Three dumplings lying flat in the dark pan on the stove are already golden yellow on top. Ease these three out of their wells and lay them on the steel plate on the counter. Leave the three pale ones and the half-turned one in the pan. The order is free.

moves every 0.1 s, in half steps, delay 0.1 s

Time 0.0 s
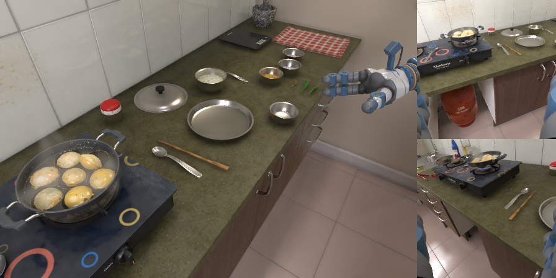C542 R577584381404517477482524595115t500428616i515570617m485570617e630498380 L555568234443514581582502557115t500572616i515429617m485429617e621490189

hold
E511494
E536481
E568464
E592451
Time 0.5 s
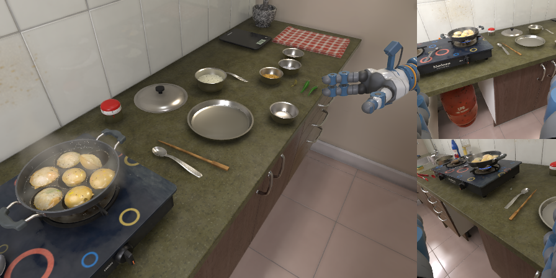C542 R577584381404517477482524595115t500428616i515570617m485570617e630498380 L556567234443514581582502557115t500572616i515429617m485429617e621490189

E598448
E581457
hold
hold
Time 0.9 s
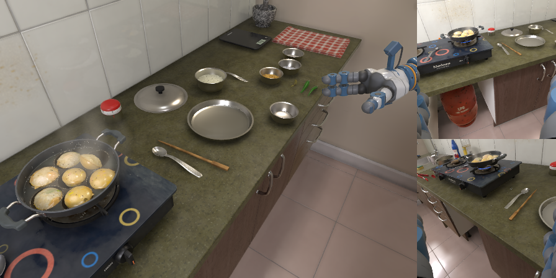C542 R577584381404517477482524595115t500428616i515570617m485570617e630498380 L555567234443514581582502557115t500572616i515429617m485429617e621490189

hold
hold
hold
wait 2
R472524511508496489500t500502500i500496500m500496500
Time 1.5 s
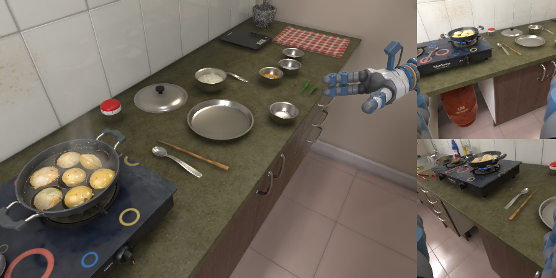C542 R577584381404517477482524595115t500428616i515570617m485570617e630498380 L555568234443514581582502557115t500572616i515429617m485429617e621490189

R441548521518494479500t500509500i500491500m500491500
R426554527520494475500t500512500i500488500m500488500
R424550528520496475500t500511499i500489499m500489499
R424544528521496477500t500510499i500490499m500490499
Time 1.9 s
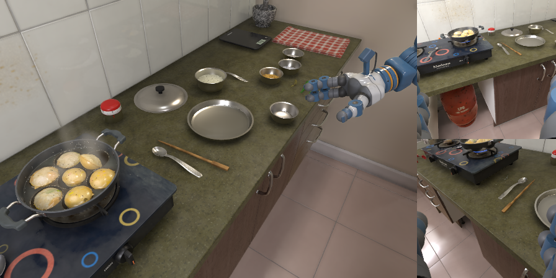C542 R566592384408531476480517597105t500435617i515563618m485563618e625500379 L555568234443514581582502557115t500572616i515429617m485429617e621490189

R424538528522498478500t500511500i500489500m500489500
R420532528522502478500t500512500i500488500m500488500
R416526526521504479500t500512500i500488500m500488500
R412518523522506481500t500511500i500488500m500488500
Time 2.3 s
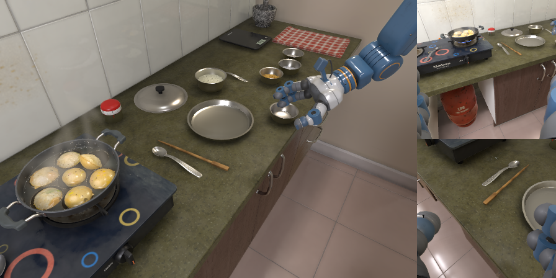C542 R549601391415549481480504598081t500447616i515551618m485551618e616503377 L555568234443514581582502557115t500572616i515429617m485429617e621490189

R412512523523508483500t500512500i500488500m500488500
R410504520521510484500t500512500i500488500m500488500
R408496516519512485500t500512500i500488500m500488500
R410486511520514487500t500513500i500488500m500488500
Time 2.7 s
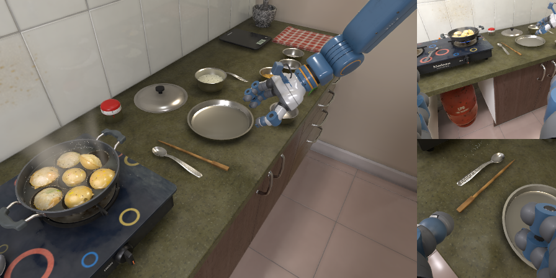C542 R530604396422562494485491598056t500460616i515538618m485538618e606506373 L555568234443514581582502558115t500572616i515429617m485429617e621490189

R413480507518516488500t500513500i500487500m500487500
R411472501517518489500t500513500i500487500m500487500
R414466493515520490500t500507497i500494498m500494498e469512476
R417460486515522490500t500502499i500497499m500497499e482518496
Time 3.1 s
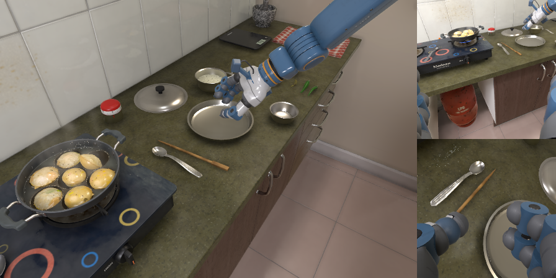C542 R510600397429569511495479598030t500473616i515526618m485526618e597508366 L555568234443514581582502558115t500572616i515429617m485429617e621490189

R424452483513524491500t500502499i500497499m500497499e480522497
R433448478509526491500t500510496i500492497m500492497e470516475
R439448463507526492500t500500501i500499501m500499501e462512460
R446446457505526493500t500502499i500498499m500498499e460510453
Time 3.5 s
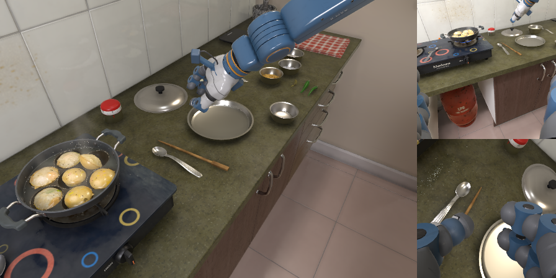C542 R493591393438573529510470595020t500478615i515521617m485521617e592512363 L555568234443514581582502558115t500572616i515429617m485429617e621490189

R457446455502526492500t500507497i500493497m500493497
R469452456502524492500t500500501i500499500m500499500
R479458457501520493500t500505498i500496498m500496498
R489474472500512496500t500496503i500503502m500503502
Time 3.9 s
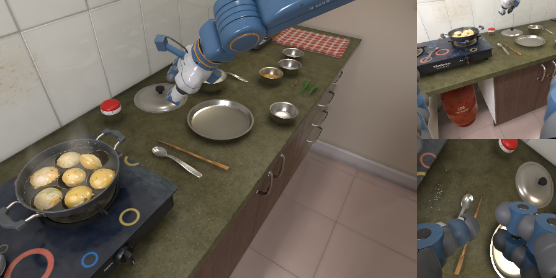C542 R483580383449575541525467591010t500483613i515516615m485516615e584514353 L555568234443514581582502557115t500572616i515429617m485429617e621490189

Rt500496502i500503502m500503502
hold
hold
hold
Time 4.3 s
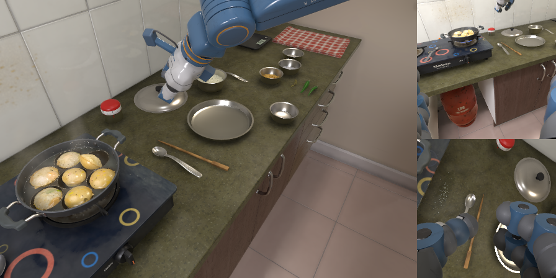C542 R482576380453576544530467590016t500480615i515518617m485518617e582515350 L555568234443514581582502557115t500572616i515429617m485429617e621490189

hold
R500502500 L502502499
R500510500e499510498 L503508501e500510500
R502520499e500522500 L500520500e500520500
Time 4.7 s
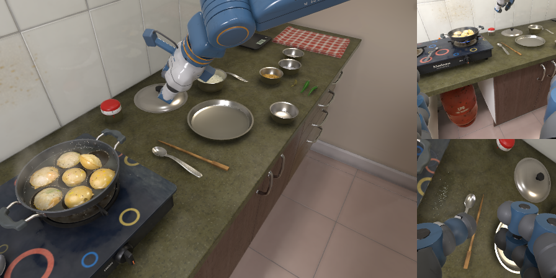C542 R482577380453576544529467590017t500479616i515519617m485519617e582515350 L555568234443514581582502557115t500572616i515429617m485429617e621490189

R502532499e500532500 L500532500e500532500
R501540502e500540500 L500540500e497540499
R500550500e497546499 L501548502e495546498
R500548500e498544501 L500548500e495546498
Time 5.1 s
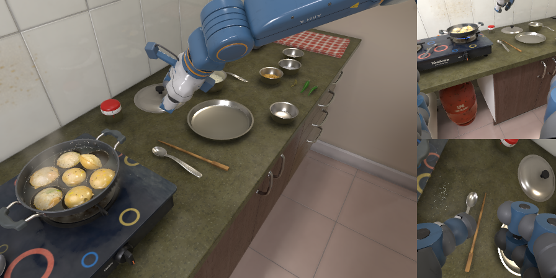C542 R482583380453576544529467590017t500479616i515519617m485519617e582521350 L555575234443514581582502557115t500572616i515429617m485429617e620497188

R502542499e500540500 L502542499e499542498
R503538501e500540500 L502538499e502540499
R503538501e500542500 L503540501e500540500
R500540500e500542500 L500540500e500542500
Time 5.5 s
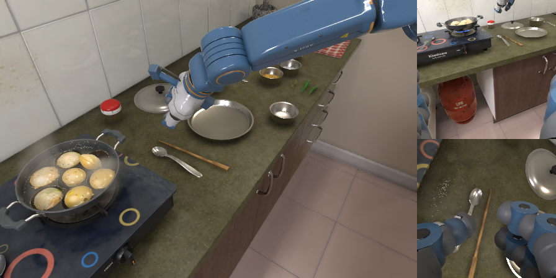C542 R482594380453576544529467590017t500479616i515519617m485519617e582531350 L556585234443514581582502557115t500572616i515429617m485429617e620507188

R500542500e499542498 L500542500e500542500
R500542500e499544498 L500542500e500542500
R500540500e500542500 L500542500e500542500
R502540499e500542500 L500540500e500542500
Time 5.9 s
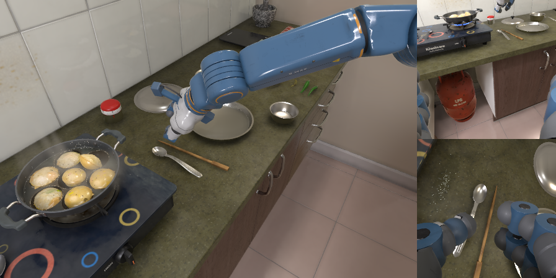C542 R482603380453576544529467590017t500479616i515519617m485519617e582540350 L555594234443514581582502557115t500572616i515429617m485429617e619516188

R502540499e500542500 L502540499e501540502
R500542500e500544500 L503542501e500542500
R501538502e500542500 L501540502e502540499
R501540502e500542500 L500540500e500542500
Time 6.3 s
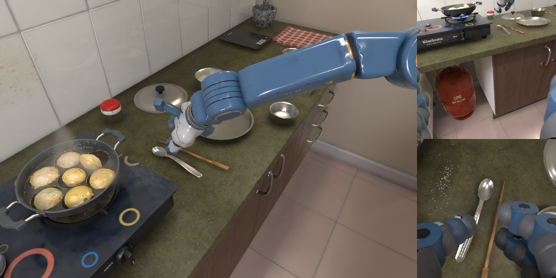C542 R482612379453576544529467590017t500479616i515519617m485519617e582549350 L556603234443514581582502557115t500572616i515429617m485429617e619525188

R502540499e500542500 L500538500e500540500
R502540499e500542500 L500540500e500540500
R500534500e500540500 L502536499e504538503
R500526500e502536499 L502526499e508530502
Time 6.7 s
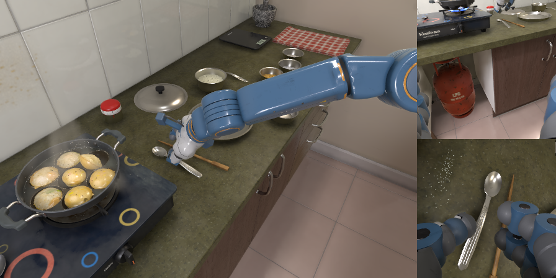C542 R482621380453576544529467590017t500479616i515519617m485519617e582558350 L555612234443514581582502557115t500572616i515429617m485429617e620534188

R500514500e502522499 L501514502e507518501
hold
hold
hold
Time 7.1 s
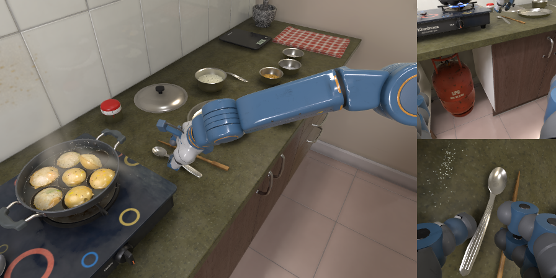C542 R482625380453576544529467590017t500479616i515519617m485519617e582563350 L555616234443514581582502557115t500572616i515429617m485429617e621539189

hold
hold
L502500499
Re504510516
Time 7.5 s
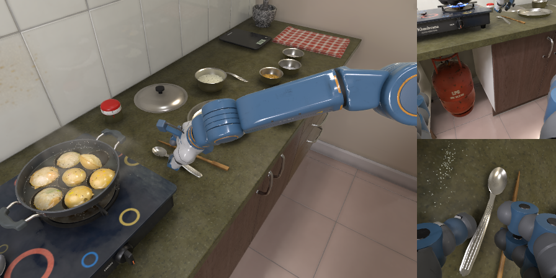C542 R481625380453576544529467590017t500479616i515519617m485519617e582563350 L555616234443514581582502557115t500572616i515429617m485429617e621539189

R502500499e507516528
Re506520531
Re505524529
Re504526528
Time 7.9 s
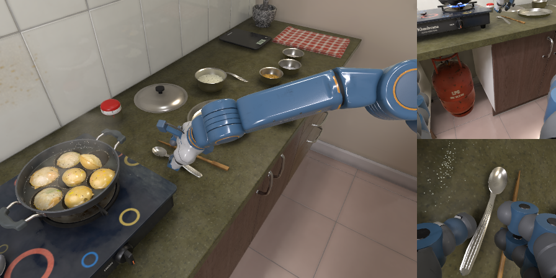C542 R482625379453576544529467590017t500479616i515519617m485519617e583566354 L556616234443514581582502557115t500572616i515429617m485429617e621539188

Re503528526
Re503530526
Re502532524
R500500500e503532521
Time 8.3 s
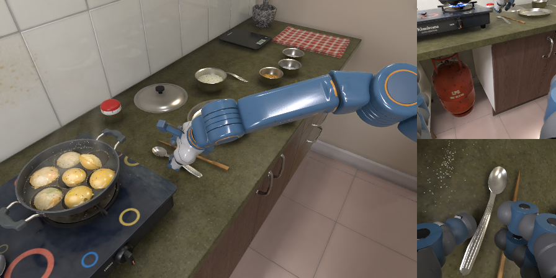C542 R482625379453576544529467590017t500479616i515519617m485519617e584572360 L556616234443514581582502557115t500572616i515429617m485429617e621539189

Re502536520 L500500500
Re501540518
Re499542514
Re498546513
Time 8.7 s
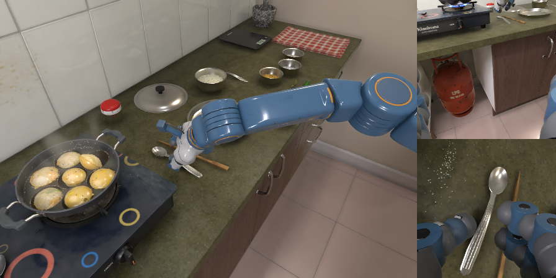C542 R482625379453576544529467590017t500479616i515519617m485519617e584580365 L555616234443514581582502557115t500572616i515429617m485429617e621539188

Re498540508
hold
R500500500
hold
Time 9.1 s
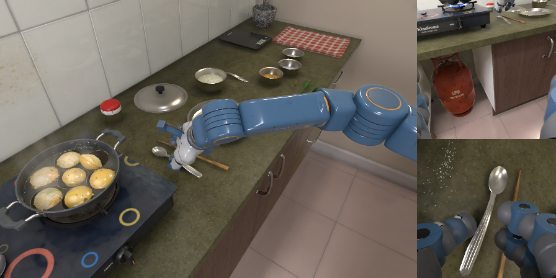C542 R482625380453576544529467590017t500479616i515519617m485519617e584587366 L555616234443514581582502557115t500572616i515429617m485429617e621539189

hold
R498510508
R494520515
R494526517
R494524515
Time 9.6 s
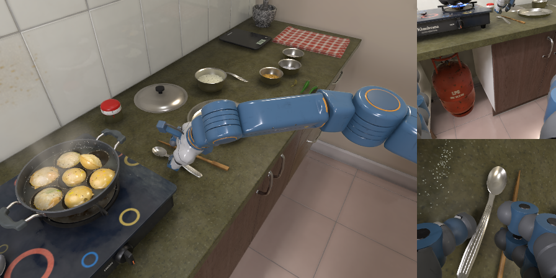C542 R481627381453576544530467590017t500479616i515519617m485519617e584588366 L555616234443514581582502557115t500572616i515429617m485429617e621539189

R494522515
R495522512
R498522508e495518498
R499518503e496520500
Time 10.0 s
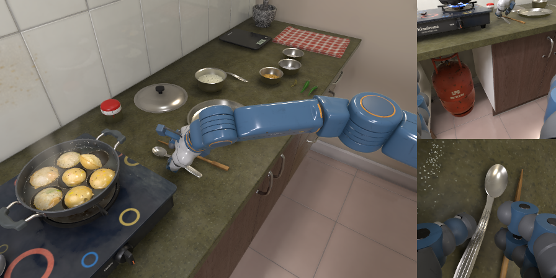C542 R480632384453576544529467590017t500479616i515519617m485519617e583591365 L555616234443514581582502557115t500572616i515429617m485429617e621539189

R501508502500502500500e500512500
Re499500498
hold
R500500500
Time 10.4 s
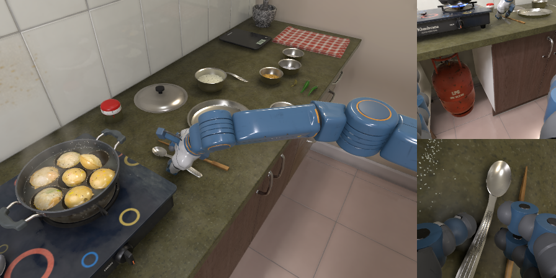C542 R479635385453576544530467589017t500479616i515519617m485519617e582594365 L555616234443514581582502557115t500572616i515429617m485429617e620539188

hold
hold
R500504500
R500508500
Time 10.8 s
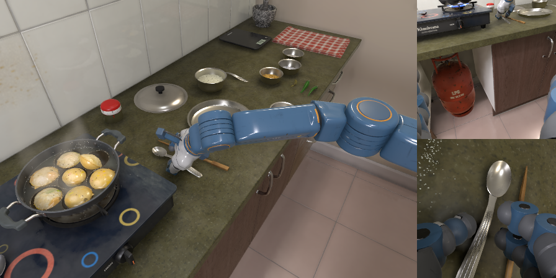C542 R479635385453576544530467589017t500479616i515519617m485519617e582594365 L555616234443514581582502557115t500572616i515429617m485429617e621539189

R500510500
R500508500
R500508500
R501510502
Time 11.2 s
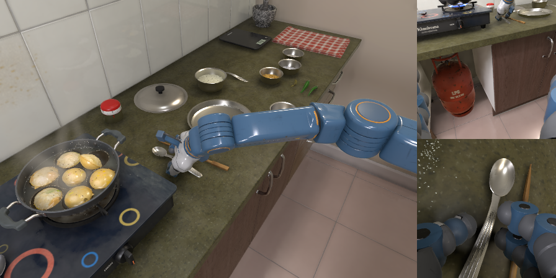C542 R479637385453576544530467589017t500479615i515519617m485519617e582595365 L556616234443514581582502557115t500572616i515429617m485429617e621539189

R501514502t500499501
R501500502
R502498504
R501500502500500500500t500497501
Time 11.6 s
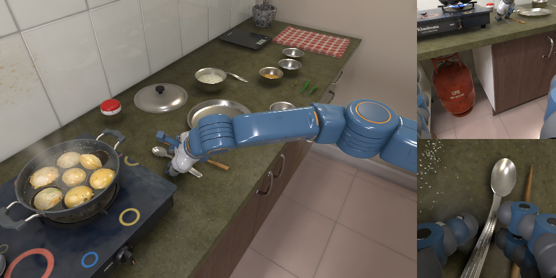C542 R479637385453576544530467589016t500480615i515519617m485519617e582595365 L555616234443514581582502557115t500572616i515429617m485429617e621539189

Rt500497501
hold
hold
R503502501t500503501i500495500m500495500
R503504501499498498500
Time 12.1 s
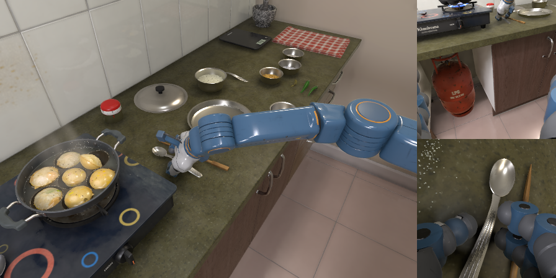C542 R479637385453576544530467589017t500480615i515519617m485519617e582595365 L556616234443514581582502557115t500572616i515429617m485429617e621539188

Rt500504500
Rt500502499i500498499m500498499
R506504499t500504498i500496498m500496498
R512502493502502499500t500505497i500495497m500495497
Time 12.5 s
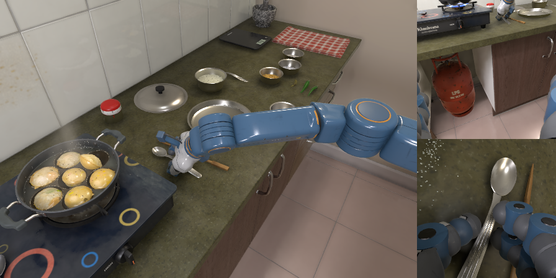C542 R479637385453577543529467590008t500484615i515515617m485515617e582595365 L555616234443514581582502557115t500572616i515429617m485429617e621539188

R519500485500504500500i500496498
R522498478500504500500t500502499i500499499m500498499
R528498473500506500500t500499501i500501501m500499500
R535498469500508500500
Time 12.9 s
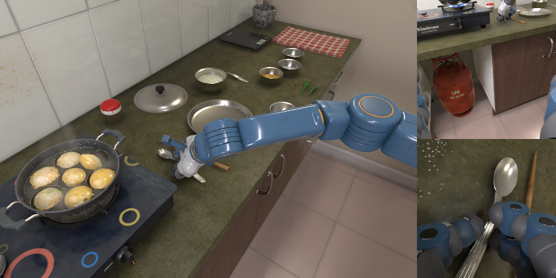C542 R484637381454576545532467589003t500487614i515511615m484513616e585594368 L555616234443514581582502557115t500572616i515429617m485429617e621539188

R536498466500508500500m501499500
R536500466500508500500
R536500466500508500500
R537500468499510498500t500501500e509496509
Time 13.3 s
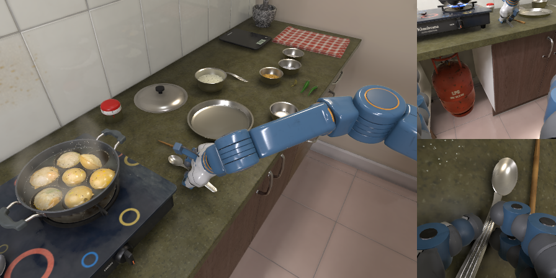C542 R491637373456576548537467587005t500485615i515513616m485514617e588591372 L555616234443514581582502557115t500572616i515429617m485429617e621539188

R536500466499510498500e506502506
R535500465500508500500e506498506
R536498466500508500500
R537498468499508498500
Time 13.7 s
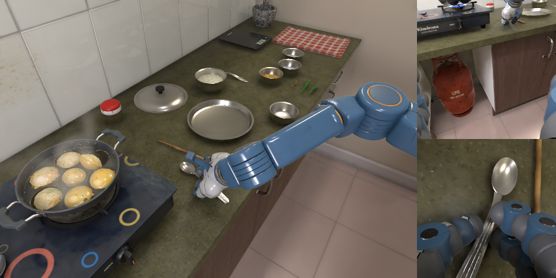C542 R499637366460576551543467584005t500485615i515513616m485514617e590590374 L555616234443514581582502557115t500572616i515429617m485429617e621539188

R538500465499508498500
R536500466500510500500
R533498468500508500500
R529498470500506500500
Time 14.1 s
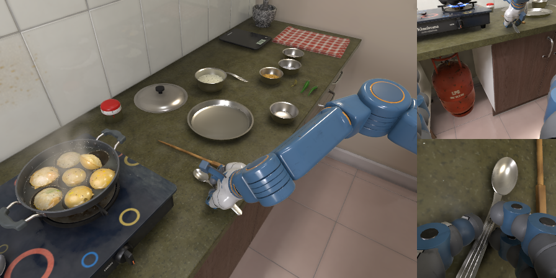C542 R507637359463576553548467581005t500485615i515513616m485514617e591588374 L555616234443514581582502557115t500572616i515429617m485429617e621539188

R526500477
R520500482500504500500
R516500487
R512498489e501506502
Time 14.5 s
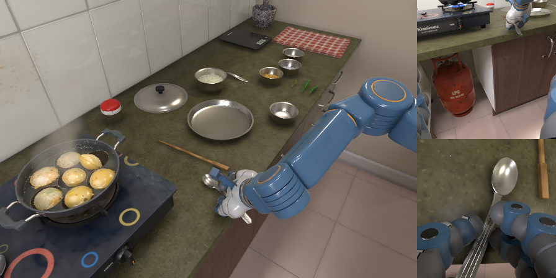C542 R512637354464576554551467580005t500485615i515513616m485514617e591587374 L555616234443514581582502557115t500572616i515429617m485429617e621539188

hold
R502500499
hold
hold
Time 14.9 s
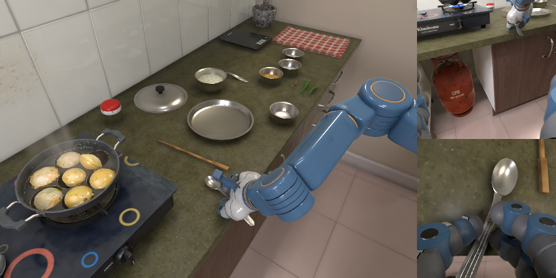C542 R514637353465576554551467580005t500485615i515513616m485514617e591588374 L555616234443514581582502557115t500572616i515429617m485429617e621539188

Rm500499500
hold
Rt500499500m500501500
Rt500498500i500502500m500502500
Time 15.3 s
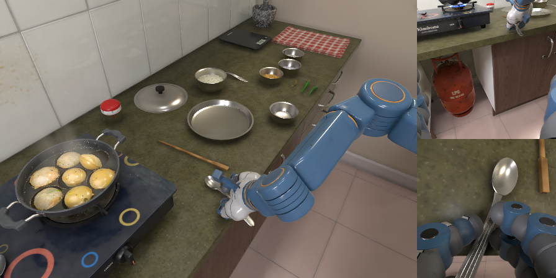C542 R514637353465576554551467580005t500485615i515513616m485514617e591588374 L555616234443514581582502557115t500572616i515429617m485429617e621539188

Rt500497500i500503500m500503500
Rt500497500i500504500m500503500
Rt500496500i500505500m500504500
Ri500504501
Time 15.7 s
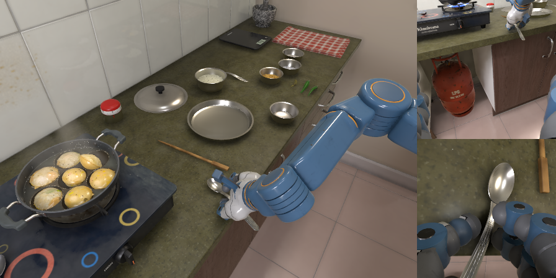C542 R514637353465576554551467580010t500483615i515515616m485516617e591588374 L555616234443514581582502557115t500572616i515429617m485429617e621539188

Rt500496501
hold
Rt500497501
Rt500497501
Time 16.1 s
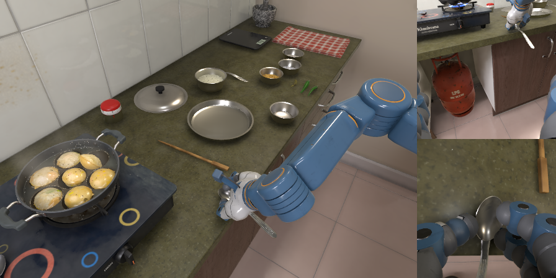C542 R514637353465576554551467580015t500481615i515518617m485519617e591588374 L556616234443514581582502557115t500572616i515429617m485429617e621539188

hold
Rt500497501
hold
Rt500500501i500498500m500498500
Rt500503501i500496500m500496500
hold
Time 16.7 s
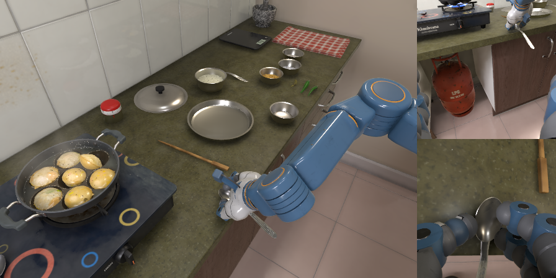C542 R514637353465576554551467580016t500480615i515518617m485519617e591588374 L556616234443514581582502557115t500572616i515429617m485429617e621539188

Rt500504500i500496500m500495500
Rt500500499i500497501m500499500
Rt500502498i500499499m500498498
Rt500502498m500497497
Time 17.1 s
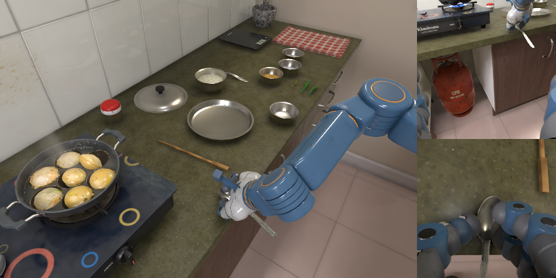C542 R514637353465576554551467580010t500483616i515514617m485517618e591588374 L556616234443514581582502557115t500572616i515429617m485429617e621539188

Ri500499498m500497498
Rt500501500
Ri500501500m500498499
Ri500501500
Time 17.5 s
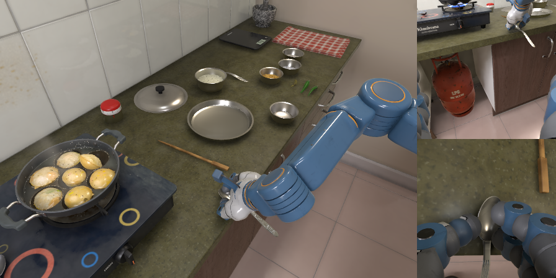C542 R514637353465576554551467580008t500484614i515513616m485517617e591588374 L556616234443514581582502557115t500572616i515429617m485429617e621539188

Rt500502499m500497499
R496500505
R489500509i500499500
R485502510
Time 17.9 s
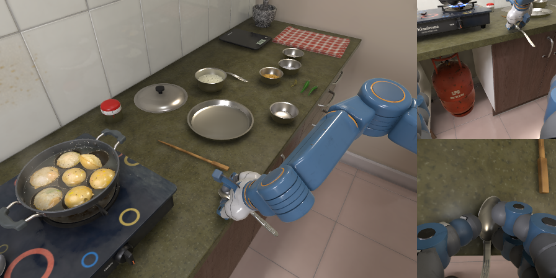C542 R513637353465576554551467580008t500484614i515514616m485516617e591588374 L556616234443514581582502557115t500572616i515429617m485429617e621539188

R483502511t500500501i500500501m500498499
R483500511
R483500511500502500500t500501500i500500499
R482502512500506500500i500499499
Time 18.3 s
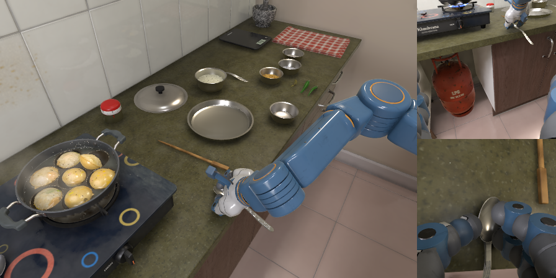C542 R510637355465576554551467580008t500484615i515514617m484517617e590588373 L556616234443514581582502557115t500572616i515429617m485429617e621539188

R482502512500510500500m500497499
R482502512500512500500
R480502513500512500500
R480502513500510500500
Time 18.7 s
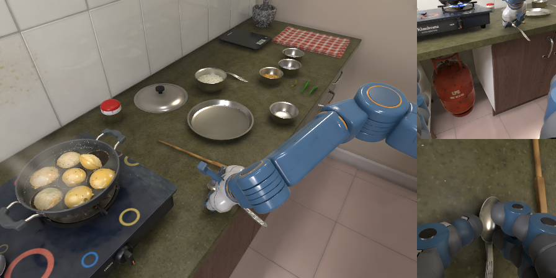C542 R506637358469576557556466576007t500485614i515513616m485517618e587589370 L556616234443514581582502557115t500572616i515429617m485429617e621539188

R482502512498510501500
R489504509
R497504504500502500500
Rm500496498
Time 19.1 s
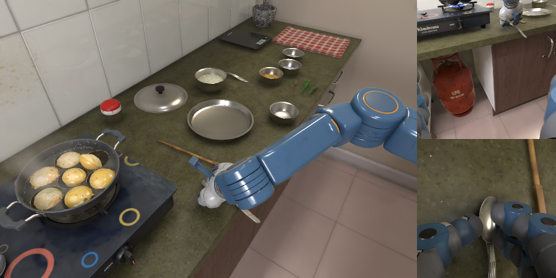C542 R503637360473577558561467572007t500485614i515513616m485517618e584590367 L556616234443514581582502557115t500572616i515429617m485429617e621539188

hold
R499502503
R496502505500504500500
R491502509500506500500
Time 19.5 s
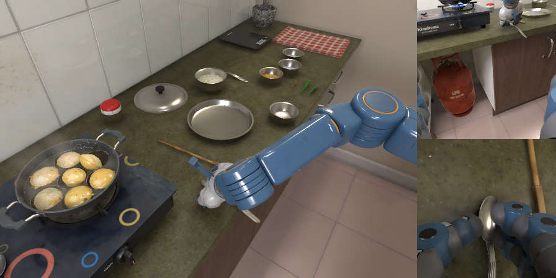C542 R502637361473577558561466572007t500485614i515513616m485517618e584590367 L556616234443514581582502557115t500572616i515429617m485429617e621539188

R491502512500506500500
R492504511499506503500m500497499
Rm500499500
R497502504500502500500t500499500i500501500m500501500
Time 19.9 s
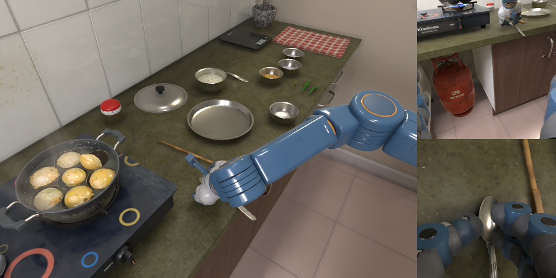C542 R501637362476576560565467569007t500485614i515513616m485517618e583590365 L556616234443514581582502557115t500572616i515429617m485429617e621539188

Rt500498500i500502500m500501500
Rt500497500i500503500m500502499
R500500500
Rm499502500
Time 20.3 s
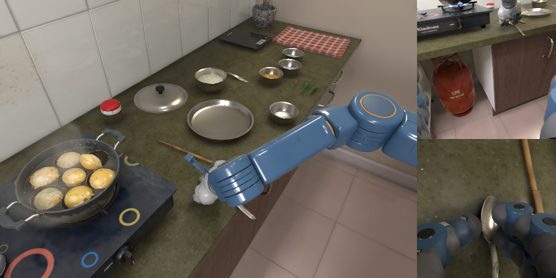C542 R501637363476577560565467568010t500484614i515514615m485519618e582590365 L555616234443514581582502557115t500572616i515429617m485429617e621539188

Rm499502500
Rt500497500i500503500m500504500
R502496499
Rt500497500i500504500
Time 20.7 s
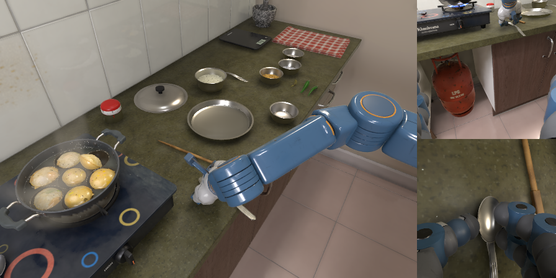C542 R501637363476577560565467568014t500482614i515516615m485521617e582590365 L555616234443514581582502557115t500572616i515429617m485429617e621539188

R500496500t500495501i500505501m500503500
R500496500i500505501m500502500
R500496500t500496501i500504501m500501500
Ri500503501
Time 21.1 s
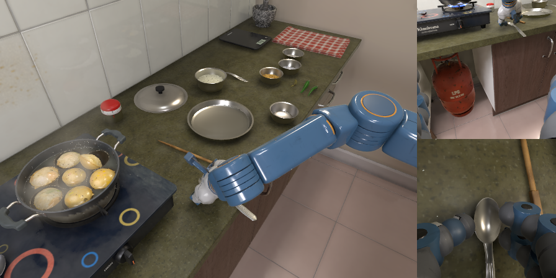C542 R501636363476577560565467568022t500477615i515521616m485524617e583590365 L555616234443514581582502557115t500572616i515429617m485429617e621539188

Rt500498501i500502501
hold
R500498500500498500500t500498500i500502500m500501500
R503486501504494503500t500499500i500502500
R504472500509492504500t500499500
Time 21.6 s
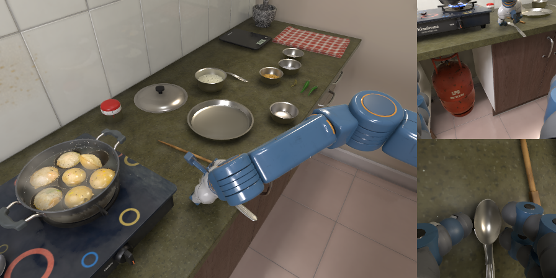C542 R500636363476577560564467569026t500475616i515523617m485524617e583590365 L555616234443514581582502557115t500572616i515429617m485429617e621539188

R511468499514488504500e512486514
R514474497516484505500
R520478498518480508500
R526480497521478509500
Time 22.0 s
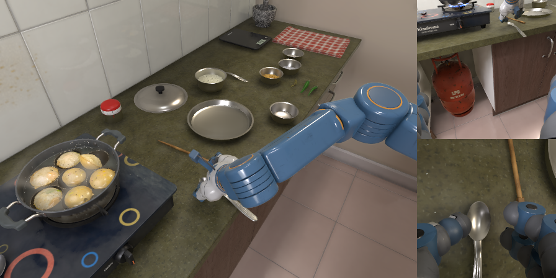C542 R502630362468570564559462571028t500474616i515525617m485525617e586586368 L555616234443514581582502557115t500572616i515429617m485429617e621539188

R529482498524476510500
R530484497524474510500
R532486496524474510500
R532486496524476510500
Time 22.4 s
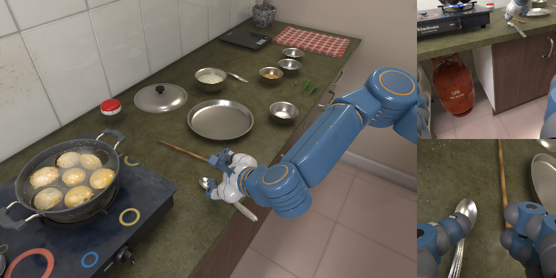C542 R508626362451556567549454574028t500474616i515525617m485525617e593581375 L555616234443514581582502557115t500572616i515429617m485429617e621539188

R529486495525476509500
R529490495525474509500e529486520
R530496497524474510500
R532502496524476510500
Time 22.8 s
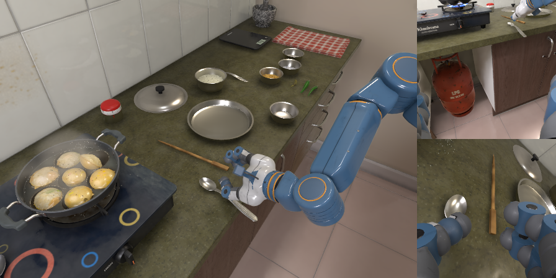C542 R515624360435539565538443573028t500474616i515525617m485525617e599576379 L555616234443514581582502557115t500572616i515429617m485429617e621539188

R531506494526476511500
R531510494526474511500
R531516494524474510500
R533518493524474510500
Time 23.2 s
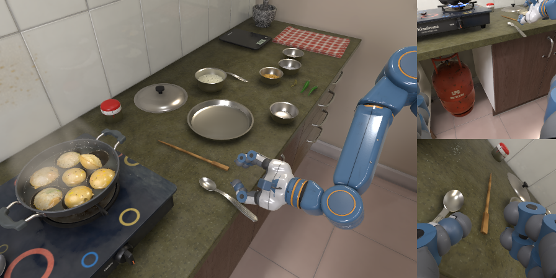C542 R522625359420522557529432567028t500474616i515525617m485525617e605574382 L555616234443514581582502557115t500572616i515429617m485429617e621539188

R531516494524476510500
R531516494524476510500e518514515
R533516493525474509500e520516516
R533518493525474509500
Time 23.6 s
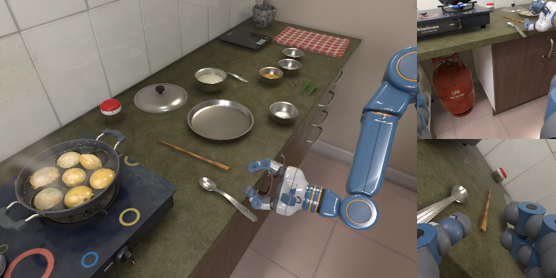C542 R529629358410506543523423559028t500474616i515525617m485525617e608576386 L555616234443514581582502557115t500572616i515429617m485429617e621539188

R530516492525474512500
R530516492525474512500
R528516493524474510500
R527516494525474509500
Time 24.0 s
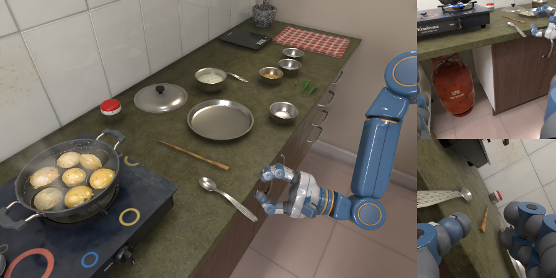C542 R536633356403493525518414547028t500474616i515525617m485525617e612579388 L555616234443514581582502557115t500572616i515429617m485429617e621539188

R519516494526474511500
R512518493525474512500
R503518494524474510500
R496516493525474509500
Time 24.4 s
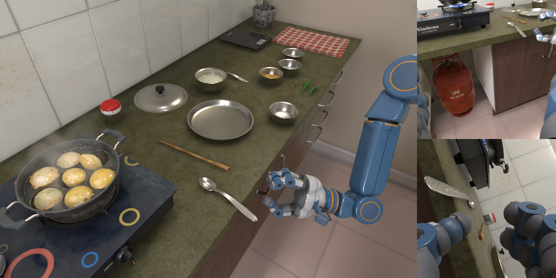C542 R540637355402483503517407534028t500474616i515525617m485525617e614581390 L556616234443514581582502557115t500572616i515429617m485429617e621539188

R492514493525474509500
R488516495524474510500
R486516496524474510500
R485516494524474510500
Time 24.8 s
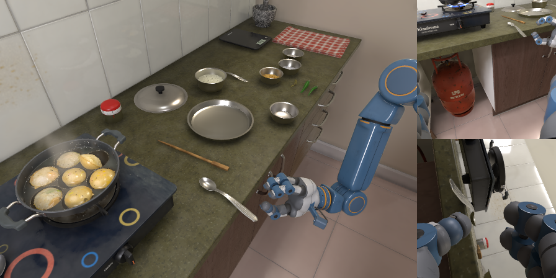C542 R539641354405477480519404519028t500474616i515525617m485525617e613583390 L556616234443514581582502557115t500572616i515429617m485429617e621539188

R487516493524474510500
R487516493525474509500
R485516494525476509500
R486514496523478508500
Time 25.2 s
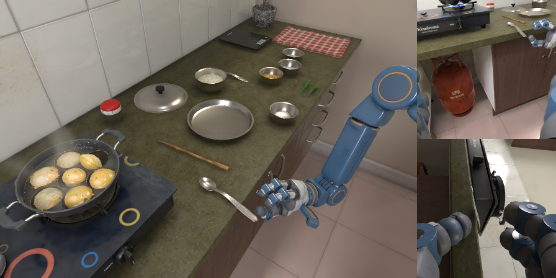C542 R536644353412477458523403505028t500474616i515525617m485525617e609585388 L556616234443514581582502557115t500572616i515429617m485429617e621539188

R494508497515486506500
R499502498
hold
hold
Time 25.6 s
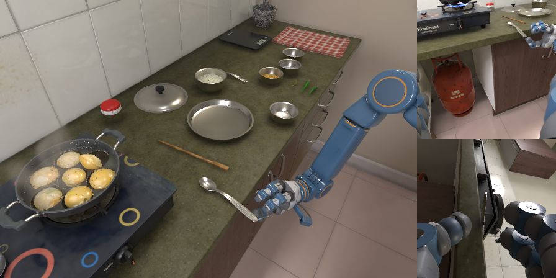C542 R534647352419478446528404497028t500474616i515525617m485525617e607586387 L556616234443514581582502557115t500572616i515429617m485429617e621539188

R491496496t500502500i500498500m500498500
R481494490t500501500i500499500m500499500
R477494488t500503499i500498499m500497499
R477494488t500501500i500499500m500499500
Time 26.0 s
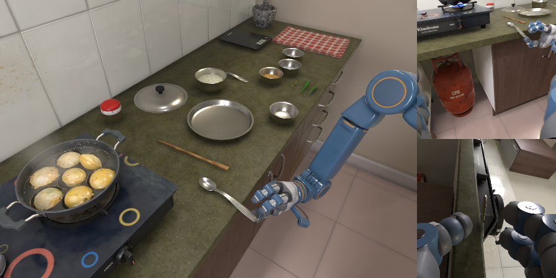C542 R531646350419478446528404497026t500475616i515524617m485524617e606586386 L555616234443514581582502557115t500572616i515429617m485429617e621539188

R477494488t500502500m500498500
R480494488
R489496492m500499500
Rt500503499i500498499m500497499
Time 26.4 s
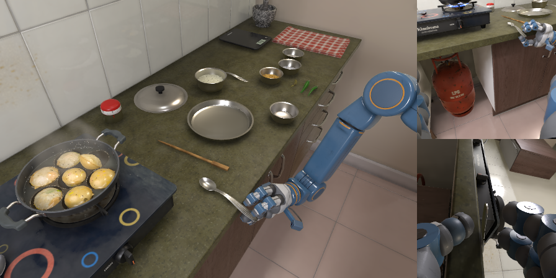C542 R527645348419478446528404497023t500477616i515523617m485522617e603586385 L555616234443514581582502557115t500572616i515429617m485429617e621539188

Rt500500501i500501500m499500500
Rt500502499i500499499m500498499
Rt500501501i500499501m500498501
Rt500505501i500497501m500496501
Rt500504501i500497501
Rt500505500i500495500m500495500
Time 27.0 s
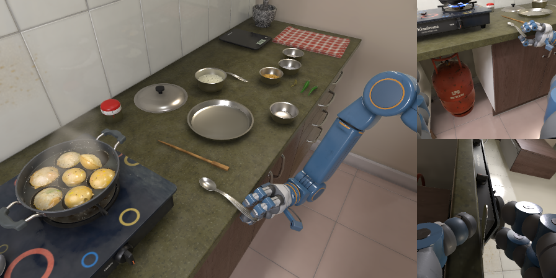C542 R527645348418478446527404497018t500480616i515522617m485520618e603586384 L555616234443514581582502557115t500572616i515429617m485429617e621539188

Rt500506500i500495500m500494500
Rt500506500i500495500m500493502
Rt500506500i500495500m500493502
Rt500506499i500494501m500492500
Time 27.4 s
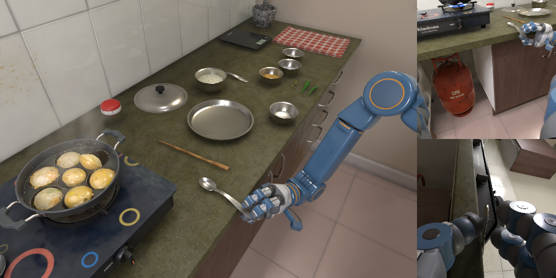C542 R527645348418478446527404497008t500486617i515517618m485515620e603586384 L555616234443514581582502557115t500572616i515429617m485429617e621539188

Rt500505499i500493502m500492498
Ri500493501
Rt500501500i500492500m500499500
hold
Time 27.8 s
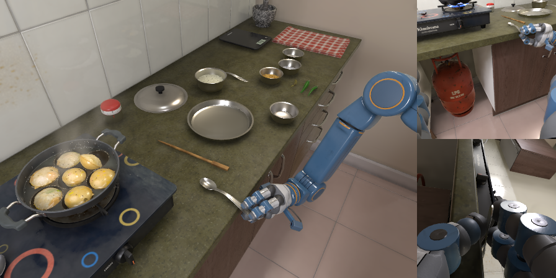C542 R527645348418478446527404497000t500489617i515512620m485510620e603586384 L555616234443514581582502557115t500572616i515429617m485429617e621539188

Rt500505497i500497498m500497498
Rt500512492i500492494m500490494
Rt500518486i500487491m500484490
Rt500518486i500486490m500483490
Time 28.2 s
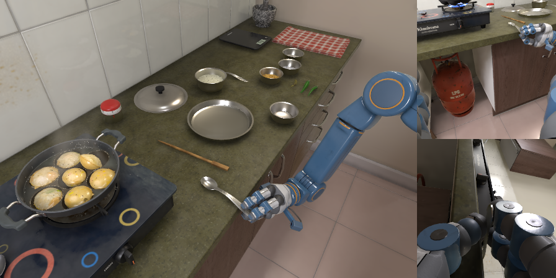C542 R527645348418478446527404497000t500491616i515510619m485510620e603586384 L555616234443514581582502557115t500572616i515429617m485429617e621539188

hold
Rt500516488i500486491
Rm500483489
R500500500500498500500
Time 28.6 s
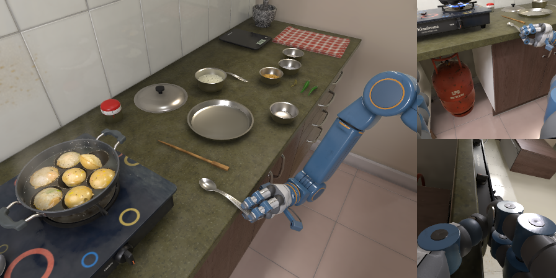C542 R527645348418478446527404497000t500492615i515509619m485509620e603586384 L555616234443514581582502557115t500572616i515429617m485429617e621539188

hold
hold
R500488500
R499474498497502499500
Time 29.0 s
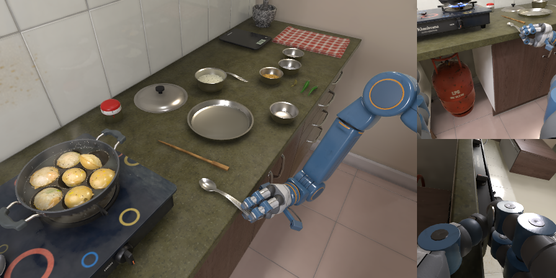C542 R527645348419478446528404497000t500492615i515509619m485509620e603586384 L555616234443514581582502557115t500572616i515429617m485429617e621539188

R495458496492502498500
R489446492489504497500
R484432488484506495500
R482422487478506494500
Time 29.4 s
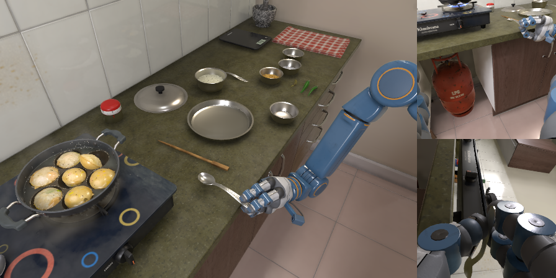C542 R525635347417477449525403503000t500492615i515510619m485509620e604580384 L555616234443514581582502557115t500572616i515429617m485429617e621539188

R476416486476506493500
R471412484476506493500
R465412483475508491500
R463414482472508490500e509450479
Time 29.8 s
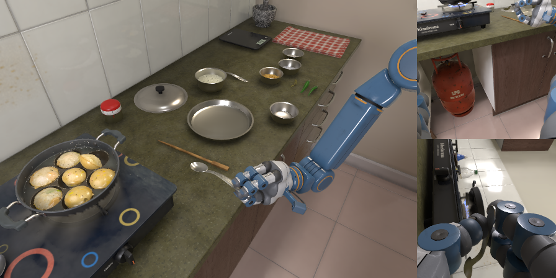C542 R519616343413473458520404519000t500492615i515510619m485509620e606568380 L555616234443514581582502557115t500572616i515429617m485429617e621539188

R460416481472508490500e509456479
R456416483472508490500
R454418482472508490500
R449420482472510490500
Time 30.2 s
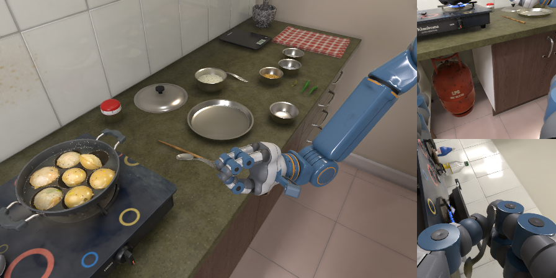C542 R509598339409472469515409539000t500492615i515510619m485509620e607557375 L555616234443514581582502557115t500572616i515429617m485429617e621539189

R447424483470510491500
R448428485470508491500
R447438486471508489500
R443444488471510489500
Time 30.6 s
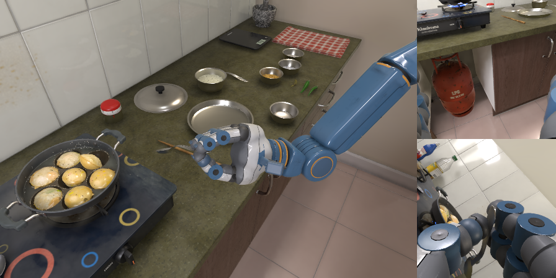C542 R498582336405473481512419557000t500492615i515510619m485509620e607550369 L555616234443514581582502557115t500572616i515429617m485429617e621539189

R440454487469510490500
R438460486469510490500
R437468489469510490500
R438470491469510490500
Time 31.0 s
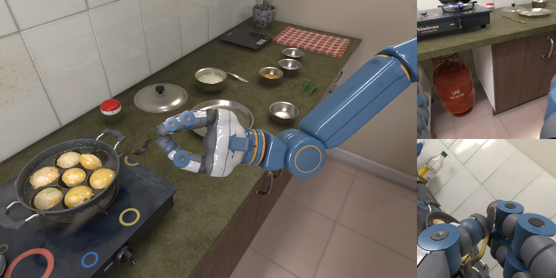C542 R484572333403478494510433574000t500492615i515510619m485509620e602549364 L555616234443514581582502558115t500572616i515429617m485429617e621539189

R439478493469510490500
R443484495472510490500t500515488m500483488
R446494498477508492500
R451500498480506493500
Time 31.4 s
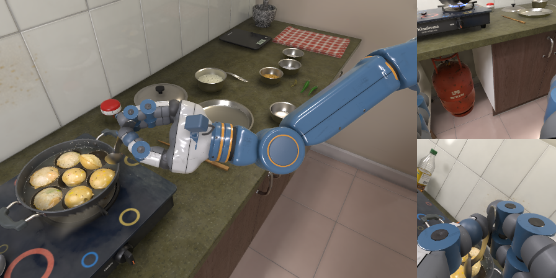C542 R471568331401485504511451586000t500492615i515510619m485509619e594552358 L555616234443514581582502558115t500572616i515429617m485429617e621539189

R455508497483506494500
R464512497485506494500
R478510498
R494504501497500499500
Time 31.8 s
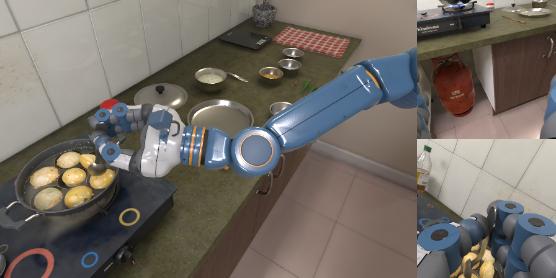C542 R462570330401491510513461591000t500492615i515510619m485509619e587557352 L555616234443514581582502558115t500572616i515429617m485429617e621539189

R501498502
hold
hold
hold
hold
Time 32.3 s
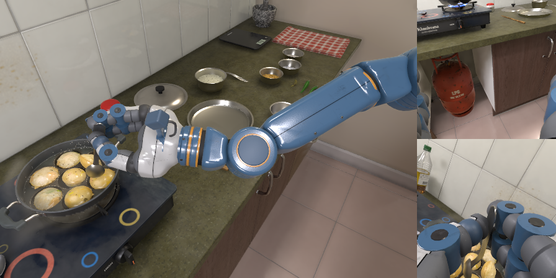C542 R462570330401491509512462592000t500492615i515510619m485509619e586557352 L555616234443514581582502557115t500572616i515429617m485429617e621539189

R503498501
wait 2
R500498500
hold
R502504499499500503500
R503516501495496507500
R504522503495494507500
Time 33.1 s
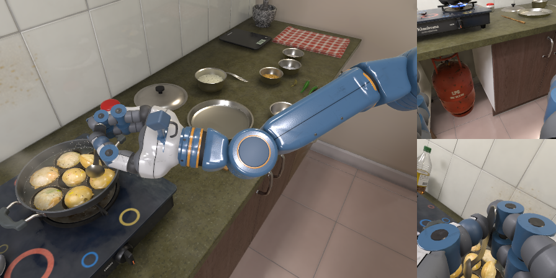C542 R462570330401489509513463592000t500492615i515510619m485509619e586558352 L556616234443514581582502557115t500572616i515429617m485429617e621539189

R504524503496496505500
R503520496502498504500
R502520492508500502500
R501522486516500500500
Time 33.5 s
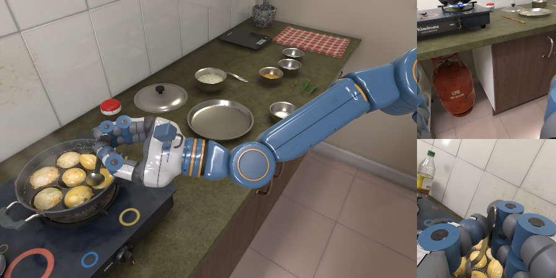C542 R463575330401486507511464592000t500492615i515510619m485509619e586562355 L556616234443514581582502557115t500572616i515429617m485429617e621539189

R501522477526500502500e490512494
R502524471533500502500
R501528470537500500500
R502528474537500500500
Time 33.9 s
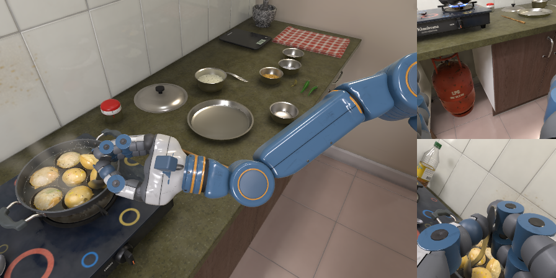C542 R463581325401484504512446583000t500492615i515510619m485509619e584564354 L555616234443514581582502557115t500572616i515429617m485429617e621539189

R502530478538500502500
R501530481536500503500
R500530484535500501500
R501528486537500500500
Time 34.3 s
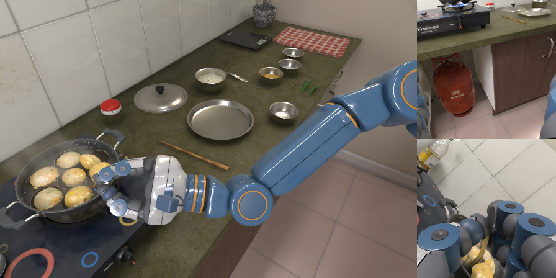C542 R463587320402483499513425565000t500492615i515510619m485509619e581565350 L555616234443514581582502557115t500572616i515429617m485429617e621539188

R503528489537500500500t500514489i501486491m500482488
R501528490535500501500
R500526488536500503500
R501524490538500502500
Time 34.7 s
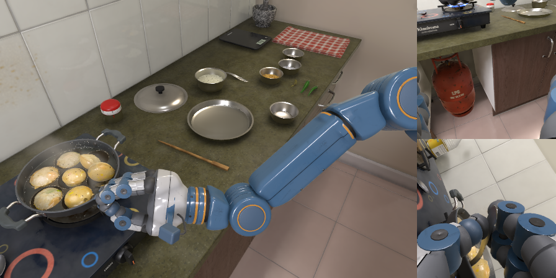C542 R463594318402483494513410542000t500492615i515511619m485508619e580566348 L555616234443514581582502557115t500572616i515429617m485429617e621539188

R501522490537500500500
R501520490535500501500
R501518493535500501500
R502514495535500501500
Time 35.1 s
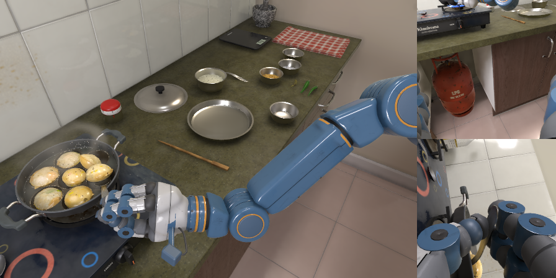C542 R463599316402484490514402516000t500492615i515511620m485508619e578567345 L555616234443514581582502557115t500572616i515429617m485429617e621539188

R501510497533500502500t500514490i501484490
R501510497533500502500
R500510500533500502500
R501506502525500500500
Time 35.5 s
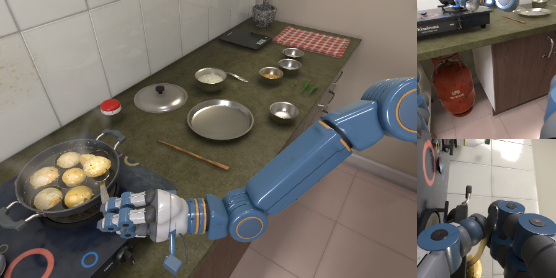C542 R463602315402486486516402490000t500492615i515511620m485508619e578567343 L555616234443514581582502557115t500572616i515429617m485429617e621539188

R501502502512500500500
hold
hold
hold
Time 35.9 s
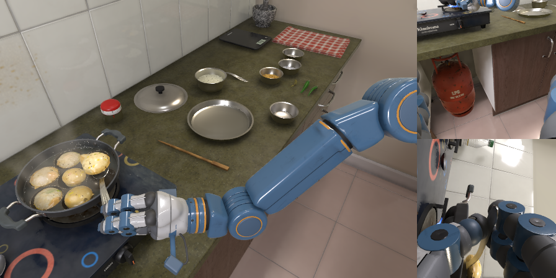C542 R463602315402487484516403482000t500492615i515511620m485508619e578566342 L555616234443514581582502557115t500572616i515429617m485429617e621539188

R507486505500502500500
R514472513
R518468520500502500500
R520474528500504500500
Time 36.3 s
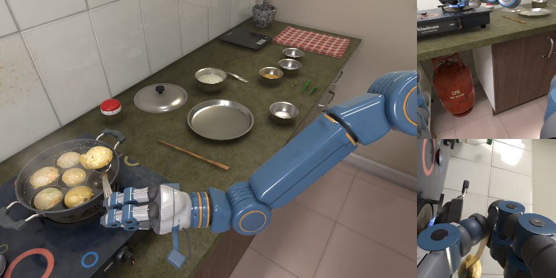C542 R465599317402487485516403482000t500492615i515511620m485508619e579563343 L555616234443514581582502557115t500572616i515429617m485429617e621539188

R520480537501508502500
R522486547501510502500
R525492557500510500500
R529496564502510499500
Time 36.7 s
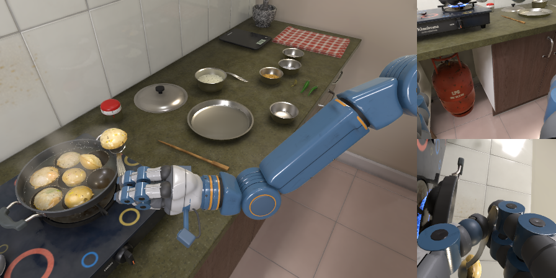C542 R470595326401486491515403481000t500492615i515511620m485508619e583558346 L555616234443514581582502557115t500572616i515429617m485429617e621539188

R531498568503512501500
R529498569501514502500e522490527
R527498570501514502500
R527498570501512502500
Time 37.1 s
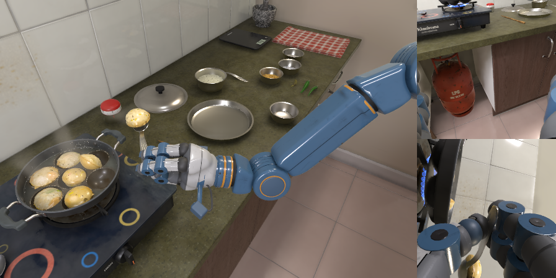C542 R476595340401486500513403479000t500492615i515511620m485508619e588554352 L555616234443514581582502557115t500572616i515429617m485429617e621539188

R528502567501510502500
R529508564500510500500
R528518562500510500500
R528526560500510500500
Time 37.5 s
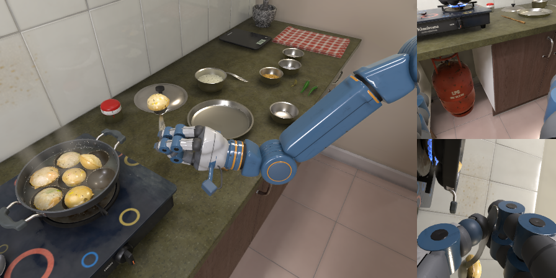C542 R482596355401486508512403478000t500492615i515511620m485508619e593552356 L555616234443514581582502557115t500572616i515429617m485429617e621539189

R526536556500508500500
R527542553498506501500i502483489m500483489
R527546553498504501500
R527544553498504501500
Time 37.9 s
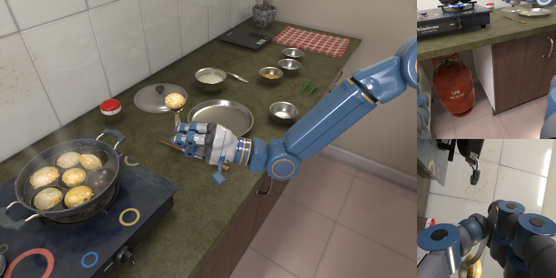C542 R488605367402486514511403478000t500492615i515511619m485508619e594555361 L555616234443514581582502557115t500572616i515429617m485429617e621539189

R527544553498506501500
R527544553499506498500
R527544553497506499500
R527542549496504500500
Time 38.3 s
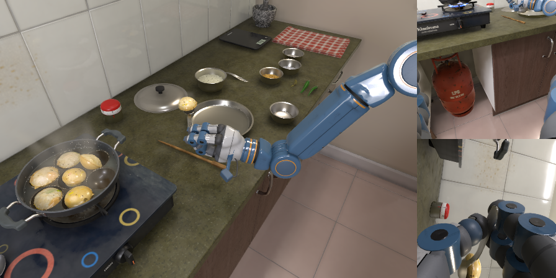C542 R494615379403487518510403479000t500491615i515511619m485508619e594560366 L555616234443514581582502557115t500572616i515429617m485429617e621539189

R524536544493504499500
R520530539488504500500
R515518531484502500500
R514510525478502498500
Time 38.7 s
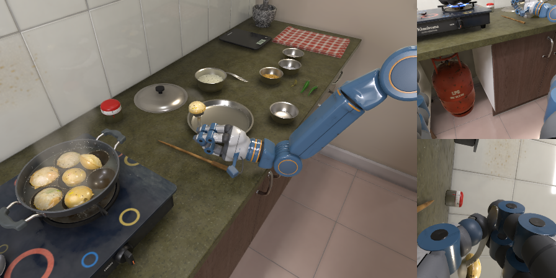C542 R498622388403488521509401486000t500491615i515511619m485508619e595565370 L555616234443514581582502557115t500572616i515429617m485429617e621539189

R509504520474500498500
R508502518472500499500
R506498519470500499500
R506492519468500500500
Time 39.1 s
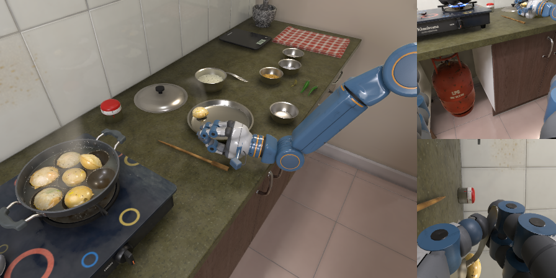C542 R500623393403494524508401506000t500491615i515511619m485508619e598565372 L555616234443514581582502557115t500572616i515429617m485429617e621539189

R503484519468500500500
R502480520467500498500
R501474518467500498500
R501470518465500499500
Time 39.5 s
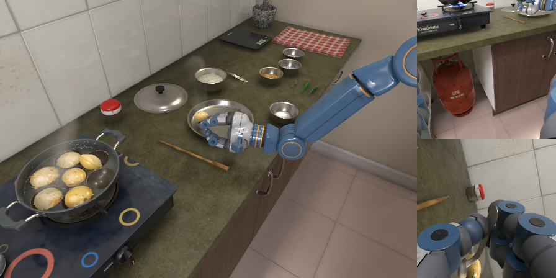C542 R501620397403501524507405531000t500491615i515511619m485508619e602561374 L555616234443514581582502557115t500572616i515429617m485429617e621539189

R500468516463500500500
R500468516467500498500
R501480511480500497500
R502492504493500499500
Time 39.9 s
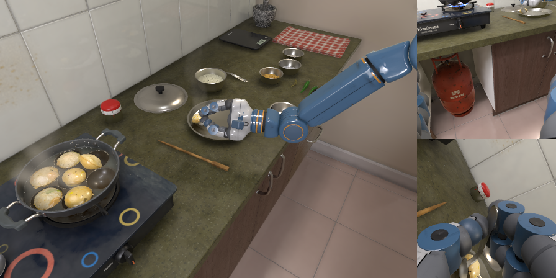C542 R501613401403508523506416554000t500491615i515511619m485508619e607556374 L555616234443514581582502557115t500572616i515429617m485429617e621539188

hold
hold
hold
R501492490
R501484481
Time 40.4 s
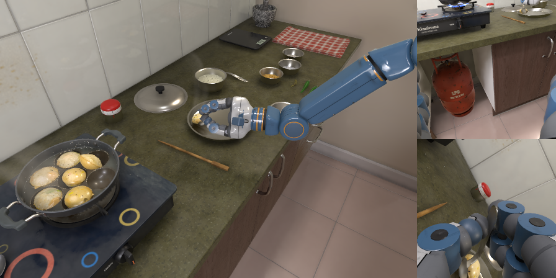C542 R501613401403508523506417555000t500491615i515511619m485508619e608555374 L556616234443514581582502557115t500572616i515429617m485429617e621539189

R502472478499498503500
R504462477496498505500
R501450477493498504500
R496442472491496505500
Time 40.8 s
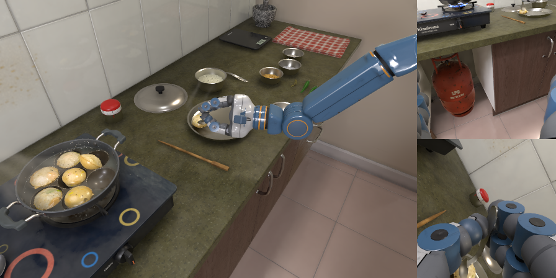C542 R501608396403507522507418556000t500491615i515510619m485508619e609551372 L555616234443514581582502557115t500572616i515429617m485429617e621539189

R489436467490496508500
R482434464489496509500
R476432456489496509500
R470430450489494509500
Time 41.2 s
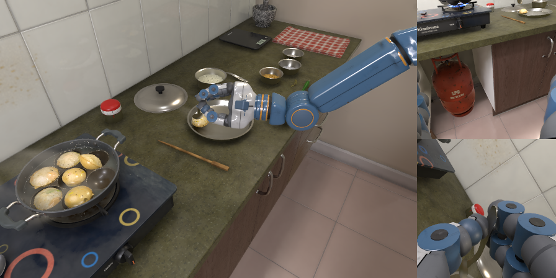C542 R499595390402504519509422562000t500491615i515510619m485508619e612545368 L555616234443514581582502557115t500572616i515429617m485429617e621539189

R467432449487494509500
R465436449487496509500
R465436449487496509500t499514490m501483488
R466436446489494509500
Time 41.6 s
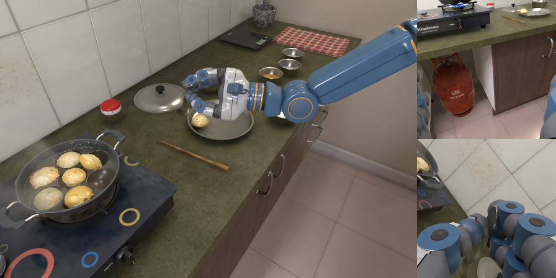C542 R492580379401499516512429570000t500491615i515510619m485508619e612541364 L556616234443514581582502557115t500572616i515429617m485429617e621539189

R466444446489496509500
R465454441489496509500
R462464436489496509500
R463474433489496509500
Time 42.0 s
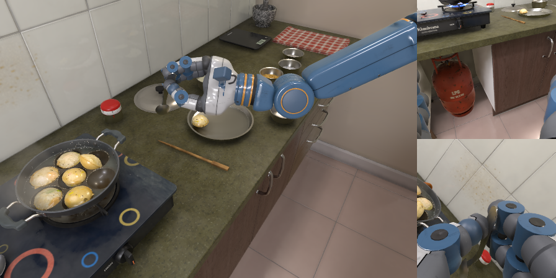C542 R484568366401494512514437576000t500491615i515510619m485508619e609540360 L556616234443514581582502557115t500572616i515429617m485429617e621539189

R463486429489496509500
R462494427489496509500e461524487
R461500426490496508500
R462500427490496508500
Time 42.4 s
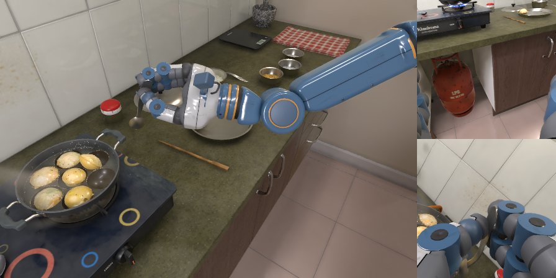C542 R475564351401489510515445582000t500491615i515510619m485508619e601544356 L556616234443514581582502557115t500572616i515429617m485429617e621539189

R461500426490496508500
R461500426490496508500
R461502430490496508500
R464506435490496508500
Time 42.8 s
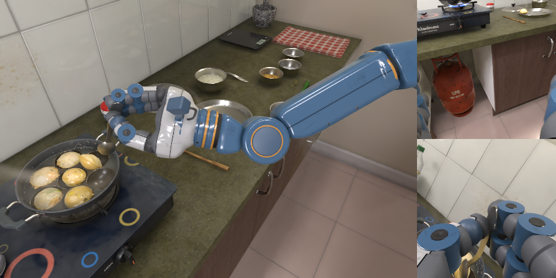C542 R467565335402484508515452586000t500491615i515510619m485508619e591550350 L555616234443514581582502558115t500572616i515429617m485429617e621539189

R468510442492496507500
R472514449491496505500
R477520462493498504500
R484524475496498505500
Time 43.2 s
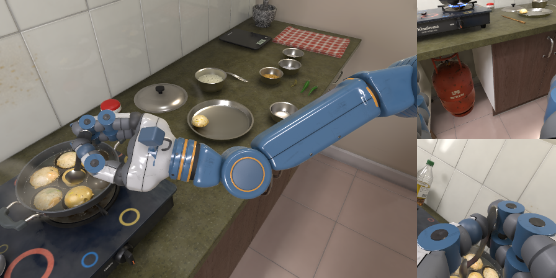C542 R459567322402480507515458590000t500491615i515510619m485508619e583557344 L555616234443514581582502558115t500572616i515429617m485429617e621539189

R491518489
hold
R502498499
hold
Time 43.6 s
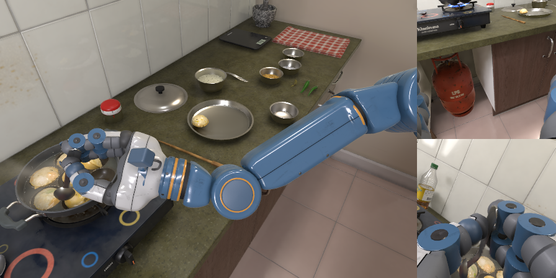C542 R457571318403478506515460591000t500491615i515510619m485508619e579562341 L555616234443514581582502557115t500572616i515429617m485429617e621539189

R500500500
R499508503497500499500
R500518504496500497500t499513491i502483489
R500522504498500496500
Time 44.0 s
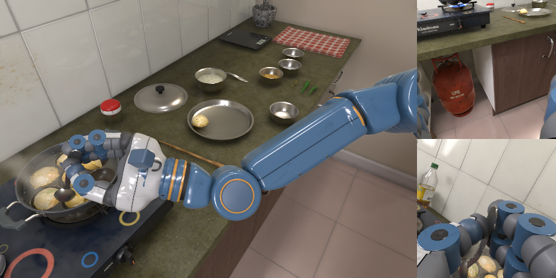C542 R456572319402479507515461591000t500491615i515510619m485508619e579562341 L555616234443514581582502557115t500572616i515429617m485429617e621539189

R500522500
R500520496504500500500
R501520490512500500500
R503518480522500502500
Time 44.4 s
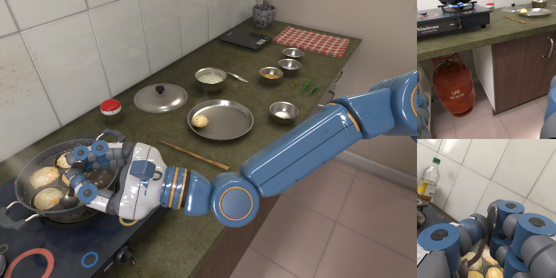C542 R456577318402480506514459590000t500491615i515510619m485508619e578564342 L555616234443514581582502557115t500572616i515429617m485429617e621539189

R503520473530500501500
R502522471535500501500
R502526474537500500500
R502530478537500500500
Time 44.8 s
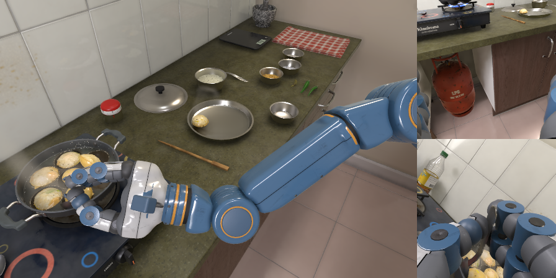C542 R457582313402478501515440579000t500491615i515510619m485508619e577565339 L555616234443514581582502557115t500572616i515429617m485429617e621539188

R501532481536500503500
R500532484536500503500
R501530486538500502500
R502526487537500500500
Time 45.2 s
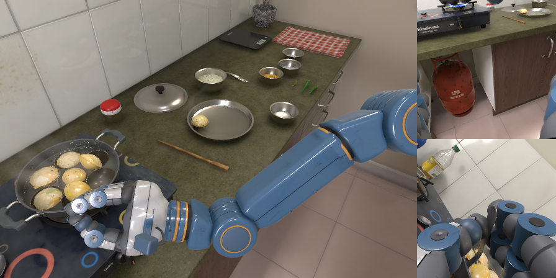C542 R457589309403477495516421559000t500491615i515510619m485508619e575567336 L555616234443514581582502557115t500572616i515429617m485429617e621539188

R502528487537500500500
R500526488536500503500
R501524490536500503500
R501522490537500500500
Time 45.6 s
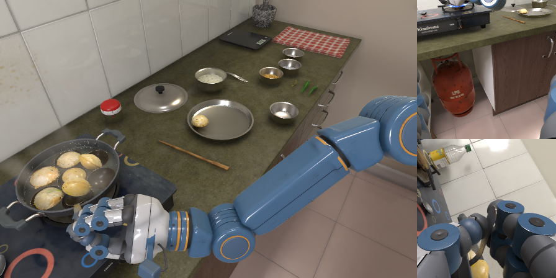C542 R457595306403478489517408535000t500491615i515510619m485508619e574569334 L555616234443514581582502557115t500572616i515429617m485429617e621539188

R501520490537500500500
R502518492535500501500
R502518495535500501500
R500514496535500501500
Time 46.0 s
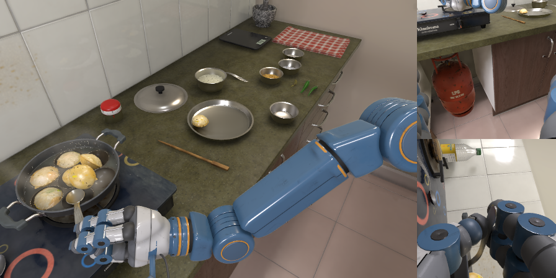C542 R457599304403481483517402509000t500491615i515510619m485508619e573569331 L555616234443514581582502557115t500572616i515429617m485429617e621539188

R501510497533500502500
R502508499531500503500
R501508502530500501500
R501504502519500501500
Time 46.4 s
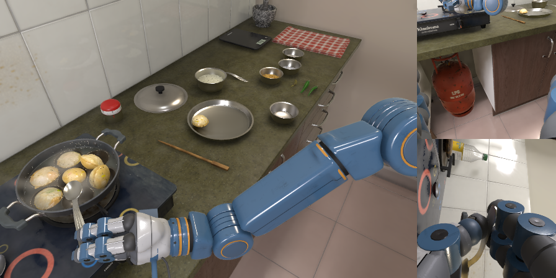C542 R457602304404485479519403484000t500491615i515510619m485508619e573569330 L555616234443514581582502557115t500572616i515429617m485429617e621539188

hold
hold
R503482501483502498500
R506464503469502497500
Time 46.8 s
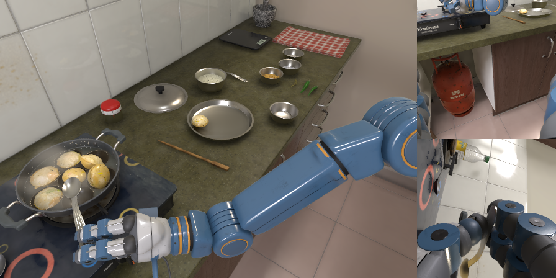C542 R457602304403485478519404480000t500491615i515510619m485508619e573568329 L555616234443514581582502557115t500572616i515429617m485429617e621539188

R508456507464502497500
R506456511462502498500
R505458513462500498500
R506458515464500497500
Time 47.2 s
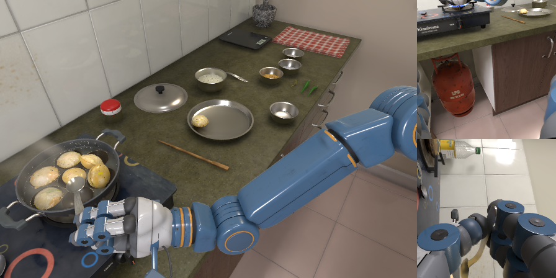C542 R458593305403482484517402507000t500491615i515510619m485508619e575564331 L555616234443514581582502557115t500572616i515429617m485429617e621539189

R507458517464502497500
R506460519462502498500
R505462522463502500500
R505464525465502499500
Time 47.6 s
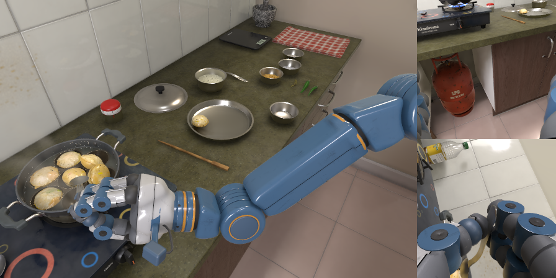C542 R459585309402481490515407534000t500491615i515510619m485508619e578560335 L555616234443514581582502557115t500572616i515429617m485429617e621539188

R506464527464500497500
R507468528464500497500
R505472529464502497500
R504474532462502498500
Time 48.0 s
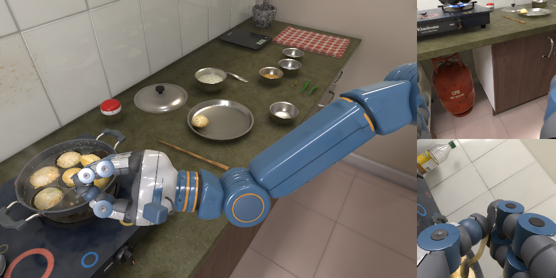C542 R461577315402481496514420558000t500491615i515510619m485508619e581557339 L555616234443514581582502557115t500572616i515429617m485429617e621539188

R505476534462502498500
R506478536464502497500
R507480537464502497500
R505482538464502497500
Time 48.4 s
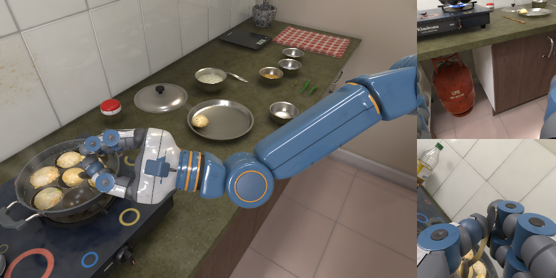C542 R461573323401483503513439578000t500491615i515510619m485508619e584555343 L555616234443514581582502557115t500572616i515429617m485429617e621539189

R503486539462500498500
R505488538465500499500
R505492525479502500500
hold
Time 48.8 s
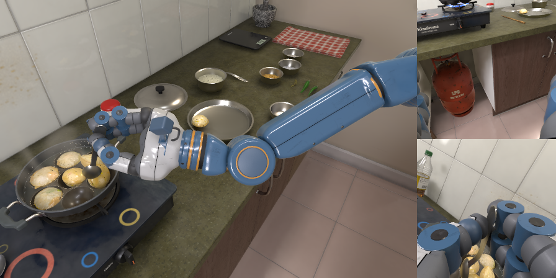C542 R462570331401486508513461591000t500491615i515510619m485508619e586554347 L555616234443514581582502557115t500572616i515429617m485429617e621539188

hold
hold
hold
R496506500501494493500
R492514502499488487500
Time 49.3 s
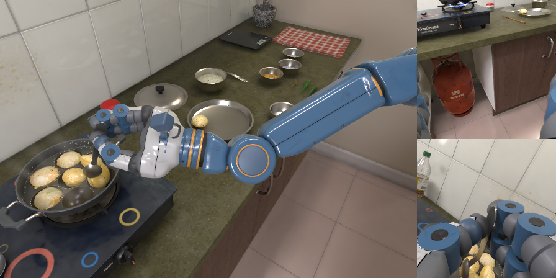C542 R462570331401486508513461591000t500491615i515510619m485508619e587554347 L555616234443514581582502557115t500572616i515429617m485429617e621539188

R495516503500490488500
R498518501
R500520491507498501500
R502520483514498501500
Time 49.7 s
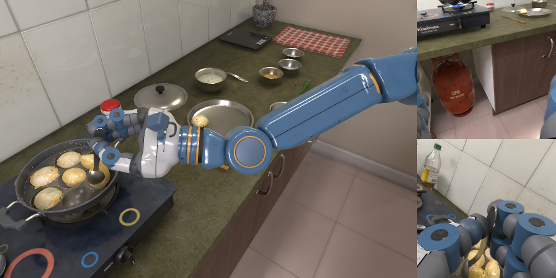C542 R461573331400493502505461592000t500491615i515510619m485508619e587554349 L556616234443514581582502557115t500572616i515429617m485429617e621539188

R504520477524500503500
R505522472532500505500
R504528470537500505500
R503532473536500503500
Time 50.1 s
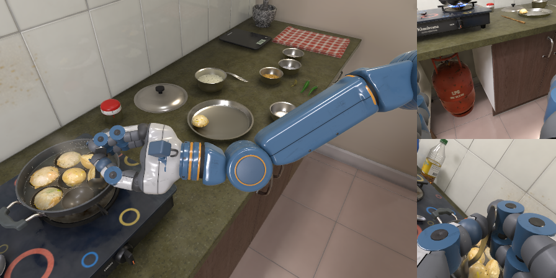C542 R462578327400491500505446584000t500491615i515510619m485508619e585555347 L556616234443514581582502557115t500572616i515429617m485429617e621539188

R504530477534500504500
R503530480535500506500
R502532483537500505500
R503530485536500503500
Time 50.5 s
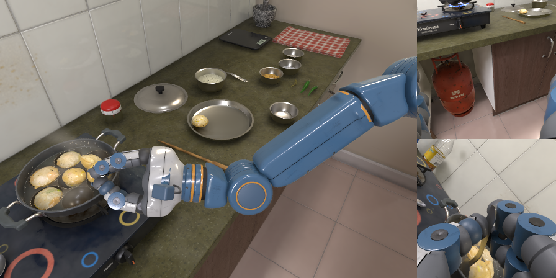C542 R462585321401488497507425566000t500491615i515510619m485508619e582557343 L556616234443514581582502557115t500572616i515429617m485429617e621539188

R504528486534500504500
R502528487535500506500
R501528490537500505500
R501528490536500503500
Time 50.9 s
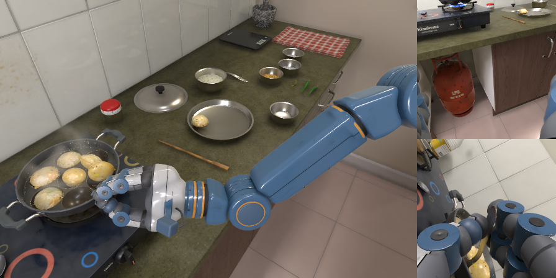C542 R463592318401486494510411544000t500491615i515510619m485508619e580560341 L555616234443514581582502557115t500572616i515429617m485429617e621539188

R503524489534500504500
R503520489535500506500
R502518492537500505500
R501518493534500504500
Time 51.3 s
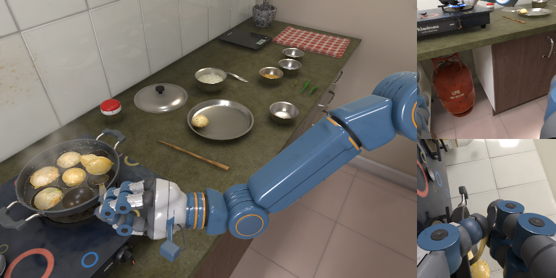C542 R463598316402485490513403518000t500491615i515510619m485508619e578562338 L555616234443514581582502557115t500572616i515429617m485429617e621539188

R500514496532500505500
R501512497531500503500
R502510499531500503500
R502510499530500504500
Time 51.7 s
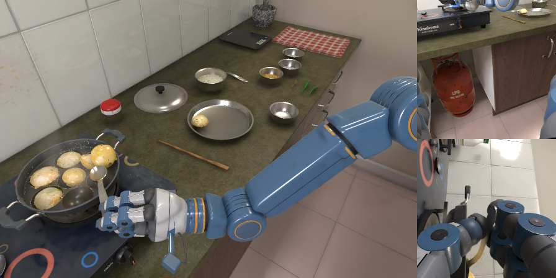C542 R463601315402485486516402493000t500491615i515510619m485508619e577563336 L555616234443514581582502557115t500572616i515429617m485429617e621539188

R501506502517500502500
hold
hold
Rt499513491i501483489
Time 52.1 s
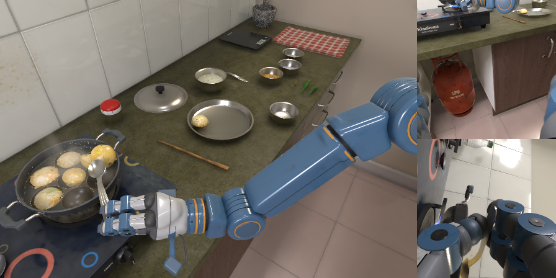C542 R463603315402486484517404480000t500491615i515510619m485508619e576563335 L555616234443514581582502557115t500572616i515429617m485429617e621539188

R500496500498502501500
R499478503487502505500
R500458504473502508500
R499450510465502510500
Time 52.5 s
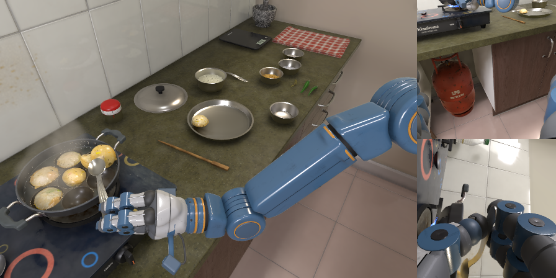C542 R463600315403482486519403486000t500491615i515510619m485508619e577563335 L555616234443514581582502557115t500572616i515429617m485429617e621539189

R499448510464502509500
R500450512464502509500e507496517
R502450515464502509500
R499454523463500504500
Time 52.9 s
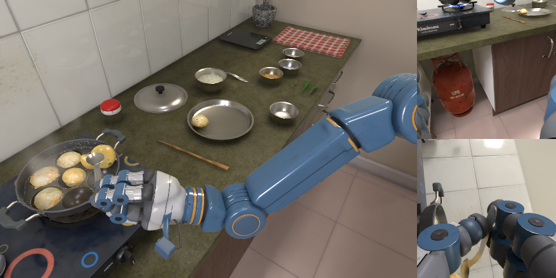C542 R462589318404473494526404513000t500491615i515510619m485508619e578562337 L555616234443514581582502557115t500572616i515429617m485429617e621539188

R500454525464500501500
R500458530463500500500
R500460532463500500500
R500462537463500500500
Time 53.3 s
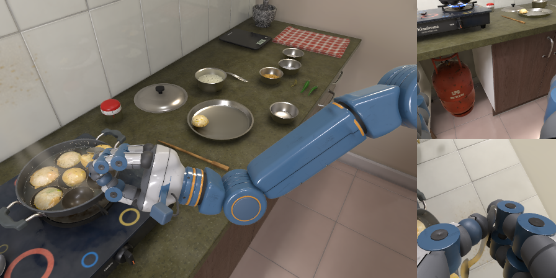C542 R462580323404472501527412539000t500491615i515510619m485508619e580559340 L556616234443514581582502557115t500572616i515429617m485429617e621539188

R501462538463500500500
R499464539462500498500
R498464542464500497500
R499468544465500499500
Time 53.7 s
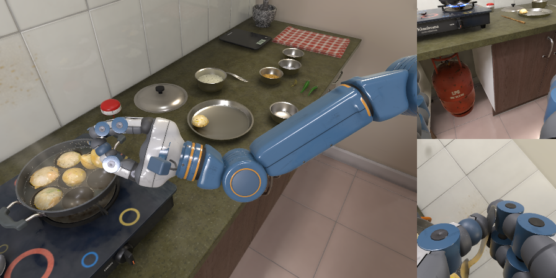C542 R462572332404474509526426562000t500491615i515510619m485508619e583556344 L555616234443514581582502557115t500572616i515429617m485429617e621539188

R501472547463500500500
R499478551463500500500
R499484556462500498500
R499490556465500499500
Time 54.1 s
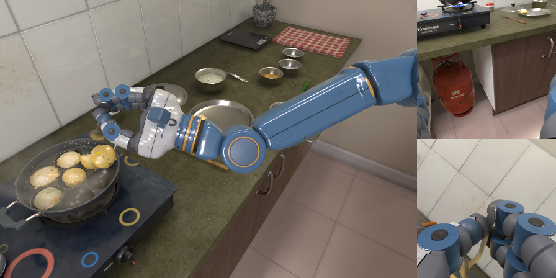C542 R461566343404479516525446580000t500491615i515510619m485508619e586555348 L555616234443514581582502557115t500572616i515429617m485429617e621539188

R500494550470500499500
R501504534478500498500
R501512518488500500500
R500520509
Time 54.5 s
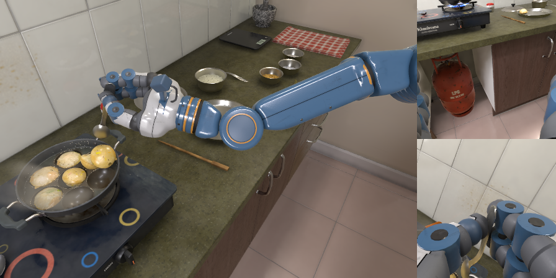C542 R461566352403483520525462589000t500491615i515510619m485508619e588555352 L555616234443514581582502557115t500572616i515429617m485429617e621539188

R501520502
R500516496
R500512491
R501508486
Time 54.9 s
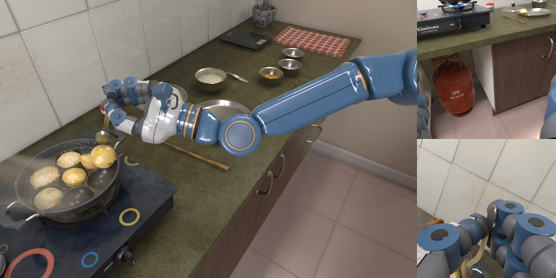C542 R461570352403484520525463590000t500491615i515510619m485508619e587557353 L555616234443514581582502557115t500572616i515429617m485429617e621539189

R502504483
R502500483
R502500483
R502500483
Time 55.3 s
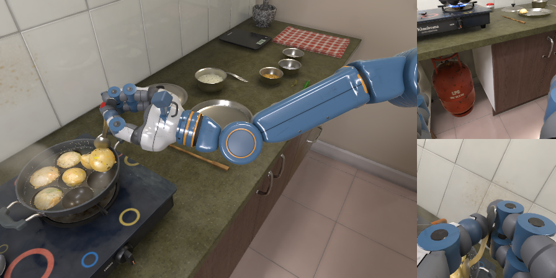C542 R461571348403484520525463590000t500491615i515510619m485508619e586557351 L555616234443514581582502557115t500572616i515429617m485429617e621539188

R502498483
R502494483
R502490483
R500482484
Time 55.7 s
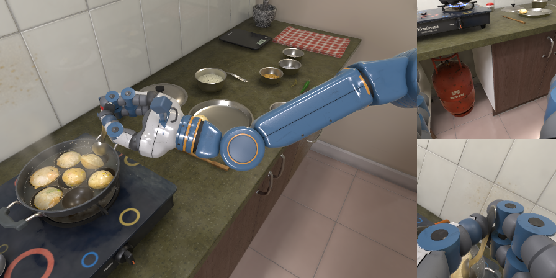C542 R461571345403484520525463590000t500491615i515510619m485508619e586556350 L555616234443514581582502557115t500572616i515429617m485429617e621539188

R501478486
R502480478
R502486471
R501492465
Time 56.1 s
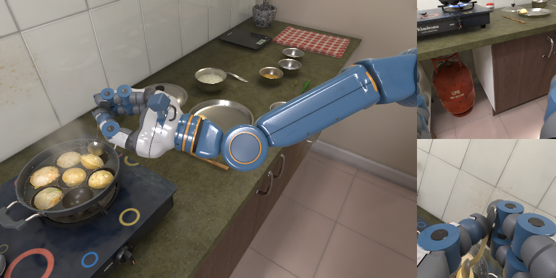C542 R462567340403484520524463590000t500491615i515510619m485508619e586554348 L555616234443514581582502557115t500572616i515429617m485429617e621539188

R502498462
R503506464
R502512471
R502518478
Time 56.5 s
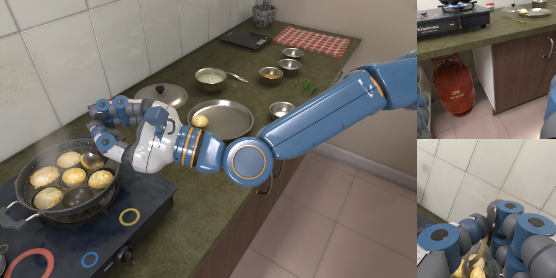C542 R462567333403484520525463590000t500491615i515510619m485508619e585554345 L555616234443514581582502557115t500572616i515429617m485429617e621539188

R501522486
R501516493
hold
hold
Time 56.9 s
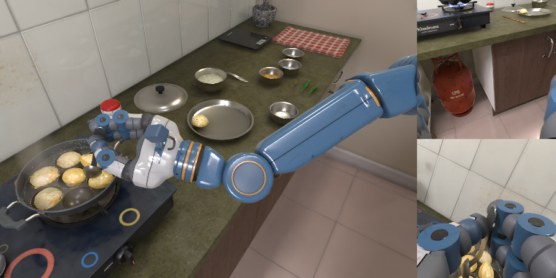C542 R462571330403484520525463590000t500491615i515510619m485508619e584555344 L555616234443514581582502557115t500572616i515429617m485429617e621539188

hold
R494502501499492489500
R488506502500482479500
R492508502501484481500
R496514500501490486500
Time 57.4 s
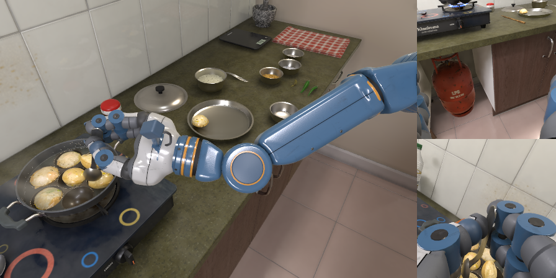C542 R460572330401491514516462591000t500491615i515510619m485508619e585554345 L555616234443514581582502557115t500572616i515429617m485429617e621539188

R499518494506494494500
R501520490512498500500
R504526482521500505500
R506528474531500506500
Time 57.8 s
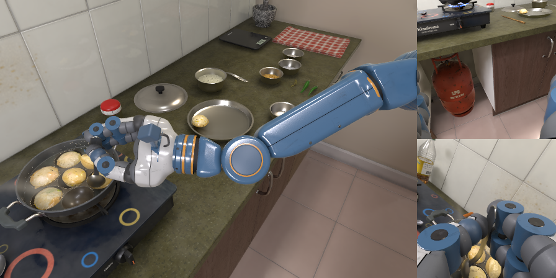C542 R460576329400496508509457590000t500491615i515510619m485508619e585554345 L555616234443514581582502557115t500572616i515429617m485429617e621539188

R505530472535500506500
R505530477536500507500
R505534479536500507500
R504534482535500506500
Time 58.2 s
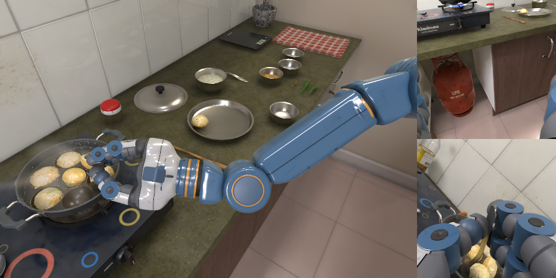C542 R461582324401489507512436576000t500491615i515510619m485508619e582557343 L556616234443514581582502557115t500572616i515429617m485429617e621539188

R503532485535500506500
R502530487536500507500
R502530487536500507500
R503530489536502507500
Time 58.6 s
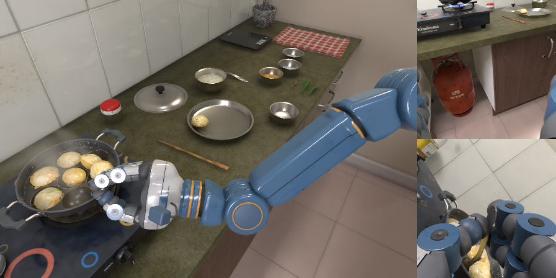C542 R461590320401483503515419556000t500491615i515510619m485508619e579561340 L555616234443514581582502557115t500572616i515429617m485429617e621539188

R504528491536502507500
R501526490535500506500
R501524490535500506500
R502522492536500507500
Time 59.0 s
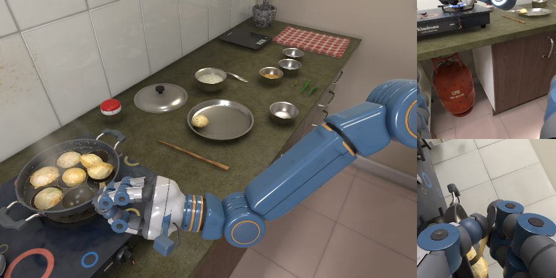C542 R462596318402478498520408533000t500491615i515510619m485508619e577565337 L555616234443514581582502557115t500572616i515429617m485429617e621539188

R503518494535500506500
R502516495535500506500
R501514497533500507500
R502512499531500506500
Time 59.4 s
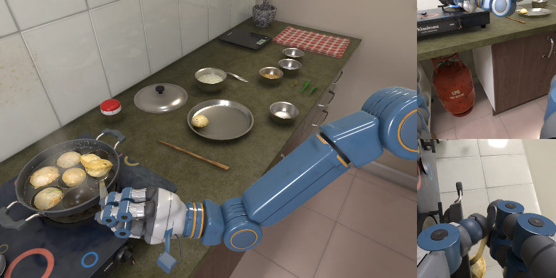C542 R462601316403475492524403507000t500491615i515510619m485508619e575568335 L555616234443514581582502557115t500572616i515429617m485429617e621539188

R501510502531500506500
R501508502531500506500
R500506500520500503500
hold
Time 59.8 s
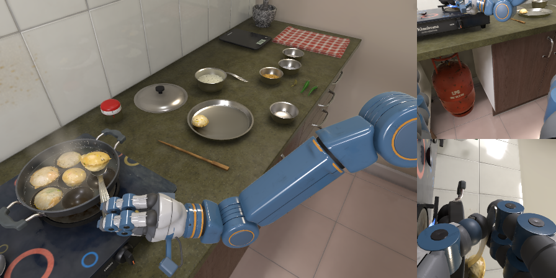C542 R462603316405474486529405484000t500491615i515510619m485508619e574569334 L555616234443514581582502557115t500572616i515429617m485429617e621539188

hold
hold
R509486509
R518476515500502500500
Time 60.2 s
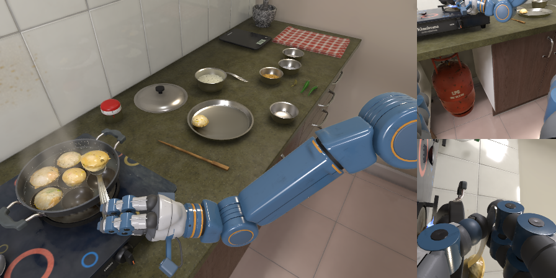C542 R462604316405474485529406481000t500491615i515510619m485508619e574570334 L555616234443514581582502557115t500572616i515429617m485429617e621539188

R522472524500504500500
R525478529498506501500
R528484539498508501500
R531488547500508500500
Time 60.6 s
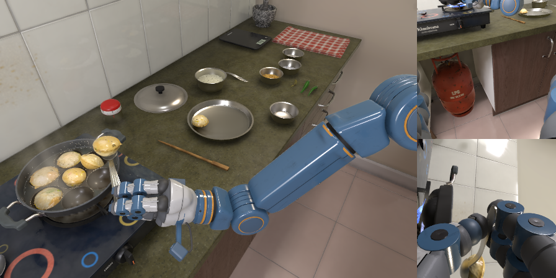C542 R467598322404474489528406481000t500491615i515510619m485508619e577563337 L555616234443514581582502557115t500572616i515429617m485429617e621539188

R533492555501510502500
R536496560501512502500
R536496560500512500500
R537496562500512500500
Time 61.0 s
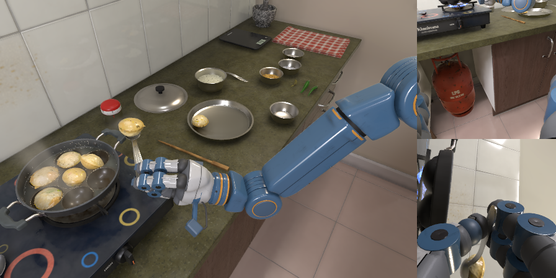C542 R475597334404473496527406479000t500491615i515510619m485508619e581558342 L555616234443514581582502557115t500572616i515429617m485429617e621539188

R537496562498512501500
R535498563498512501500
R535502563500512500500e520490528
R536506560500510500500
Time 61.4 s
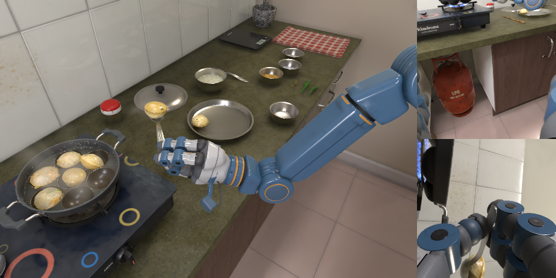C542 R482597348404473505525406477000t500491615i515510619m485508619e586554346 L555616234443514581582502557115t500572616i515429617m485429617e621539188

R536516558497508499500
R535522556497508499500
R534530554499506498500
R535534551499506498500
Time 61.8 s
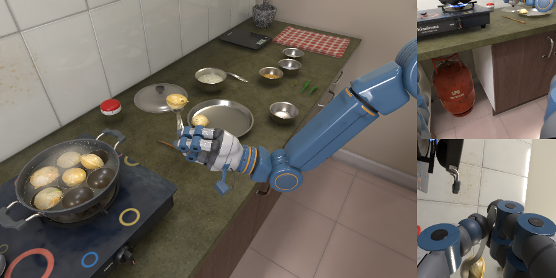C542 R490601360404474512523405477000t500491615i515510619m485508619e589553352 L555616234443514581582502557115t500572616i515429617m485429617e621539188

R535538551497506499500
R535538551497504499500
R535538551496504497500
R535538551498504496500
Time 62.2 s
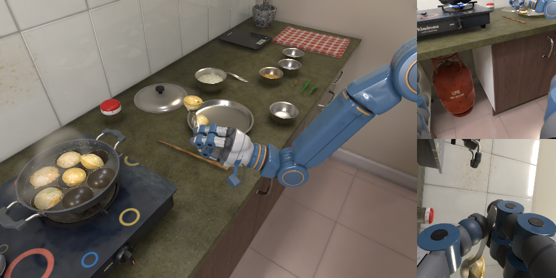C542 R498609372404476516520405478000t500491615i515510619m485508619e590556357 L555616234443514581582502557115t500572616i515429617m485429617e621539188

R537538550499504498500
R535538551497506499500
R534534550496506497500
R532532546494504497500
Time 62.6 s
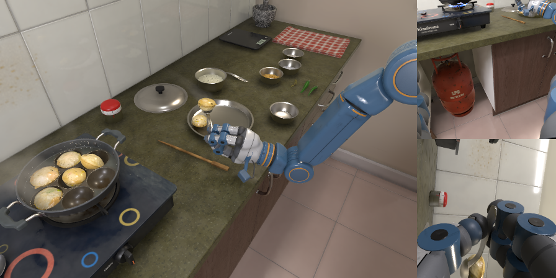C542 R506618383404478520518404480000t500491615i515510619m485508619e591560362 L555616234443514581582502557115t500572616i515429617m485429617e621539188

R528526539490502499500
R520522532487502498500
R514514525482502496500
R510508518477502495500
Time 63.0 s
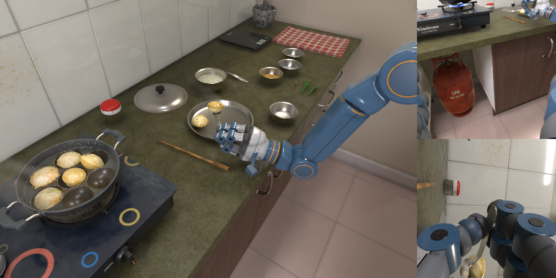C542 R511623391404482523516402488000t500491615i515510619m485508619e593563366 L555616234443514581582502557115t500572616i515429617m485429617e621539188

R509506516477502495500
R508506514477500495500
R506500515473500497500
R505494518470500496500
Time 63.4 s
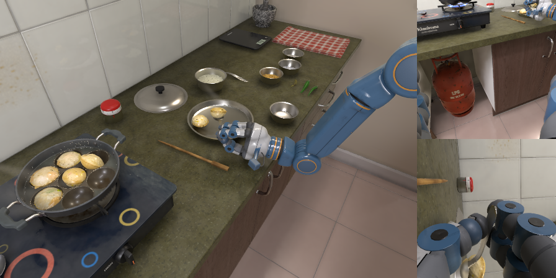C542 R513625394404490526512401506000t500491615i515510619m485508619e596561368 L555616234443514581582502557115t500572616i515429617m485429617e621539188

R502488517470500496500
R500480516469502497500
R499474514467502498500
R500470516466502496500
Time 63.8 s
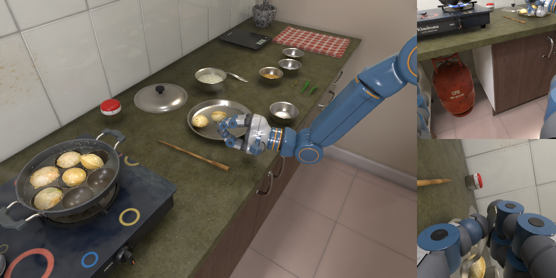C542 R513622398404499528510405530000t500491615i515510619m485508619e600556368 L555616234443514581582502557115t500572616i515429617m485429617e621539188

R499468514464500497500
R498468513467500498500
R500480509481502499500
hold
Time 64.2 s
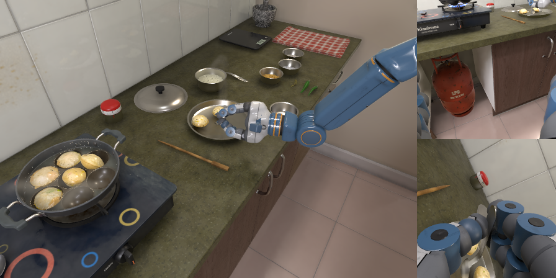C542 R512615401404508528508415552000t500491615i515510619m485508619e606549368 L556616234443514581582502557115t500572616i515429617m485429617e621539188

R500500500500500500500
hold
R500498500500500500500
hold
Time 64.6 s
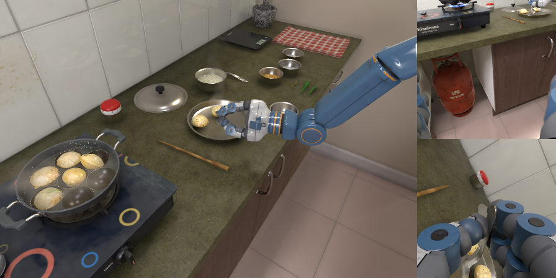C542 R512615401404508528508415553000t500491615i515510619m485508619e607548368 L555616234443514581582502557115t500572616i515429617m485429617e621539188

hold
hold
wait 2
R501494490
R503484480498500501500
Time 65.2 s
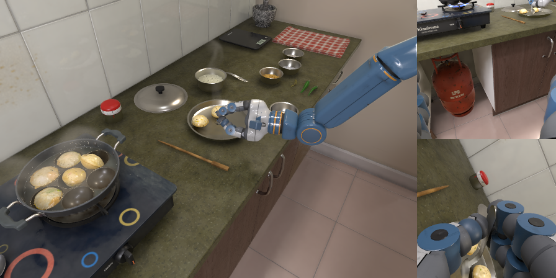C542 R512615401405508529508415553000t500491615i515510619m485508619e607548368 L555616234443514581582502557115t500572616i515429617m485429617e621539188

R504470477497500504500
R503460480496500505500
R497454479494498506500
R491444475493498508500
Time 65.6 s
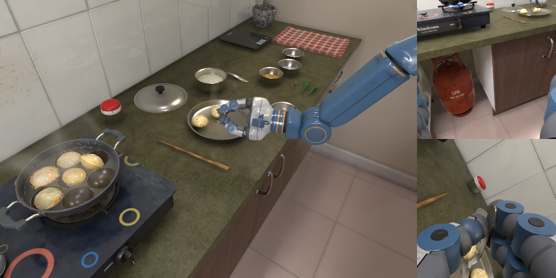C542 R513610397404507528510417554000t500491615i515510619m485508619e609544365 L555616234443514581582502557115t500572616i515429617m485429617e621539188

R482438471490498510500
R473436467488500511500
R461438462488500511500
R453440457488498511500
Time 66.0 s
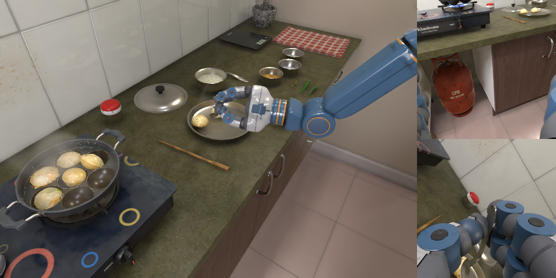C542 R509597391404502527515422560000t500491615i515510619m485508619e612539362 L556616234443514581582502557115t500572616i515429617m485429617e621539188

R450440455488498511500
R448440456489500513500
R447442454489500513500
R447444454490498510500
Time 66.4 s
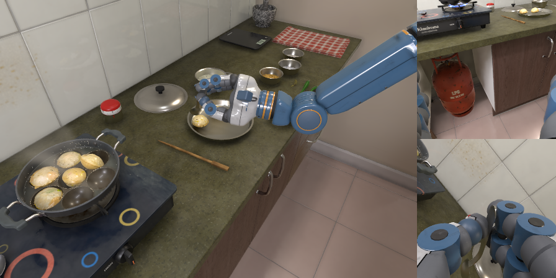C542 R498584381404496526521429567000t500491615i515510619m485508619e610537358 L556616234443514581582502557115t500572616i515429617m485429617e621539188

R449444453490498510500
R449448453489500513500
R448458451488500511500
R449466448488498511500
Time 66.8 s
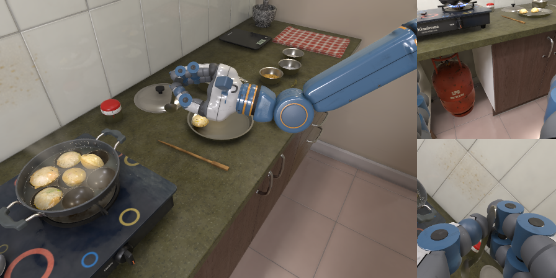C542 R486572371404490526527437573000t500491615i515510619m485508619e605538354 L556616234443514581582502557115t500572616i515429617m485429617e621539188

R448474444489498513500
R447484442487500514500
R447494440486500512500
R447498438488498511500
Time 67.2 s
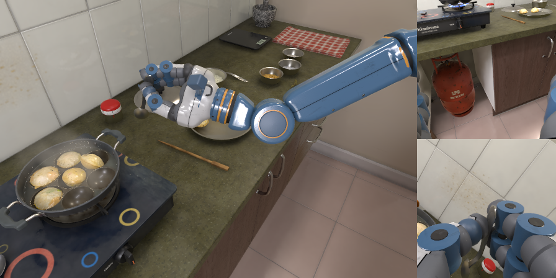C542 R474566359405484527531447579000t500491615i515510619m485508619e596543349 L556616234443514581582502558115t500572616i515429617m485429617e621539188

R447500438489498513500
R447502438487498514500
R448504439489498513500
R453506444490500510500
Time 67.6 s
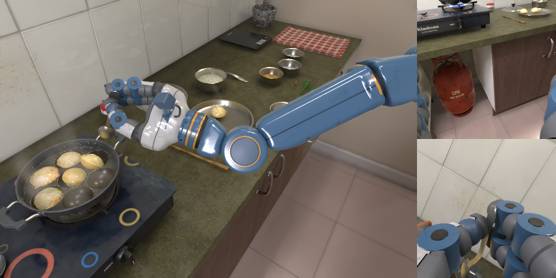C542 R462567345407478528535458584000t500491615i515510619m485508619e585552342 L555616234443514581582502558115t500572616i515429617m485429617e621539188

R458512453490500510500
R462516460491498509500
R469522469493498508500
R478524478494500506500
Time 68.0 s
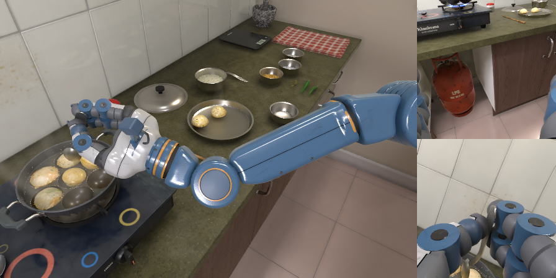C542 R452569335408473529537467587000t500491615i515510619m485508619e576564334 L555616234443514581582502558115t500572616i515429617m485429617e621539188

R489516488
hold
hold
hold
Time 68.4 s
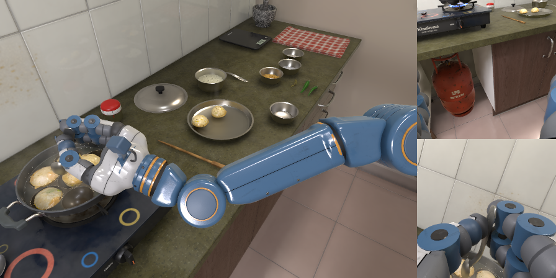C542 R449573331409471530538471588000t500491615i515510619m485508619e573570330 L555616234443514581582502557115t500572616i515429617m485429617e621539188

R503510501i501482488m500483488
R503520501498498501500
R502524499
R502522499
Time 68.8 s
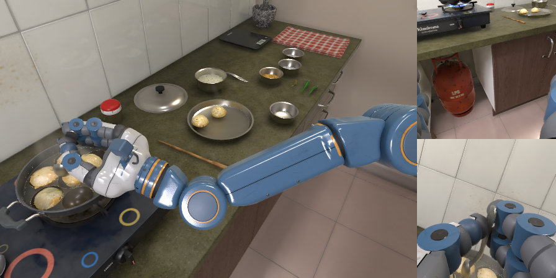C542 R450575332409471529537471588000t500491615i515510619m485508619e573571331 L555616234443514581582502557115t500572616i515429617m485429617e621539188

R501520497504500500500
R501520493509500500500
R499520482518500499500
R499518473529500498500
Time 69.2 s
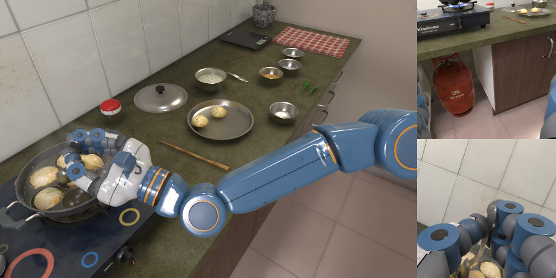C542 R450580331409471528537469587000t500491615i515510619m485508619e572573330 L555616234443514581582502557115t500572616i515429617m485429617e621539188

R498518471533500498500
R498522471535500497500
R499524473535500497500
R499526478535500497500
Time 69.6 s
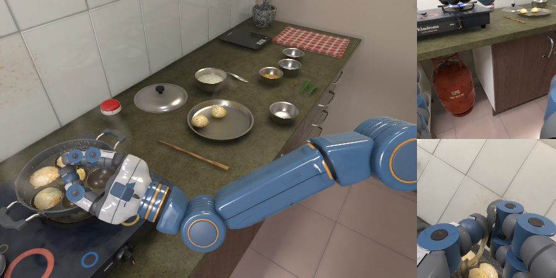C542 R449584325408467521536449578000t500491615i515510619m485508619e570576327 L555616234443514581582502557115t500572616i515429617m485429617e621539188

R500524488531500499500
R501520497524500498500
R500514504519500497500
R501508506518500495500
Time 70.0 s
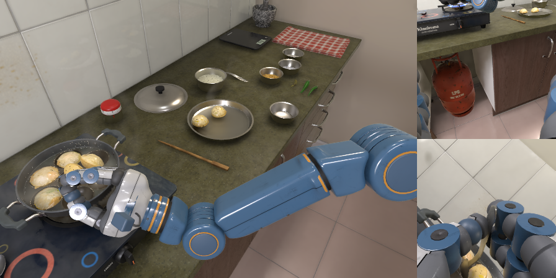C542 R449590322407464513535432564000t500491615i515510619m485508619e569579326 L555616234443514581582502557115t500572616i515429617m485429617e621539188

R501508502524498494500
R499512494529496491500
R497518490534496491500
R498520488534496491500
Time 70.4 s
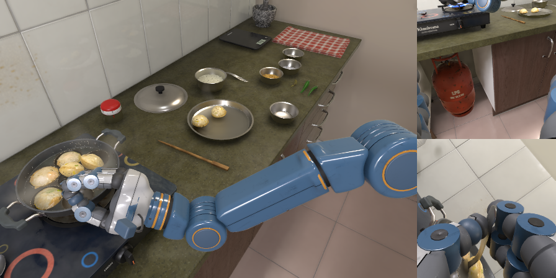C542 R449592322405468505530420551000t500491615i515510619m485508619e570578327 L555616234443514581582502557115t500572616i515429617m485429617e621539188

R498524485534498491500
R501526486535498492500
R502528487536498494500
R501528490535498497500
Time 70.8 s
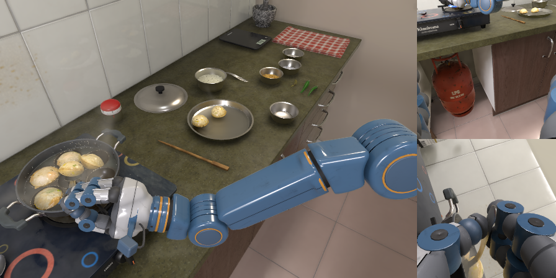C542 R448598319404474496524407529000t500491615i515510619m485508619e570577326 L555616234443514581582502557115t500572616i515429617m485429617e621539188

R501526490535498501500
R504524491534498504500
R504516495532500505500
R505508497526500506500
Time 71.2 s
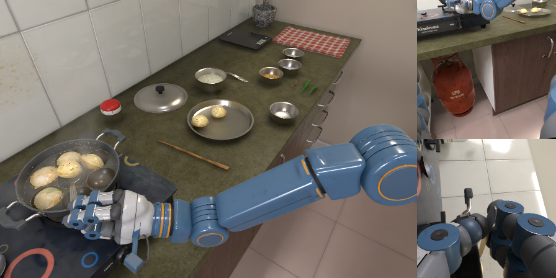C542 R448604317404476488523403504000t500491615i515510619m485508619e569580325 L555616234443514581582502557115t500572616i515429617m485429617e621539188

R504500498519500505500
R500494500515500506500
R499490503510500506500
R501486502509500504500
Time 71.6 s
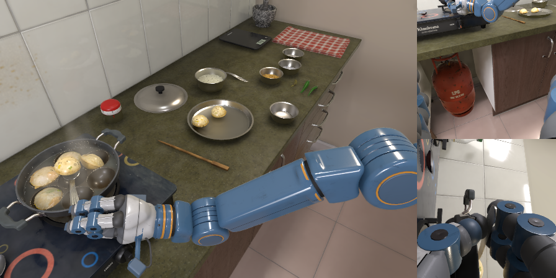C542 R449604316404475485527404489000t500491615i515510619m485508619e569581324 L555616234443514581582502557115t500572616i515429617m485429617e621539188

R500486500509498504500
R500486500507498505500
R501494502505500504500
hold
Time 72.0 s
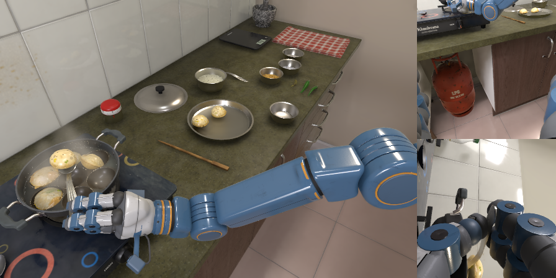C542 R449602316405473482530406483000t500491615i515510619m485508619e569581324 L555616234443514581582502557115t500572616i515429617m485429617e621539188

hold
hold
R512490509500502500500
R525482516
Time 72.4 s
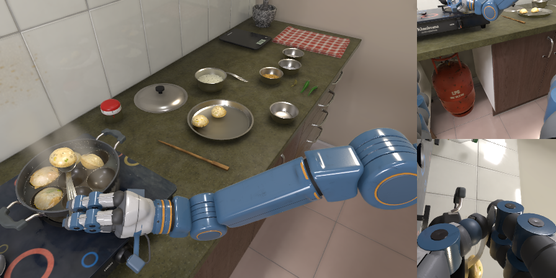C542 R449602317406472482531407482000t500491615i515510619m485508619e569581324 L555616234443514581582502557115t500572616i515429617m485429617e621539188

R533480523500504500500
R535484531500506500500
R538488540500508500500
R543492545500508500500
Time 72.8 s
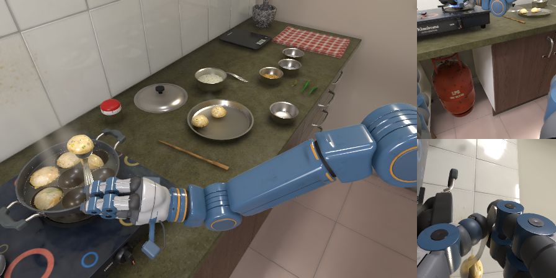C542 R456598322405472486530406481000t500491615i515510619m485508619e572571327 L555616234443514581582502557115t500572616i515429617m485429617e621539188

R546494550500510500500
R548496554500512500500
R549496555500512500500
R549496555498512501500
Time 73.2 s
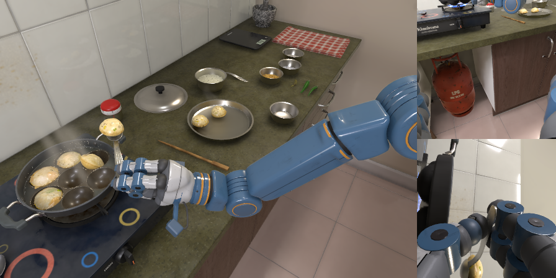C542 R466597333404473494528406479000t500491615i515510619m485508619e576562332 L555616234443514581582502557115t500572616i515429617m485429617e621539188

R549496555498510501500
R549496555500510500500
R550498557500512500500
R549500555500512500500
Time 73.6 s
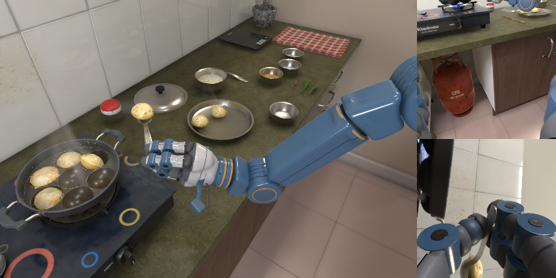C542 R477597346404473502526406478000t500491615i515510619m485508619e581556337 L555616234443514581582502557115t500572616i515429617m485429617e621539188

R548504554500510500500
R548510554499508498500
R547520552497506499500
R546526550497506499500
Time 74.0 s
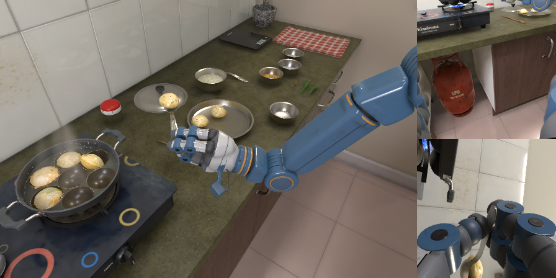C542 R488598357404474509524406477000t500491615i515510619m485508619e586551342 L555616234443514581582502557115t500572616i515429617m485429617e621539188

R547532547499506498500
R547534547499504498500
R547534547497504499500
R547534547497504499500
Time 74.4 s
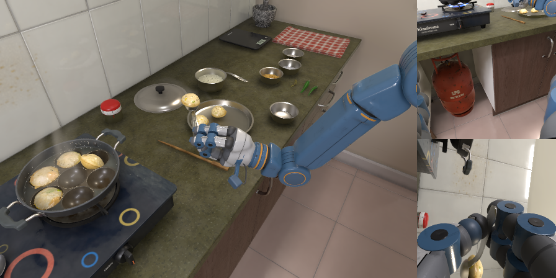C542 R498606368404475513522405478000t500491615i515510619m485508619e587552347 L555616234443514581582502557115t500572616i515429617m485429617e621539188

R547534547499504498500
R547536547498506496500
R547536547496506497500
R547534547497504499500
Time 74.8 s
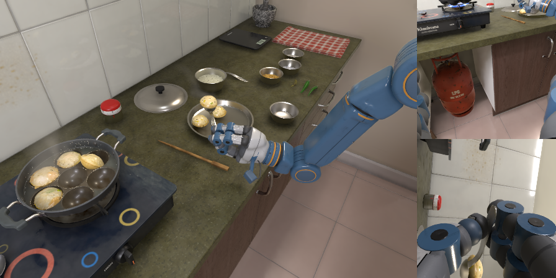C542 R508614378404477517519404479000t500491615i515510619m485508619e588555352 L555616234443514581582502557115t500572616i515429617m485429617e621539188

R544532547497504499500
R543532545496504497500
R536526537491504496500
R530520529486502496500
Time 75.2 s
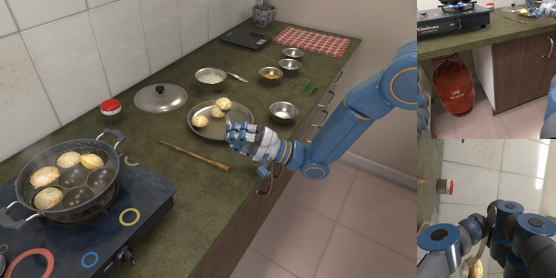C542 R518621388404479521517403481000t500491615i515510619m485508619e589559358 L555616234443514581582502557115t500572616i515429617m485429617e621539188

R522514522482502496500
R515510519479502495500
R511508517477500495500
R511506517475500496500
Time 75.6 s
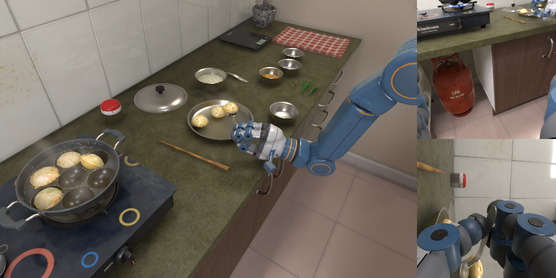C542 R522624393404486525514401495000t500491615i515510619m485508619e591559361 L555616234443514581582502557115t500572616i515429617m485429617e621539188

R510500518473500497500
R507496517473500497500
R502488517470502496500
R502482517466502496500
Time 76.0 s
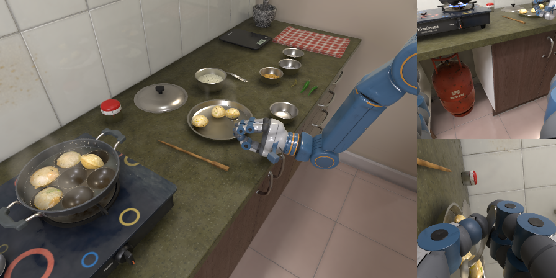C542 R524624397404494527511402516000t500491615i515510619m485508619e595556363 L555616234443514581582502557115t500572616i515429617m485429617e621539188

R500474516464502497500
R500468516464502497500
R499466514465502499500
R498468513467500498500
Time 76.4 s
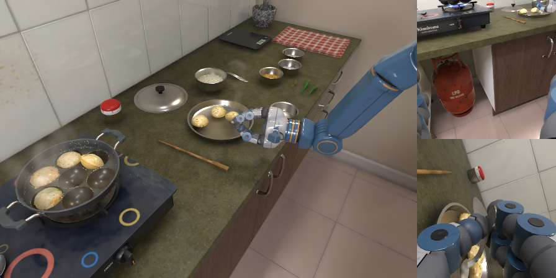C542 R524618400404504529509410542000t500491615i515510619m485508619e602548363 L555616234443514581582502557115t500572616i515429617m485429617e621539188

R498480508480500497500
hold
hold
hold
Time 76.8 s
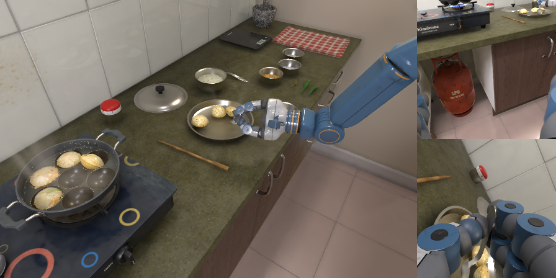C542 R523615402404508528508415553000t500491615i515510619m485508619e606544362 L555616234443514581582502557115t500572616i515429617m485429617e621539188

hold
hold
R503500501498500501500
hold
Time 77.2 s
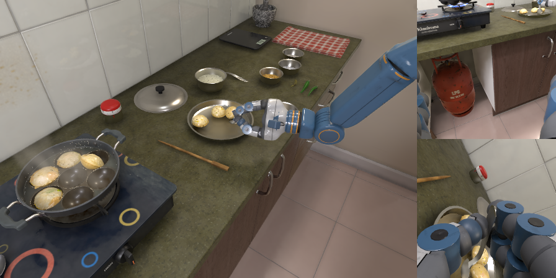C542 R523615402404508528508415553000t500491615i515510619m485508619e606544362 L555616234443514581582502557115t500572616i515429617m485429617e621539188

R500498500
hold
hold
hold
R502492492
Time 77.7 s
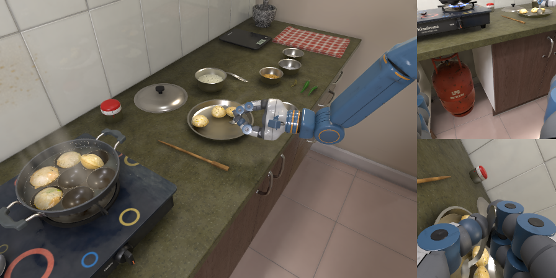C542 R523615402404508528509416553000t500491615i515510619m485508619e606544362 L555616234443514581582502557115t500572616i515429617m485429617e621539188

R504486482502498499500
R505478477506494499500
R505474477510490497500
R504474477513484495500
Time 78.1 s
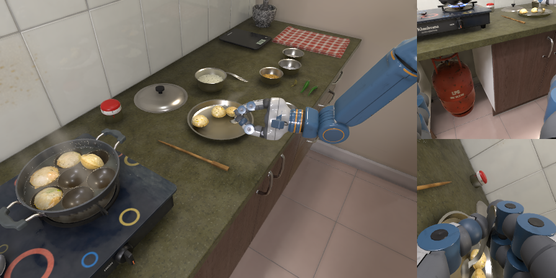C542 R524611398404508526506414551000t500491615i515510619m485508619e608541361 L555616234443514581582502557115t500572616i515429617m485429617e621539188

R500480475516480491500
R494488476519476489500
R489496476522474490500
R484506479524474489500
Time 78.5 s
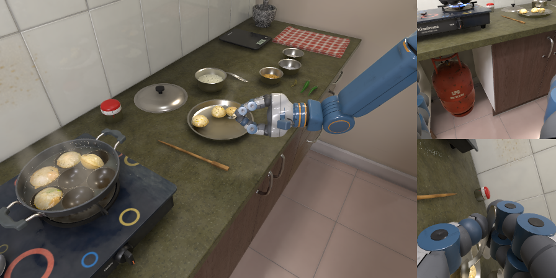C542 R523608393401512511493408539000t500491615i515510619m485508619e612538360 L556616234443514581582502557115t500572616i515429617m485429617e621539188

R477514479524474489500
R477516479522472490500
R478516480522472490500
R478516485522474490500
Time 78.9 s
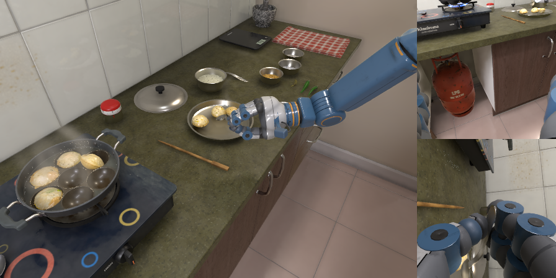C542 R519611388402519494480404520000t500491615i515510619m485508619e610540360 L555616234443514581582502557115t500572616i515429617m485429617e621539188

R478514485522474490500
R479514487524474489500
R480514488524474489500
R478514489522474490500
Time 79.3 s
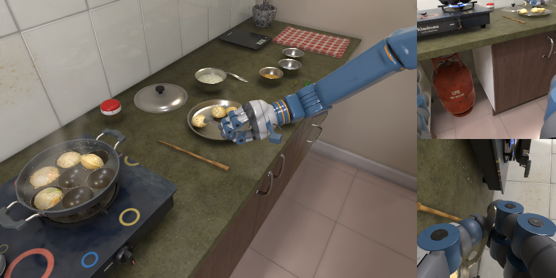C542 R514614385407529479470405498000t500491615i515510619m485508619e606543361 L556616234443514581582502557115t500572616i515429617m485429617e621539188

R476514490522474490500t499513491i502481487m501484489
R476518490522474490500
R475522488522474490500
R474524487524474489500
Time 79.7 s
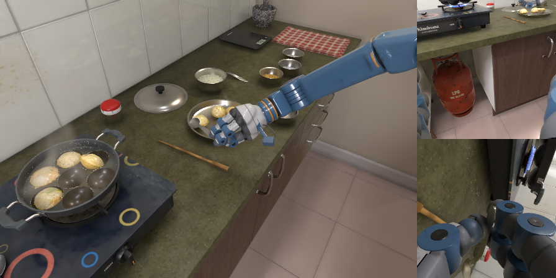C542 R508618383415541467466409476000t500491615i516510619m485508619e601547360 L556616234443514581582502557115t500572616i515429617m485429617e621539188

R473524488524474489500
R471524489522474490500
R471524489522472490500
R470524491522474490500
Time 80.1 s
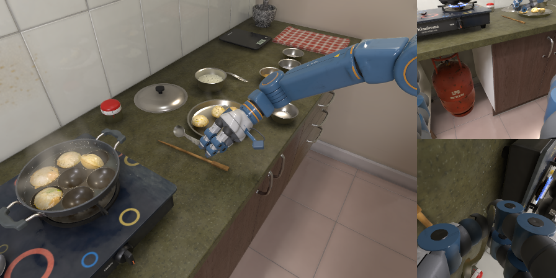C542 R502624380426554459466418454000t500491615i516509619m485508619e593554359 L556616234443514581582502557115t500572616i515429617m485429617e621539188

R468524492522476490500
R470522491520476491500
R471522493518480492500
R476522493515484494500
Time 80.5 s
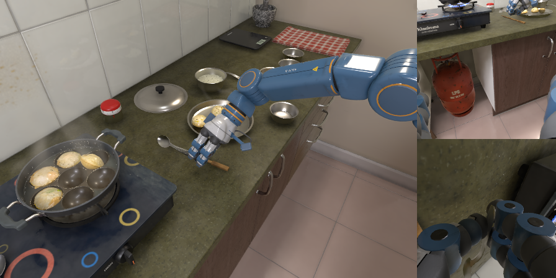C542 R495629378439566456471429436000t500491615i516509619m485508619e585564357 L555616234443514581582502557115t500572616i515429617m485429617e621539188

R478520494511488494500
R484518495507492496500
R489518497504496500500
R494516497503498501500
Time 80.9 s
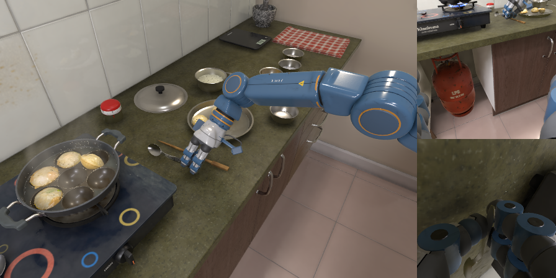C542 R491633377445571456474435428000t500491615i516509619m485508619e581574356 L555616234443514581582502557115t500572616i515429617m485429617e621539188

R495512498500498500500
R498506501
hold
Rt499513491i501482487m500483488
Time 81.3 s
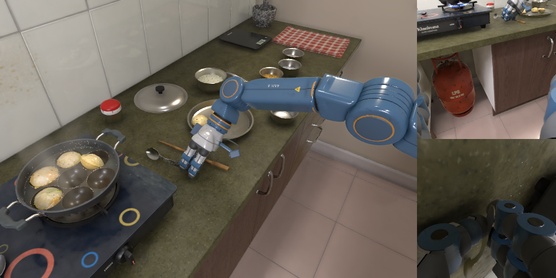C542 R490636377446571455475436428000t500491615i516509619m485508619e580578356 L555616234443514581582502557115t500572616i515429617m485429617e621539188

R500498500
Rt499510494i501486491m500487492
Rt500503498i500495497m500495497
Rt500499500i500501499m500501499
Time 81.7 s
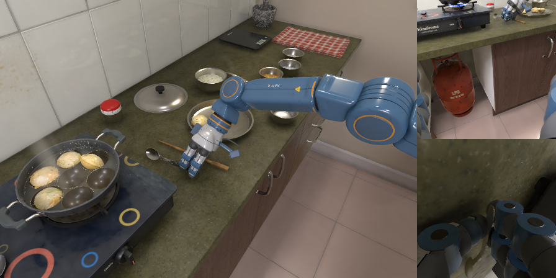C542 R490636377446571456475436428000t500491616i516509619m485509619e580578356 L555616234443514581582502557115t500572616i515429617m485429617e621539188

Rt500499500i500505500m500504499
R500498500t500498500i500503498m500503497
Rt500497500i500505499m500504499
Rt500496499i500503498m500504498
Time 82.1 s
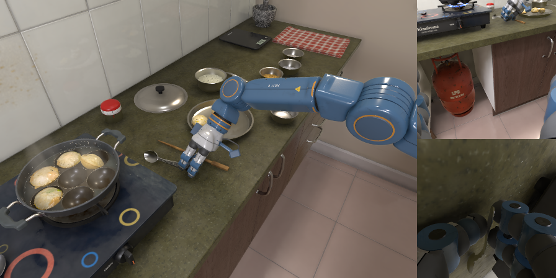C542 R490636377446571456475436428000t500489616i515513618m485512618e580578356 L555616234443514581582502557115t500572616i515429617m485429617e621539188

Rm500502499
Rt500498500i500501499m500500499
hold
Rt500496500i500503500m500502500
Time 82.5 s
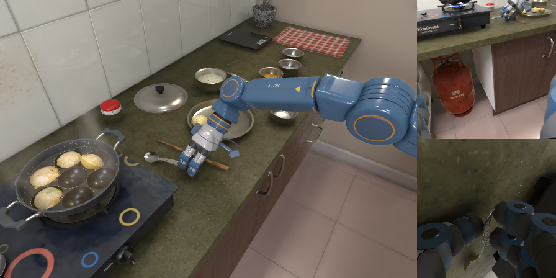C542 R490636377446571456475436428006t500486615i515515617m485514617e580578356 L555616234443514581582502557115t500572616i515429617m485429617e621539188

Rt500496500m500503500
R503496501t500496500i500503500
R503494501t500494501i500505501m500506501
R504492503t500496501i500503501m500504501
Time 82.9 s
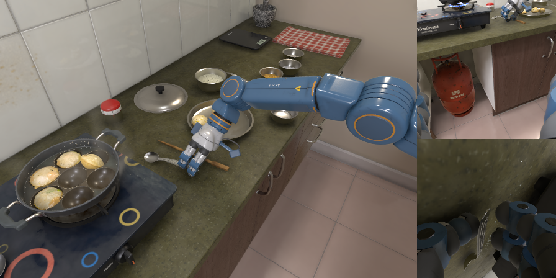C542 R490635377446571456475436428012t500482615i515518617m485516616e580577356 L555616234443514581582502557115t500572616i515429617m485429617e621539188

R507490505t500492501i500508501m500509501
R509486509t500493500i500506500
R511482508
R512480509t500499499i500501500m500502500
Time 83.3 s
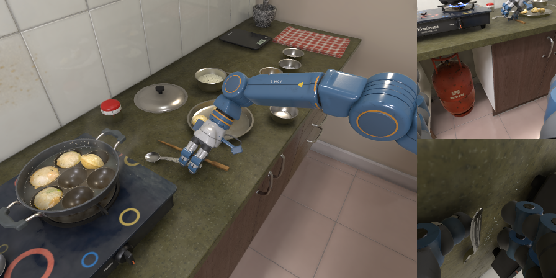C542 R492633378446571456475436428025t500475616i515523617m485523617e581575357 L555616234443514581582502557115t500572616i515429617m485429617e621539188

R512474509t500495500i500505500m500506500
R515470510t500492500i500509500m500509500
R518462513
R524458514500504500500t500499500i500502500m500502500
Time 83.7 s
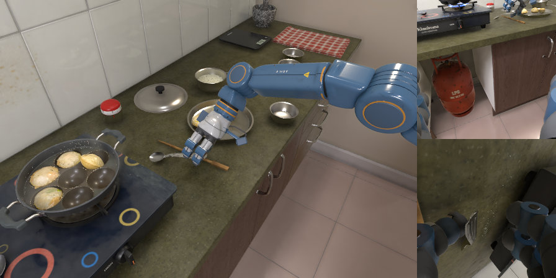C542 R495627380446571456475436428036t500470616i515528617m485528617e582571357 L555616234443514581582502557115t500572616i515429617m485429617e621539188

R533456518500508500500t500496500i500504500m500504500
R542456522500512500500t500491500i500508500m500509500
R554458527500518500500t500485500i500514500m500515500
R562462530500522500500i500513500
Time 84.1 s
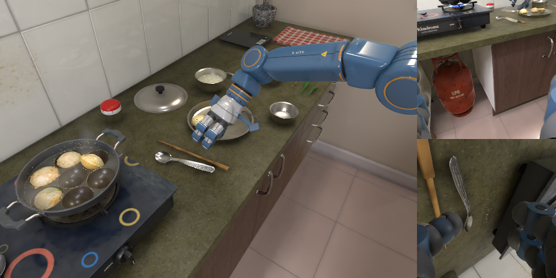C542 R502618385442571460469436430048t500464616i515534617m485534618e587560357 L555616234443514581582502557115t500572616i515429617m485429617e621539188

R570464532500526500500
R576466534500526500500t500500499i500501500m500501500
R579472536501528497500t500496500i500504500m500504500
R580478538501530497500t500491500i500509500m500509500
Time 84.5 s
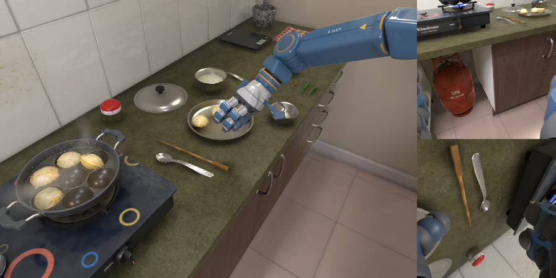C542 R518610392435571472457436437066t500455616i515544618m485544618e599544354 L555616234443514581582502557115t500572616i515429617m485429617e621539188

R581482540500530500500
R585486542500530500500
R587490546500532500500
R587494546500532500500
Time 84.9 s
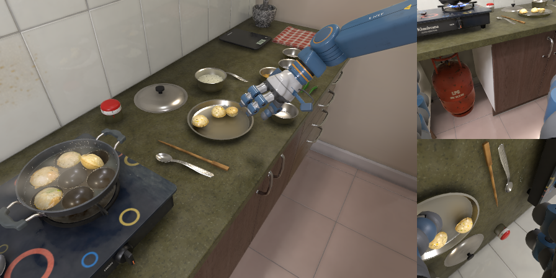C542 R536607401431571488443436449083t500446616i515551618m485552618e613533353 L555616234443514581582502557115t500572616i515429617m485429617e621539188

R587496546499532498500
R587496546499532498500
R587494546500532500500
R587494546500532500500
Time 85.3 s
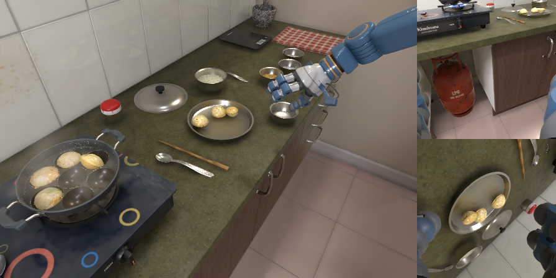C542 R555606411430571505432436465084t500446616i515552618m485553618e627527353 L555616234443514581582502557115t500572616i515429617m485429617e621539188

R587496546500532500500
R581496542500530500500
R549498527499520498500
R516500509
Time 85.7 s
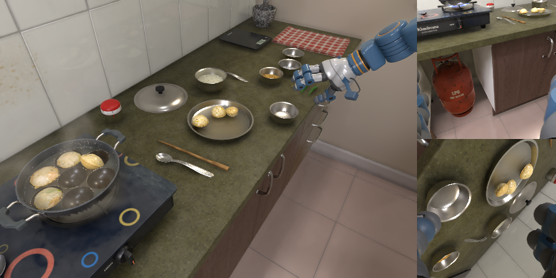C542 R573605420433571520426435481084t500446616i515552618m485553618e640523353 L556616234443514581582502557115t500572616i515429617m485429617e621539188

R501500502502500499500
hold
hold
hold
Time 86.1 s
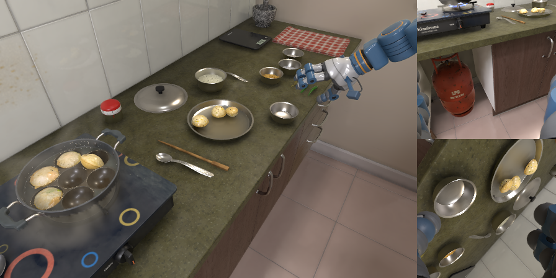C542 R574605420433571521426436482084t500446616i515552618m485553618e641523353 L556616234443514581582502557115t500572616i515429617m485429617e621539188

hold
hold
hold
hold
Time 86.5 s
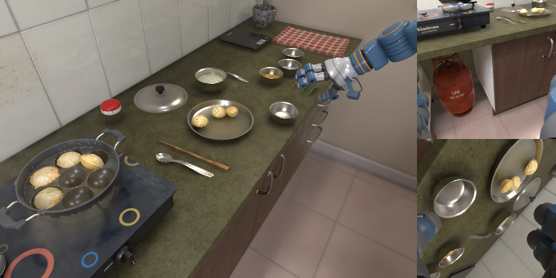C542 R574605420433571521426436481084t500446616i515552618m485553618e641523353 L556616234443514581582502557115t500572616i515429617m485429617e621539188

hold
hold
hold
hold
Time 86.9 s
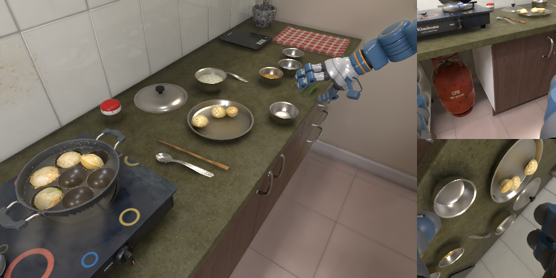C542 R574605420433571521426436481084t500446616i515552618m485553618e641523353 L556616234443514581582502557115t500572616i515429617m485429617e621539188

done
